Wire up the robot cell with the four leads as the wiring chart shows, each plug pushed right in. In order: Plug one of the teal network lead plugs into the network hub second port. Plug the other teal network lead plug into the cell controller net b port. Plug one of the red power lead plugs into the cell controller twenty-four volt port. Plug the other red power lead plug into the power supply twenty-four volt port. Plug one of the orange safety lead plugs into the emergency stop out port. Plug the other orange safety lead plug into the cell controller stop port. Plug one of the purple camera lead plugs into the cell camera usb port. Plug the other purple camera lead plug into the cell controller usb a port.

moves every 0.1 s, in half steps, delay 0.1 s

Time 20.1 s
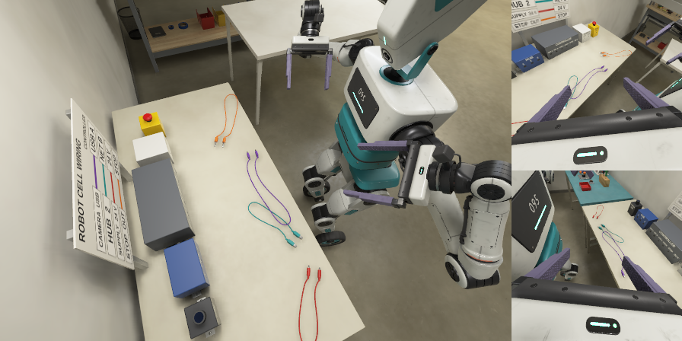C559 R548641425499563422400504504128e563658522 L566633332436561547535469588128e638655272

hold
B504500506
B513500520
B526501538
L496502498 B535502551
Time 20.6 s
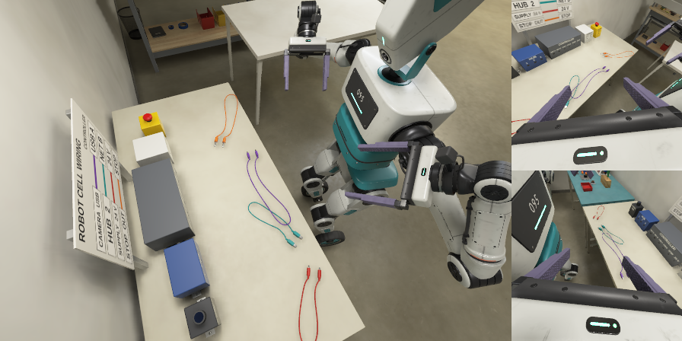C559 R545641421502562422400503500128e558658520 L566633330434561544532469590128e639655273

R495502496 B540502558
B538502557
B532501548
B521501532
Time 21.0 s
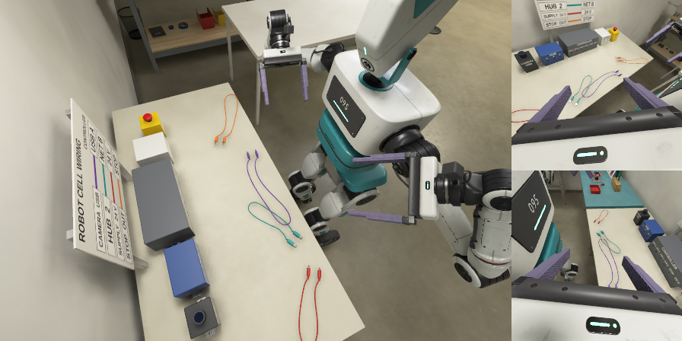C559 R526642404516563424402504483128e524658505 L563633317428561533516469594128e645655274

R504498502 B509500514
R505498504 B501500507
B498500514
B499500527
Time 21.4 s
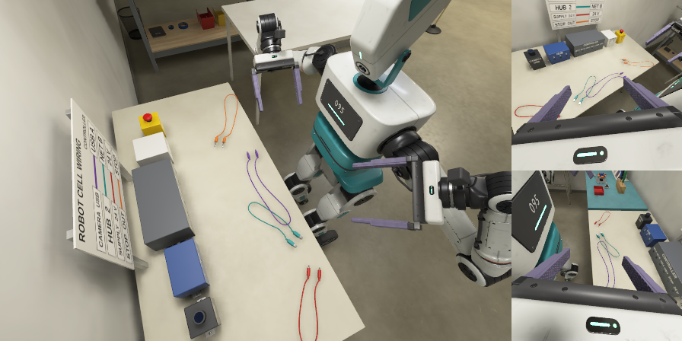C559 R522641399520563424403504478128e511658497 L564633314426561529512469594128e647655275

B500500539
R499500498 B500500549
B500500558
L502500499 B501500566
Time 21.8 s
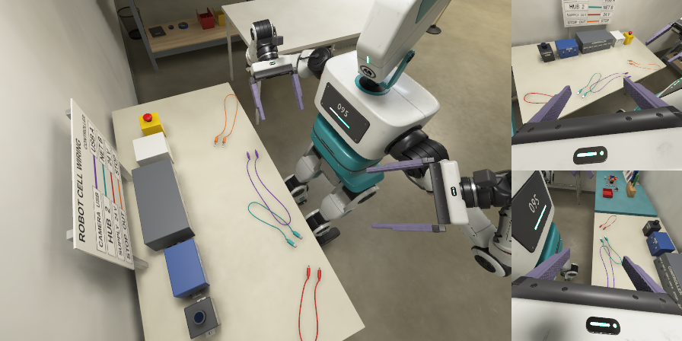C559 R523641389529563428406504466128e502658487 L575633310423561519499469595128e661655281

L502500499 B501500571
B500500575
R502500499 B500500577
B500500577
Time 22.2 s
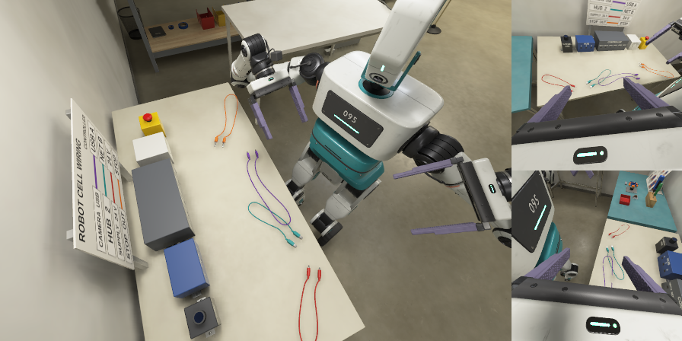C559 R527641372544563436416504446128e485658464 L596633306421561502479469593128e685655296

B500500576
B500500573
B500500568
B500500561
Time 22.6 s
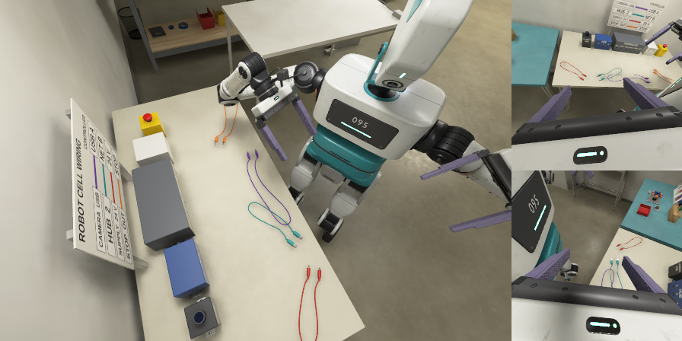C559 R536641356558563447430504428128e474658435 L617633308423561484458469585128e706655318

B500500553
R498500501 B500500544
B500500534
B500500522
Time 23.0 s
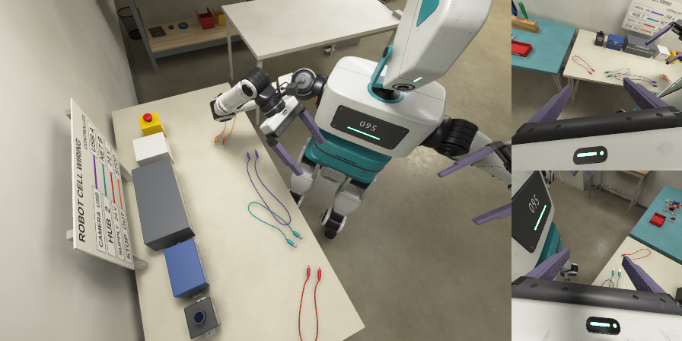C559 R543641346565563457442504418128e469658414 L631633311426561472446469578128e718655337

L497500500 B500500510
R498500501
hold
hold
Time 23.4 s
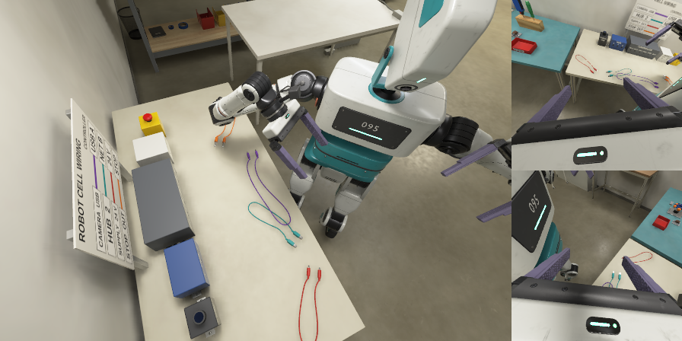C559 R544642345566563459444504417128e469658408 L633633312427561470443469576128e721655342

hold
R495508496503504498496 L497510492501502504500
R485518493505508494484 L494524482503504508492
R473534487509512488500 L491544467505508514500
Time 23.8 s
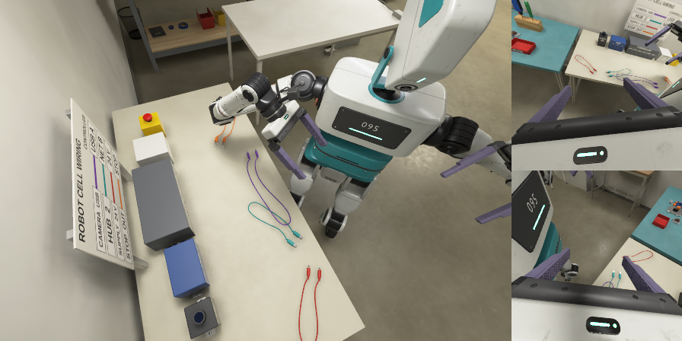C559 R544643344566562458443506418128e469658409 L632634311425560472445468577128e721656342

R461548481514518485468 L488562454505512521484
R451562474519524481500 L485578442509516526500
R446568470521528477478 L482588434511520529493
R443572470521528477500 L482594431514520529500
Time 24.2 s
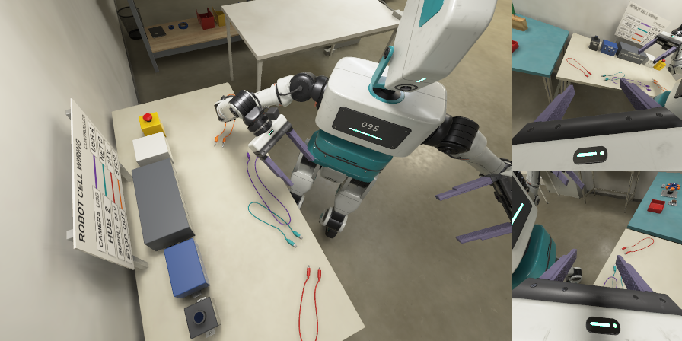C559 R535654340568559455433522429086e472665420 L629649300414548484460455580105e717670352

R443572470521528477484 L482596431516520528492
R443572470521528475500e530536530 L478594437515520524500
R443572470521526475484e528534522 L470588445512522516491
R442572471521526475500e523526515 L448576463502524506500
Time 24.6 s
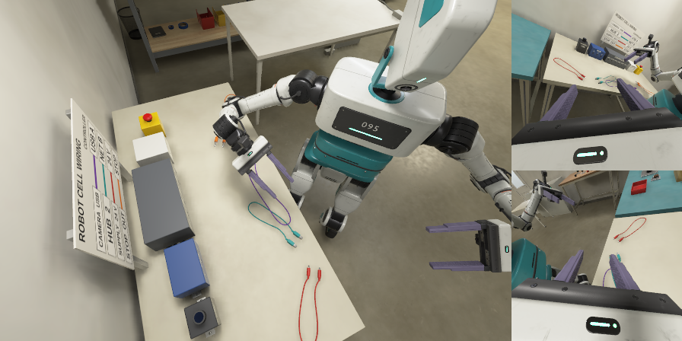C559 R522670333569553450427546449054e479674430 L625669286405530504485440578088e712676351

R444572471522526476489e519522509 L427564484490526497491
R449564475519522479500e514518502 L406552504478528487500
R456554478516518481496 L393544519470530480490
R468538484512514486500 L386540524465532479500e445502414
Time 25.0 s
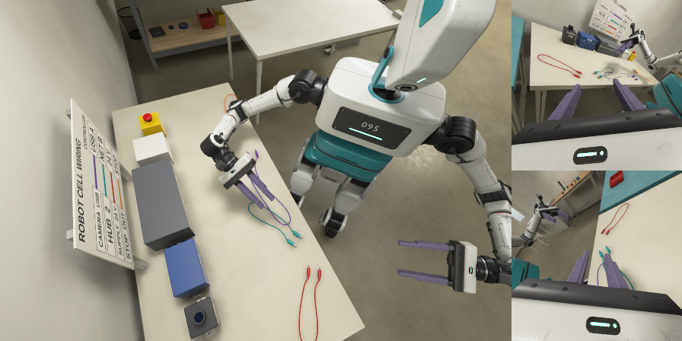C559 R510684327569548446431565470033e483679432 L607683284409535522500447585070e707676335

R481524491507510492500 L385538525464534482491e422516414
R492512496 L385536525465536483500e404520417
L386538524465538483491e389516423
R500498500500500500500 L386538524464538484500e379508430
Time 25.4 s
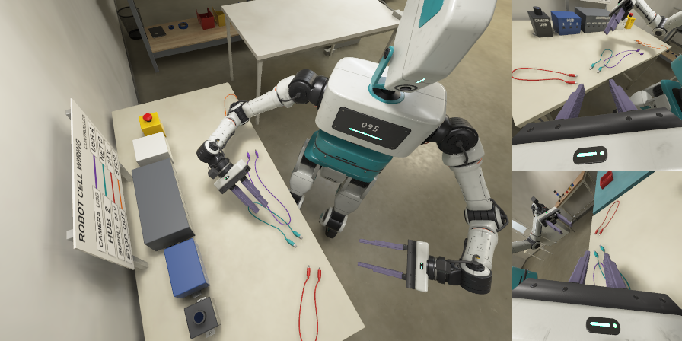C559 R507689326568547444433570477033e484680431 L582692290423554534520469593051e691679316

L386536524462540486491e372500437
L385536522463542487500e365492448
L388536520466542488494
L401534518470536490500
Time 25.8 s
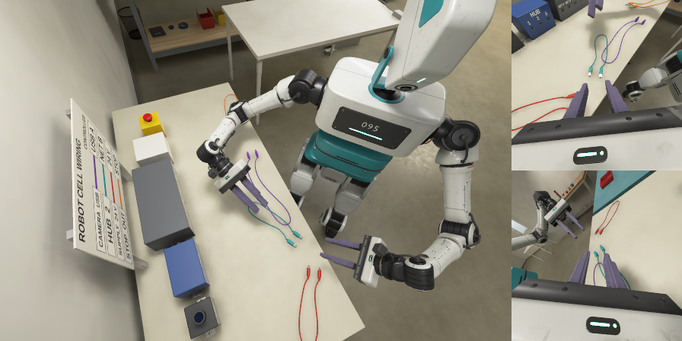C559 R507689326568547444433570477033e484680431 L557700296441571540547490588036e663679302

L421532514475530493500
R500500500 L449528508485520496500
L472522503490510497500
L487514499494504499500
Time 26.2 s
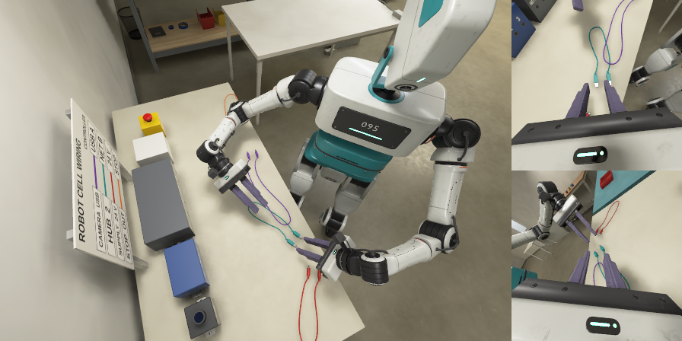C559 R507689326568547444433570477033e484680431 L542707299454579540564499577036e642675298

L496506498498502501497
L500504500500500500497
L500502500500498500497
L500500500500498500497
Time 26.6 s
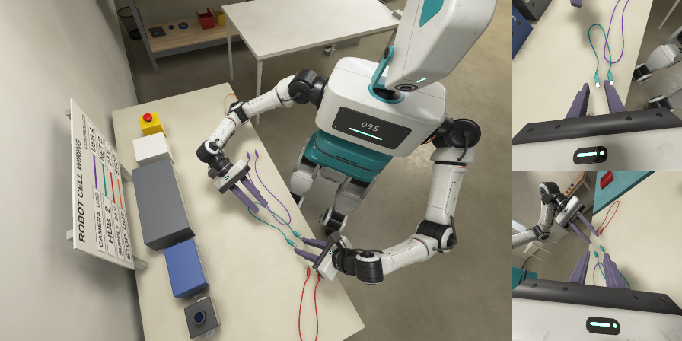C559 R507689326568547444433570477033e484680431 L541709299454580539565500576036e640675299

hold
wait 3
L498504501
L495510504500500500497
L492520509
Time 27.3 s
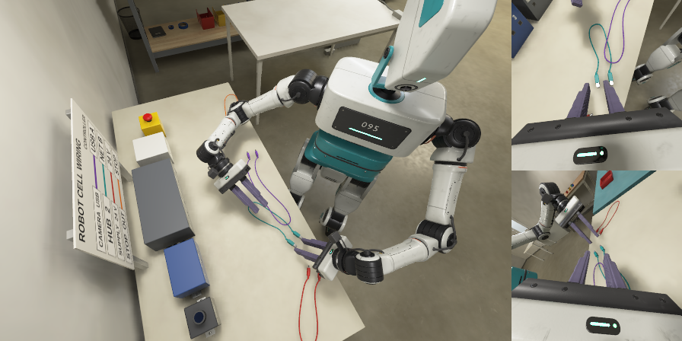C559 R507689326568547444433570477033e484680431 L541709299454580539564500577033e640675299

L488528511500498500500
L488530511
L490528510
L493524508
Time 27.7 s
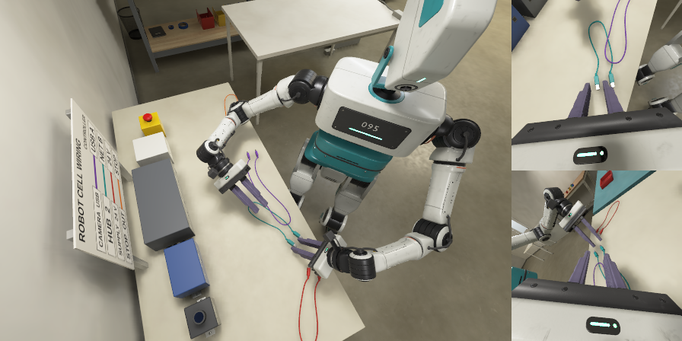C559 R507689326568547444433570477033e484680431 L539714301454580538564500577030e639677300

L494518505
L495512504
L497508502
hold
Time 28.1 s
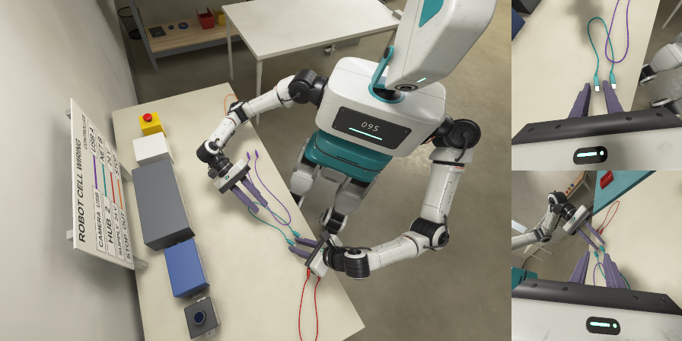C559 R507689326568547444433570477033e484680431 L537718302454580538563500577030e638678302

hold
L500500500500500500470
hold
hold
hold
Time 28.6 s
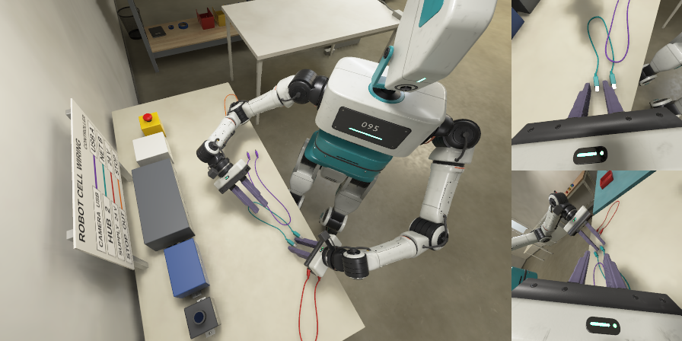C559 R507689326568547444433570477033e484680431 L537719302454580538563500577022e638679302

hold
hold
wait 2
R502502496 L502492499
R504504495500500497500 L502482499
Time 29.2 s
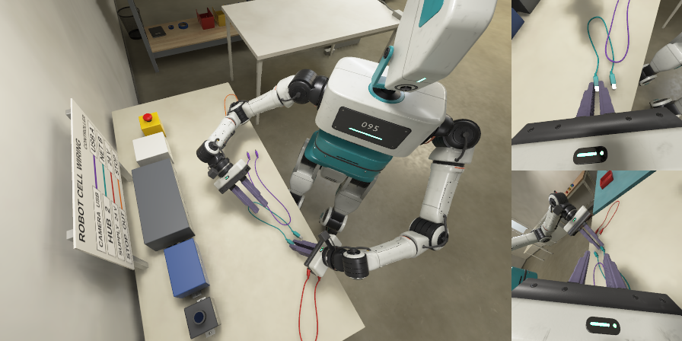C559 R507689326568547444433570477033e484680431 L537719302454580538563500577010e638679302

R508508491502500493500 L503466498498500501500
R512512486503500490500 L502454499498504504500
R517516483502500489500 L494450499493514510500e495490494
R519518481503498488500 L487454502487524517500
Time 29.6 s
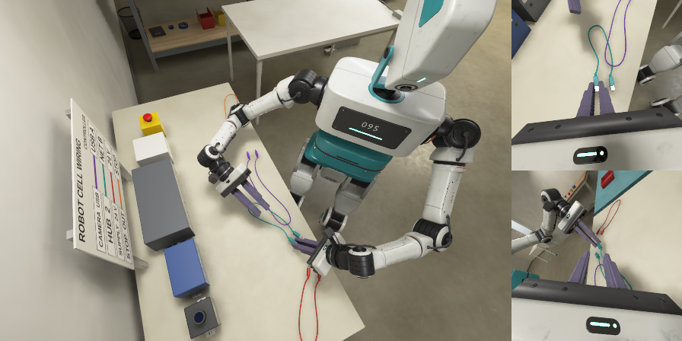C559 R509691323571544445437574478033e485682429 L538711302453579538565503576010e639677300

R520520480503498488500 L479466508481534524500
R522518479503500490500 L471474511476542532500
R523516481501500494500 L467478512472546536500
R523514481500500497500 L467480512468546538500
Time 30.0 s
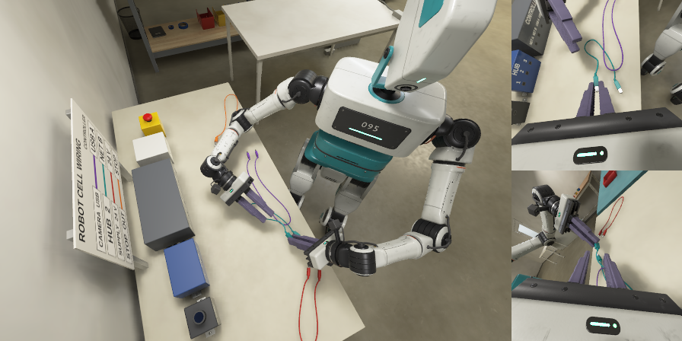C559 R514695319575539446444580479033e487685425 L532704304448576540580528553010e636675299

R521512482 L471484511470540534500
R519510486 L474486509475534531500
R514506492 L480490507481524521500
R508504494 L488494504489514513500
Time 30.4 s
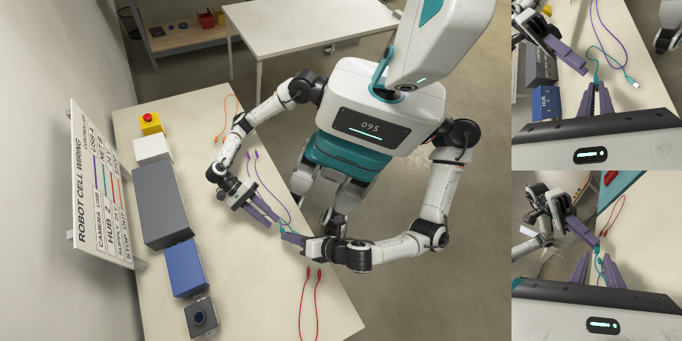C559 R518698315575538446444580479033e489687422 L526700306441570540581555521010e635675300

R503502498 L494496502495508506500
hold
hold
hold
R505504496
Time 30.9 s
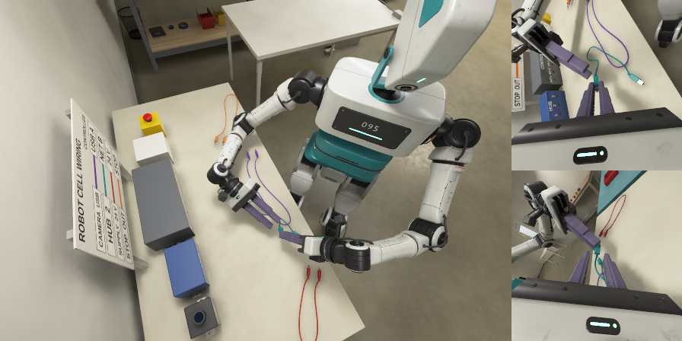C559 R519698315575538446444580479033e489688421 L525700306441569541579559514010e634675300

R510506493497500500500
R515508487497498500500
R520510483497498500500
R523510483
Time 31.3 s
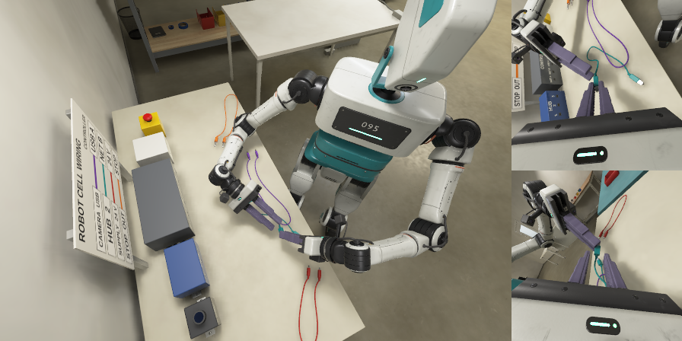C559 R521699313576537446444580478033e490689420 L525700306441569541579559514010e634675300

R519510486
R515508489
R510504493
hold
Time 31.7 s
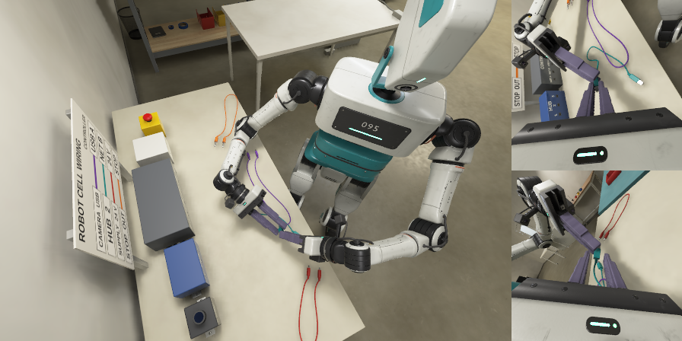C559 R525701310576537446445580477033e492690418 L525700306441570541579559514010e634675300

hold
R500500500500500500467
hold
hold
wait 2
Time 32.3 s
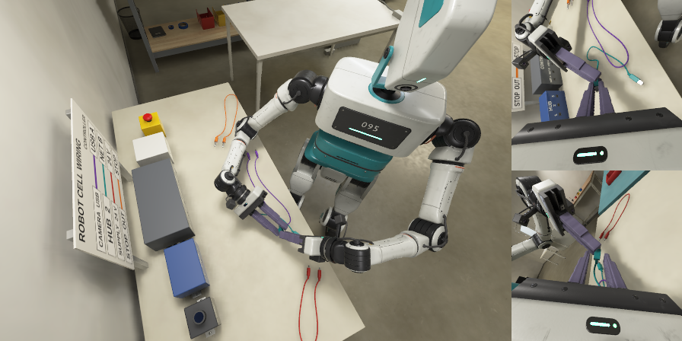C559 R526701310576537446445580477030e492691418 L525700306441569541579559515010e634675300

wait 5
L501500502500500500517
hold
hold
hold
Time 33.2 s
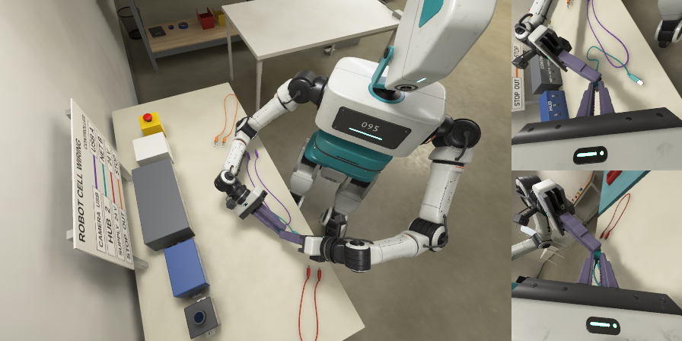C559 R526701310576537446445580476014e492691418 L525700306441570540579559515010e634675300

L500500500
hold
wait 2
L505494496
R500500503 L511486492
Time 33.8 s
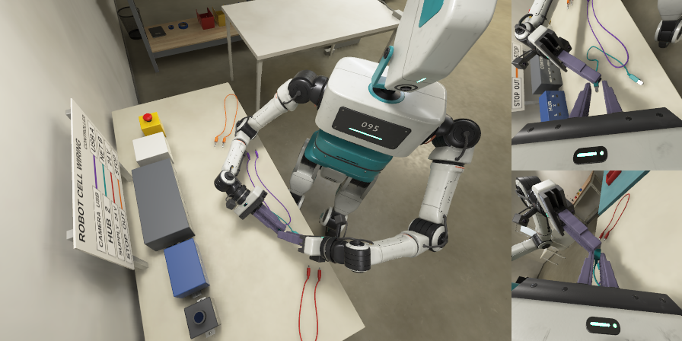C559 R526701310576537446445580477014e492691418 L525700306441570541579559515027e634675300

R499500506 L521474485
R498502507 L530466480502498499500
R492504509501504504500 L533462478505492496500
R482504509503510510500 L529462479511484492500
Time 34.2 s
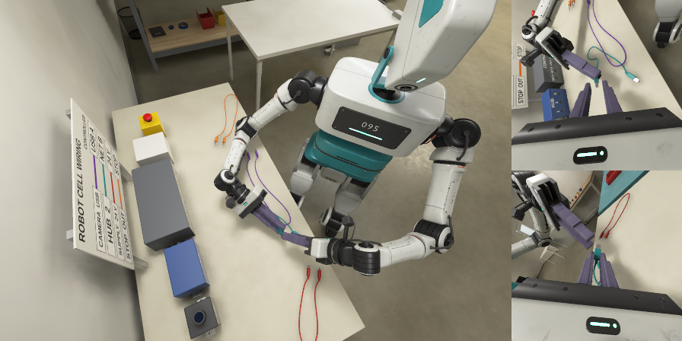C559 R525702311576537446445580477014e492690419 L530695303441570540579559515027e637673298

R467506499506522518500e492490530 L524468482521472487500e512494493
R455508486511534525500e488484531 L516476488529462482500e509500498
R444508474514544532500e482480523 L511482492533456478500
R438508469516552538500e482480506 L507484492536452478500
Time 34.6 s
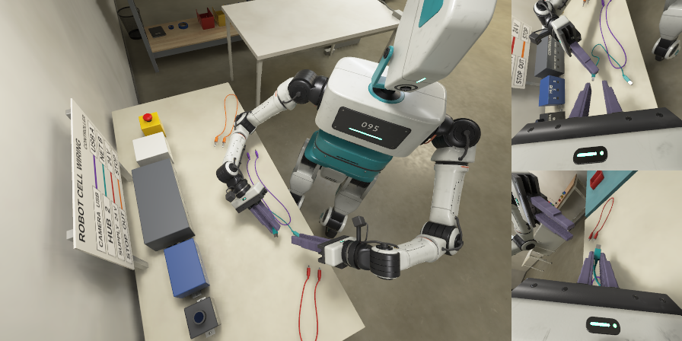C559 R519703310561548437432573490014e490688424 L535688300439570538579547539027e641672296

R434504467516554538500e487490482 L507486492537450480500
R432502468516554538500e495502456 L507488492537452480500
R430504469518556539500 L505488494535456480500
R427502472522558536500 L504488495530462483500
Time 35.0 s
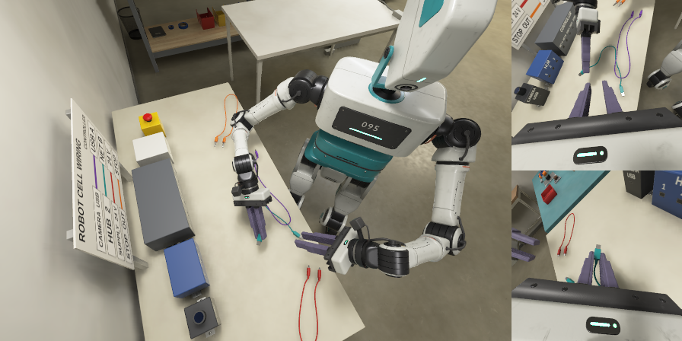C559 R505704304518568429418550527014e487686421 L537684298437569535563520575027e643672296

R427500474522558533500 L505492496520472490500
R431502476522558531500e504484390 L503496498512484493500
R433502477522558531500e484452390 L502498499506492498500
R430500479520556527500e471424392 L500498500502498499500
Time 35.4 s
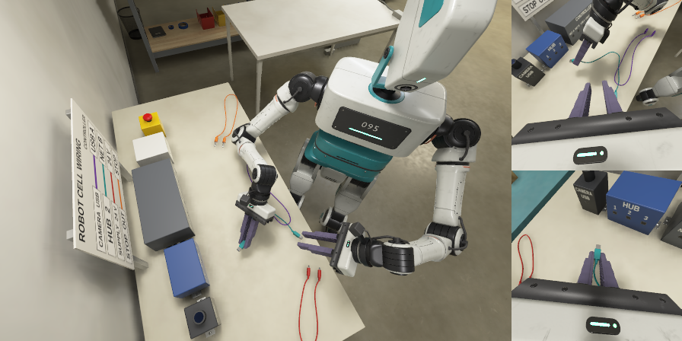C559 R490705298471577444429522567014e489686400 L538682297436570532546501589027e643672296

R431506481517548523500e478426412
R436514480512538516500e492442434 L498500501
R446524480507522510500e492456462
R453528483502510503500e487466485
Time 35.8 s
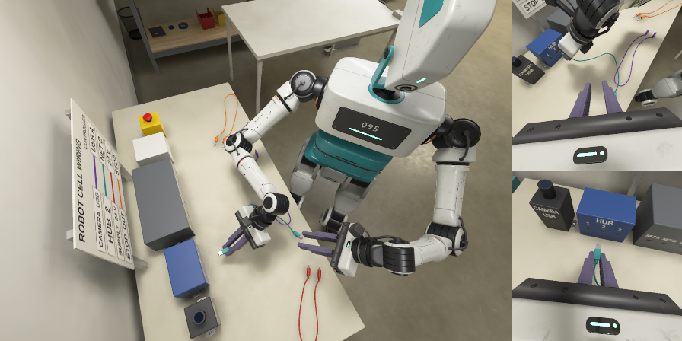C559 R475706293441575470456502590014e485671380 L538682297436570532545500589027e643671296

R461526484e485472496 L500500500
R471520487e484474499
R481510491e488480501
R492504496e493486500
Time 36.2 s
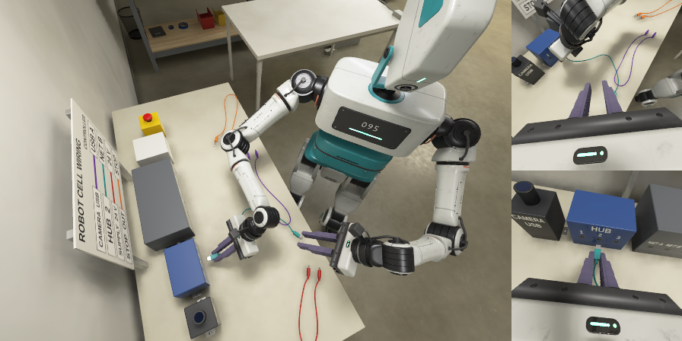C559 R466711289438574474461500592014e482665378 L537682297436570532545500589027e643672296

R496500498e494488499
Re494490499
R500500500
hold
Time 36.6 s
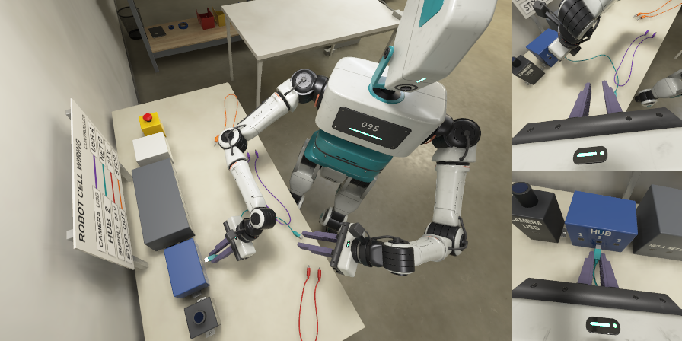C559 R465712289439574474460500592014e481662377 L537682297436570532545500589027e643671296

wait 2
R497500500
R494500499e496488498
R490500497e493482498
R489500495e495484496
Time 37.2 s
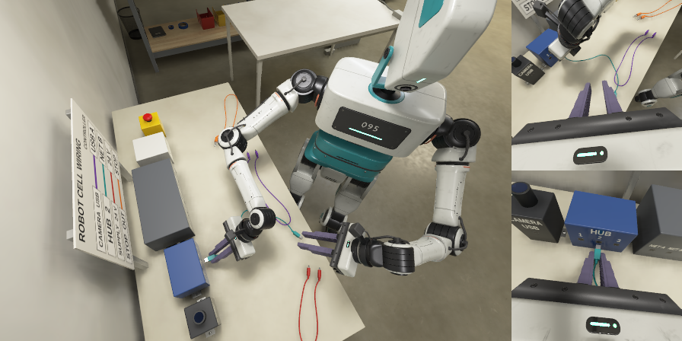C559 R464712289439574474460500592014e480661377 L537682297436570532545500589027e643671296

R489500495e498492497
R489500495e499496498
R492500496
R492500496
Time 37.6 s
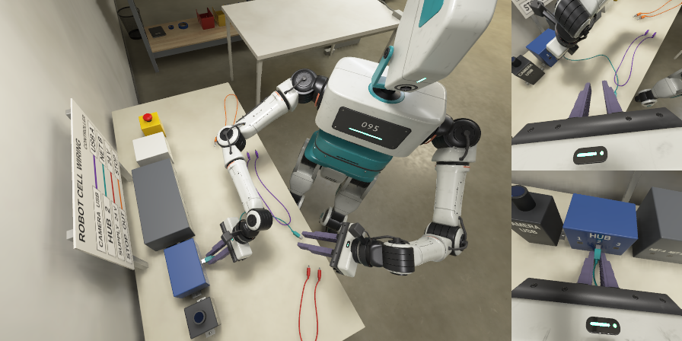C559 R462712288439574474460500592014e480659377 L538682297436570532545500589027e643671296

hold
R496500498500500503500
hold
hold
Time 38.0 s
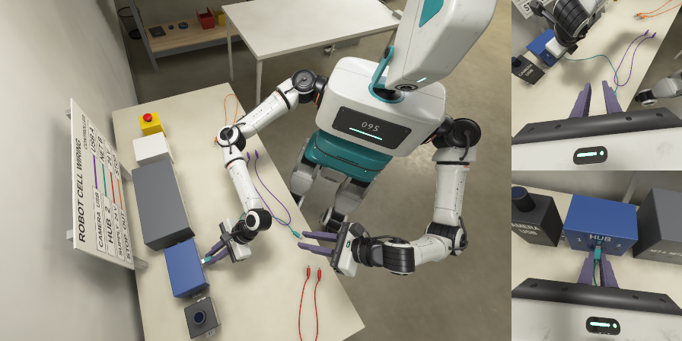C559 R461712288438574474460500592014e480658377 L538682297436570532545500589027e643671296

R492500496
R486500495
R481500491
R478500491
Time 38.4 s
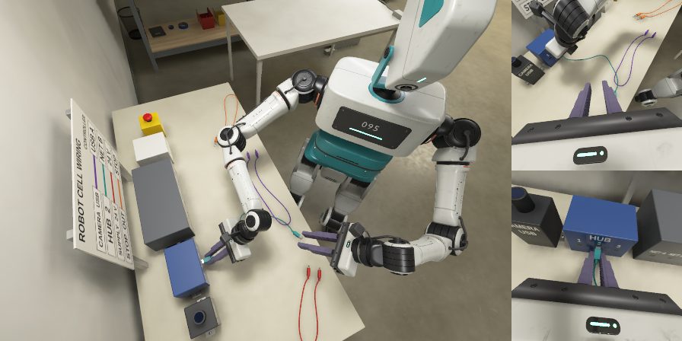C559 R461712287438574474460500592014e480658376 L538682297436570532545500589027e643671296

R478500491
R481500491498500501500
R492500496
R496500498
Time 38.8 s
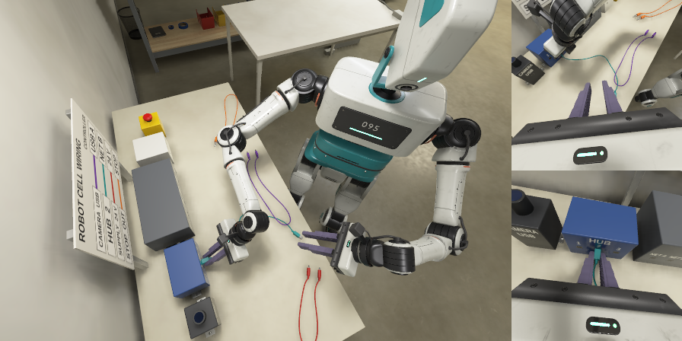C559 R459712287439575474460499592014e480658376 L538682297436570532545500589027e643671296

R500500500
R503500500
hold
R503500500
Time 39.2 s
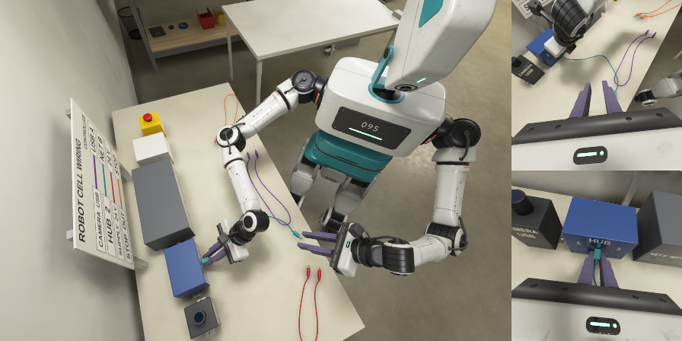C559 R459712287438574474460500592014e480658376 L537682297436570532545500589027e643671296

hold
hold
R503500500500500500517
R500500500
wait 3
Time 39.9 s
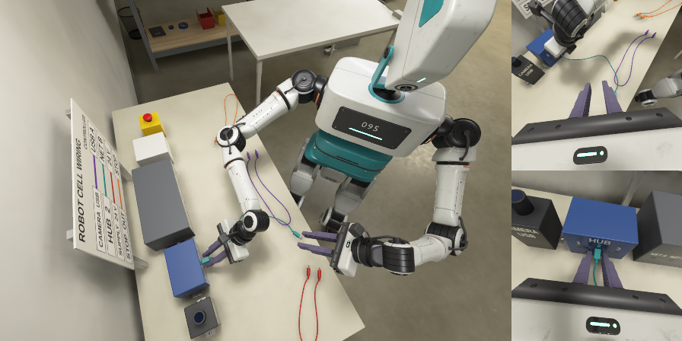C559 R459712287438574473460500592031e480658376 L538682297436570532545500589027e643671296

hold
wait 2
R506494501 L506512505499504498500
R514486505 L512528513498508497503
R523474511 L524552522494514492500
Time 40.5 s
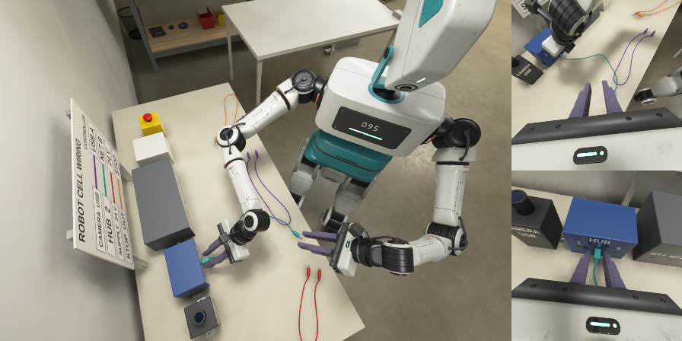C559 R460711287438574473460500592031e480658376 L538684298437570533547500588027e644672296

R532464516499498498500 L532574531493520488506
R542460524498488494500 L535584534492522486500
R548462529496476491500 L532582531492520489500
R550470535491462484500 L524564522494514492500
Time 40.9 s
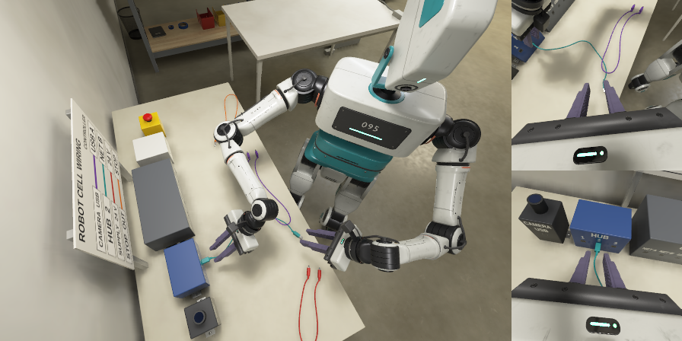C559 R468703291442575468454502589031e477656379 L545700304449577537559500581033e647675298

R552480541487450479500 L514544512496508495500
R555484544485444476500 L506524505498504497500
R556486543484442472500 L501512502
R558484545483440470500
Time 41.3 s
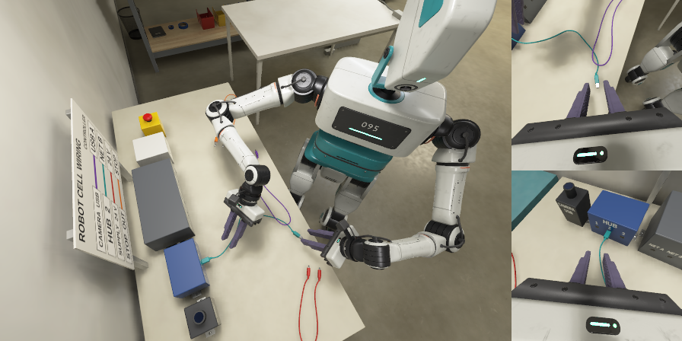C559 R480699300470577444427519565031e468653401 L548709307453580538564500577033e649677300

R556484546482440469500
R552482544485446469500
R547482540486452471500
R543482538487454472500
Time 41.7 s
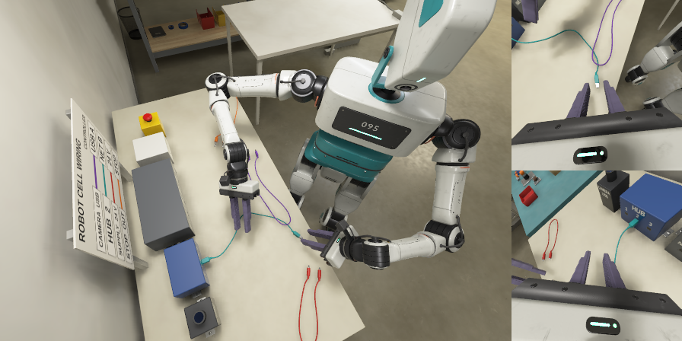C559 R492695310513572432414542528031e466644427 L548709307453580538564500577033e649678300

R538482539489456471500e508492534
R540482540489456471503e507506522
R541482542490456473500
R540480540490458473500
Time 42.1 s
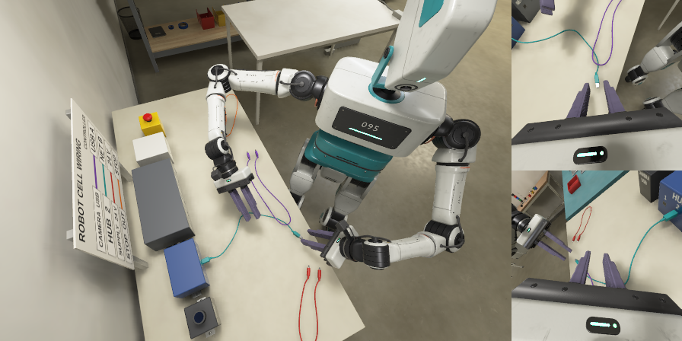C559 R501692319549560437421561496031e467641435 L548709307453580538564500577033e649678300

R531484532492468479500
R520490520495480486500
R510494510498490494500
R502498503499496498500
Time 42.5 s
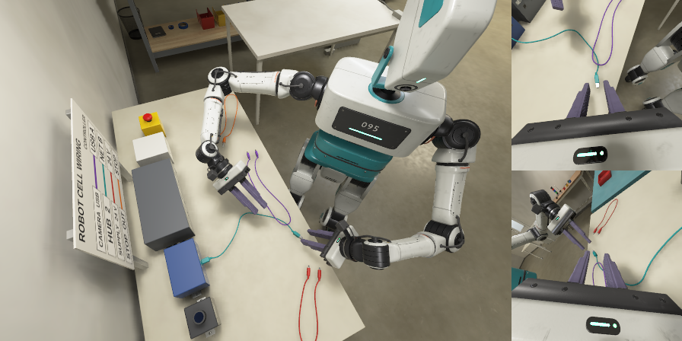C559 R507689325569549446432570477034e468643435 L548709307453580538564500577033e648678300

R500500500
hold
hold
L498504501
L495512504500500500497
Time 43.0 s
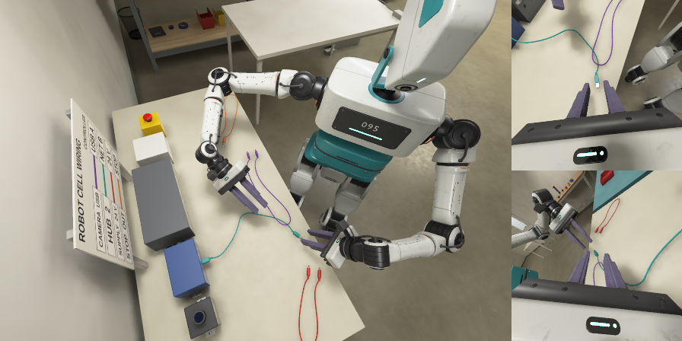C559 R507688325569549447433570477034e468644435 L548709307453580538564500577033e648678300

L492522509
L488528511
L488530511500498500500e492516513
L490526510e493516515
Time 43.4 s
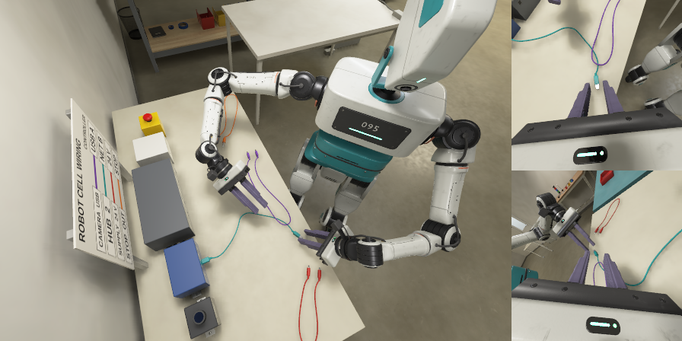C559 R507689325569549447433570477034e468644435 L546714309453580538564500577030e647679301

L492522506
L494518505
L497512502
L498506501
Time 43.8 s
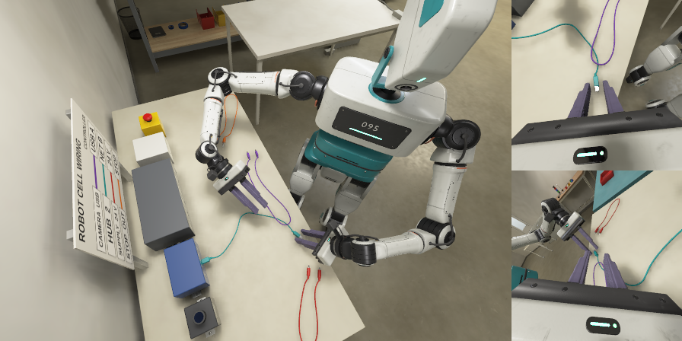C559 R507689325569549447433570477034e468644435 L544718310453580538563500578030e646682303

L498504501
hold
L500500500
L502500499500500500469
hold
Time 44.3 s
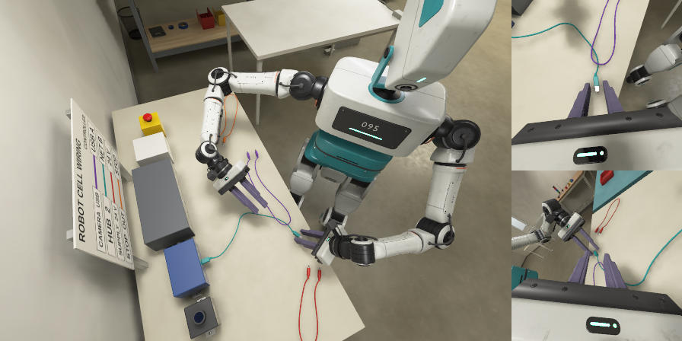C559 R507689325569549447433570477034e468644435 L544719310453580538563500578030e646682304

L500500500
hold
hold
hold
R502502499 L498500497
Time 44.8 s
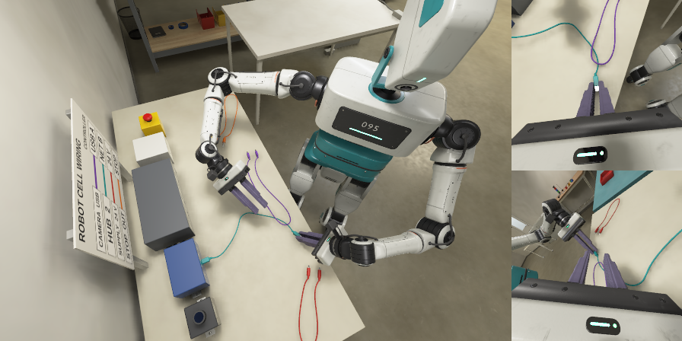C559 R507689325569549447433570477034e468644435 L544719310453580538563500578010e646682304

R503502498 L494498492
R506504495 L485498483
R507506492 L481498477
R510508490 L477498472
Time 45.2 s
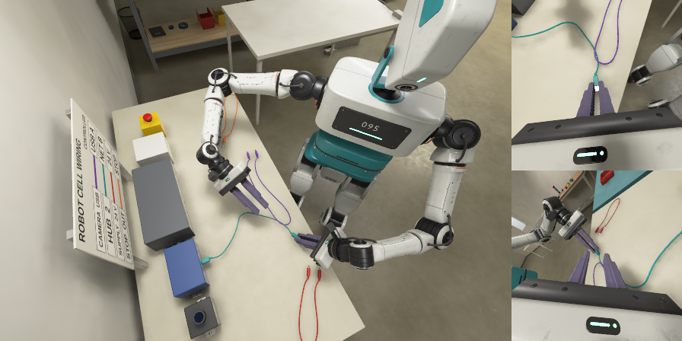C559 R508689324569549447433570477034e468644434 L542719308453580538563500578010e644681303

R513510491499500498500 L474496467
R513510491 L472496466
R511510492 L472494466
R512510489 L478486469
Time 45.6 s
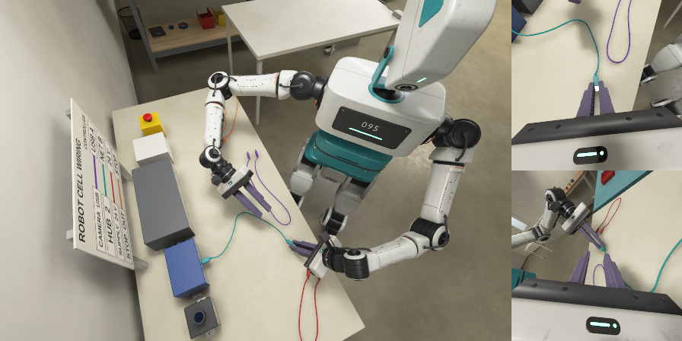C559 R510691322570548447433571476034e468646432 L536718301453580538563500577010e638678301

R515510489 L481476474
R513508491500498500500 L485464486498504504500
R513508491 L490456497494510509500
R512508489 L490458507489520518500
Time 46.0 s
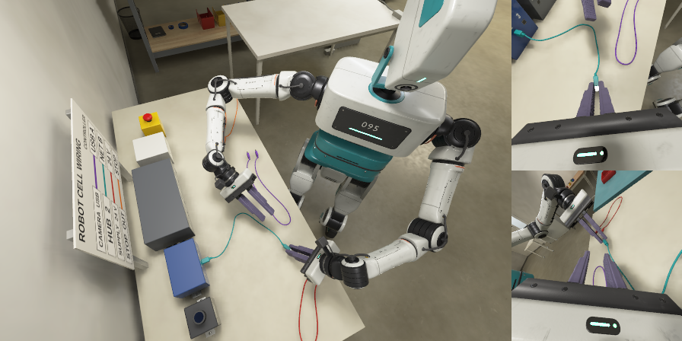C559 R513693320570548447434571476034e468649430 L532712296452579538565502576010e632673299

R513508491 L491464514483530527500
R513508491 L488472521476538535500
R513510491 L485480523472542540500
R513510491 L483482525469542542500e515524514
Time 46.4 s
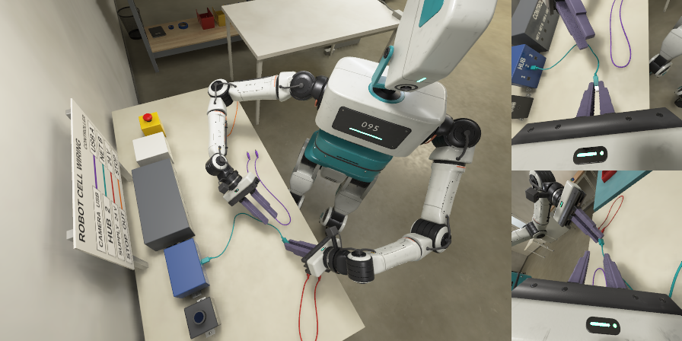C559 R516695318570548447434571476034e468651428 L530705300445574539578528556010e635673299

R513508491 L483482525466540542500e516526515
R513506491 L487482522468534538500
R508506491 L489486518472528533500
R505506494 L492490513481520524500
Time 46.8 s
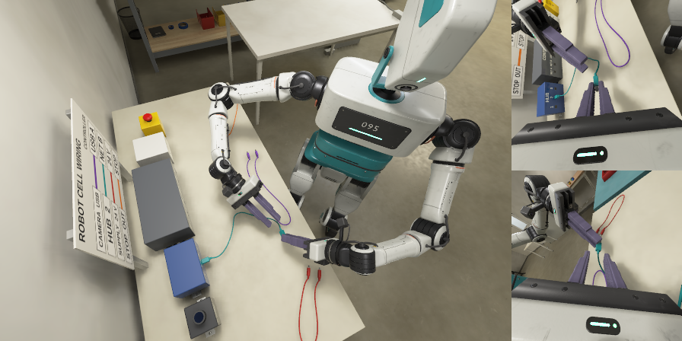C559 R519697316570548447434571476034e468653426 L527701305435565539575561523010e638678301

R503504498 L496494508488514514500
L498496504495506506500
hold
L500500500500500500500
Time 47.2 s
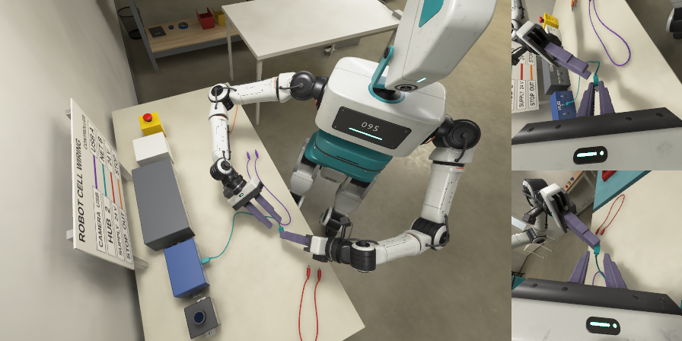C559 R519698315570548447434571476034e468654425 L526700306432562539571570512010e640680302

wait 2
R505502496
R510506493
R516510488
R521514485500502500500
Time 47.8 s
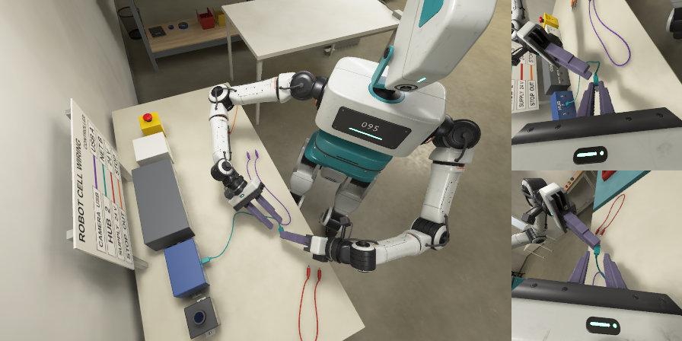C559 R520698314570548447434571476034e468655424 L526700306432562539571570512010e640680302

R521514482
R519512486
R513508491
R508504494
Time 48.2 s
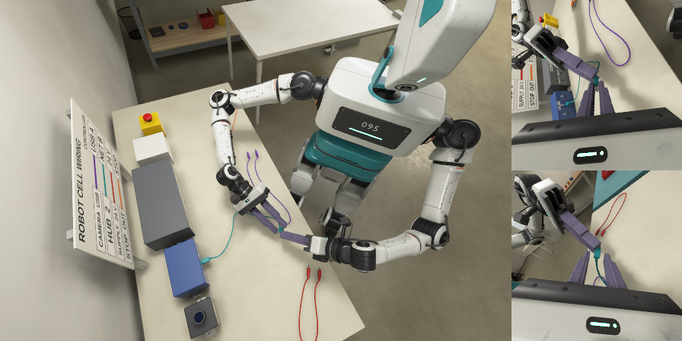C559 R525701311570548447433571476034e469658421 L526700306432562539571570512010e640680302

R503502498
hold
R500500500500500500466
hold
hold
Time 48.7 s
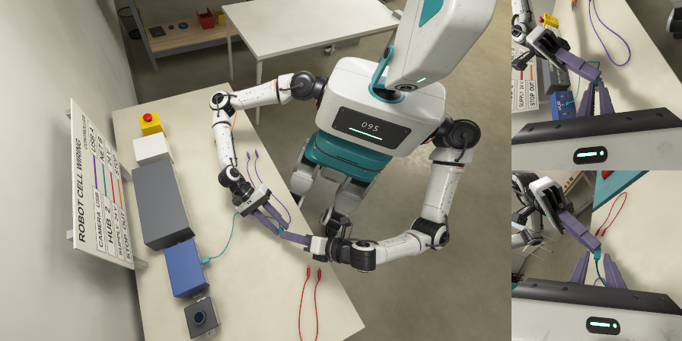C559 R526702310570548447433571476034e469658420 L526700306432562539571570512010e640680302

hold
hold
R500500500
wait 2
L500502500500500500517
hold
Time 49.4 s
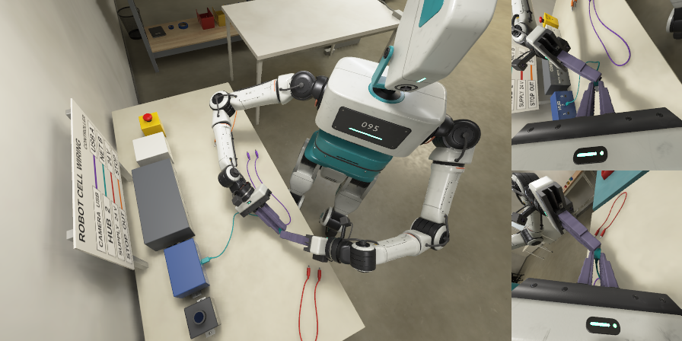C559 R526702310570548447433571476014e469658420 L526700306432562539571570512010e640680302

hold
L500500500
hold
hold
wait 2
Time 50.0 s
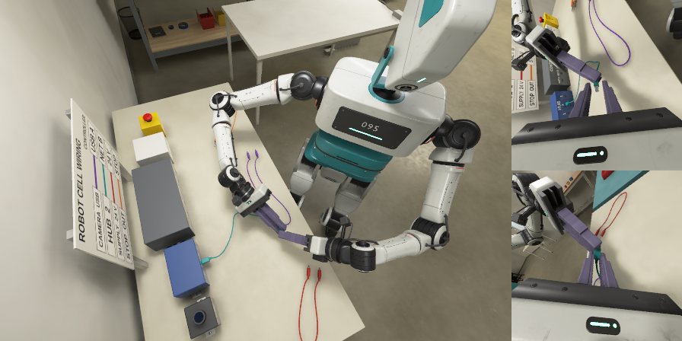C559 R526702310570548447433571476014e469658420 L526700306432562539571570512027e640680302

L505494496
L512488493
R500500503 L524480485
R496500508 L533470481
R489502515501504502500 L537464480506496495500
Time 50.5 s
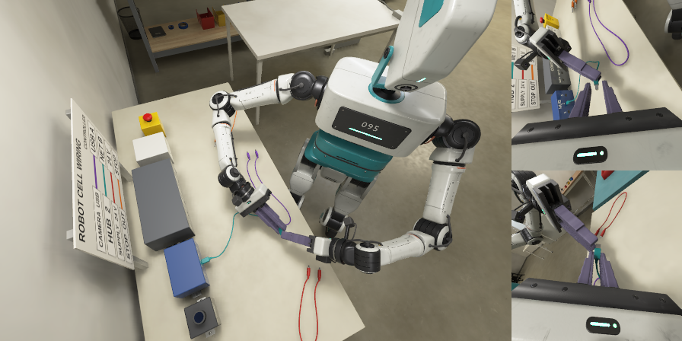C559 R526702310570548447433571476014e469658420 L528697305432562539571570512027e642679301

R478504521503510508500 L536466481515490489500
R458506524506522515500 L528472484523482483500
R439508525508532521500 L522480489529476476500
R431506524511540525500 L515484494534474472500
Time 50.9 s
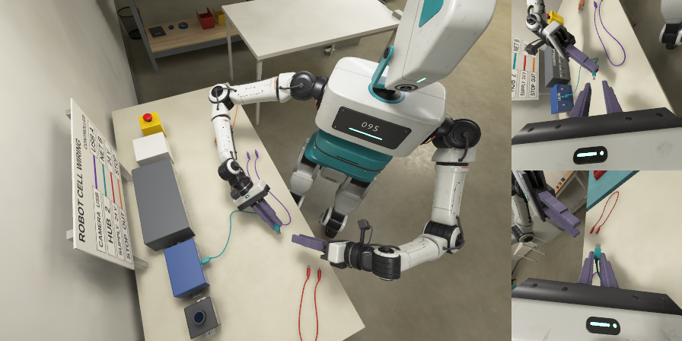C559 R520703314562553442427567484014e468653427 L536690301433563540574563524027e646675298

R428504520512544526500 L511490495533474471500
R425504520512544526500 L508490497532472472500
R424504521513546528500 L509490498532470472500
R421506524516548528500 L510490497532472472500
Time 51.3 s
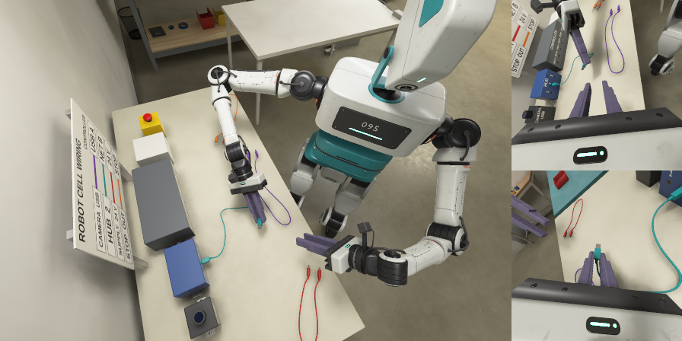C559 R505704319530567432415552514014e468641436 L539687299439566543577537552027e645671296

R409504525517552530500 L509490496529472472500e486490495
R404502528517556530500 L508492497525474474500
R402500532518560529500 L504494499519480481500
R400500536518560529500 L504496499512488489500
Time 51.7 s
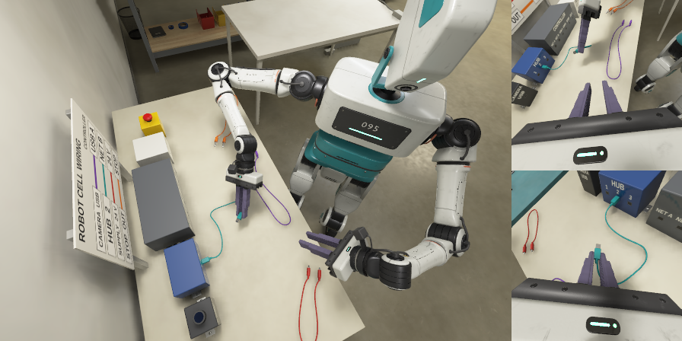C559 R486705325489577438419529551014e468640437 L541685299443569545568508573027e642669295

R401500538519560526500e494534448 L502498499505496494500
R404502535518558524500e495534442
R413510527514546519500
R425520516511534512500
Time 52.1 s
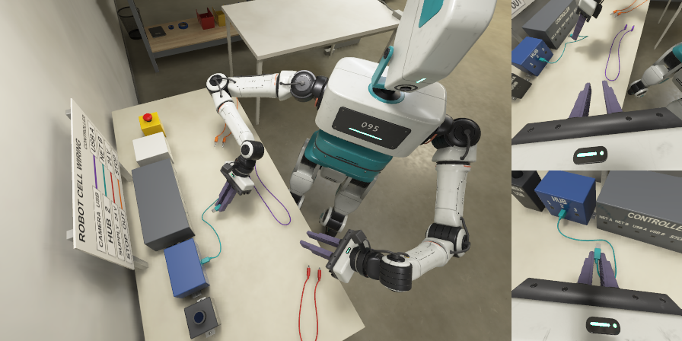C559 R465704333451578461446508584014e467647427 L541685299445570546564500577027e641668294

R438530503508520507500
R451532491502508503500
R463526487501502502500
R473516490
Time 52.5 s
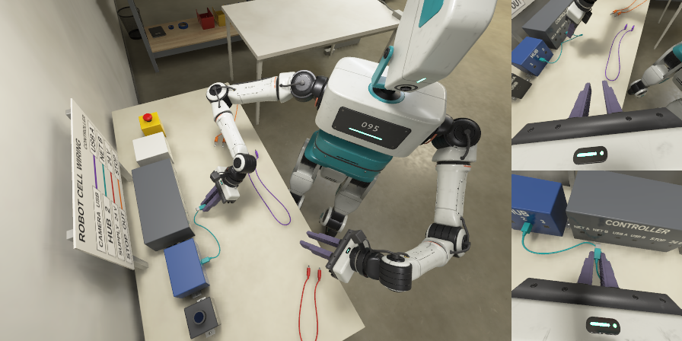C559 R451710334441577475460500592014e467651422 L541685299445570546564500577027e642668294

R484508492
R492502496
R496500498
hold
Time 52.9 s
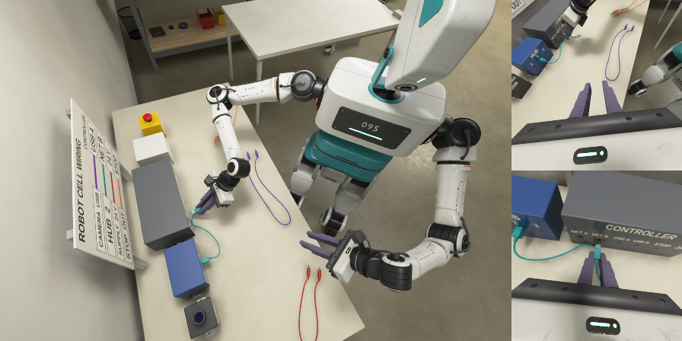C559 R447712332441577475461500592014e467652421 L541685299445570546564500577027e642668294

hold
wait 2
R497498500
R493498498498500501500
R489498495
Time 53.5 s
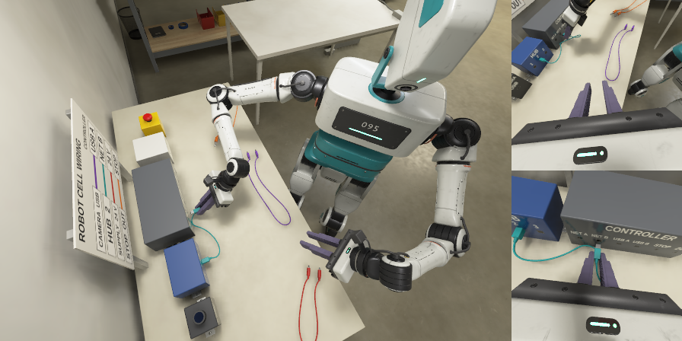C559 R446712332441577475460500592014e467652421 L541685299445570546564500577027e642668294

R488500497
R489500495
R489500495
R491500494
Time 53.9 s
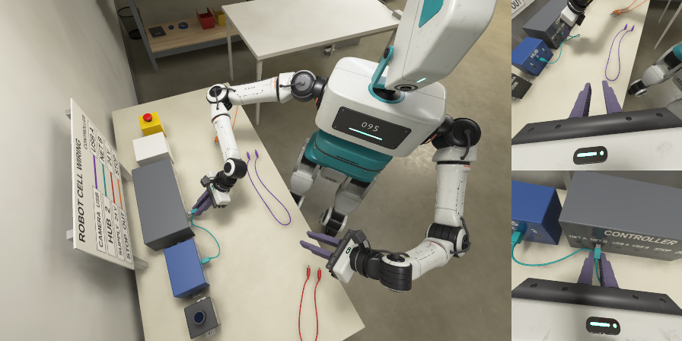C559 R444712331441576474460500592014e467652421 L541685299445570546564500577027e642668294

R492500496
hold
hold
R490500497
R485500493
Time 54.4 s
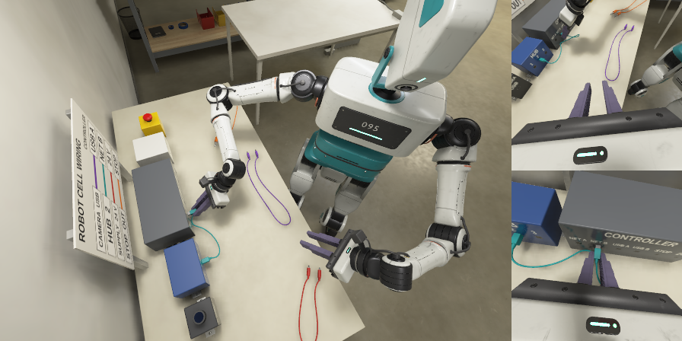C559 R443712331441576474460500592014e467652421 L541685299445570546564500577027e642668294

R481500491
R478500491
R478500491 L499502498
hold
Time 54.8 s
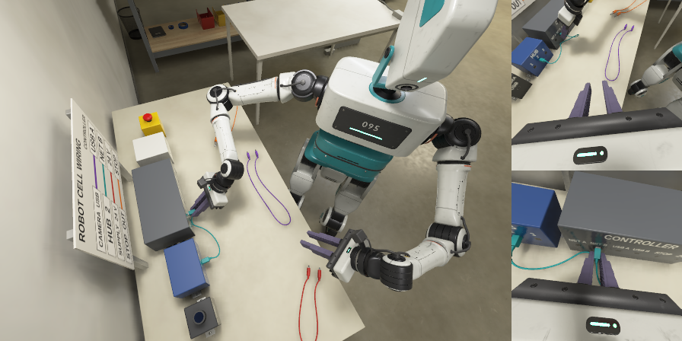C559 R442712330441577475460500592014e467652420 L541684299445570546564500577027e642668294

R490500497
R496500498
R500500500
R503500500
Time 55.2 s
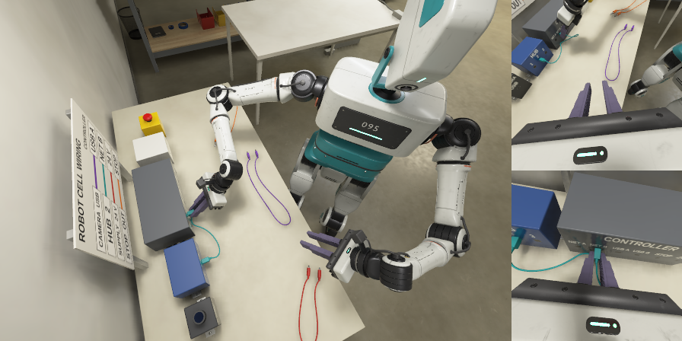C559 R441712330441577475461500592014e467652420 L541685299445570546564500577027e642668294

hold
hold
R501500502500500500517
R500500500
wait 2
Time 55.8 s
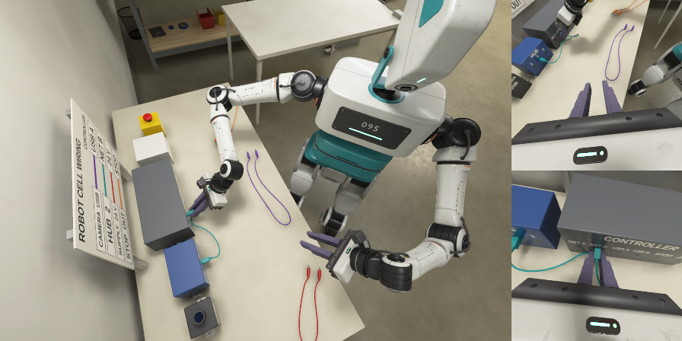C559 R441712330440576474461500592014e467652420 L541685298445570546564500577027e642668294

hold
hold
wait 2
R504494502 L509500496
R511486505 L522500489
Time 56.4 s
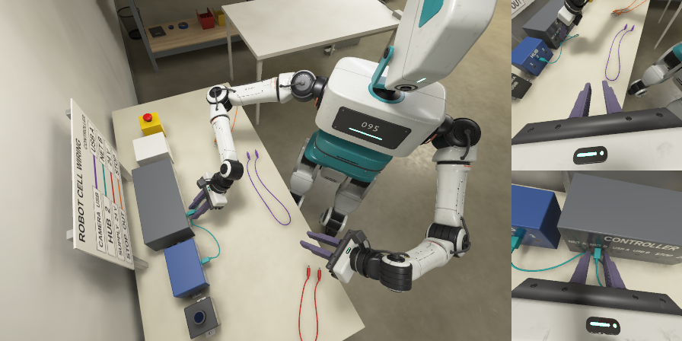C559 R441712330440576474461500592031e467652420 L541685298445570546564500577027e642668294

R523472508 L543500478
R537462510502498499500 L563500471
R551460502506496498500 L580500464
R568462488510492497500 L588500458
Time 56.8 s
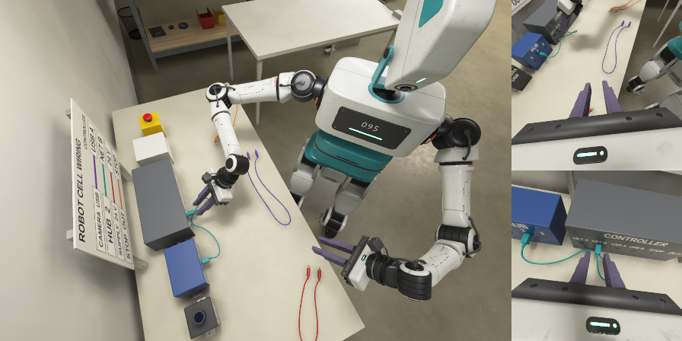C559 R447705332441577474460500591031e467650421 L552685293445570546564500577027e649668294

R586472469517484493500 L593502454
R597478453522480489500e507514411 L591502455
R605486443525476487500e514512393 L582500460
R608490438524474485500e520500389 L570500466
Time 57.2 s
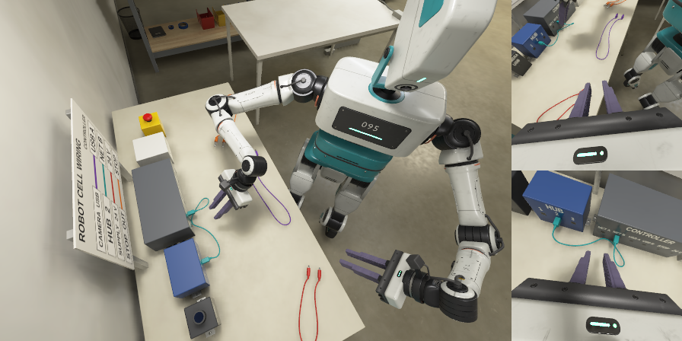C559 R467699324449583478448491585031e467653408 L572685284445569546564500577027e663667294

R610494437524472485500e522482392 L549502476
R611496438524472485500e526462394 L529500486
R611500438521472485500e533454399 L512500493
R608502438518472484500e541464408
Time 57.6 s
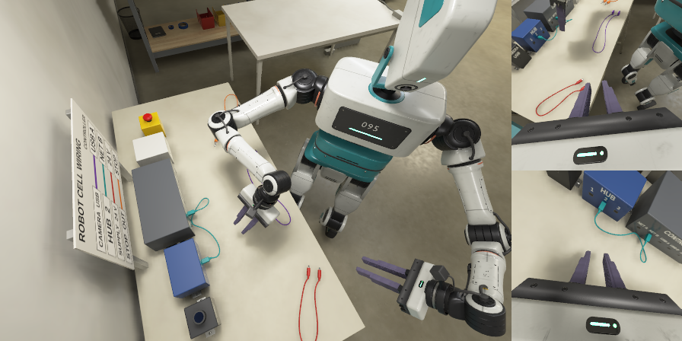C559 R491698310463591485430483570031e472649384 L581685279445569546564500577027e670665295

R608504438517470483500 L500500500
R611508438517470480503
R611512438515470479500
R610514437513468481500
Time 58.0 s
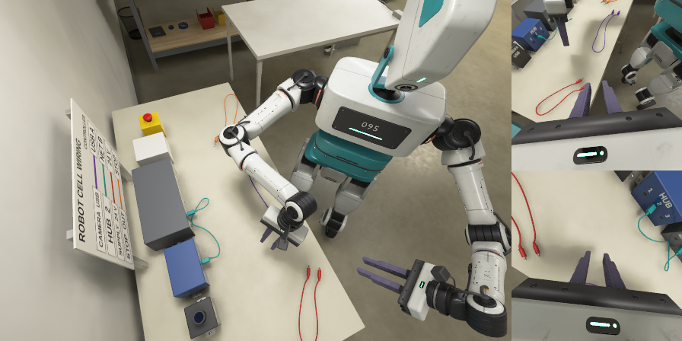C559 R515700297478597492415485550031e484645364 L582685279445570546564500577027e670665295

R610516437511468482500
R608518438510470480500
R594522446507474482500
R577522456505478486500
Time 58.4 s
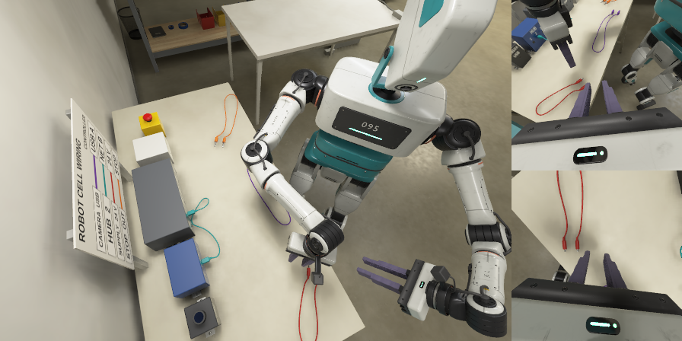C559 R539704284493600498404494528034e502645349 L582685279445570546564500577027e670665295

R549522472503484490500
R527520483500492493500
R510516493
R503508498
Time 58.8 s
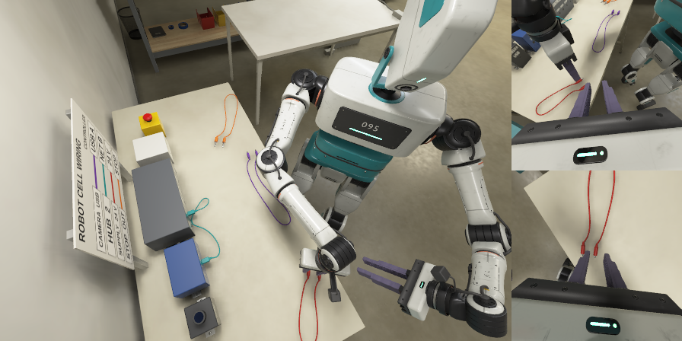C559 R549708278500600501402500518034e513646344 L582685279445570546564500577027e670665295

R500504500
hold
hold
hold
R498506501
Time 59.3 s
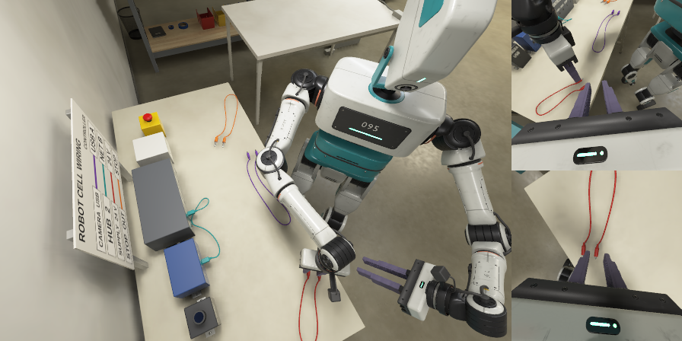C559 R549709278500600500402500519034e513646344 L582685279445570546564500577027e670665295

R500514500500500500497
R499524498
R500532500
R500534500
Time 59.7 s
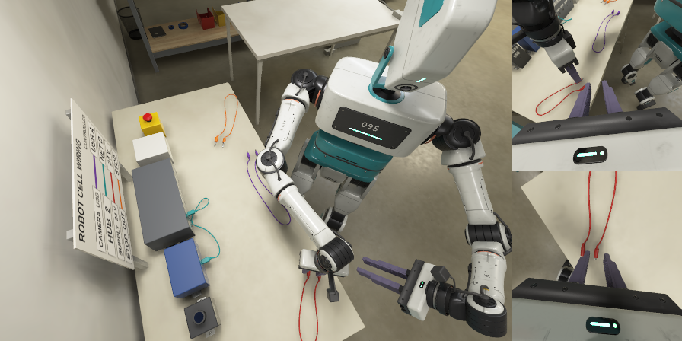C559 R549712278500600500402500519034e513648344 L582685279445570546564500577027e670665295

R500532500
R502526499
R500520500
R500514500
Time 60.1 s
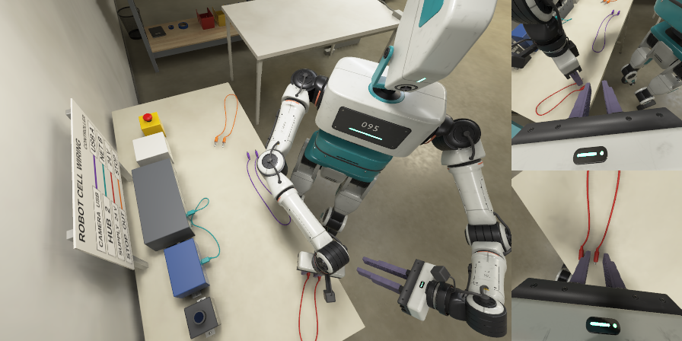C559 R549719278500600500402500519031e514651345 L582685279445570546564500577027e670665295

R500510500
hold
hold
R500500500500500500469
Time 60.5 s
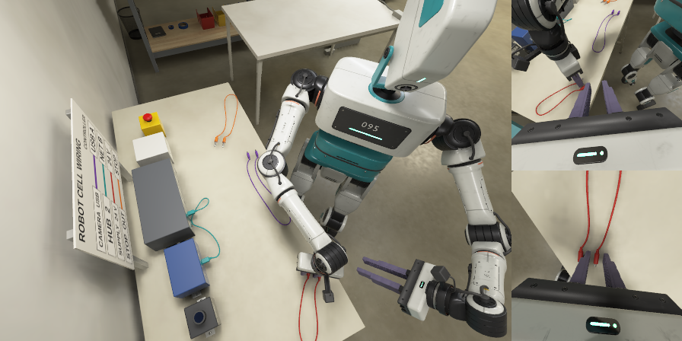C559 R549721278500600500402500519031e514652345 L582685279445570546564500577027e670665295

hold
hold
hold
hold
hold
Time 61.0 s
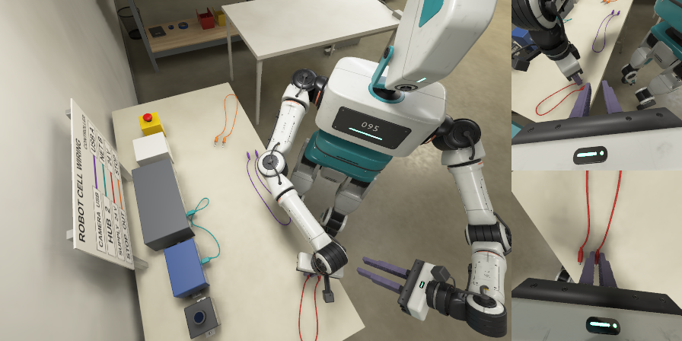C559 R549721278500600500402500519010e514652345 L582685279445570546564500577027e670665295

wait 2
R500492500
R498482501
R497466502
R492454506500496500500
R479452518500488500500
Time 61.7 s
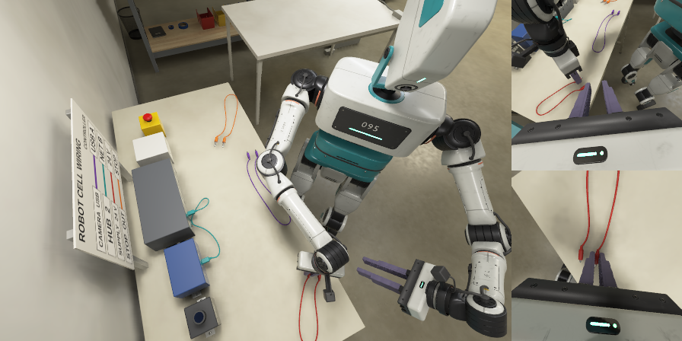C559 R549717278500600500402500519010e513650345 L582685279445570546564500577027e670665295

R463460534502480499500
R443474554503468500500
R426486569503460500500
R420494576502456499500
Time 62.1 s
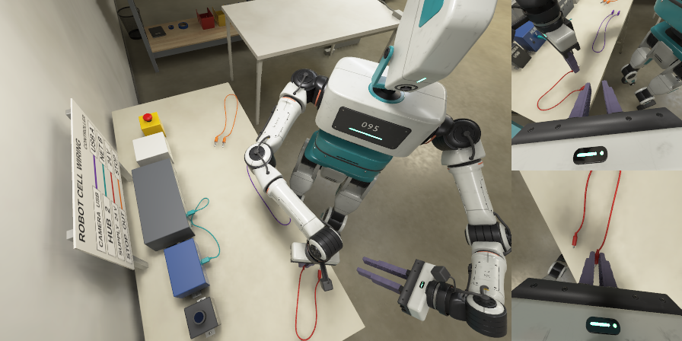C559 R541708285500600499400500503010e502647350 L582685279445569546564500577027e670665295

R416496579502454499500
R416498582503452500500
R416498582503452500500
R416498579503454500500
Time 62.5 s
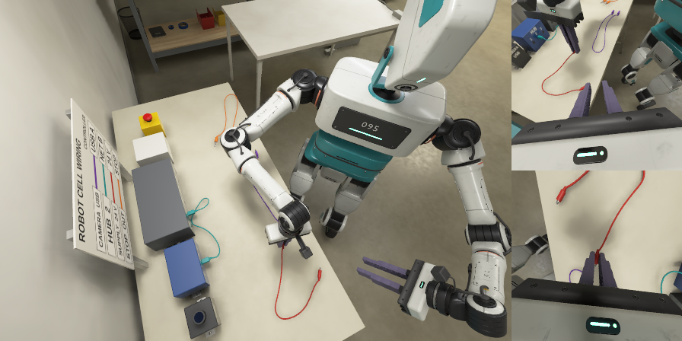C559 R523707302500600499405499469010e483647366 L581685279445569546564500577027e670665295

R416496579503454500500
R415496580503452500500
R415498580502452499500
R415498580502454499500
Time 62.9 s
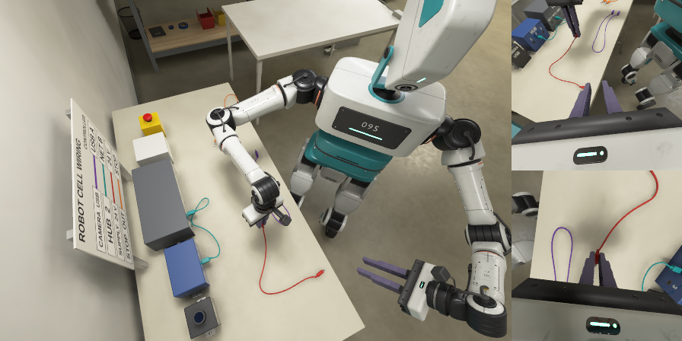C559 R504706320500600499422499438010e470645387 L582685279445569546564500577027e670665295

R416496579503454500500
R416496579501454502500
R416496579501454502500
R416496579502452499500
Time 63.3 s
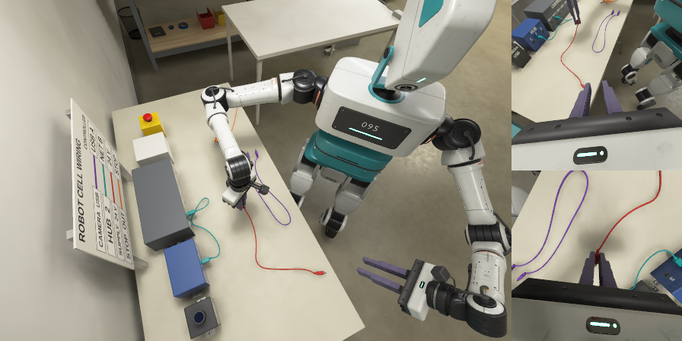C559 R485705337500600499448499414010e465641409 L582685279445569546564500577027e670665295

R416496579502452499500
R415496580501454502500
R414496578501454502500
R415496577501452502500
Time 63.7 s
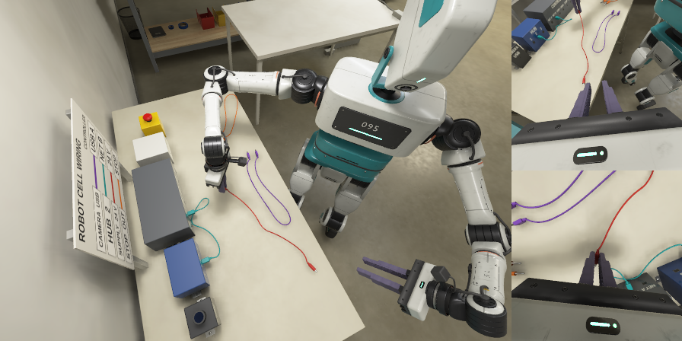C559 R467704354500600500481500402010e466636430 L582685279445569546564500577027e670665295

R416498579500452500500
R416498579501452502500
R417498573501454502500
R421506558501462502500
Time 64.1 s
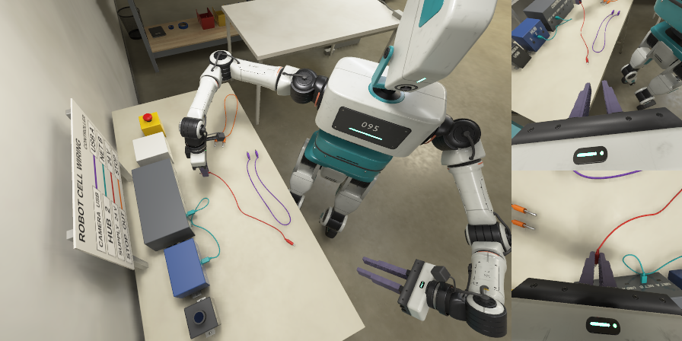C559 R449704372500600499517499401010e470631444 L582685279445569546564500577027e670665295

R430514539501472502500
R440524517501482502500
R449530498501490502500
R459528488
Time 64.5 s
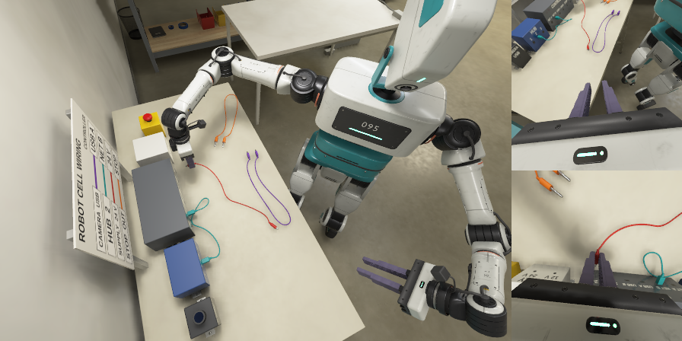C559 R433706381500600500538500407010e470631445 L582685279445570546564500577027e670665295

R469520488
R480510493
R489502495
R495500496
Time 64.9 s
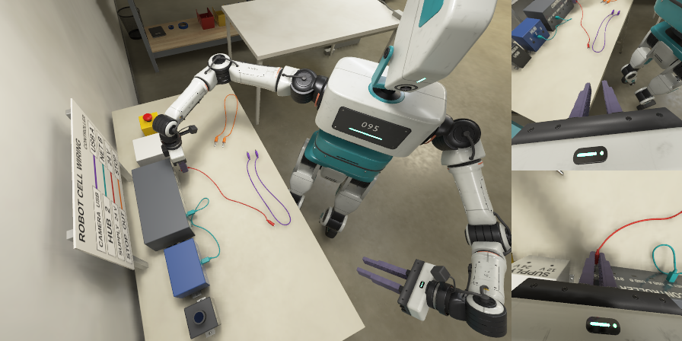C559 R426711379500600500539500408010e468633440 L581685279445570546564500577027e670665295

hold
R500500500
hold
hold
R497500500
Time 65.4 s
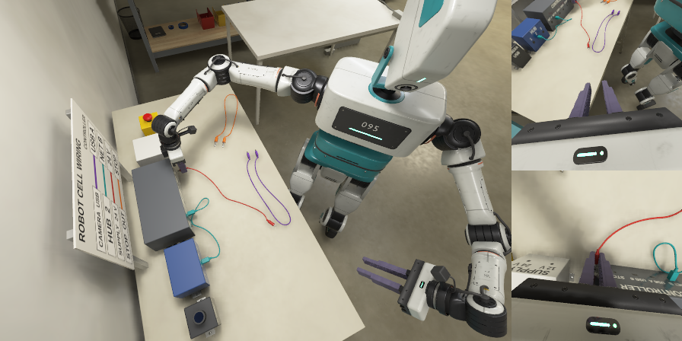C559 R425711378499600500539500408010e468634439 L582685279445570546564500577027e670665295

R496500498499500498500
R492498496500500497500
R489498495
R488500494
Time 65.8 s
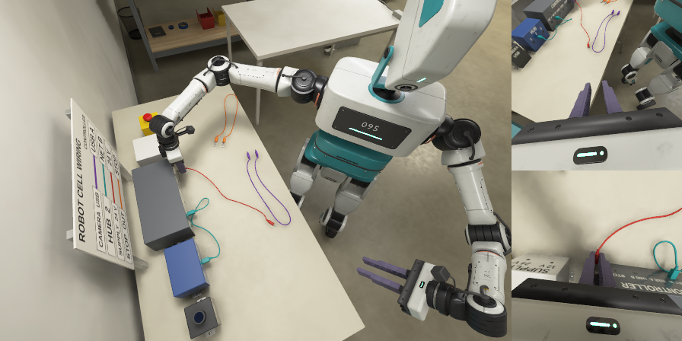C559 R424711378501600500539500408010e468634438 L582685279445570546564500577027e670665295

R488500494
R489500495
R489500495
hold
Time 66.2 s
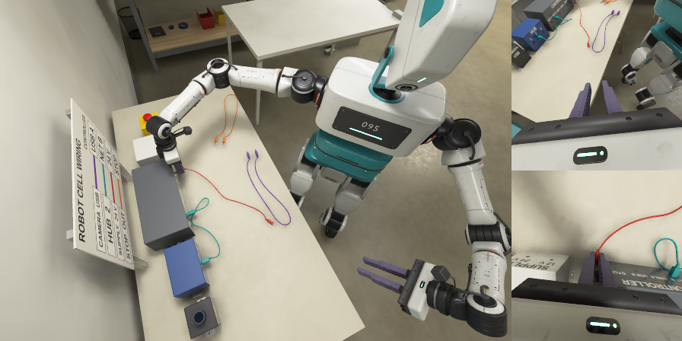C559 R423711377502600501539500408010e467635436 L582685279445570546564500577027e670665295

hold
hold
R489500495
R485500493
R481498491
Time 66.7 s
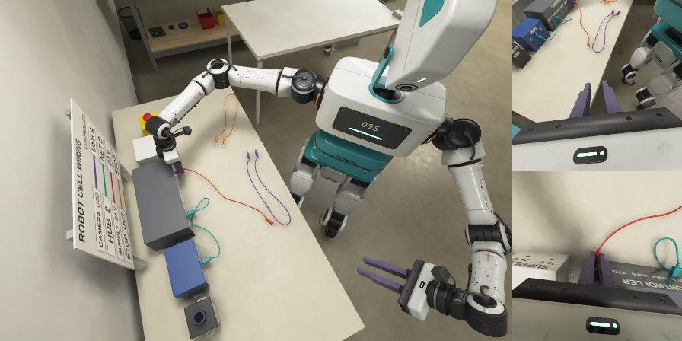C559 R422711377502600501540500408010e467635435 L582685279445570546564500577027e670665295

R477498489
hold
hold
R489498495
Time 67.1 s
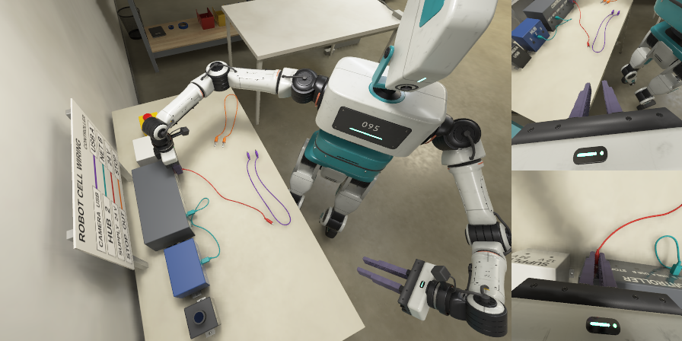C559 R421711376503600502540500408010e466636433 L582685279445570546564500577027e670665295

R494500499
R499500498
R500500500
hold
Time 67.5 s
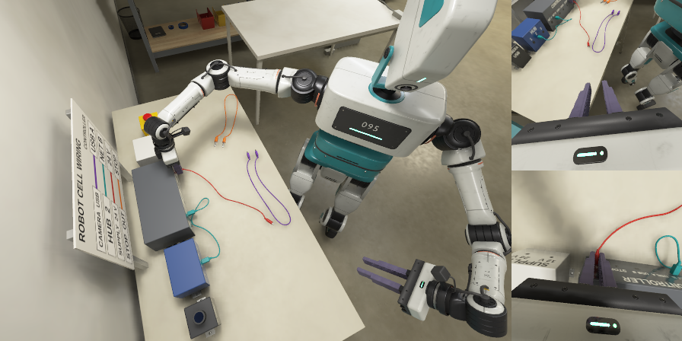C559 R421711376501600501540500408010e467636434 L582685279445570546564500577027e670665295

hold
R500500500500500500517
hold
hold
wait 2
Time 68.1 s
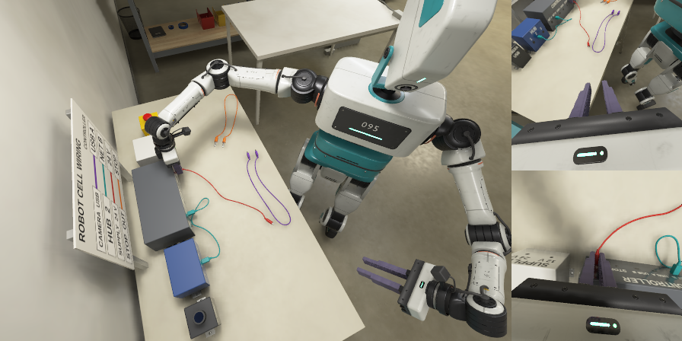C559 R421711376501600500539500408019e467635435 L582685279445570546564500577027e670665295

hold
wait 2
R501492502
R504482502
R508466501
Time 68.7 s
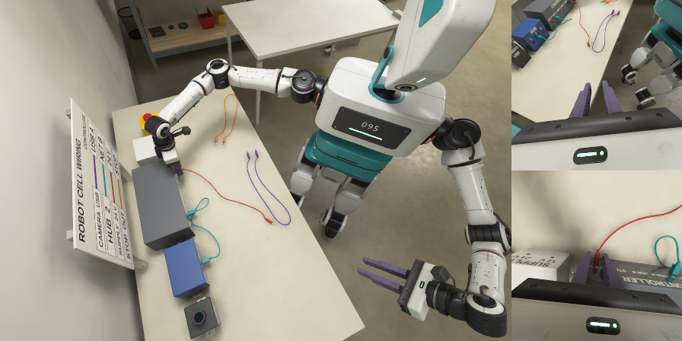C559 R421710377501600501539500408027e467635435 L581685279445570546564500577027e670665295

R516454498499502498500
R533452491496508495500
R553454478496514491500
R577468463495524486500
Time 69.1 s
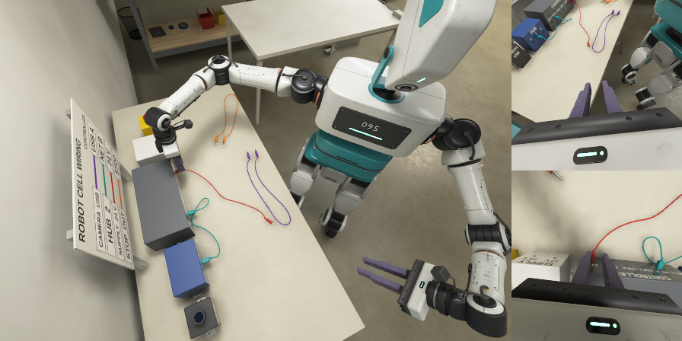C559 R427700375503600498536498407027e468633438 L582685279445570546564500577027e670665295

R597480449491532482503
R606490442489534478500
R608494438491536477500
R611500436494536475500
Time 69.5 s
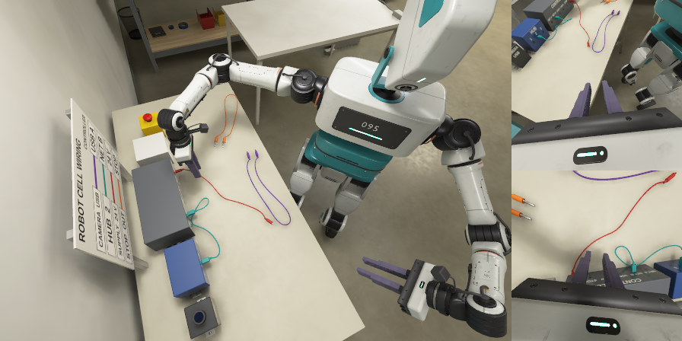C559 R448696364514599490512488401030e468632440 L582685279445570546564500577027e670665295

R613504434494536475500
R613508437494536472500
R613510437494534472500
R611516436496534471500e492506479
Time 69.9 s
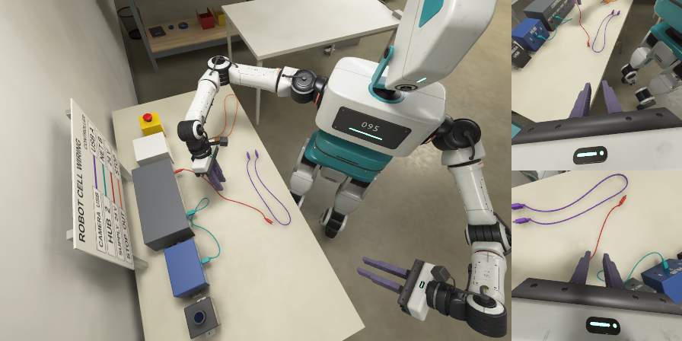C559 R472697350528594481482485403030e467634438 L582685279445570546564500577027e670665295

R611520436499534471503
R611522436499534471500
R609526440500532470500
R594526446500526473500
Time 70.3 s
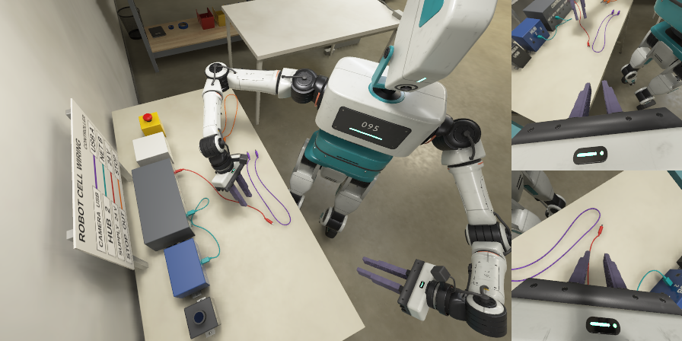C559 R496701337541587472456491411033e466637432 L582685279445570546564500577027e670665295

R575528457501522477500
R549526472501514484500
R527522483500508493500
R510516493
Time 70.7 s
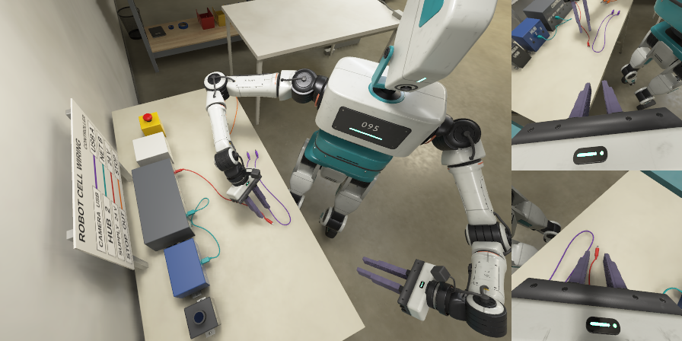C559 R511707329549581466444500417033e465642425 L582685279445570546564500577027e670665295

R503508498499500498500
R500504500
hold
hold
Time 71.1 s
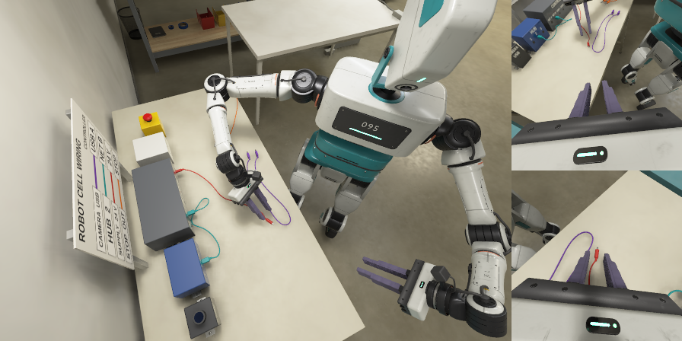C559 R512709328549580466443500418033e465643424 L582685279445570546564500577027e670665295

hold
R500504497
R504510495500500500497
R510520493
R513528491e499508486
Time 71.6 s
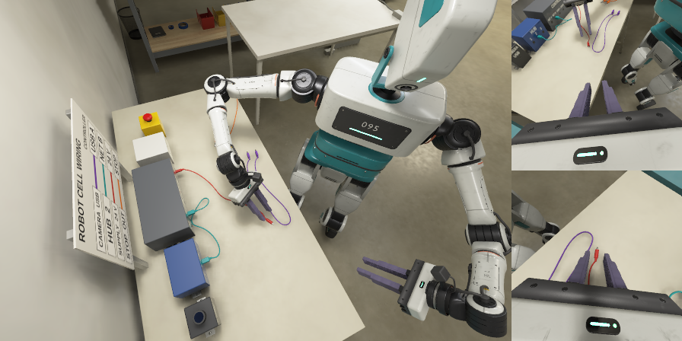C559 R512710327549580466443500418033e465643424 L582685279445570546564500577027e670665295

R513530491e500508483
R510526490e499506486
R510522493e501508487
R506518495
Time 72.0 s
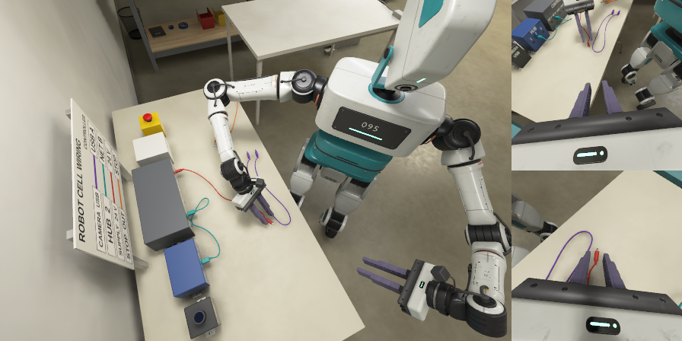C559 R515716325550580466443500418030e465645420 L582685279445570546564500577027e670665295

R503512498
R502508499
R502504499
hold
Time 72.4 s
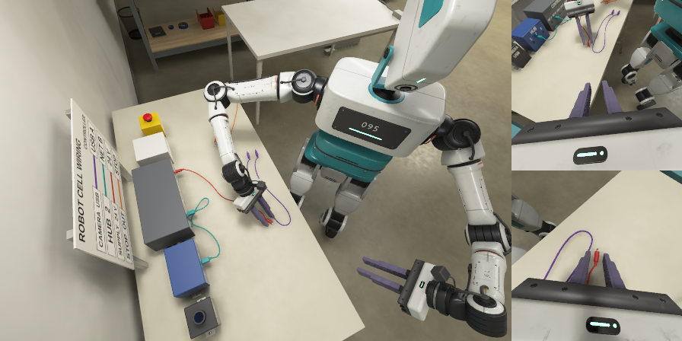C559 R515719325549580466443500418030e466646419 L582685279445570546564500577027e670665295

hold
R500500500500500500470
hold
hold
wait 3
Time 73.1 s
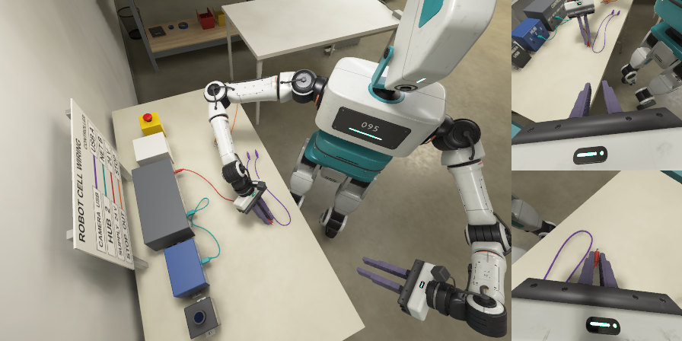C559 R516719325549580466443500418011e466647419 L582685279445570546564500577027e670665295

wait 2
R500492500
R498482501
R495466506501502502500
R488456511503506500500
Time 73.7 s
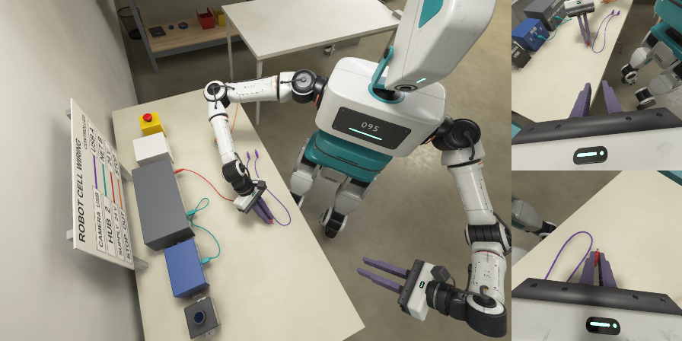C559 R515717325549580466443500418010e466646419 L582685279445570546564500577027e670665295

R473456525503514500500
R457462539506524501500
R440474557507536502500
R426486569510546503500
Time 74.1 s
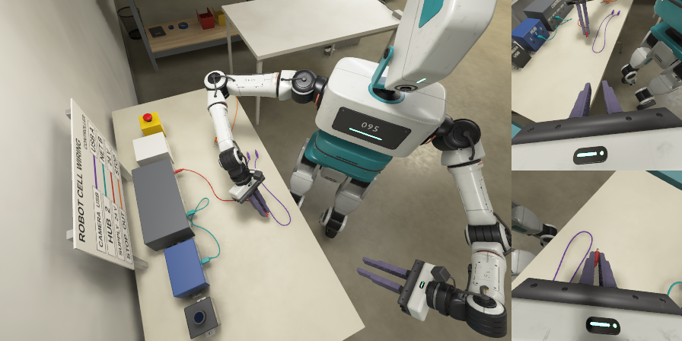C559 R510708330544581462434501425010e466640428 L582685279445569546564500577027e670665295

R419494579510550503500
R416498582508552504500
R416498582508554504500
R414496583507556502500
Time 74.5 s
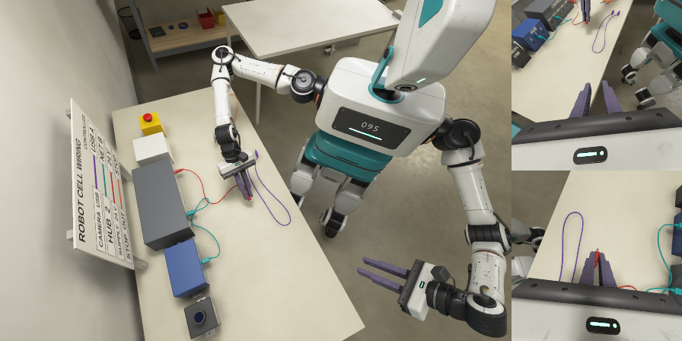C559 R492706347526585454411503454010e473629450 L581685279445569546564500577027e670665295

R414496583505556504500e558454572
R414496583504556505500e560460565
R413496584504556505500e558462552
R414496585502556503500e555464541
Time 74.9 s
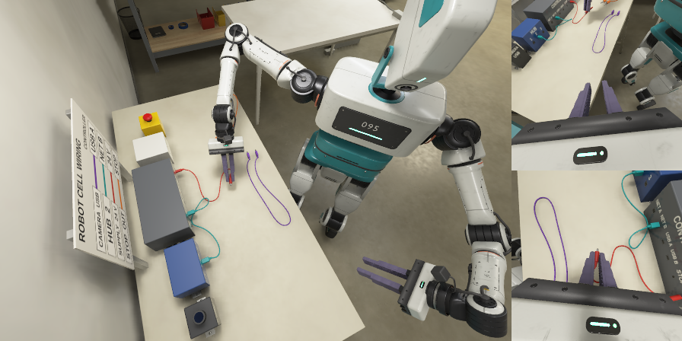C559 R474705365503587451400501495010e485618466 L582685279445569546564500577027e670665295

R414496585501556504500e553468538
R414494585499556506500e548472532
R412494587498556507500e543478525
R413494588498556507500e538486522
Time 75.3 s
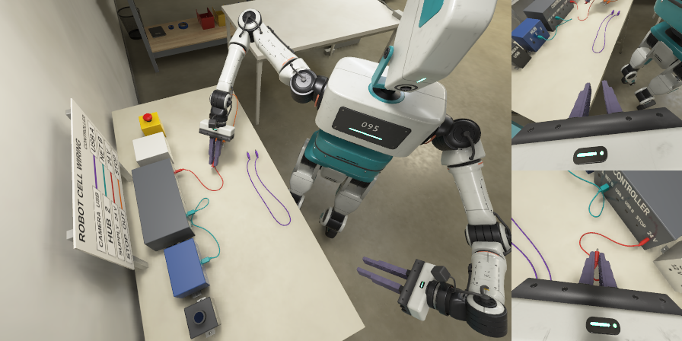C559 R455704383481587454407499537010e497611475 L582685279445570546564500577027e670665295

R416494589496554505500
R413492588495554506500
R416496589492554506500
R417496583492552506500
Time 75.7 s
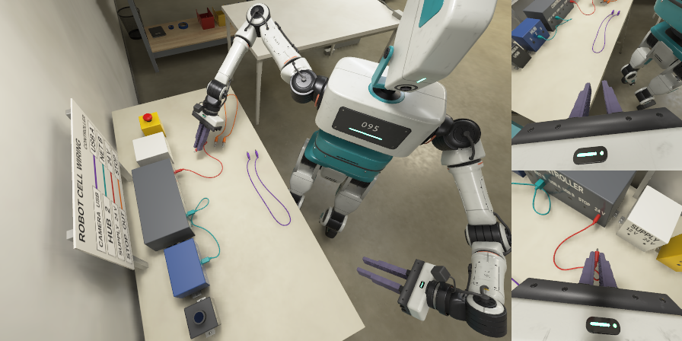C559 R436702403460584464430497571010e504609479 L582685279445570546564500577027e670665295

R424504566495542506500
R432514545496532505500
R440522519497520502500
R448528501497510502500e465534486
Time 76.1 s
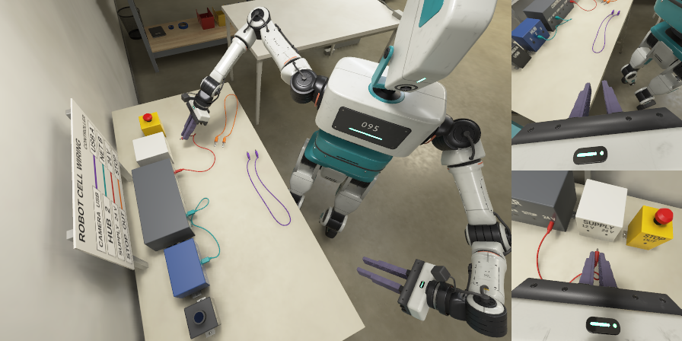C559 R419704417447581475456499590010e503613480 L582685279445570546564500577027e670665295

R460526490
R469516488
R481508491
R489502495
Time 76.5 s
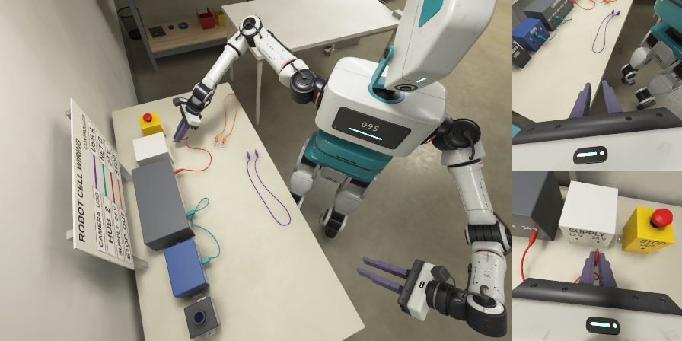C559 R410709416445580476460501592010e496618476 L581685279445570546564500577027e670665295

R496500498
hold
R500500500
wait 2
R497500500502500499500
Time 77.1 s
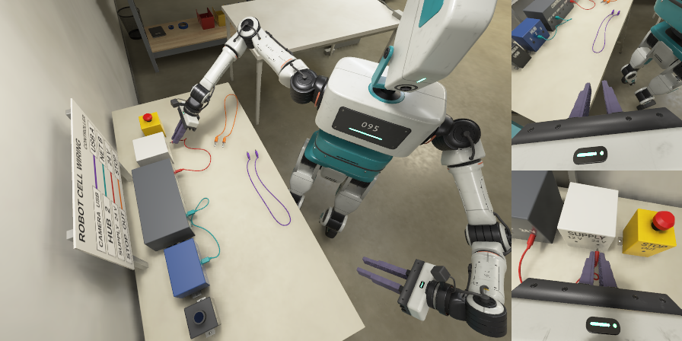C559 R409709416445580476460500592010e495619476 L582685279445570546564500577027e670665295

R493500498
R492498496502500499500
R491498494500500497500
R488500494
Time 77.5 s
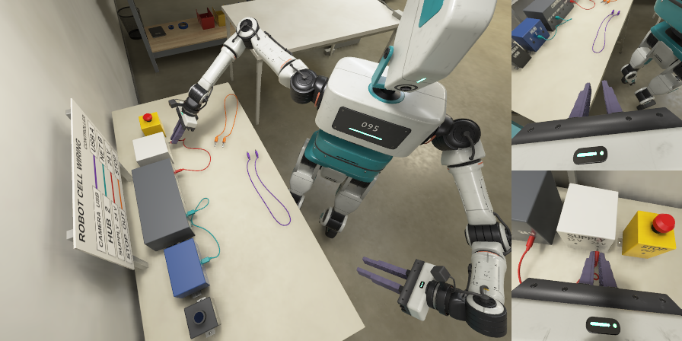C559 R407709415446581477460500592010e494619475 L581685279445570546564500577027e670665295

R486500495
R489500495
R490500497
R492500496
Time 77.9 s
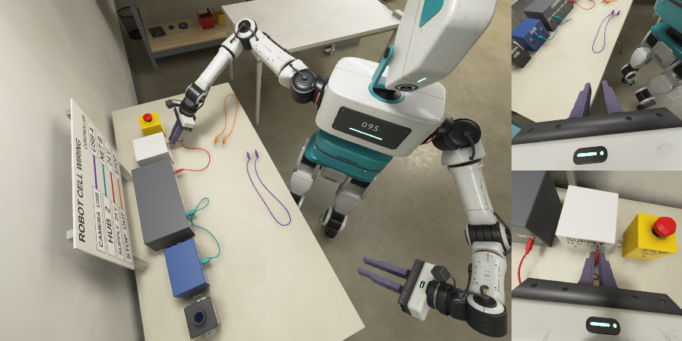C559 R406709414447581477460500592010e492619473 L582685279445570546564500577027e670665295

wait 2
R493500498
hold
R489500495
R485498493
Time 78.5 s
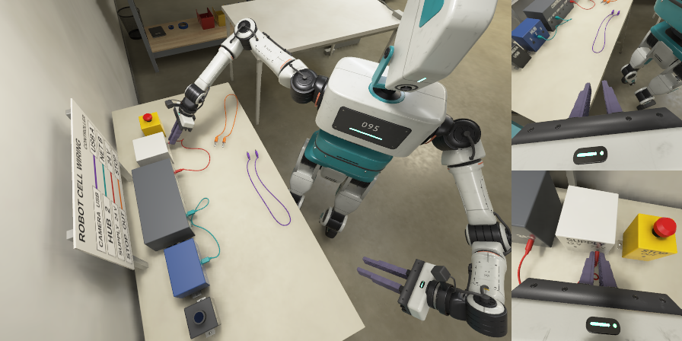C559 R405709414447581477460500592010e492619473 L582685279445570546564500577027e670665295

R481498491
R478498491
R478498491
hold
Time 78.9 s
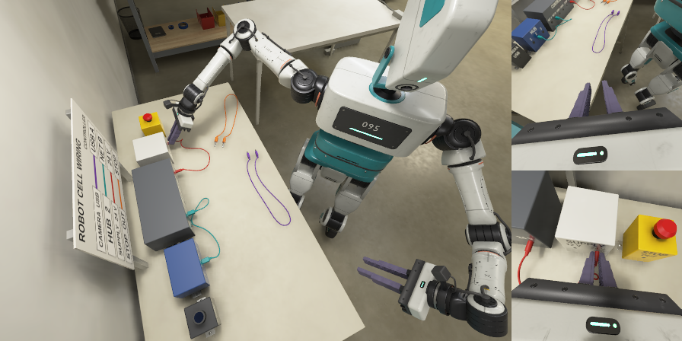C559 R404709414448582477460500592010e491619472 L582685279445570546564500577027e670665295

R490498497
R496498498
R500498500
R501498502
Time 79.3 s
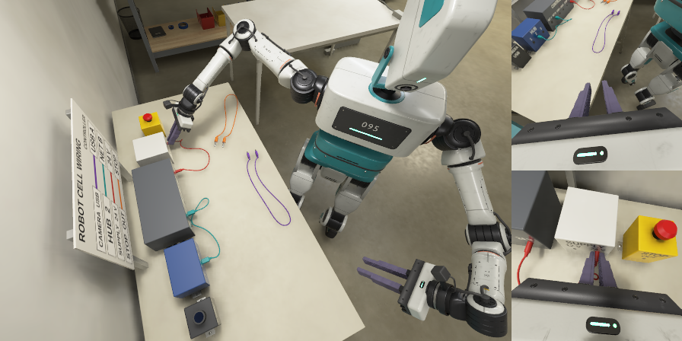C559 R404709414447582477460500592010e491619472 L582685279445570546564500577027e670665295

hold
hold
R500498500500500500517
hold
hold
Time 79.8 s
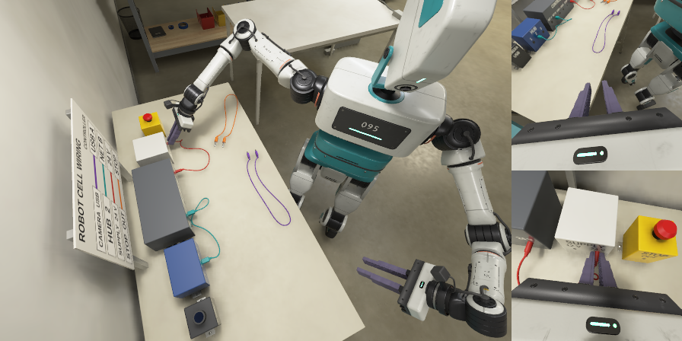C559 R404709414446581476460500592010e491619472 L581685279445570546564500577027e670665295

R500500500
hold
hold
R500500500
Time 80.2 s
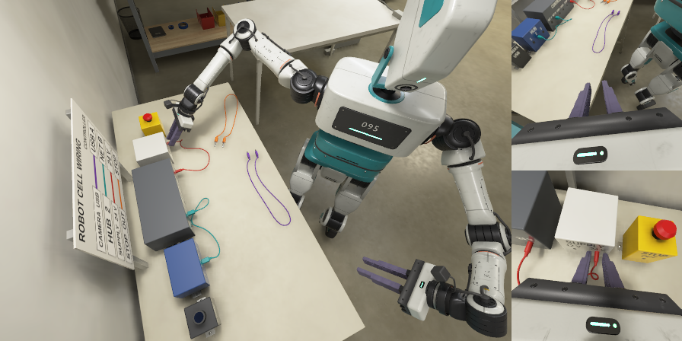C559 R404709414446581477460500592027e491619472 L582685279445570546564500577027e670665295

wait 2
R504494502
R511486505
R522472509
R529462513500498500500
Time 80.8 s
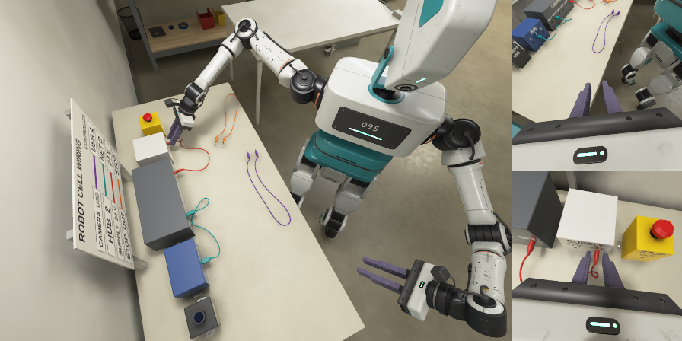C559 R406707414446581477460500592027e492619473 L581685279445570546564500577027e670665295

R545458517500488500500
R557460520500476500503e563476535
R567470523502464499500e570488538
R569478524502454499505e575516542
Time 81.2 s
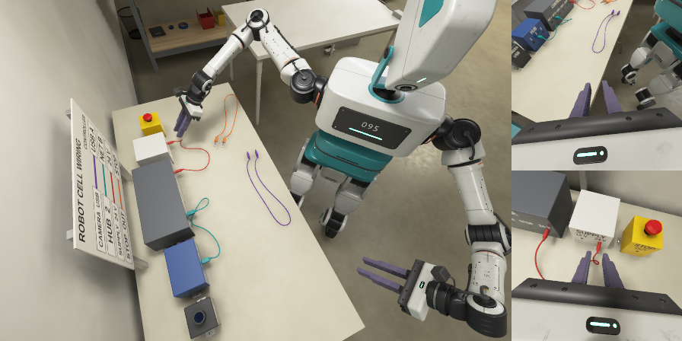C559 R416698419449581471449500586027e503614480 L582685279445570546564500577027e670665295

R576488526499446498500e580562545
R585502527499438498500e580584541
R593516529499432498500e567582528
R596530529499428498500e548550515
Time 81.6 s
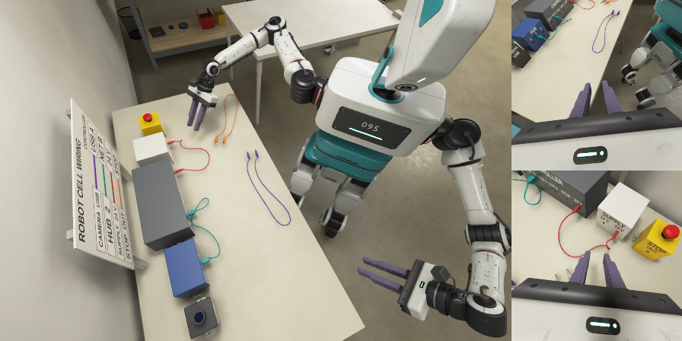C559 R434696425465581453419499558032e520623489 L582685279445569546564500577027e670665295

R590538528497434500504e524498505
R576540526497444500500e506482501
R555538521499460498500e493486498 Le498506501
R534532512499476498500e488488497
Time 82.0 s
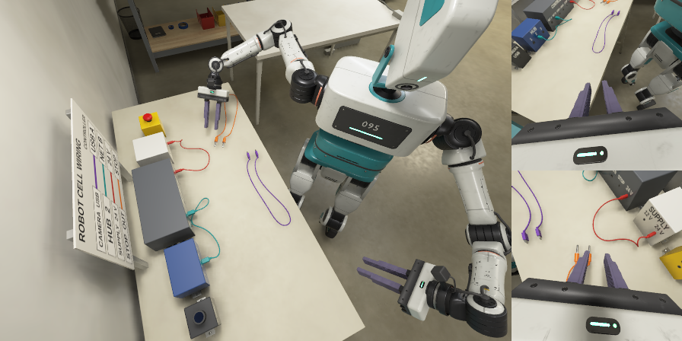C559 R451704431489581442402499517036e527627491 L582685279445570546564500577027e670665295

R518524507502488499500e490486497
R507514502e490486497
R500508500500498500500e490490497
hold
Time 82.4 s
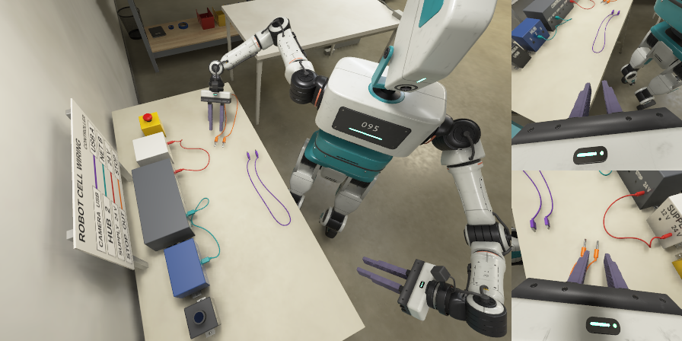C559 R455709432494581441400500509036e525625490 L582685279445570546564500577027e670666295

R500500500
hold
hold
hold
R499506498
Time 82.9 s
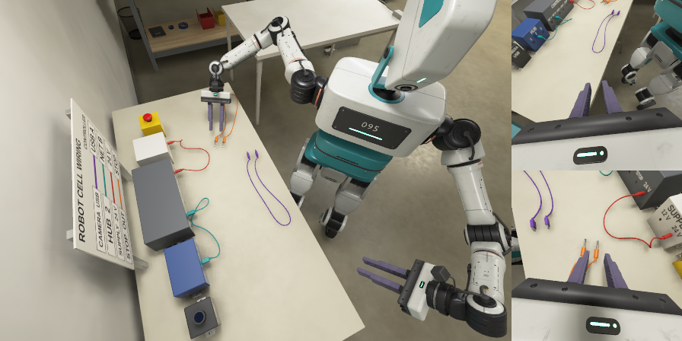C559 R455709432495581441400500509036e525624490 L582685279445570546564500577027e670666295

R498512494500500500497e490490497
R499520488e477482492
R499528486e474486492
R499530486500502500500
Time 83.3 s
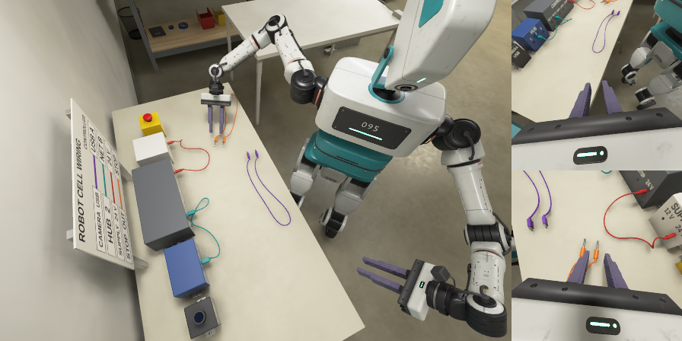C559 R455712430495581441400500509036e522622489 L582685279445570546564500577027e670666295

R501526487
R499522488
R498518491
R499512496
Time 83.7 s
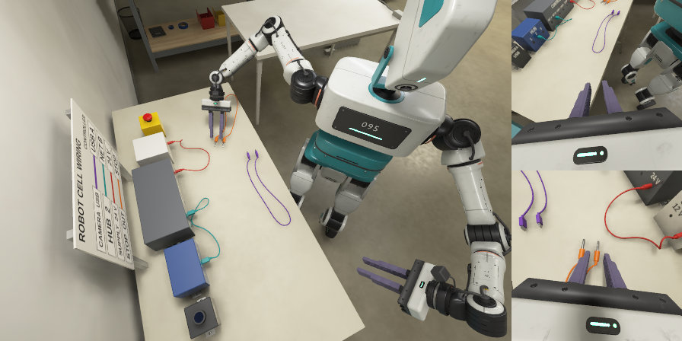C559 R454718427494580441400500510033e519623488 L582685279445570546564500577027e670665295

R500508497
hold
hold
R500500500500500500467
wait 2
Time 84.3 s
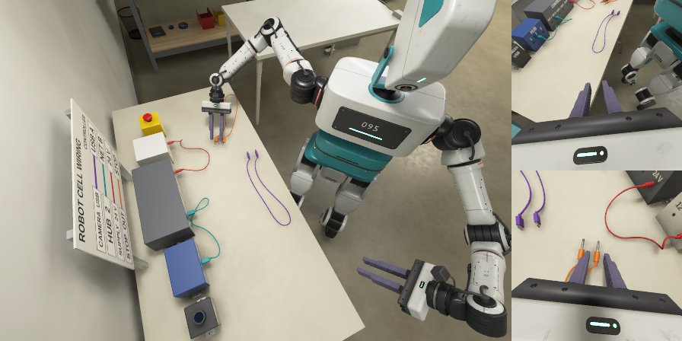C559 R454719427494581441400500510033e518624488 L582685279445570546564500577027e670665295

hold
hold
hold
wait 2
R501492502
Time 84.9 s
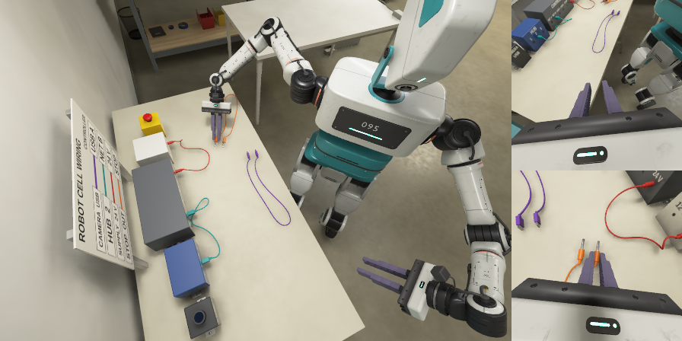C559 R454719427494581441400500510013e518624488 L582685279445570546564500577027e670665295

R500482503
R496468505502502499500
R492456509502506499500
R477452517500516500500
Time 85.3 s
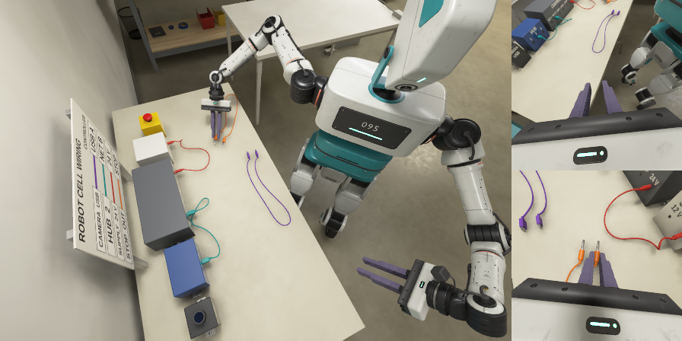C559 R454715427494581442401500510013e519622488 L582685279445570546564500577027e670665295

R459458525500530500500
R433470534500546500500
R416480542500560500500
R407486546500566500500
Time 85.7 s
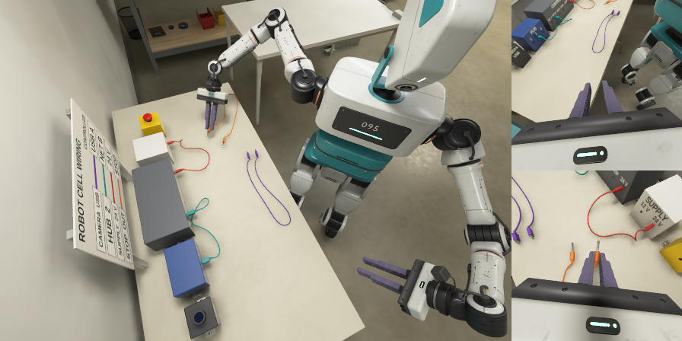C559 R445706433482581445405500532013e521615488 L582685279445570546564500577027e670665295

R405488550501568502500
R408490550500568503500
R411492548500566503500
R416500537501554502500
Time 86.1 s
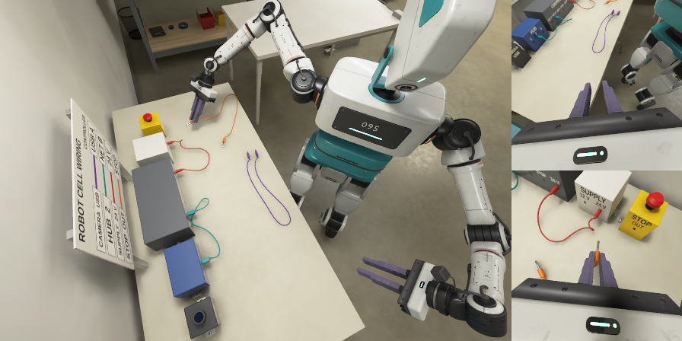C559 R425704443457581460432501574013e515607483 L581685279445570546564500577027e670665295

R425512523501540502500
R438522506500526503500
R449528495501512502500
R460526490
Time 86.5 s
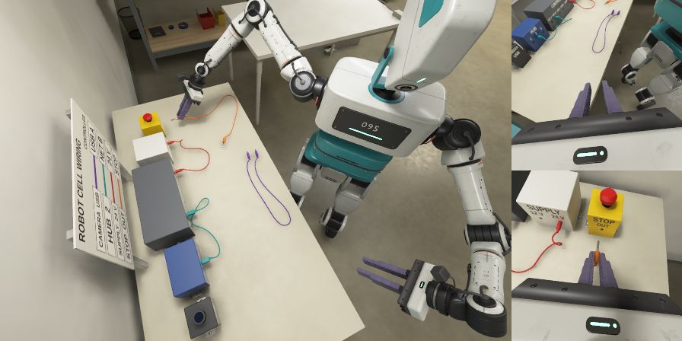C559 R409705448446581475459500591013e501602474 L581685279445570546564500577027e670665295

R472518488
R481510491
R489502495
hold
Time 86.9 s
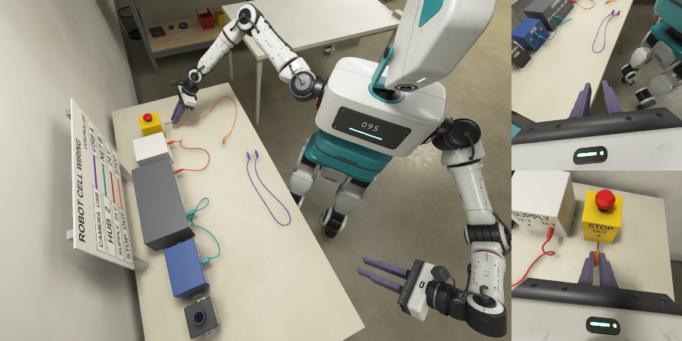C559 R402710446446581477460500592013e495606471 L582685279445570546564500577027e670665295

hold
R500500500
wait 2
R499500498500502500500
R495500496500502497500
R491498494
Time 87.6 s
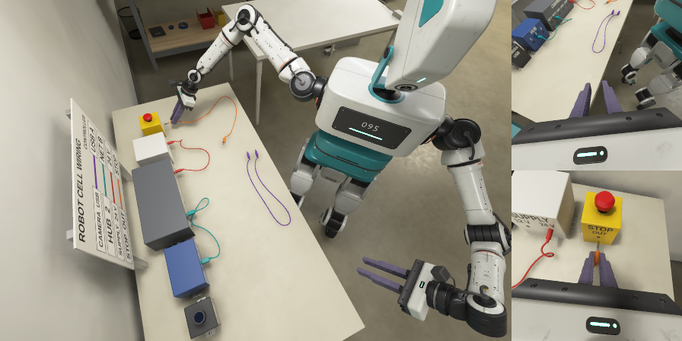C559 R401710446445581477461500592013e494606471 L582685279445570546564500577027e670665295

R488498494500500497500
R488500494
R488500494
R490498497
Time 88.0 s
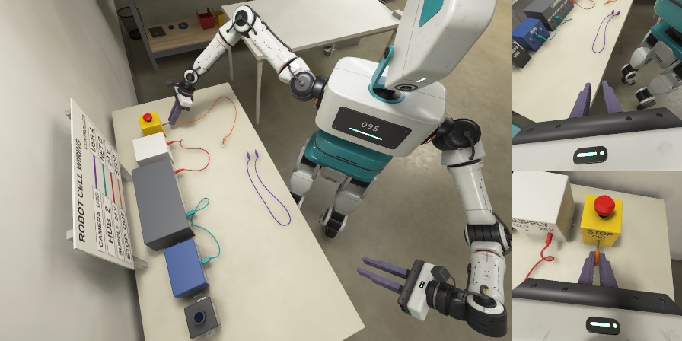C559 R399709444447582477461500592013e491606468 L582685279445570546564500577027e670665295

R490498497
hold
hold
R500500500
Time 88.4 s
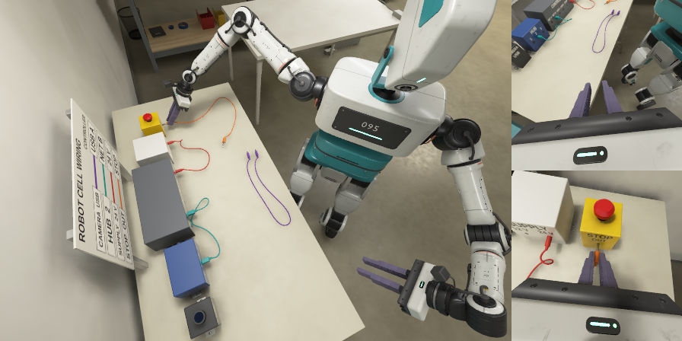C559 R397709444447582477461500592013e491607468 L582685279445570546564500577027e670665295

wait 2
R496500498
R490500497
R485500493
R481500491
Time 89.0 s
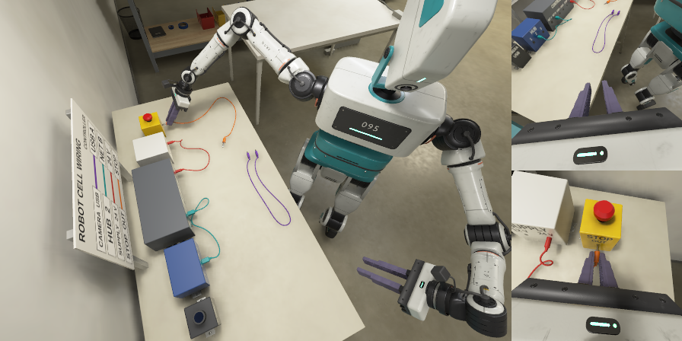C559 R396709443447582477461500592013e490607467 L582685279445570546564500577027e670665295

R476500491
R473500490
R473498490
R469498488
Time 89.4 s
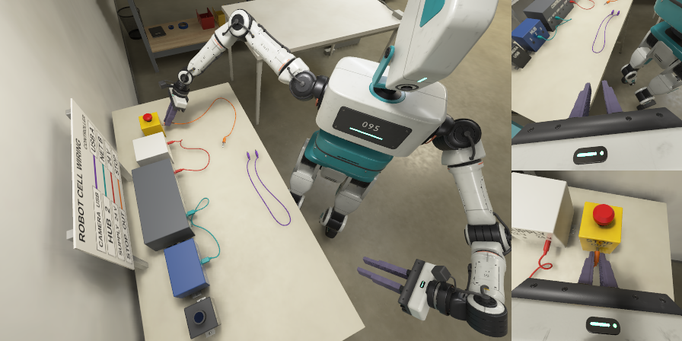C559 R394709443449583477460501592013e488608466 L582685279445569546564500577027e670665295

R469498488
hold
R490498497
R494498499
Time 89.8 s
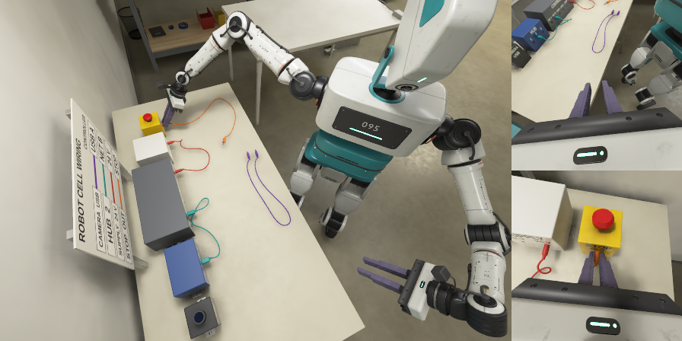C559 R392710441449583478460500592013e486609464 L582685279445570546564500577027e670665295

R498498501
R501498502500500503500
hold
hold
R500500500500500500517
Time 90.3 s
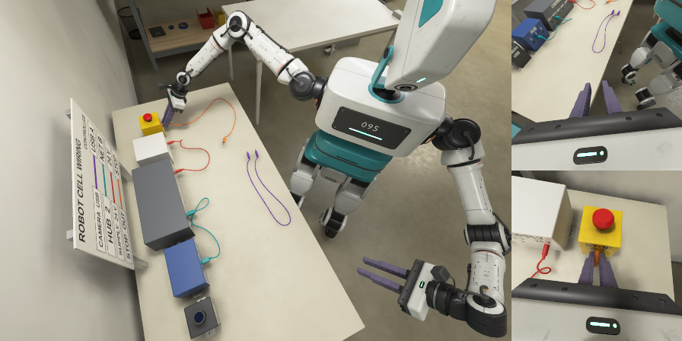C559 R392710441448582477461500592013e487609465 L581685279445570546564500577027e670665295

R499500498
hold
hold
hold
hold
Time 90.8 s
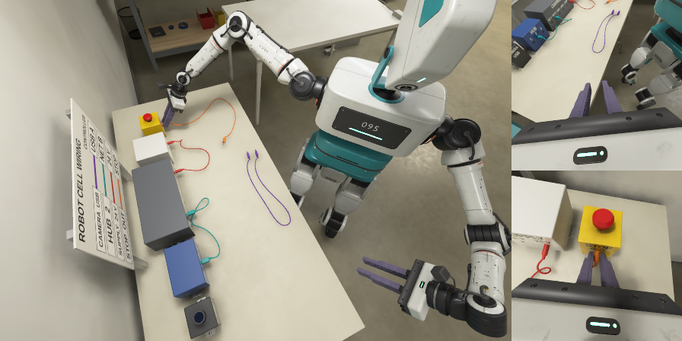C559 R392710441448582478461500592027e487609465 L582685279445570546564500577027e670665295

hold
hold
R504496502
R511486505
R520472507
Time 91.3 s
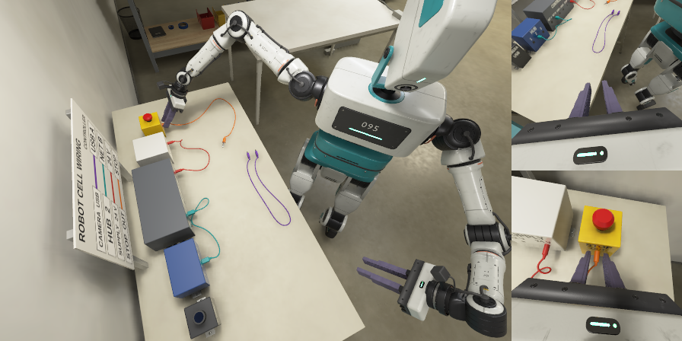C559 R392709442448582478461500592030e487609465 L581685279445570546564500577027e670665295

R530462510500498500500
R546458508500490500500
R562460504500482500500
R583466491500468500500
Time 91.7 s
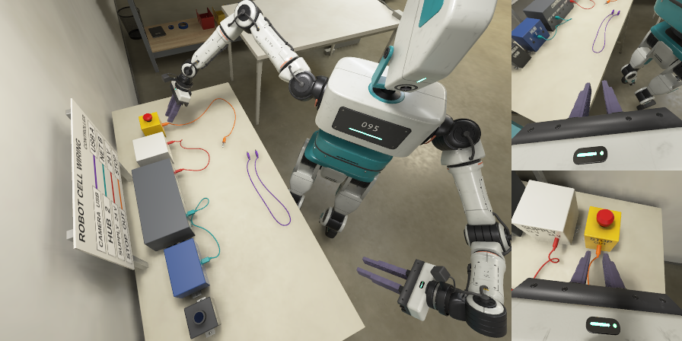C559 R401701443448582475456500590030e494602468 L581685279445570546564500577027e670665295

R597476481499456498503
R611486476499448498500
R616496472499444498504
R620508471499442498500
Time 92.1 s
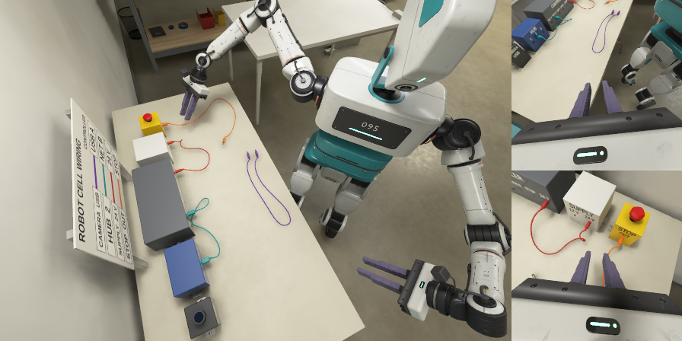C559 R423696440459582460430499571032e511601479 L582685279445570546564500577027e670665295

R620516471499440498500
R620524474499440498500e543518518
R618532475499444498500e515482497
R603536479499452498500e498476491
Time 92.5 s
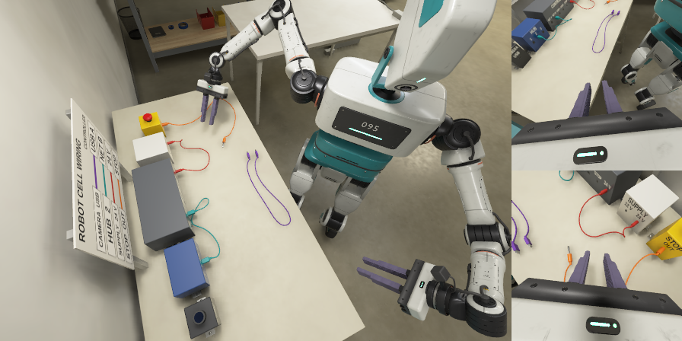C559 R449700434480582446406499535034e524607486 L582685279445570546564500577027e670666295

R581536485499462498503e495492496
R552530489499474498500e492504499
R526524495499486498500e486504498
R512516499e484498495
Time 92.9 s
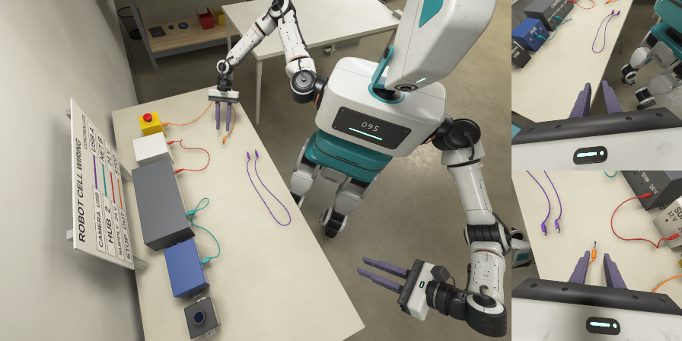C559 R464707431493582442401500511037e524604485 L582685279445570546564500577027e670666295

R503510500500498500500e485494493
Re493498498
hold
hold
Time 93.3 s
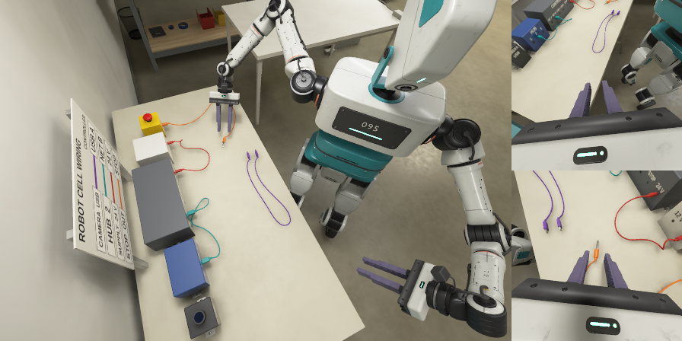C559 R464709431495581442400500509037e522604484 L581685279445570546564500577027e670665295

hold
R499504498
R498512494500500500497
R499522488
R499528486
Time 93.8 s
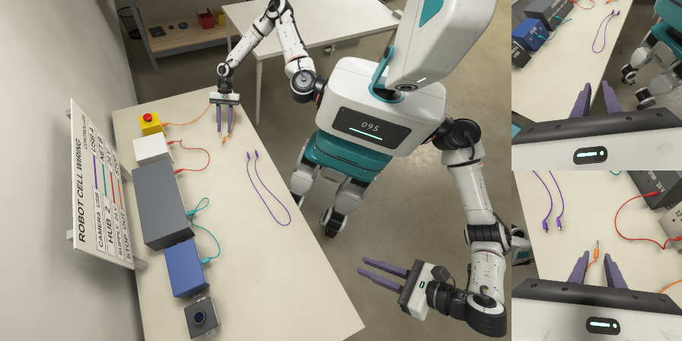C559 R464710430495581442400500509037e521604485 L582685279445570546564500577027e670665295

R499528486
R498526487
R499522488
R500518493
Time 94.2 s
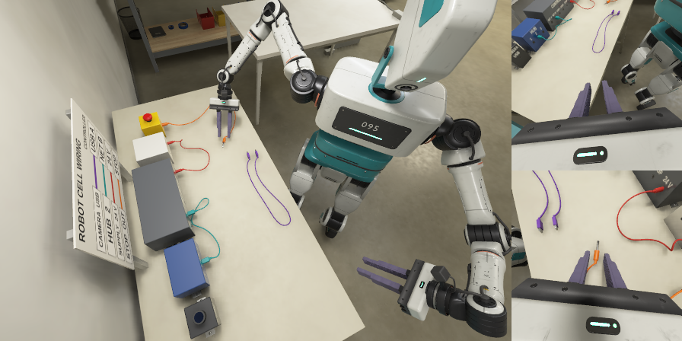C559 R464716427495581442400500509034e517608485 L582685279445570546564500577027e670665295

R499512496
R500508497
hold
hold
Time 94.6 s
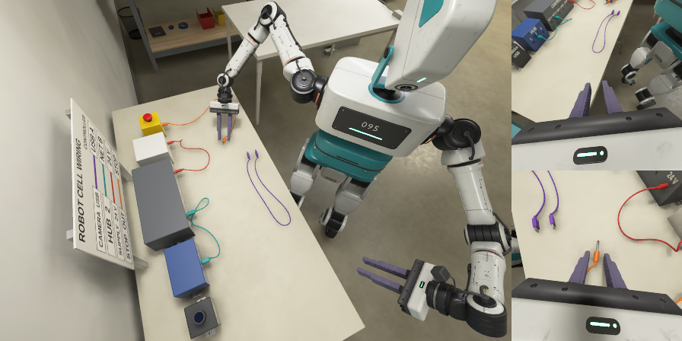C559 R464719426495581442400500509034e516610485 L582685279445570546564500577027e670665295

R500500500500500500467
hold
hold
hold
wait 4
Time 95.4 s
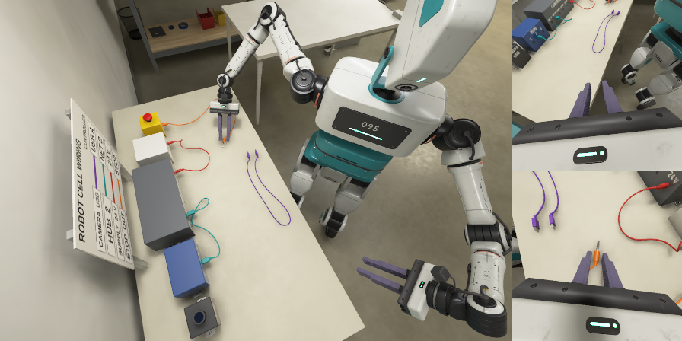C559 R464719426495581442400500509014e516610485 L582685279445570546564500577027e670665295

hold
hold
R500492500
R500482503
R500468503500502500500
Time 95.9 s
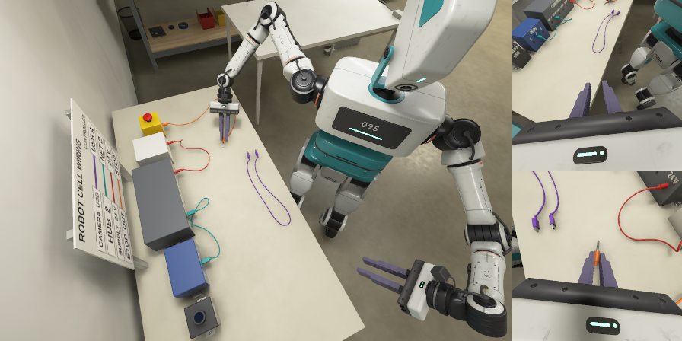C559 R464718426495581442400500509012e516609485 L581685279445570546564500577027e670665295

R498456497500506500500
R493454480500514500500
R485460459500524500500
R474470435499536498500
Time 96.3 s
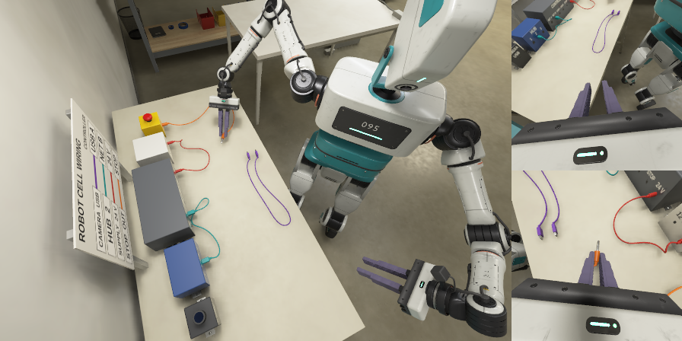C559 R463710425491582443401500514012e519603483 L582685279445570546564500577027e670665295

R467480415500548500500
R465486402500554500500
R464488397498556501500
R464488400498556501500e406454393
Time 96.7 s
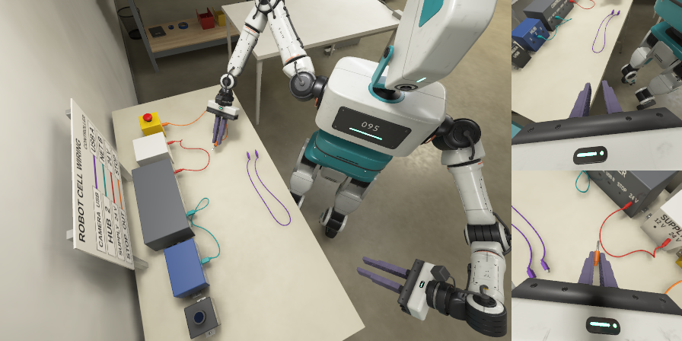C559 R457705407474582449411500546012e509591473 L582685279445570546564500577027e670665295

R466490403498556501500e412476393
R466494406498556501500e421508412
R465496409500552503500e424546444
R465502422500542503500e427576472
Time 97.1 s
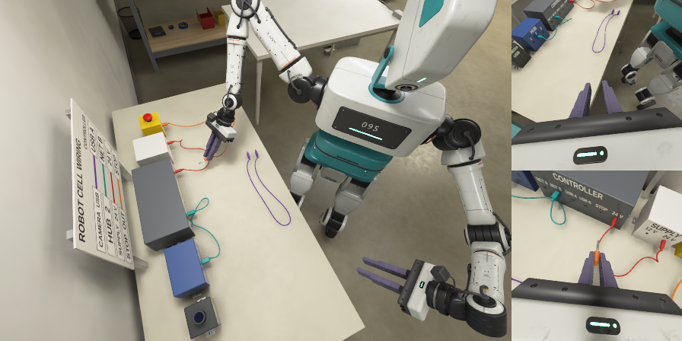C559 R449703386455582464438500579012e490585450 L582685279445570546564500577027e670666295

R464512437498532501500e435586483
R461522457498520501500e452580488
R459528471498508501500e468562491
R463524480
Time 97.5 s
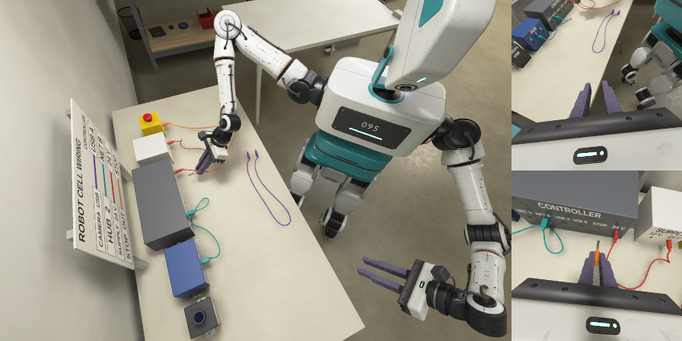C559 R441706372447582477460500592012e476602444 L581685279445570546564500577027e670665295

R471516487
R481508491500500500500
R489502495
hold
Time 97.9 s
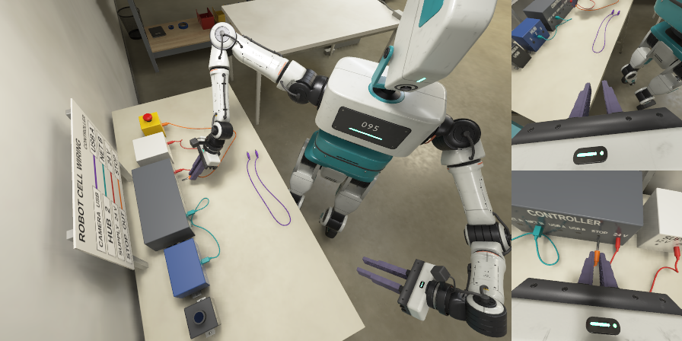C559 R435710368447581477461500592012e473609443 L581685279445570546564500577027e670665295

hold
hold
R499500498
hold
R500500500
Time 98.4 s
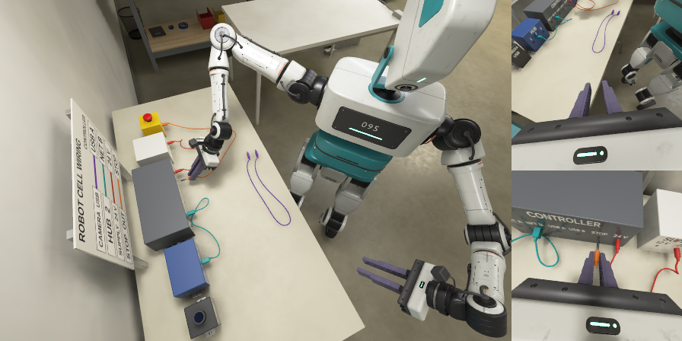C559 R434710368447581477461500592012e473609443 L582685279445570546564500577027e670665295

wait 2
R499500498
R495498496502500499500
R492498496502500496500
R492500496
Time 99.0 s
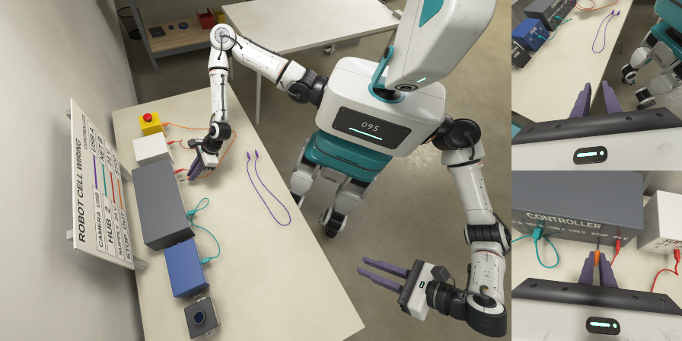C559 R434709368447582478461500592012e473610443 L582685279445570546564500577027e670665295

R488498494
R488500494
R492500496
R493500498
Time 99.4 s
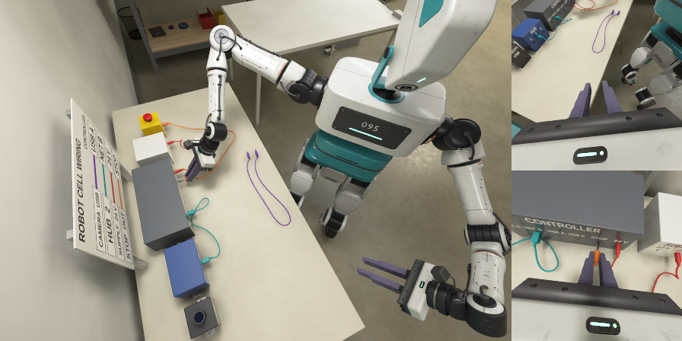C559 R431709367448583478461500592012e472610443 L582685279445570546564500577027e670665295

hold
hold
hold
R496500498
R490500497
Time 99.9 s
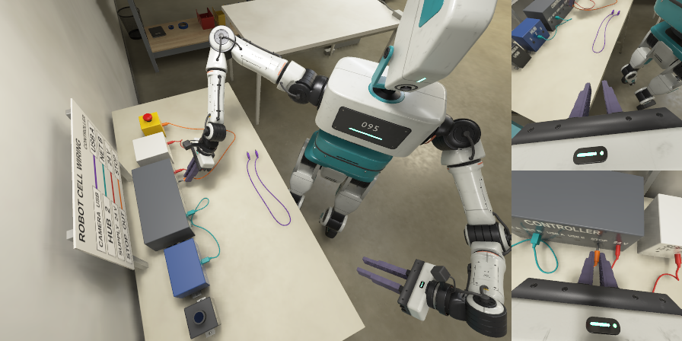C559 R431709366448583478461500592012e472611443 L582685279445570546564500577027e670665295

R486500495
R481500491
R476500491500500500500
R473498490
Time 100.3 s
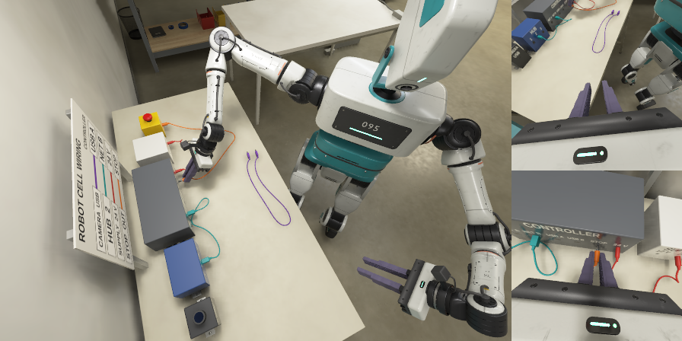C559 R429709366449583478461500592012e472612443 L582685279445570546564500577027e670665295

R473498490
R468498486
R469496488
hold
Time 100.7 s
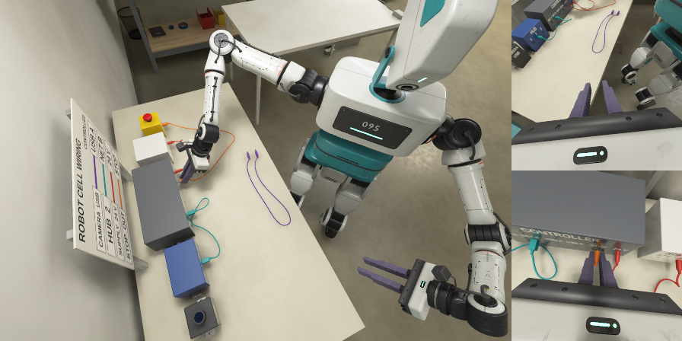C559 R426710364450584479461500592012e471615442 L582685279445570546564500577027e670665295

R490496497
R496496498
R500498500
R503498500
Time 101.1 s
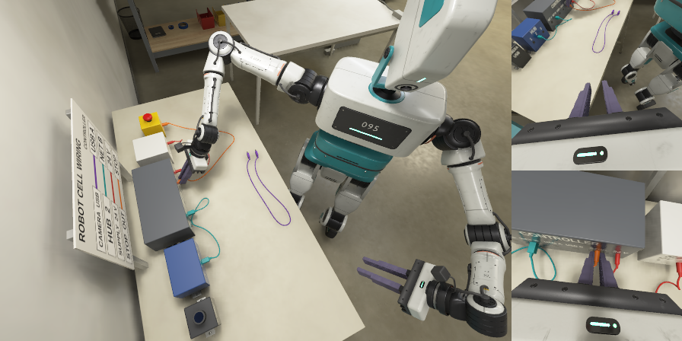C559 R425710364449583478461500592012e471615442 L582685279445570546564500577027e670665295

hold
hold
R500498500500500500517
R500500500
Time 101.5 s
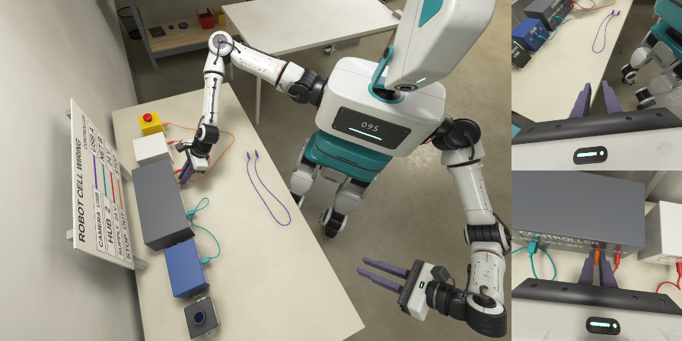C559 R425710364449583478461500592012e471615442 L581685279445570546564500577027e670665295

hold
hold
hold
hold
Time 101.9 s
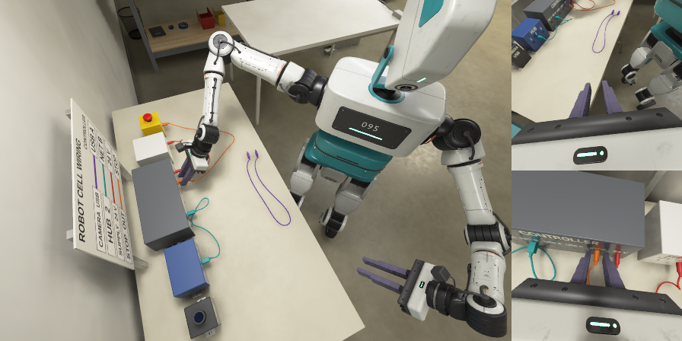C559 R426710364449583478461500592029e471615442 L582685279445570546564500577027e670665295

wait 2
R503494500
R510484503
R520470507
R531462512500496500500
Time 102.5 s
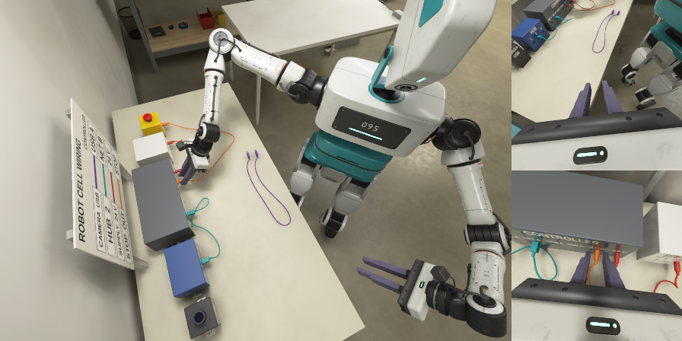C559 R427707364449583478460500592029e471613442 L581685279445570546564500577027e670665295

R540458510498486501500
R548458505498474501500
R555468497500458503500
R559478489498444504500
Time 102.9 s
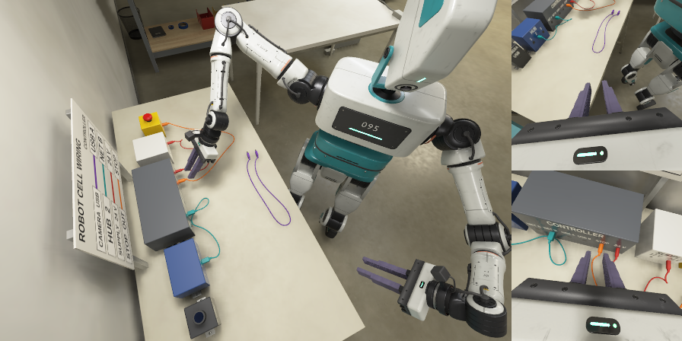C559 R436698366451582470447500585029e478598444 L582685279445570546564500577027e670665295

R564484485495434504500
R565484484492430503500
R568484485492428503500
R569486486492428503500
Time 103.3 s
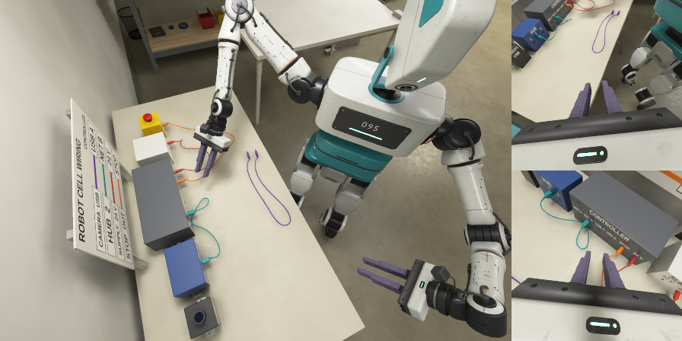C559 R450694363470579446413500549029e486588448 L582685279445569546564500577027e670665295

R569486486491430502500
R571486488492430499500
R566488492492436499500e497490475
R557490493492446499500
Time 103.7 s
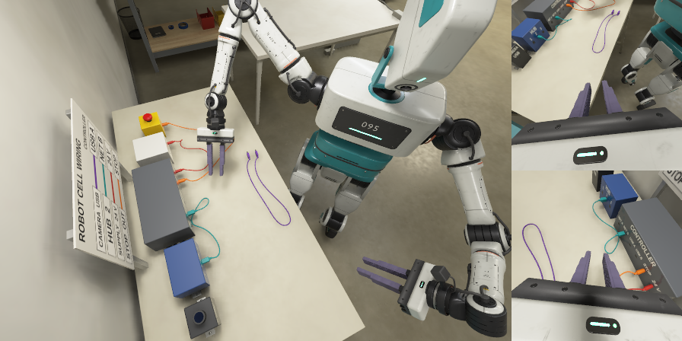C559 R465691360501575434400500499029e490582446 L581685279445570546564500577027e670665295

R539492496494462499500
R523494498496476498500
R510496497497488500500
hold
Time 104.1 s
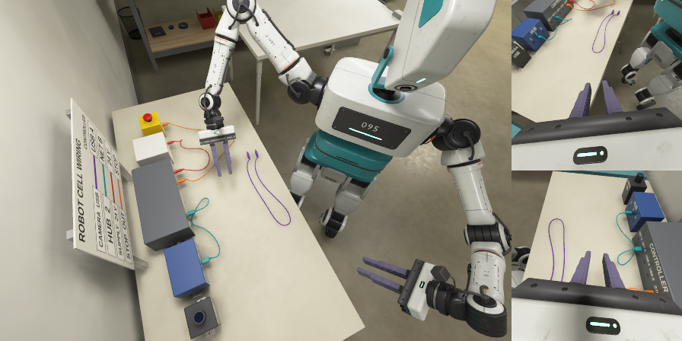C559 R473690360519572433404500473029e488582443 L582685279445570546564500577027e670666295

hold
R500500500
B500500499
B500500493
B500500483
B500500470
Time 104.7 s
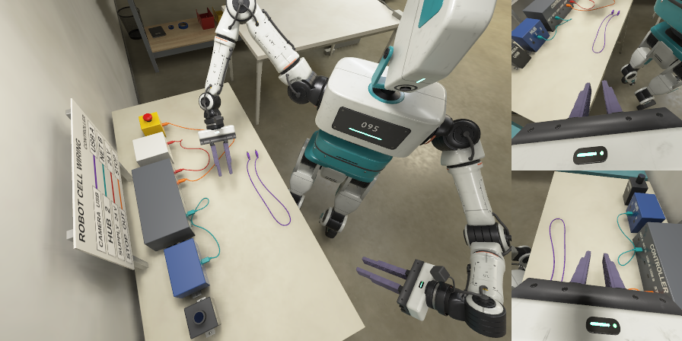C559 R473690361518572433404500473029e488583444 L581685279445570547565500576027e669666295

R500500503 L498500501 B500500458
B500500448
L498500501 B500500440
R498500501 B500500433
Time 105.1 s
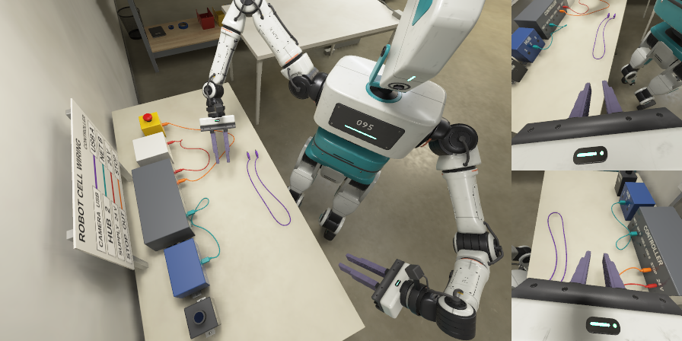C559 R469690377510572431401500485029e495583457 L566685282451569553574500568027e656666287

L498500501 B500500428
B500500425
R500500500500502500500 B500500424
B500500426
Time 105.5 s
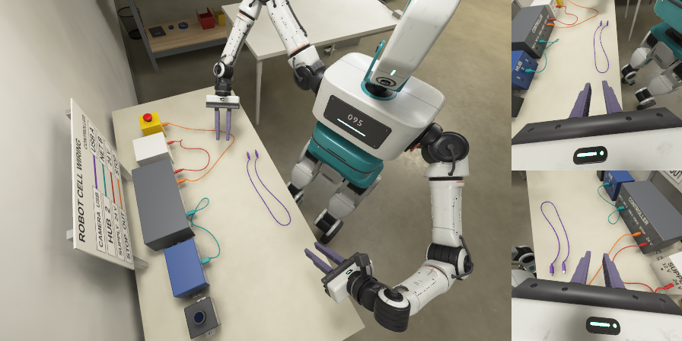C559 R467690406495572431400500507029e509583479 L542685293464569562586500550027e631666278

B500500429
B500500435
B500500442
B500500451
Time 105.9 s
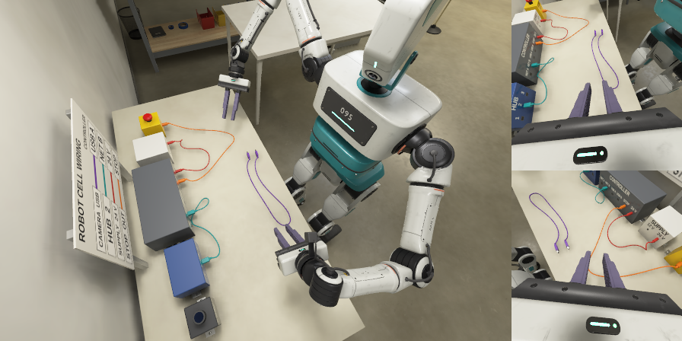C559 R472690435480572433404500529029e529583497 L520685308478570568595500530027e604666275

B500500462
R500500497 L500500497 B500500474
B500500486
R499500496500498500500 L502500496
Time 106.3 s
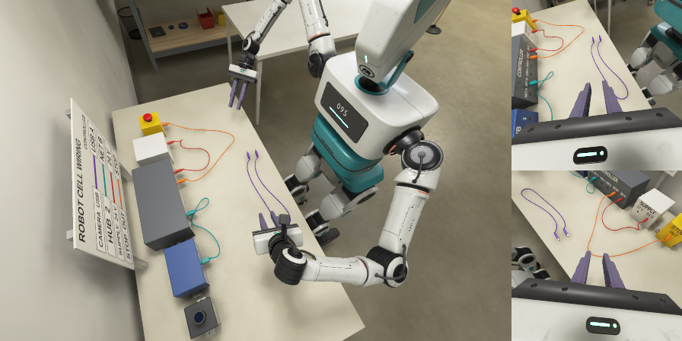C559 R477690450472572436409500540029e541583505 L510685319487570571598500519027e589666275

L502500499
hold
hold
hold
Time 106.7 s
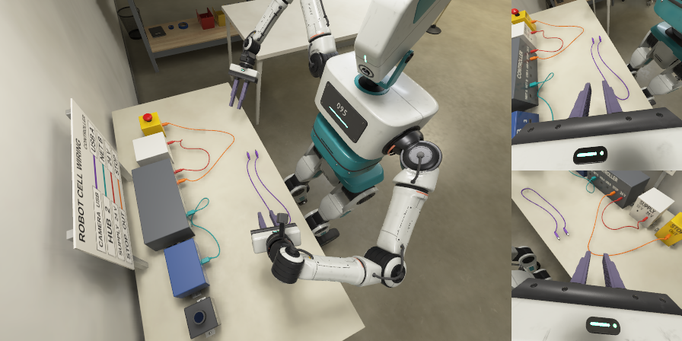C559 R477690450472572436408500540029e542583505 L509685319487570571598500518027e588666275

R502500499
R505500489497496500500
R512502476493490498500
R522504459491484494500e488524514
R533502446488480494500e491534522
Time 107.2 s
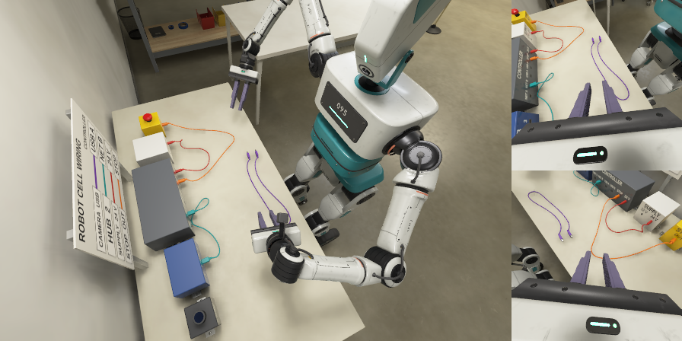C559 R479690447476570433407502536029e541584506 L509685319487570571598500518027e588666275

R543500434484474492500e486544525
R552500429483468490500e480554527
R561500428483462490500e478562528
R566498432484458492500e477572527
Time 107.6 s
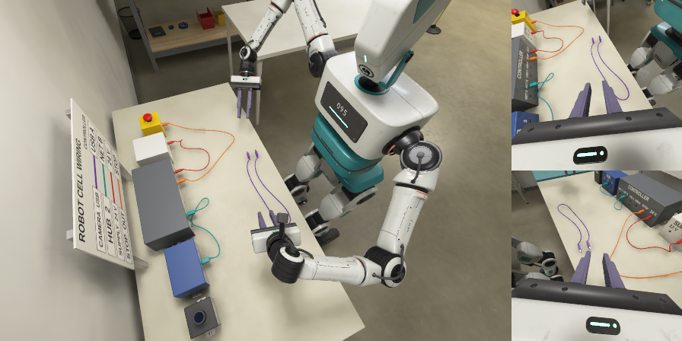C559 R489690432496563422402512514029e538593511 L509685319487570571598500518027e588666275

R569500439487456492500e477580527
R569504449491456494500e477586522
R562510459496458498500e477592517
R551516468501462502500e477596509
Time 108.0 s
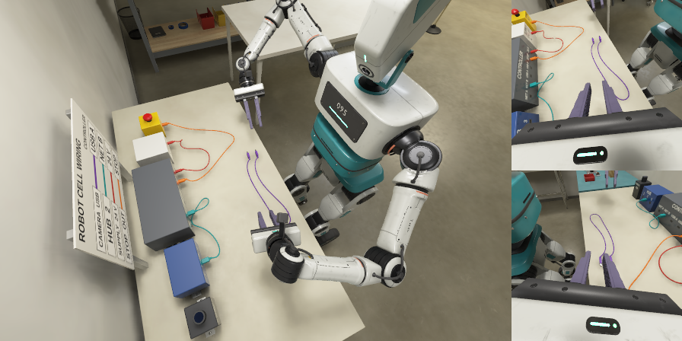C559 R504691419525555421403516480029e533610517 L509685319487570571598500518027e588666275

R535522477505466506500e481598504
R517528483509472508500
R499534486512480513500
R483534487515488517500e491592487
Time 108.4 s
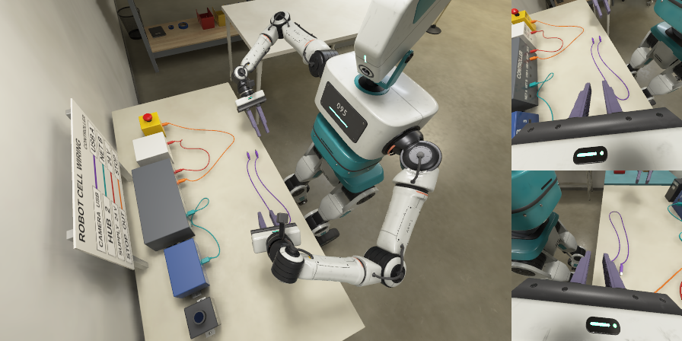C559 R510696414540560431410513459029e528632518 L509685319487570571598500518027e588666275

R470534490516494518500e491588482
R460532492516502518500e493580478
R451526491515508517500e495570476
R452522493513512515500e497562475
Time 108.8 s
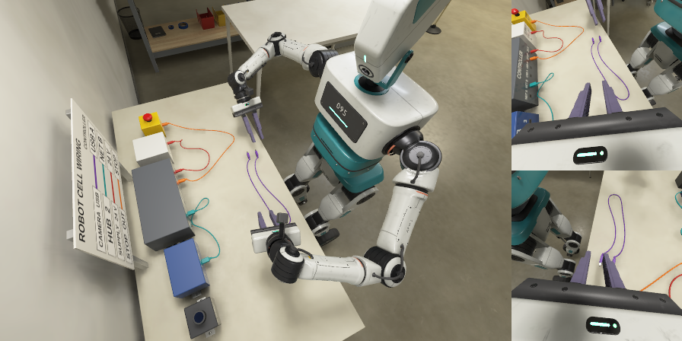C559 R503703412533572440409506458029e526651514 L509685319487570571598500518027e588666275

R454518494512514513500e499554476
R459514495510514510500e499544478
R466510498507512510500e500532483
R476506498505508506500e501522487
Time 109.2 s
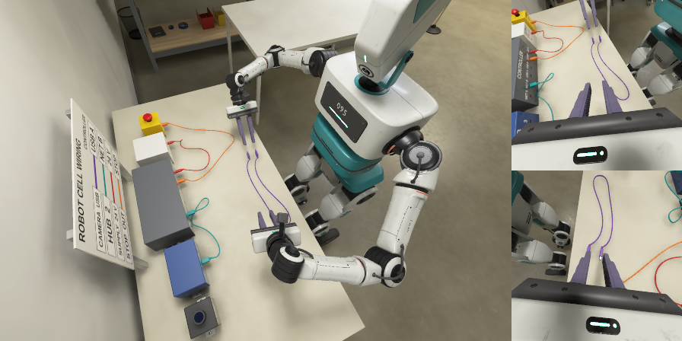C559 R494707411521580443405502468029e526663508 L509685319487570571598500518027e588666275

R489502498502504503500e500512493
R496500501501502502500
hold
R500500500
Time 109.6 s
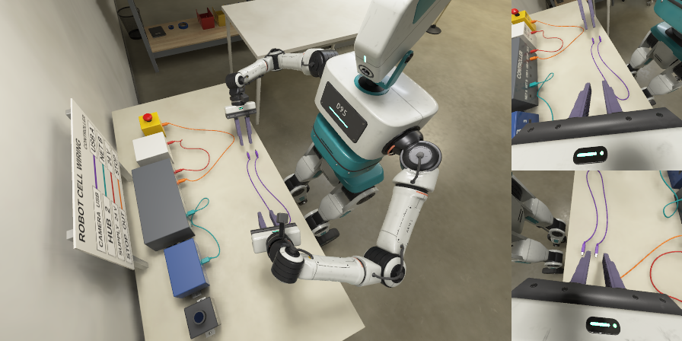C559 R491707411517581444404500471029e526666507 L509685319487570571598500518027e588666275

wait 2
R500506497
R501512494
R503524490
R505532486500500500497
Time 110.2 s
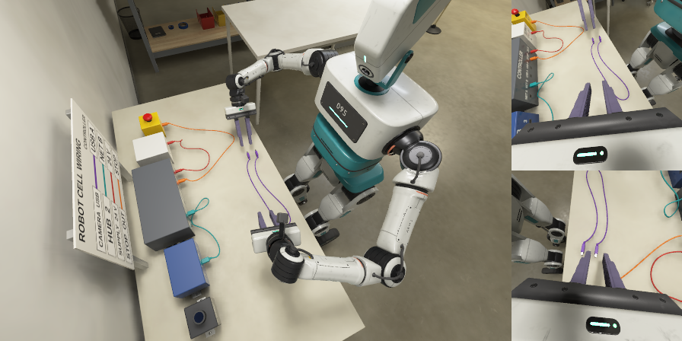C559 R491708410517581444404500471029e526667506 L509685319487570571598500518027e588666275

R505534486
R502532486
R502528489
R501520492
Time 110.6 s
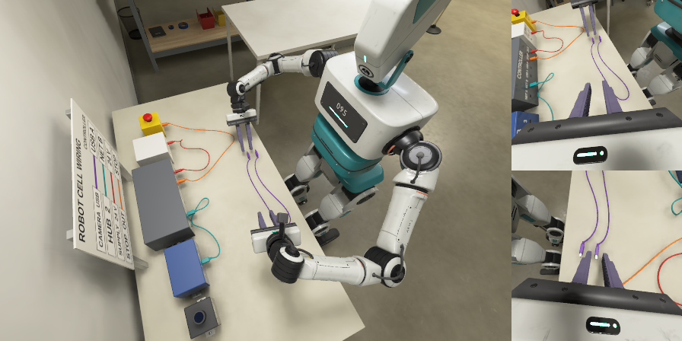C559 R492716408517581444404500470026e526671504 L509685319487570571598500518027e588666275

R502514496
R502508496
hold
R500500500
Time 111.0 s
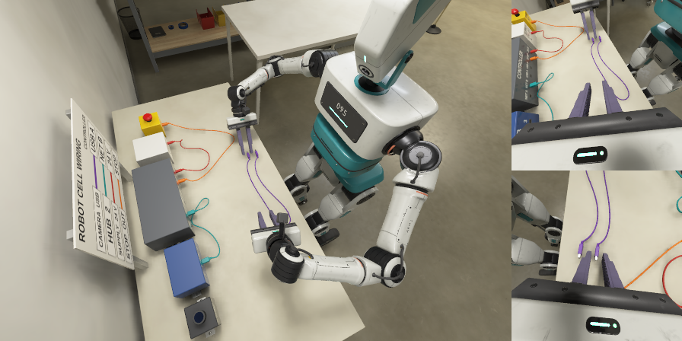C559 R493719406517581444404500471026e527672503 L509685319487570571598500518027e588666275

R500500500500500500474
R500500500
hold
hold
hold
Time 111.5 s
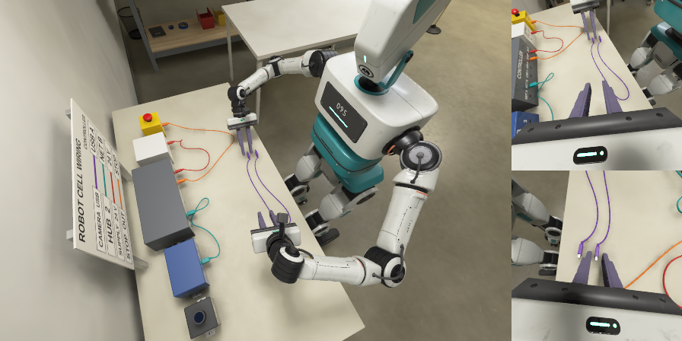C559 R493719406517581444404500471014e527672503 L509685319487570571598500518027e588666275

hold
hold
hold
R498492501 L498502501502498496500
R500482503 L495504506506494491500
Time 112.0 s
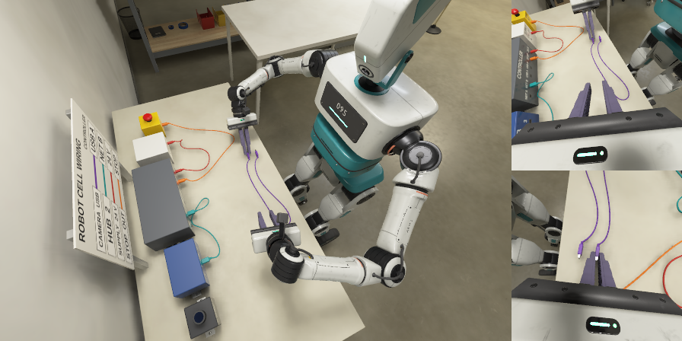C559 R493719406517581444404500471008e527672503 L509685319487569571598500518027e588666275

R500468500 L489508513511490485500
R499456496497498502500 L487512517515486479503
R499452476494494509500 L483514520517482473500
R502456452489490515500 L479516523520480466504
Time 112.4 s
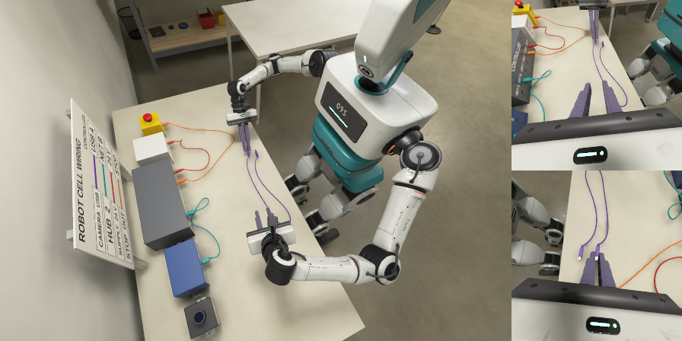C559 R492711406516581443405498470008e525670504 L507687322490564576595485526027e586667277

R505466422483486525500 L479514523520480463500
R505476399479482533500 L481516524518482464505
R506482386478482538500e488552437 L481516524518482464500
R505484385479482543500 L479516523517484463500
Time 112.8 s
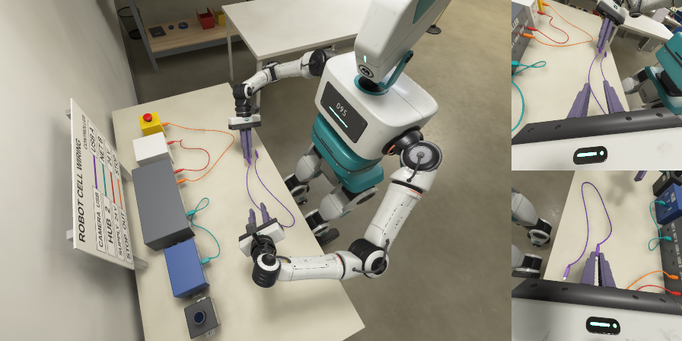C559 R493705387507576435412475460008e522675496 L503690327495555584583455534032e580668281

R504484383482484546500 L482516526514486465500
R505484385485486548500 L485518533513490471500
R506484396489488545500 L490522537507494480500
R503486413491490539500 L494522536503496488500
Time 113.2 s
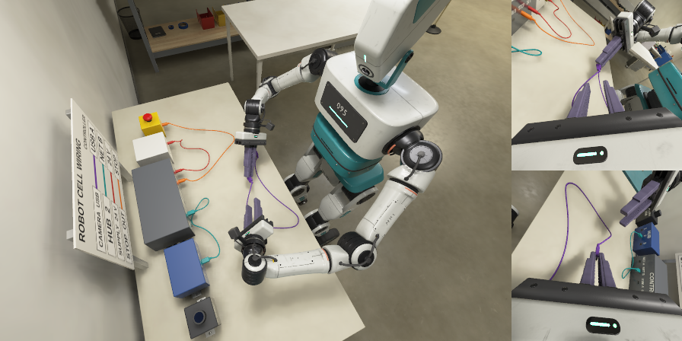C559 R495701362492567426431443455008e519685480 L499694334500546589565433535032e573670286

R502490439495492526500 L497514530
R500494463497496517500 L500510520502498499500
R500498483499498508500
L501502504500500500500
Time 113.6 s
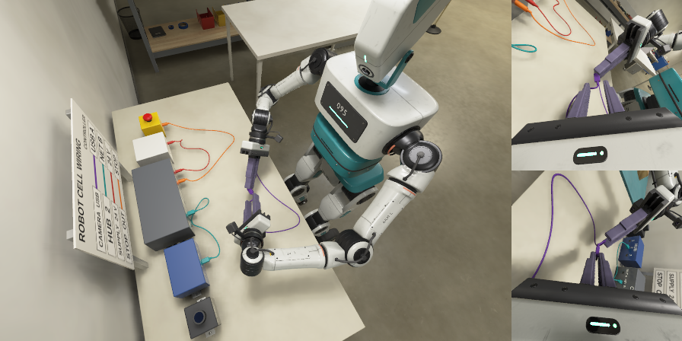C559 R495699350484562424445430454008e517689469 L498697339500545590562430535033e573672289

R500502500
R500502500500502500500
hold
hold
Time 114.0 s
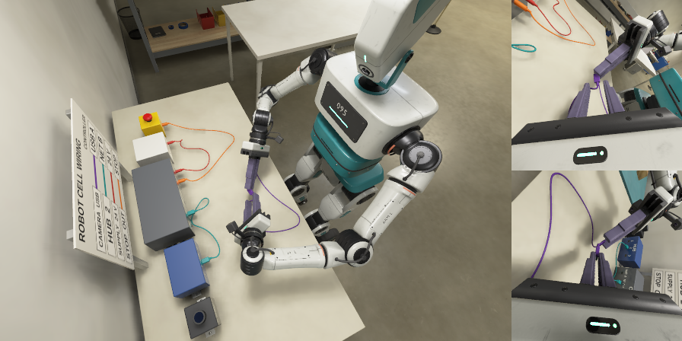C559 R495699350483562423445429455008e517689469 L498697339500545589562430535033e573672289

L501500504
L501504512
L503510520
L502512526
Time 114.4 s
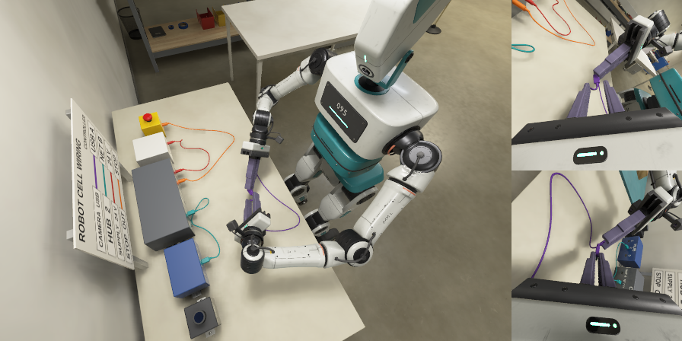C559 R495699350483562424445429455008e517689469 L499698341500545589562430535033e573673289

L502512526
L502510523
L500508517
L499504513
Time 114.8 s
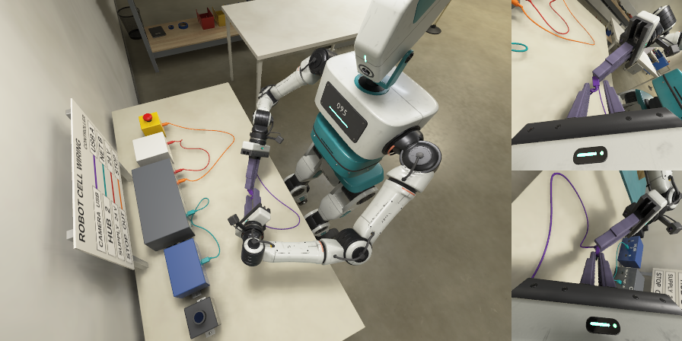C559 R495699350483562424445430455008e517689469 L499700346500545589562430535033e574675291

hold
hold
L500502500500500500467
hold
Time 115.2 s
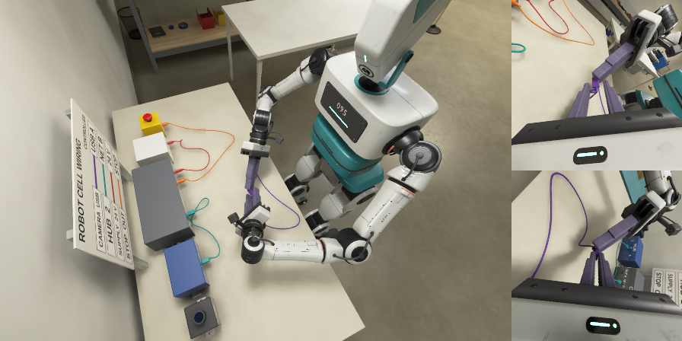C559 R495699350483562424445430455008e517689469 L499701347500545589562430535033e574676291

hold
hold
hold
hold
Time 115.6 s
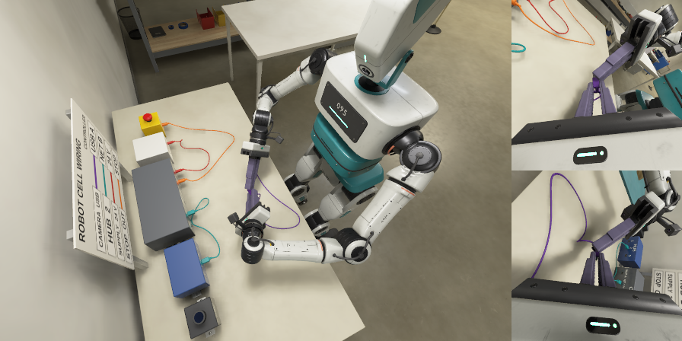C559 R495699350483562423445430455008e517689469 L499701347500545589562430535015e574676291

hold
hold
R498500501500500500517
hold
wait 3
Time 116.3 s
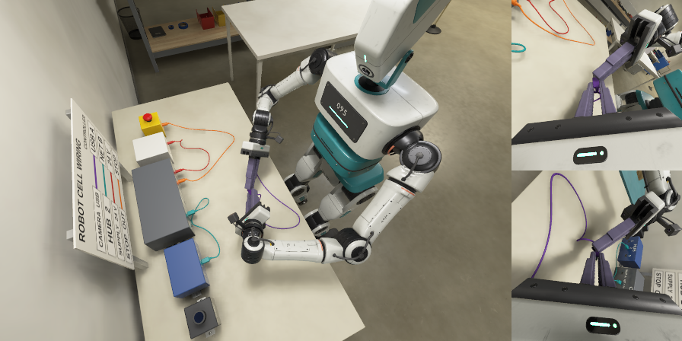C559 R495699350483562423445430455008e517689469 L499701347500545589562430535015e574676291

hold
L500498500
hold
hold
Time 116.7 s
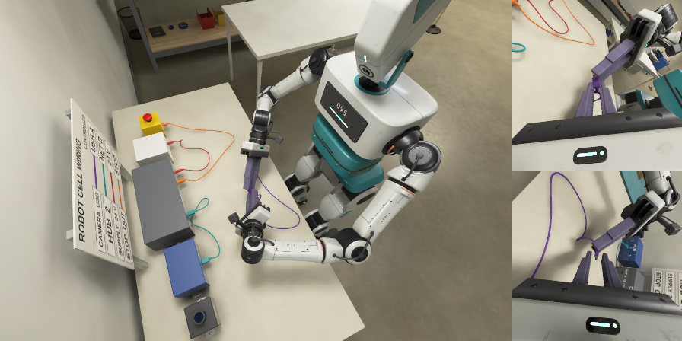C559 R495699350483562424445430455025e517689469 L499701347500545589562430535015e574676291

hold
R502496506
R504490512
R506480525 L503500498
R508472534 L506502491
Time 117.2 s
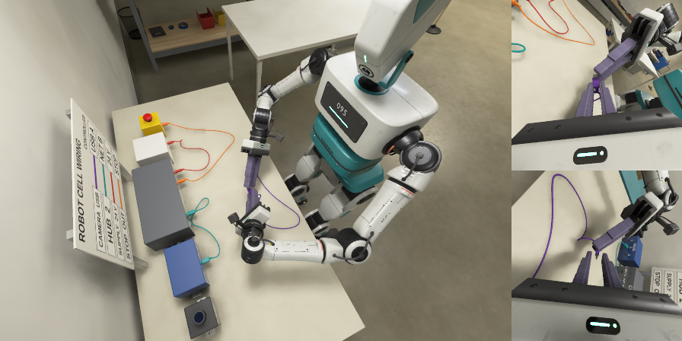C559 R495698352483562424445430455025e517689470 L499701347500545589562430535015e574676291

R510468540501502494500 L505502474496494501500
R511468539499504486500e501488524 L503504453491484504500
R511472532498508474500 L497506425482470509500
R511478525499512461500 L489508404475458511500
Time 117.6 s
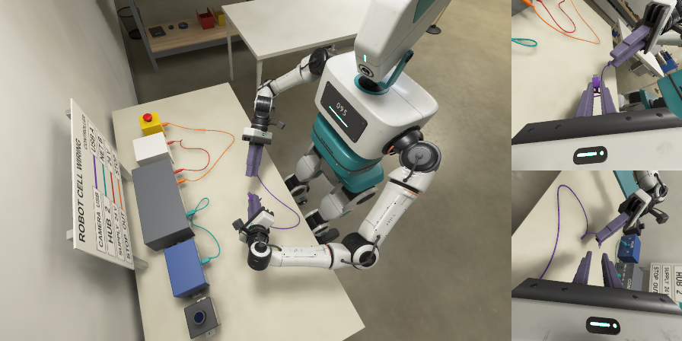C559 R498691361486563424439434457025e517686476 L500702339492550586560433544015e578676287

R509482516500516453500 L482508387469448512500e592494453
R508486511504518448500 L479508377466442515500e594492459
R508488511507518445500 L480506371462440513500
R508488511508520447500 L480504368463438510500
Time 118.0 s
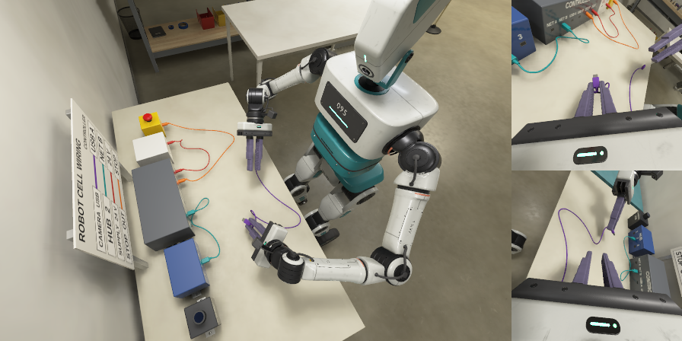C559 R500687364500566425415461465025e515685475 L496703314455565561540454579015e597674277

R508488511509518451500 L481502365463438507500
R507490510510516460500 L485502365464438504500
R503492508507512472500 L488504362465438503500
R502496503505508484500 L489504364467440502500
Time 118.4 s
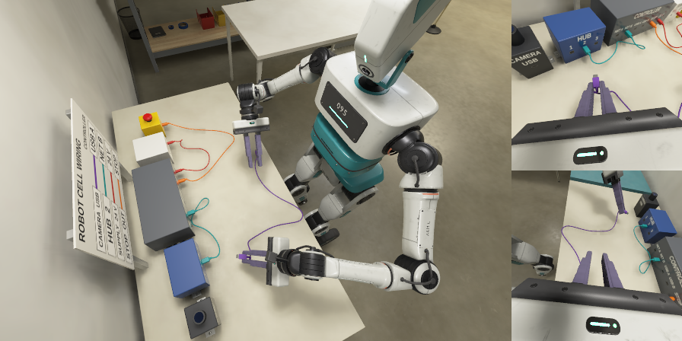C559 R501685366514569429403494476025e512683471 L492704285434574515500480598015e610668271

L486508376473448500500
R500500500500500497500 L479516397479456498500
L470526425484470499500
L463532450492484499500
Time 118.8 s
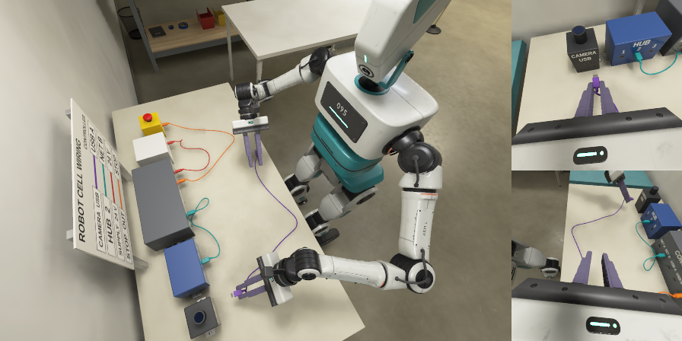C559 R501684367516569430402500478025e511683470 L488706260435573478465498594015e608669272

L463530470497494500500
L468524484
L478514494
L488506497
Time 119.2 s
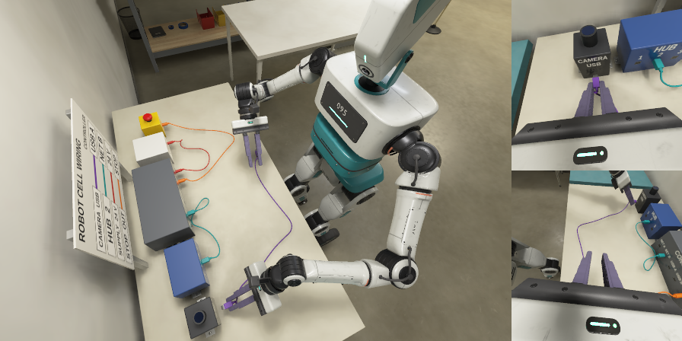C559 R501684367516569430402500478025e511683470 L481712254436572473461500592015e599672275

hold
hold
L498500501
hold
L500500500
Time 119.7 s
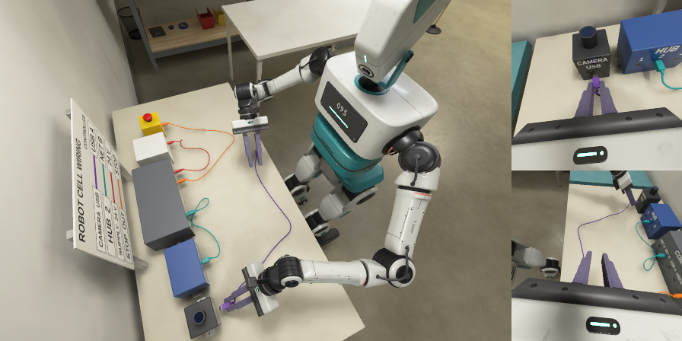C559 R501684367516569430402500478025e511683471 L480712253436572473461500592015e598672276

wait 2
L497500500
L493500498
L490498497500498497500
L489498495
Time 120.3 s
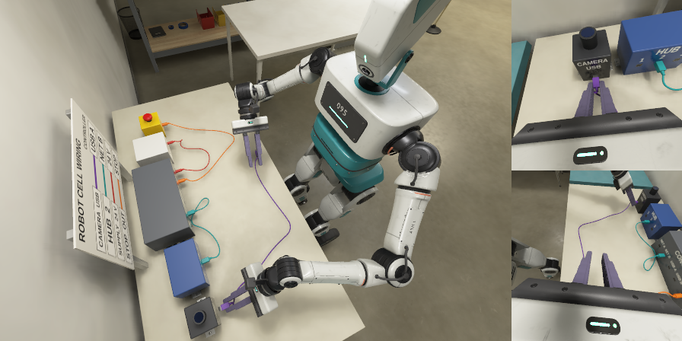C559 R501684367516569430402500478025e511683471 L479712253437573473461500592015e597672276

L488500494
L488500494
L489500495
L491500494
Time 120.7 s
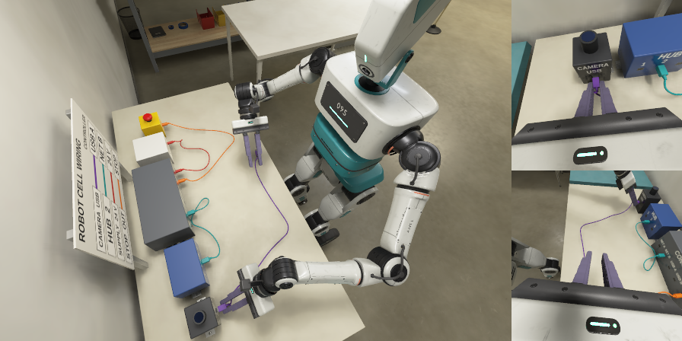C559 R501684367516569430402500478025e511683471 L477712252438573473460500592015e594671277

L492500496
hold
hold
L489500495
L485500493
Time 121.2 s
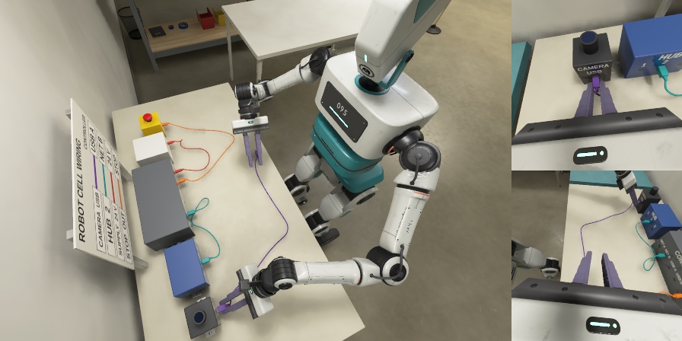C559 R502684367516569430402500478025e511683471 L477712252438574473460500592015e593671277

L482500493
L478500491
hold
hold
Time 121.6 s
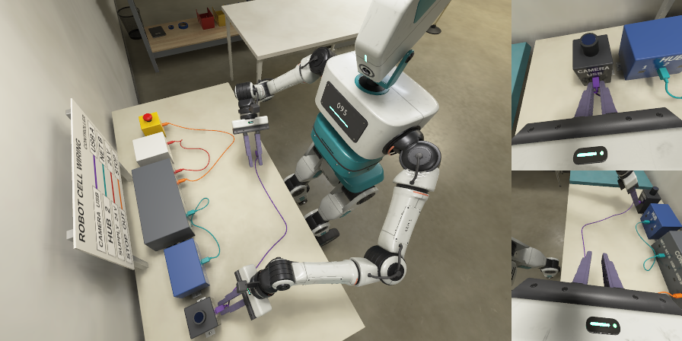C559 R502684367516569430402500478025e511683470 L476712251438574473460500592015e591671277

L492500496
L496500498
L500500500
L501500502
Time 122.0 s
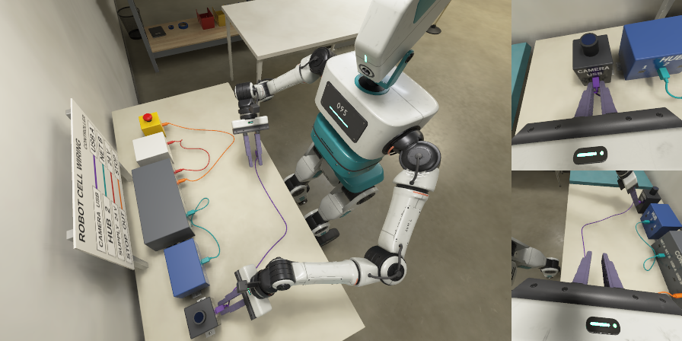C559 R501684367516569430402500478025e511683471 L476712251438573473460500592015e592671277

hold
hold
L501500502502502499517
L500500500
L500500500500500500500
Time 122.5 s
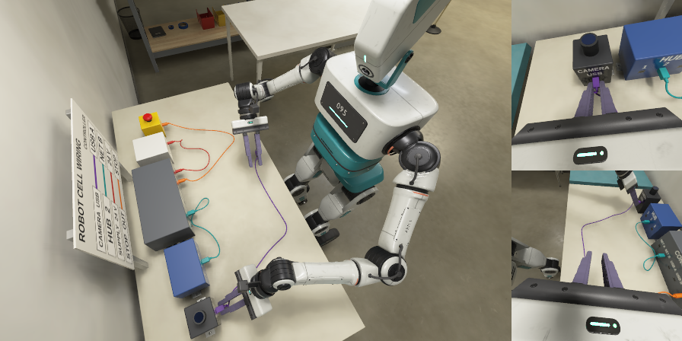C559 R501684367516569430402500478025e511683471 L476712251437573473460500592015e592671277

hold
hold
L500500500
hold
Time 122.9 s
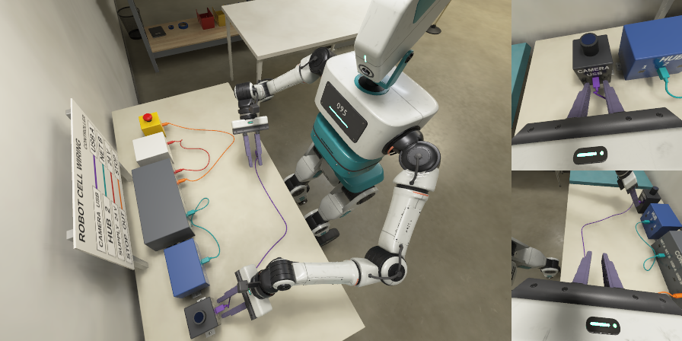C559 R501684367516569430402500478025e511683471 L476712251437573473460500592032e592671277

hold
R501504512501500502500 L504494502
R500512527504498502500 L512486506
R499524553506498501500 L523474511
R500536577508498501503e533496565 L532466516
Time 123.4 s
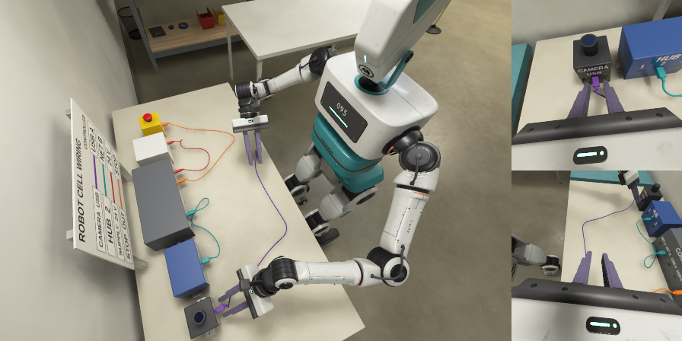C559 R501686371516571431403500477025e512682473 L477710252437573473460500592032e593671276

R499542597511496502500e542490581 L538462534501504502500
R499548607514496502505e548478589 L539462550504508502500
R500550612514496502500e555470591 L536470570506512505500
R500550609512494503506e557466585 L532478588510514507500
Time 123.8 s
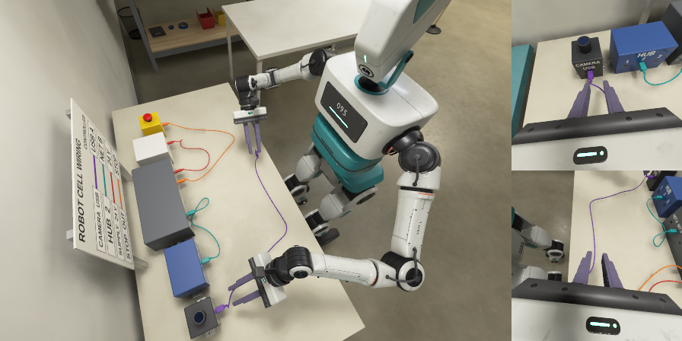C559 R501696392516576437403500475030e521680490 L485701261435572477464498593032e601669273

R501548596512494503500e552466568 L529484600512516509500
R500544577511496502500e545472551 L528484606512520509500
R498536551e532484531 L528486609512520506500
R498526528506500501500e519496516 L528486609514520505500
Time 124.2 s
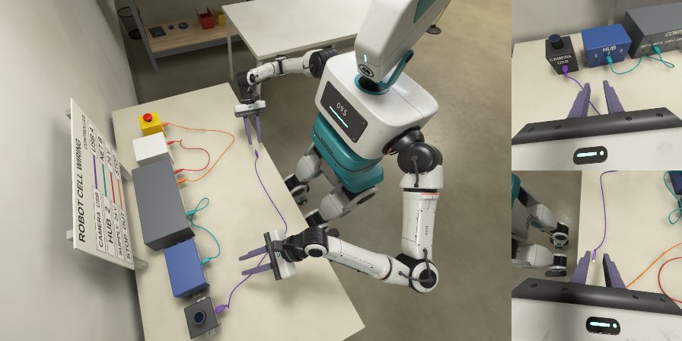C559 R501705411516581444404500472031e533673506 L492698283428569491477489597032e611670272

R499518513 L528486609515520507500
R501510504 L530488609515520507500
L530486609515520504500
L530486609515522504500
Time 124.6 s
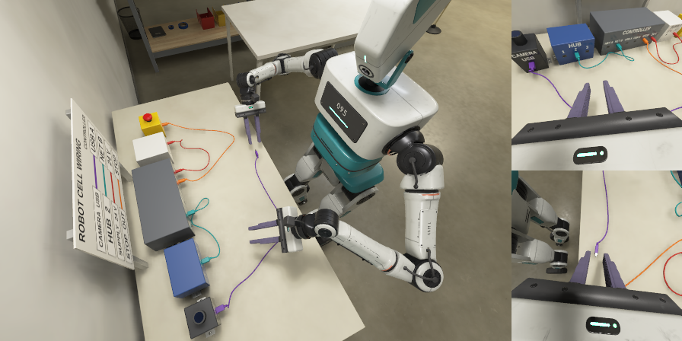C559 R501709414516582445404500472031e536673508 L499695307425566508491478597032e615671273

L530486609517522503500
L532486608517522503500
L533486610516522501500
L533486610517520500500
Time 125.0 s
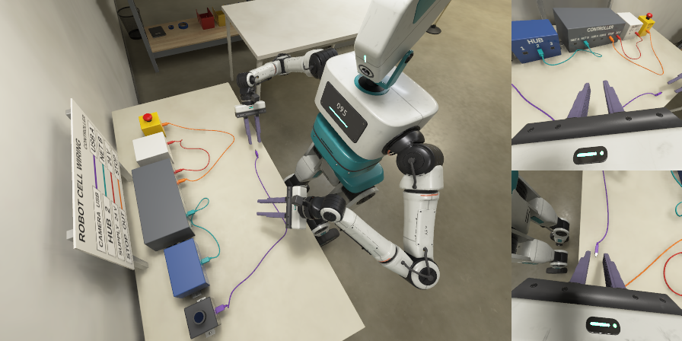C559 R501709414516582445404500472031e535673508 L505691331427562528507467594032e616674275

L533486610516520498500
L534486607516522498503
L530486595515520497500
L526488583513518498500
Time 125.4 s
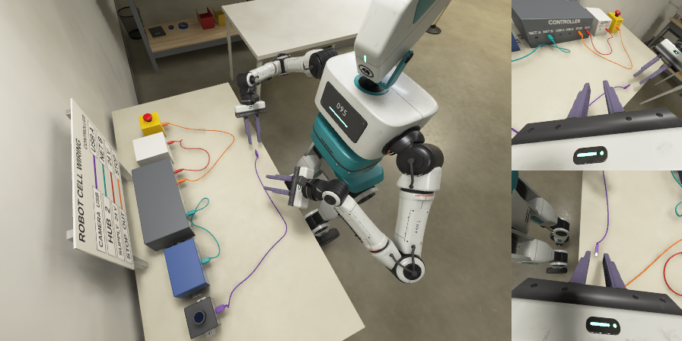C559 R501709414516582445404500472031e535673508 L513688354433558546521456587032e611680279

L518492559509512498500
L513496535506508498500
L506496515
hold
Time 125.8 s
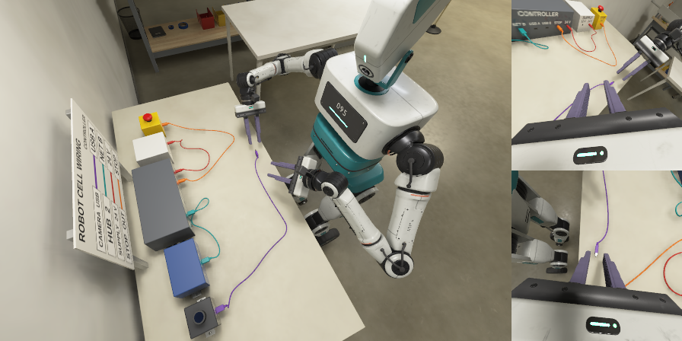C559 R501709414516582445404500472031e535673508 L516687365438556554527450582035e607684283

hold
hold
R500506497
R502512493500500500497
R503520488
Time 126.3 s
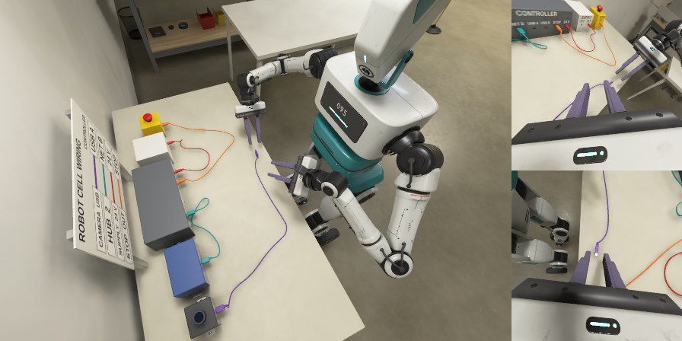C559 R501709414516582445404500472031e535673508 L516687365438556554527450582035e607684283

R504528485
R505530486
R503528488
R503524490
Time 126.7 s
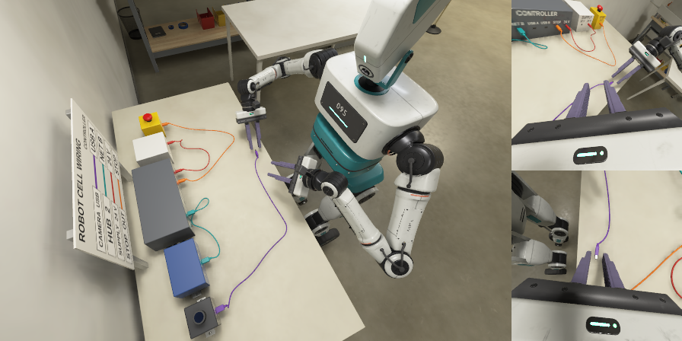C559 R502715411516582445404500472028e536676506 L516687365438556554527450582035e607684283

R501518492
R502512496
R500506497
R502504499
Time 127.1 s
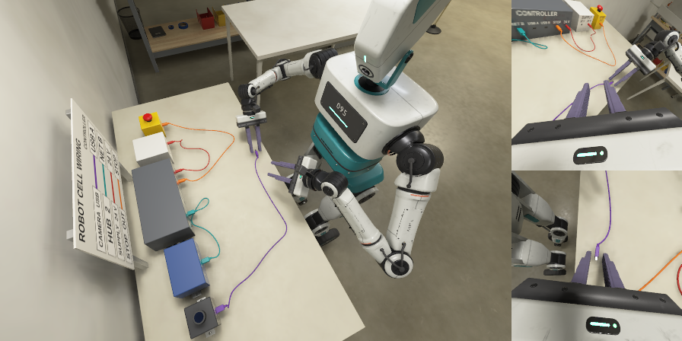C559 R502719409516582445404500472028e537677505 L516687365438556554527450582035e607684283

hold
R500500500
R500500500500500500472
R500500500
hold
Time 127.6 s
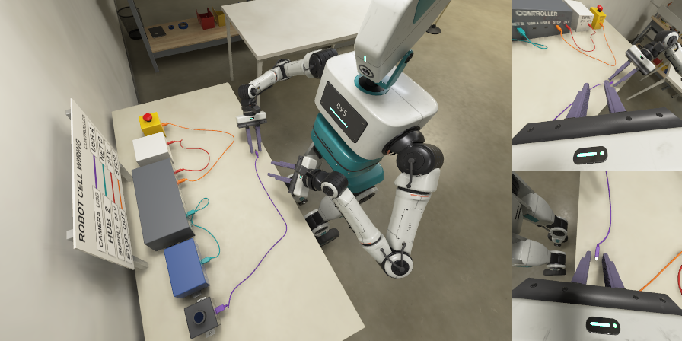C559 R503719409516582445404500472028e537678505 L516687365438556554527450582035e607684283

hold
hold
hold
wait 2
R500492500 L497502502
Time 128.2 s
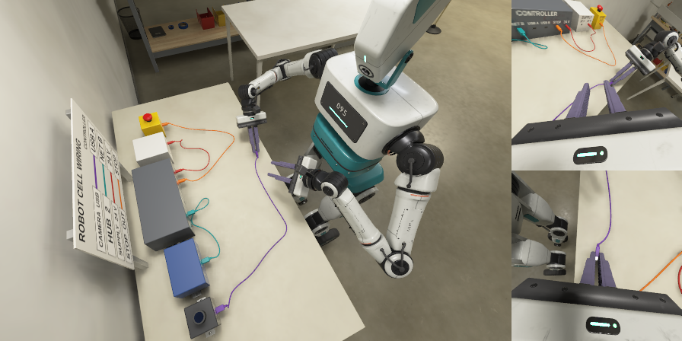C559 R503719409516582445404500472008e537678505 L516687365438556554527450582035e607684283

R500482503 L496504505
R498466504498498501500 L493506508
R496454501497494502500 L490508510
R496454491490484507500 L487512512
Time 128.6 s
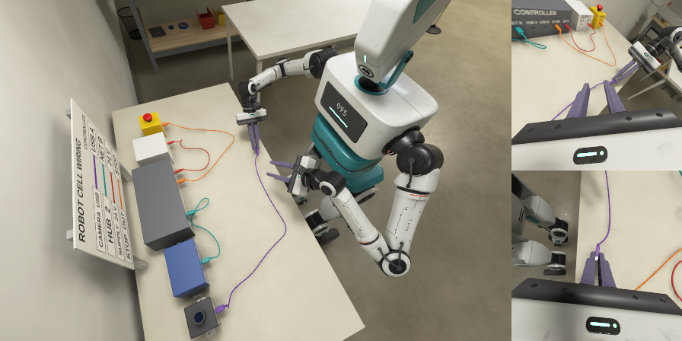C559 R502714410516582445404499471008e536676505 L515688367438556555527450582035e606685284

R493458480484474512500 L487514512
R492468469477464519500 L488512514
R489480458470456527500 L485512513500498500500
R487488452466452532500e494534465 L485514513
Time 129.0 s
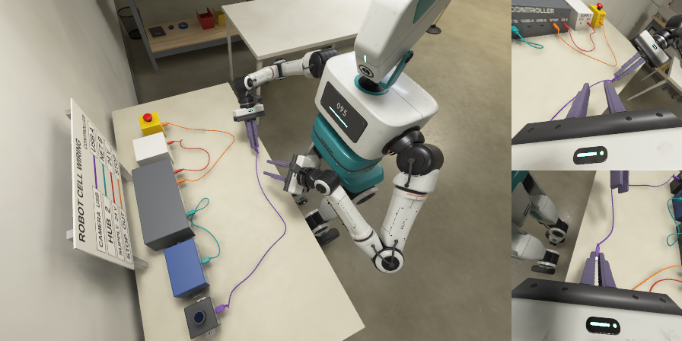C559 R501706404520576438414483452008e532676503 L512690369438556554527450582035e603687287

R489488451464452536500 L485514513
R489488451463454537500 L484512512
R487488452464456539500 L485512513
R486488451462458540500 L485514513
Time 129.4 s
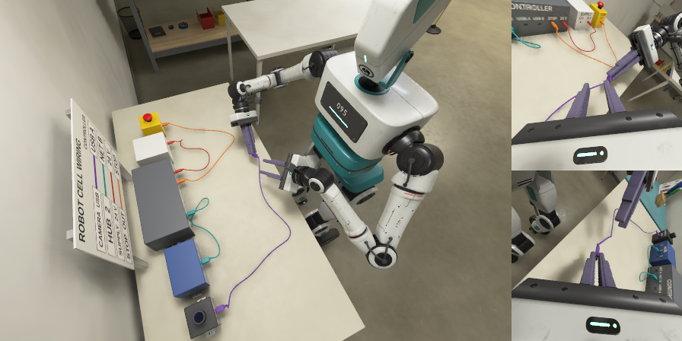C559 R498703394526564427444448435008e530683496 L509693372437556554526450583035e601689290

R487486452461460541500 L485514513
R488488457464466539500 L487512512
R491490464470472534500 L490510510
R494494475478480524500 L492506506
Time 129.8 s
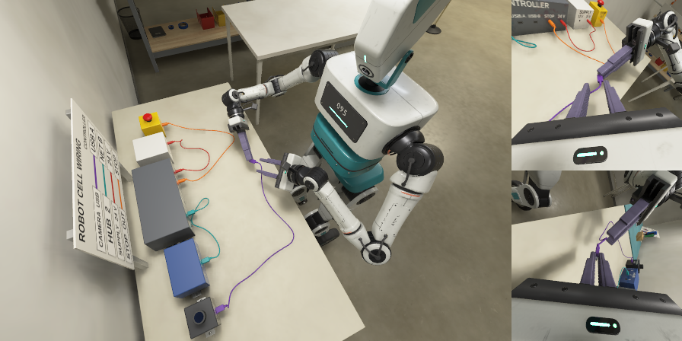C559 R495700384531550419482420443008e528688487 L506696375438556554526450583035e598691293

R498496484486488515500 L495504504
R498498491493496508500
hold
L500500500
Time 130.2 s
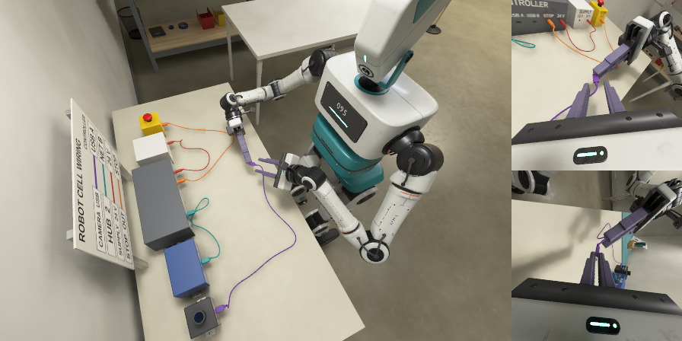C559 R495700381532546417494414450008e528690483 L505697376437556554526450583035e597692294

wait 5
L497504502
L492508506
L485514511
L481518514501502502500
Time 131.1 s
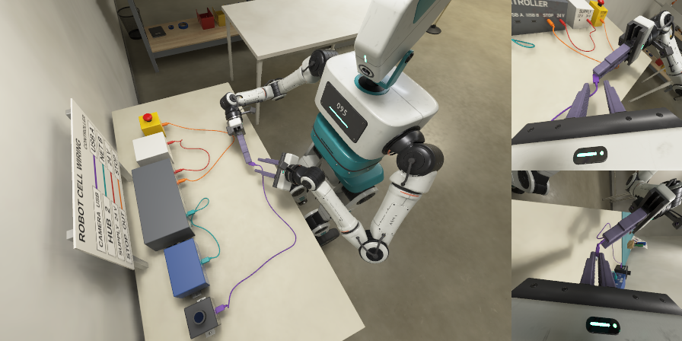C559 R495700381532546417494414449008e528690483 L504698377437556554526450583035e597692295

L482516516
L485514513
L489510508
L492506506
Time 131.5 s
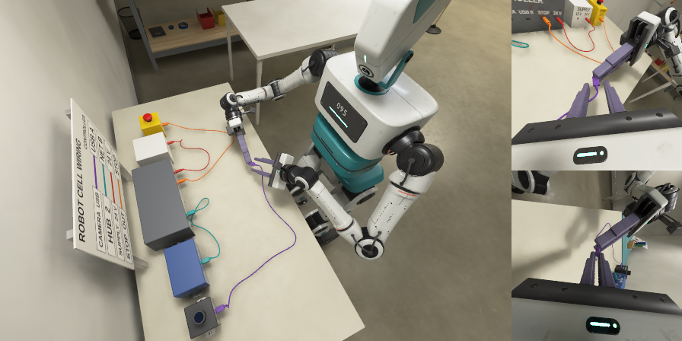C559 R495700381532546417494414449008e528690483 L500701380438556555528450582035e595694298

hold
hold
L500500500500500500465
hold
hold
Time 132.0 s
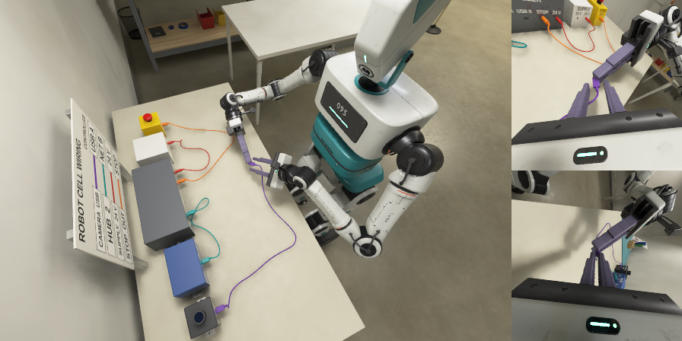C559 R495700381532546417494414449008e528690483 L499702380438555555528450582035e594694299

hold
hold
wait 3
R500500500500498500517
hold
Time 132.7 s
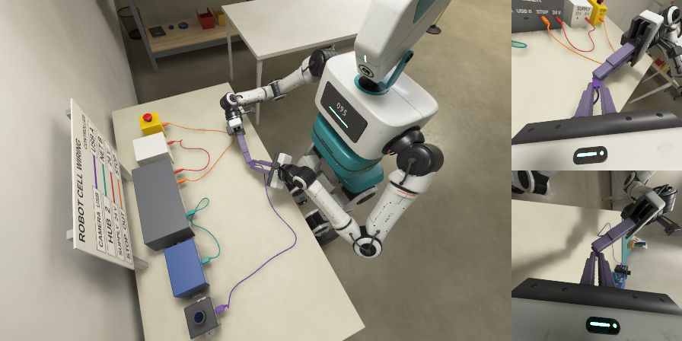C559 R495700381532546417494414450008e528690483 L499702380438555555528450582015e594694299

R501500502500500500500
hold
hold
hold
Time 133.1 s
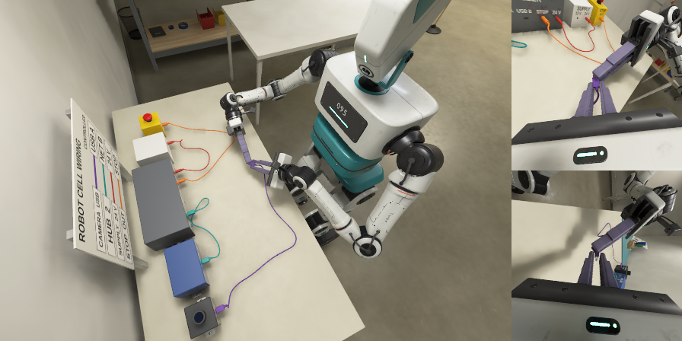C559 R495700381532546417494414450024e528690483 L499702380438556555528450582015e594694299

hold
hold
R498496507
R492490516
R487482529 L504500499
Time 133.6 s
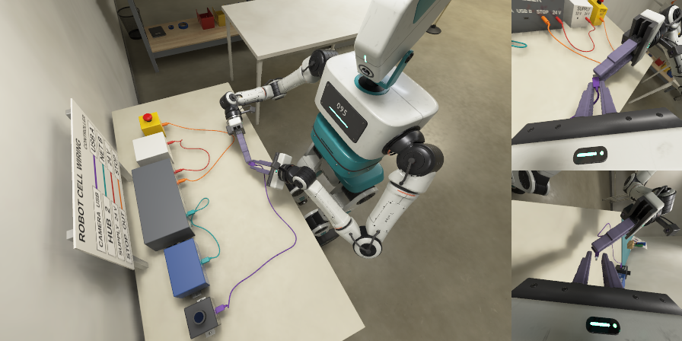C559 R494699382532546417494414449025e528690483 L499702380438555555528450582015e594694299

R484476542502502499500e497488517 L508502497
R482476546507508492500 L503502490497496500500
R484478542511514485500 L494502482493490500500
R485484531515524474500 L469502471485482503500
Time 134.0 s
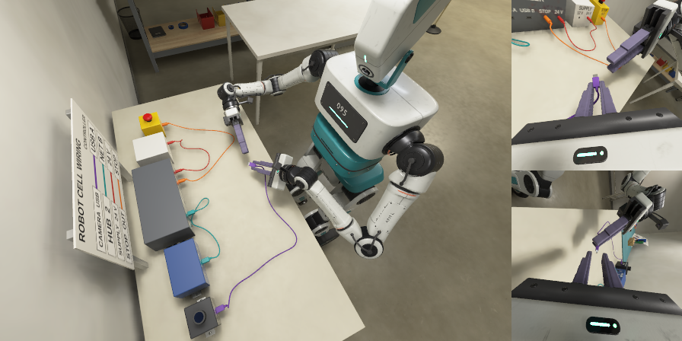C559 R491694390531548418488416447025e527687487 L500702379436556553526451583015e595694298

R490488520520534466500 L442504458478474504500e461500524
R489492513523540461500 L417504447473464500500e436496537
R492494509523544461500 L403504442472460498500e412478532
R494496509520542463500 L407504447473462497500e394438498
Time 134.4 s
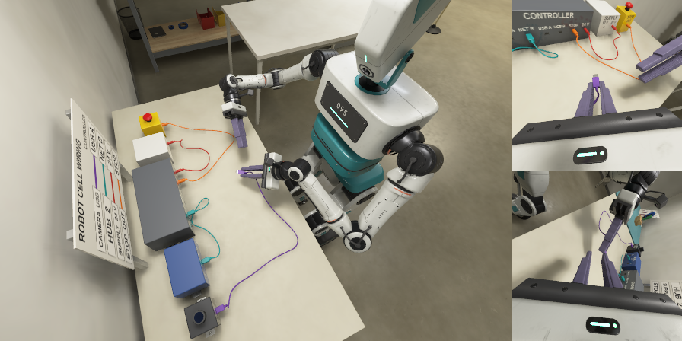C559 R488692395522554419454432443025e528683493 L486703369427563528507466594015e587694303

R496496508517538465500 L418502449475466496500e393412479
R495496506517538465500 L419502448475468493500e403414499
R493496508517542463500 L413504445476466488500e406422531
R492496509516548461500 L410506445478466487500e410416543
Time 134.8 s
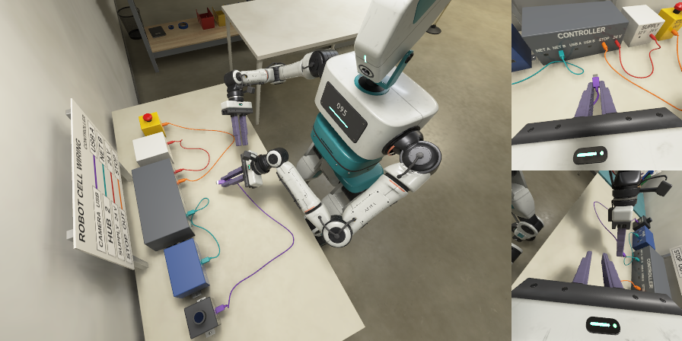C559 R487691396513560421423457454025e528679498 L467704358427568496481485597015e565679303

R494496509515550459500 L417512452482472489500e424414541
R494494509515550459500 L428520459487480492500e444424536
R493494508513546463500 L442528468494488495500e464444529
R495496506509536471500 L453530477e477462522
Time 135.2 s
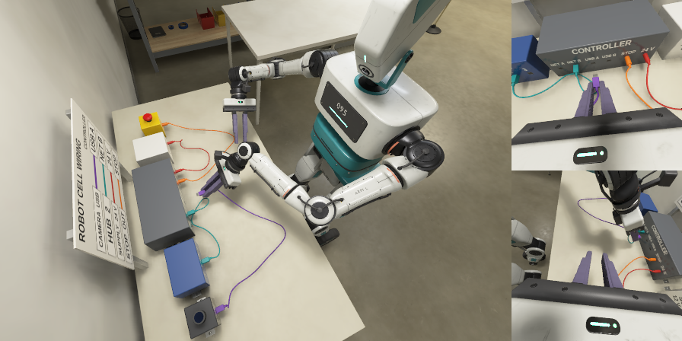C559 R486690398503567426402487484025e527675501 L449707347435571473461500592015e548661313

R498498504504524482500 L464526484e485474513
R500500503503514490500 L474518492e490480510
R501500502501506494500 L485510496e492484506
R500500500 L492502499e495488504
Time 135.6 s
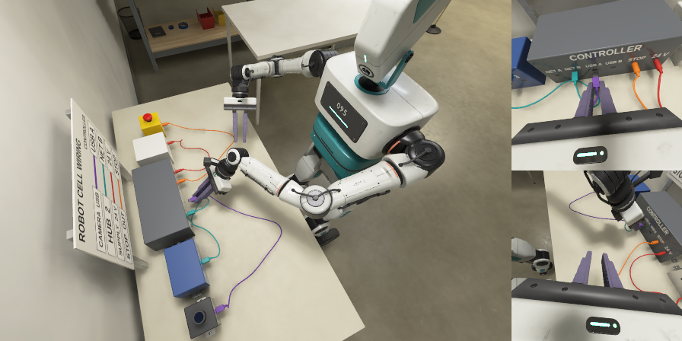C559 R485689399500570428400500500025e527673503 L442712344436571472460500592015e544654317

R500500500500500500500 L497500500
L500500500
R500500500
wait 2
L497500500
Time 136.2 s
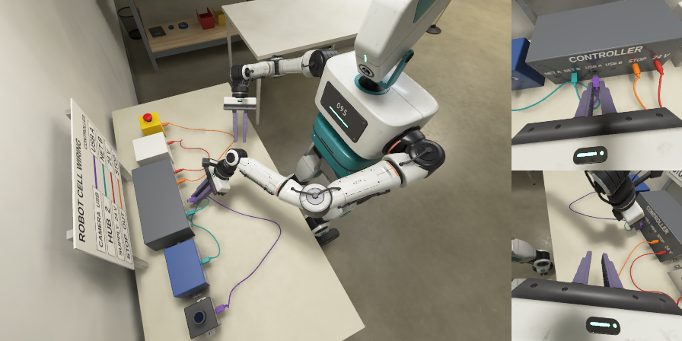C559 R485689399500569428400500500025e527672503 L441712344436572473461500592015e544653317

L494500499500498497500
L490500497
L489500495502500499500
L488500494
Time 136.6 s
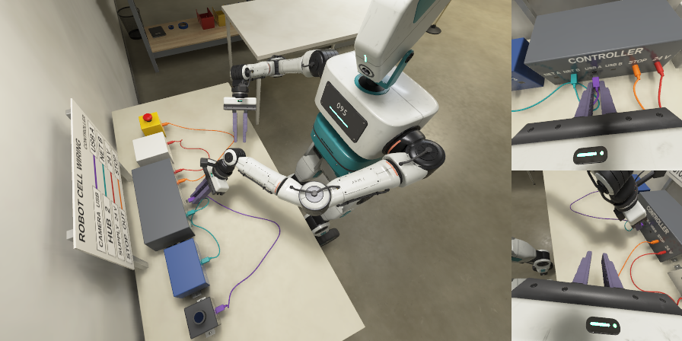C559 R485689399500569428400500500025e527672503 L440712343437573472460500592015e543652319

L488498494
L492500496
L492500496499500498500
L492500496
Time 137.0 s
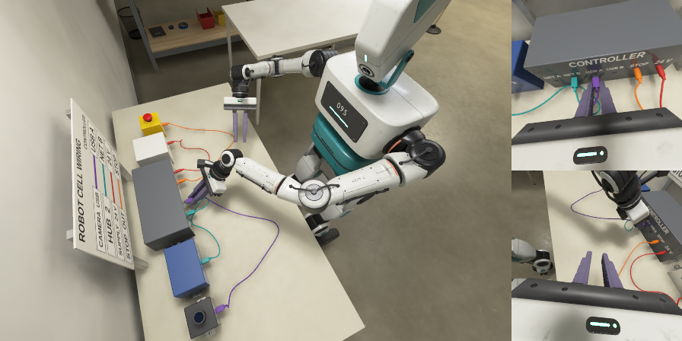C559 R485689399500569428400500500025e527672503 L438712342437573473460500592015e543652320

hold
hold
L488502494
L485500493
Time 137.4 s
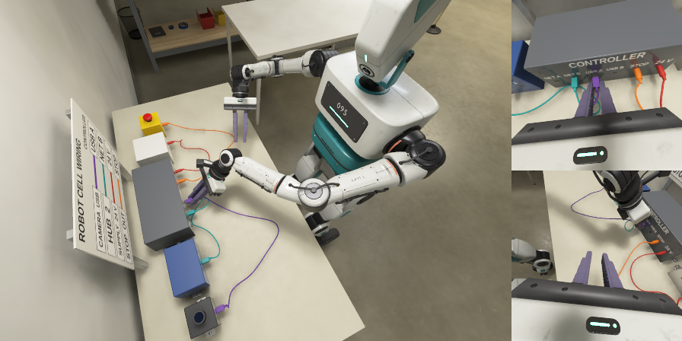C559 R485689399500569428400500500025e527672503 L438712342438574473460500592015e543652321

L482500493
L478500491
hold
hold
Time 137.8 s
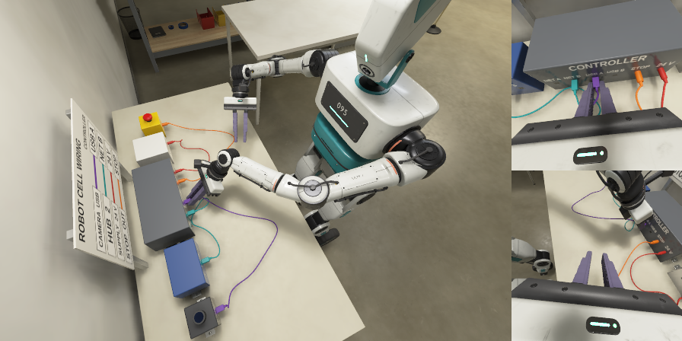C559 R485689399500569428400500500025e527672503 L437712342439574472460501591015e542651323

L490500497
L496500498
L500500500
L501500502
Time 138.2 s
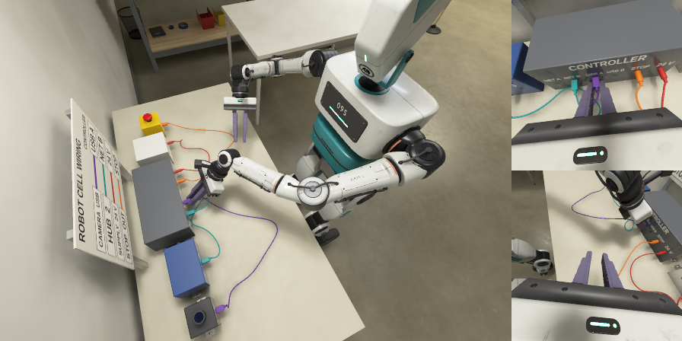C559 R485689399500569428400500500025e527673503 L437712342438574473460500592015e542651322

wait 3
L502500503
hold
L504500502
hold
hold
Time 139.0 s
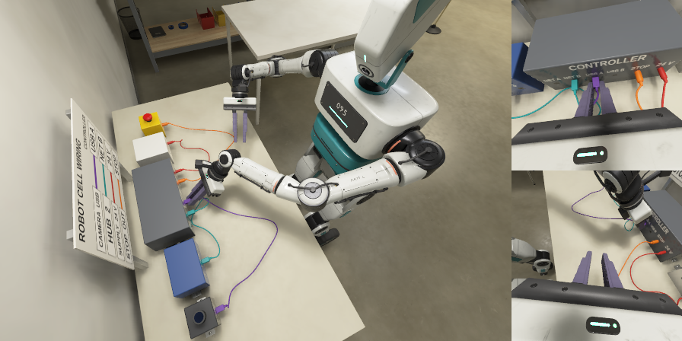C559 R485689399500569428400500500025e527672503 L437712342437573473460500592015e542652321

L502500503502500499517
L501500502
hold
L501500502500500500500
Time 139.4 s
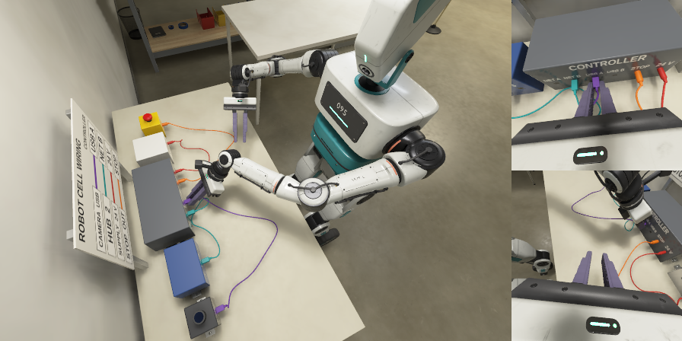C559 R485689399500569428400500500025e527672503 L437712342438573473460500592015e542652321

hold
hold
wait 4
L499500498
hold
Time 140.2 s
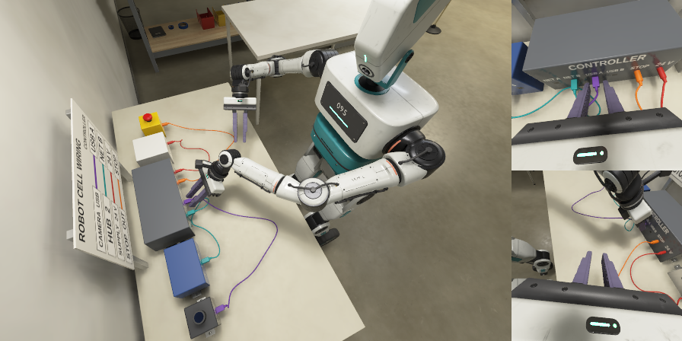C559 R485689399500569428400500500025e527672503 L437712342438573473460500592032e542652321

L499500498
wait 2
R500498500500500500506 L506496501
R500494500500500500523 L511488505
R500490500 L519476509
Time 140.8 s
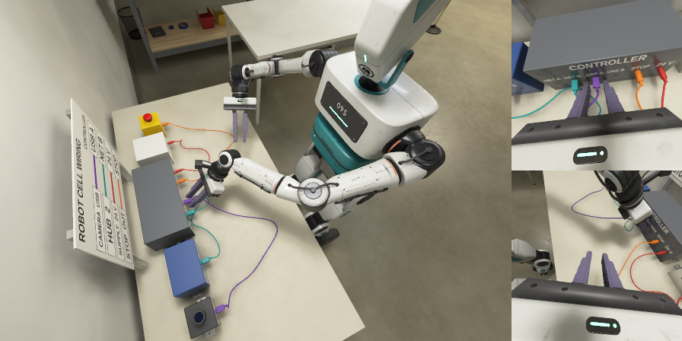C559 R485689399500569428400500500025e527672503 L437712342438573473460500592032e543652321

R500486500500500500540 L529466513500500500503
R500484500 L540458518
R500484500500500500522 L549454519500500500513
R500488500 L558452525
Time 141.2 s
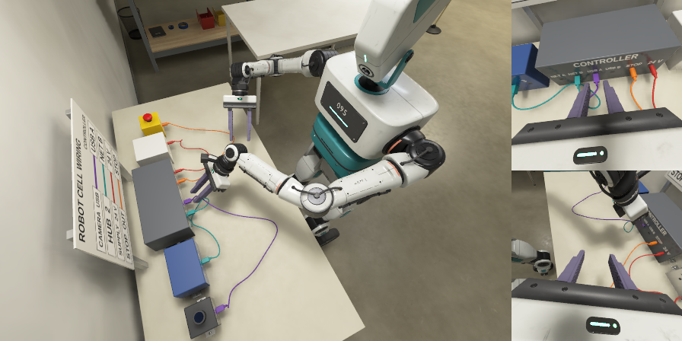C559 R485686399500569428400500500065e526671503 L443705345437573473461500592032e544649315

R500492500 L565452527499500498520
L570452531
L572452531502498499509
L567456528
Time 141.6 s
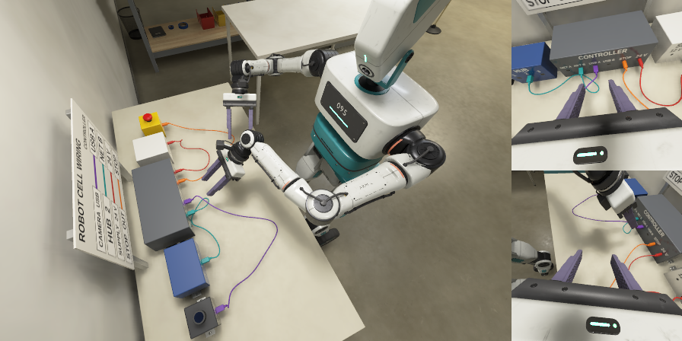C559 R485685399500569428400500500070e525671502 L457694350437573473461500592058e545646309

L557462523499500498503
L540474518
L525484511
R500500500
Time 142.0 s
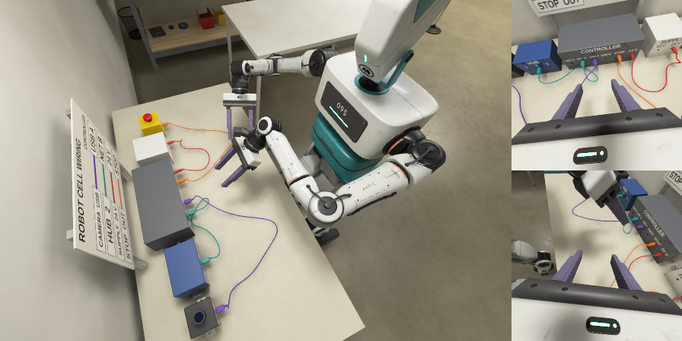C559 R485685399500569428400500500070e525671502 L469686356437573473461500592070e546643307

hold
hold
L501500502
hold
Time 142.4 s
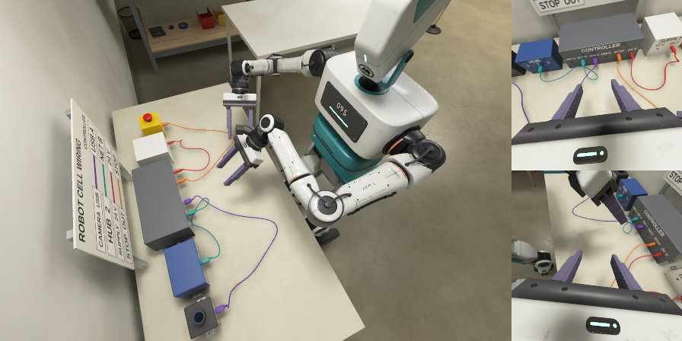C559 R485685399500569428400500500070e525671502 L471685356437573473461500592070e546643307

hold
hold
hold
hold
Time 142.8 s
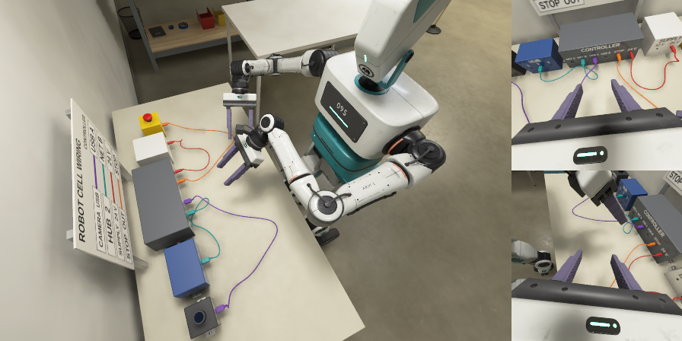C559 R485685399500569428400500500070e525671502 L471685356437573473461500592070e546643307

hold
hold
hold
hold
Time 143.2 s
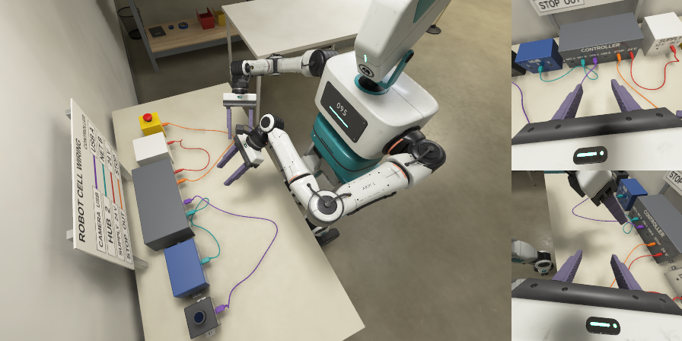C559 R485685399500569428400500500070e525671502 L471685356437573473461500592070e546643307

done
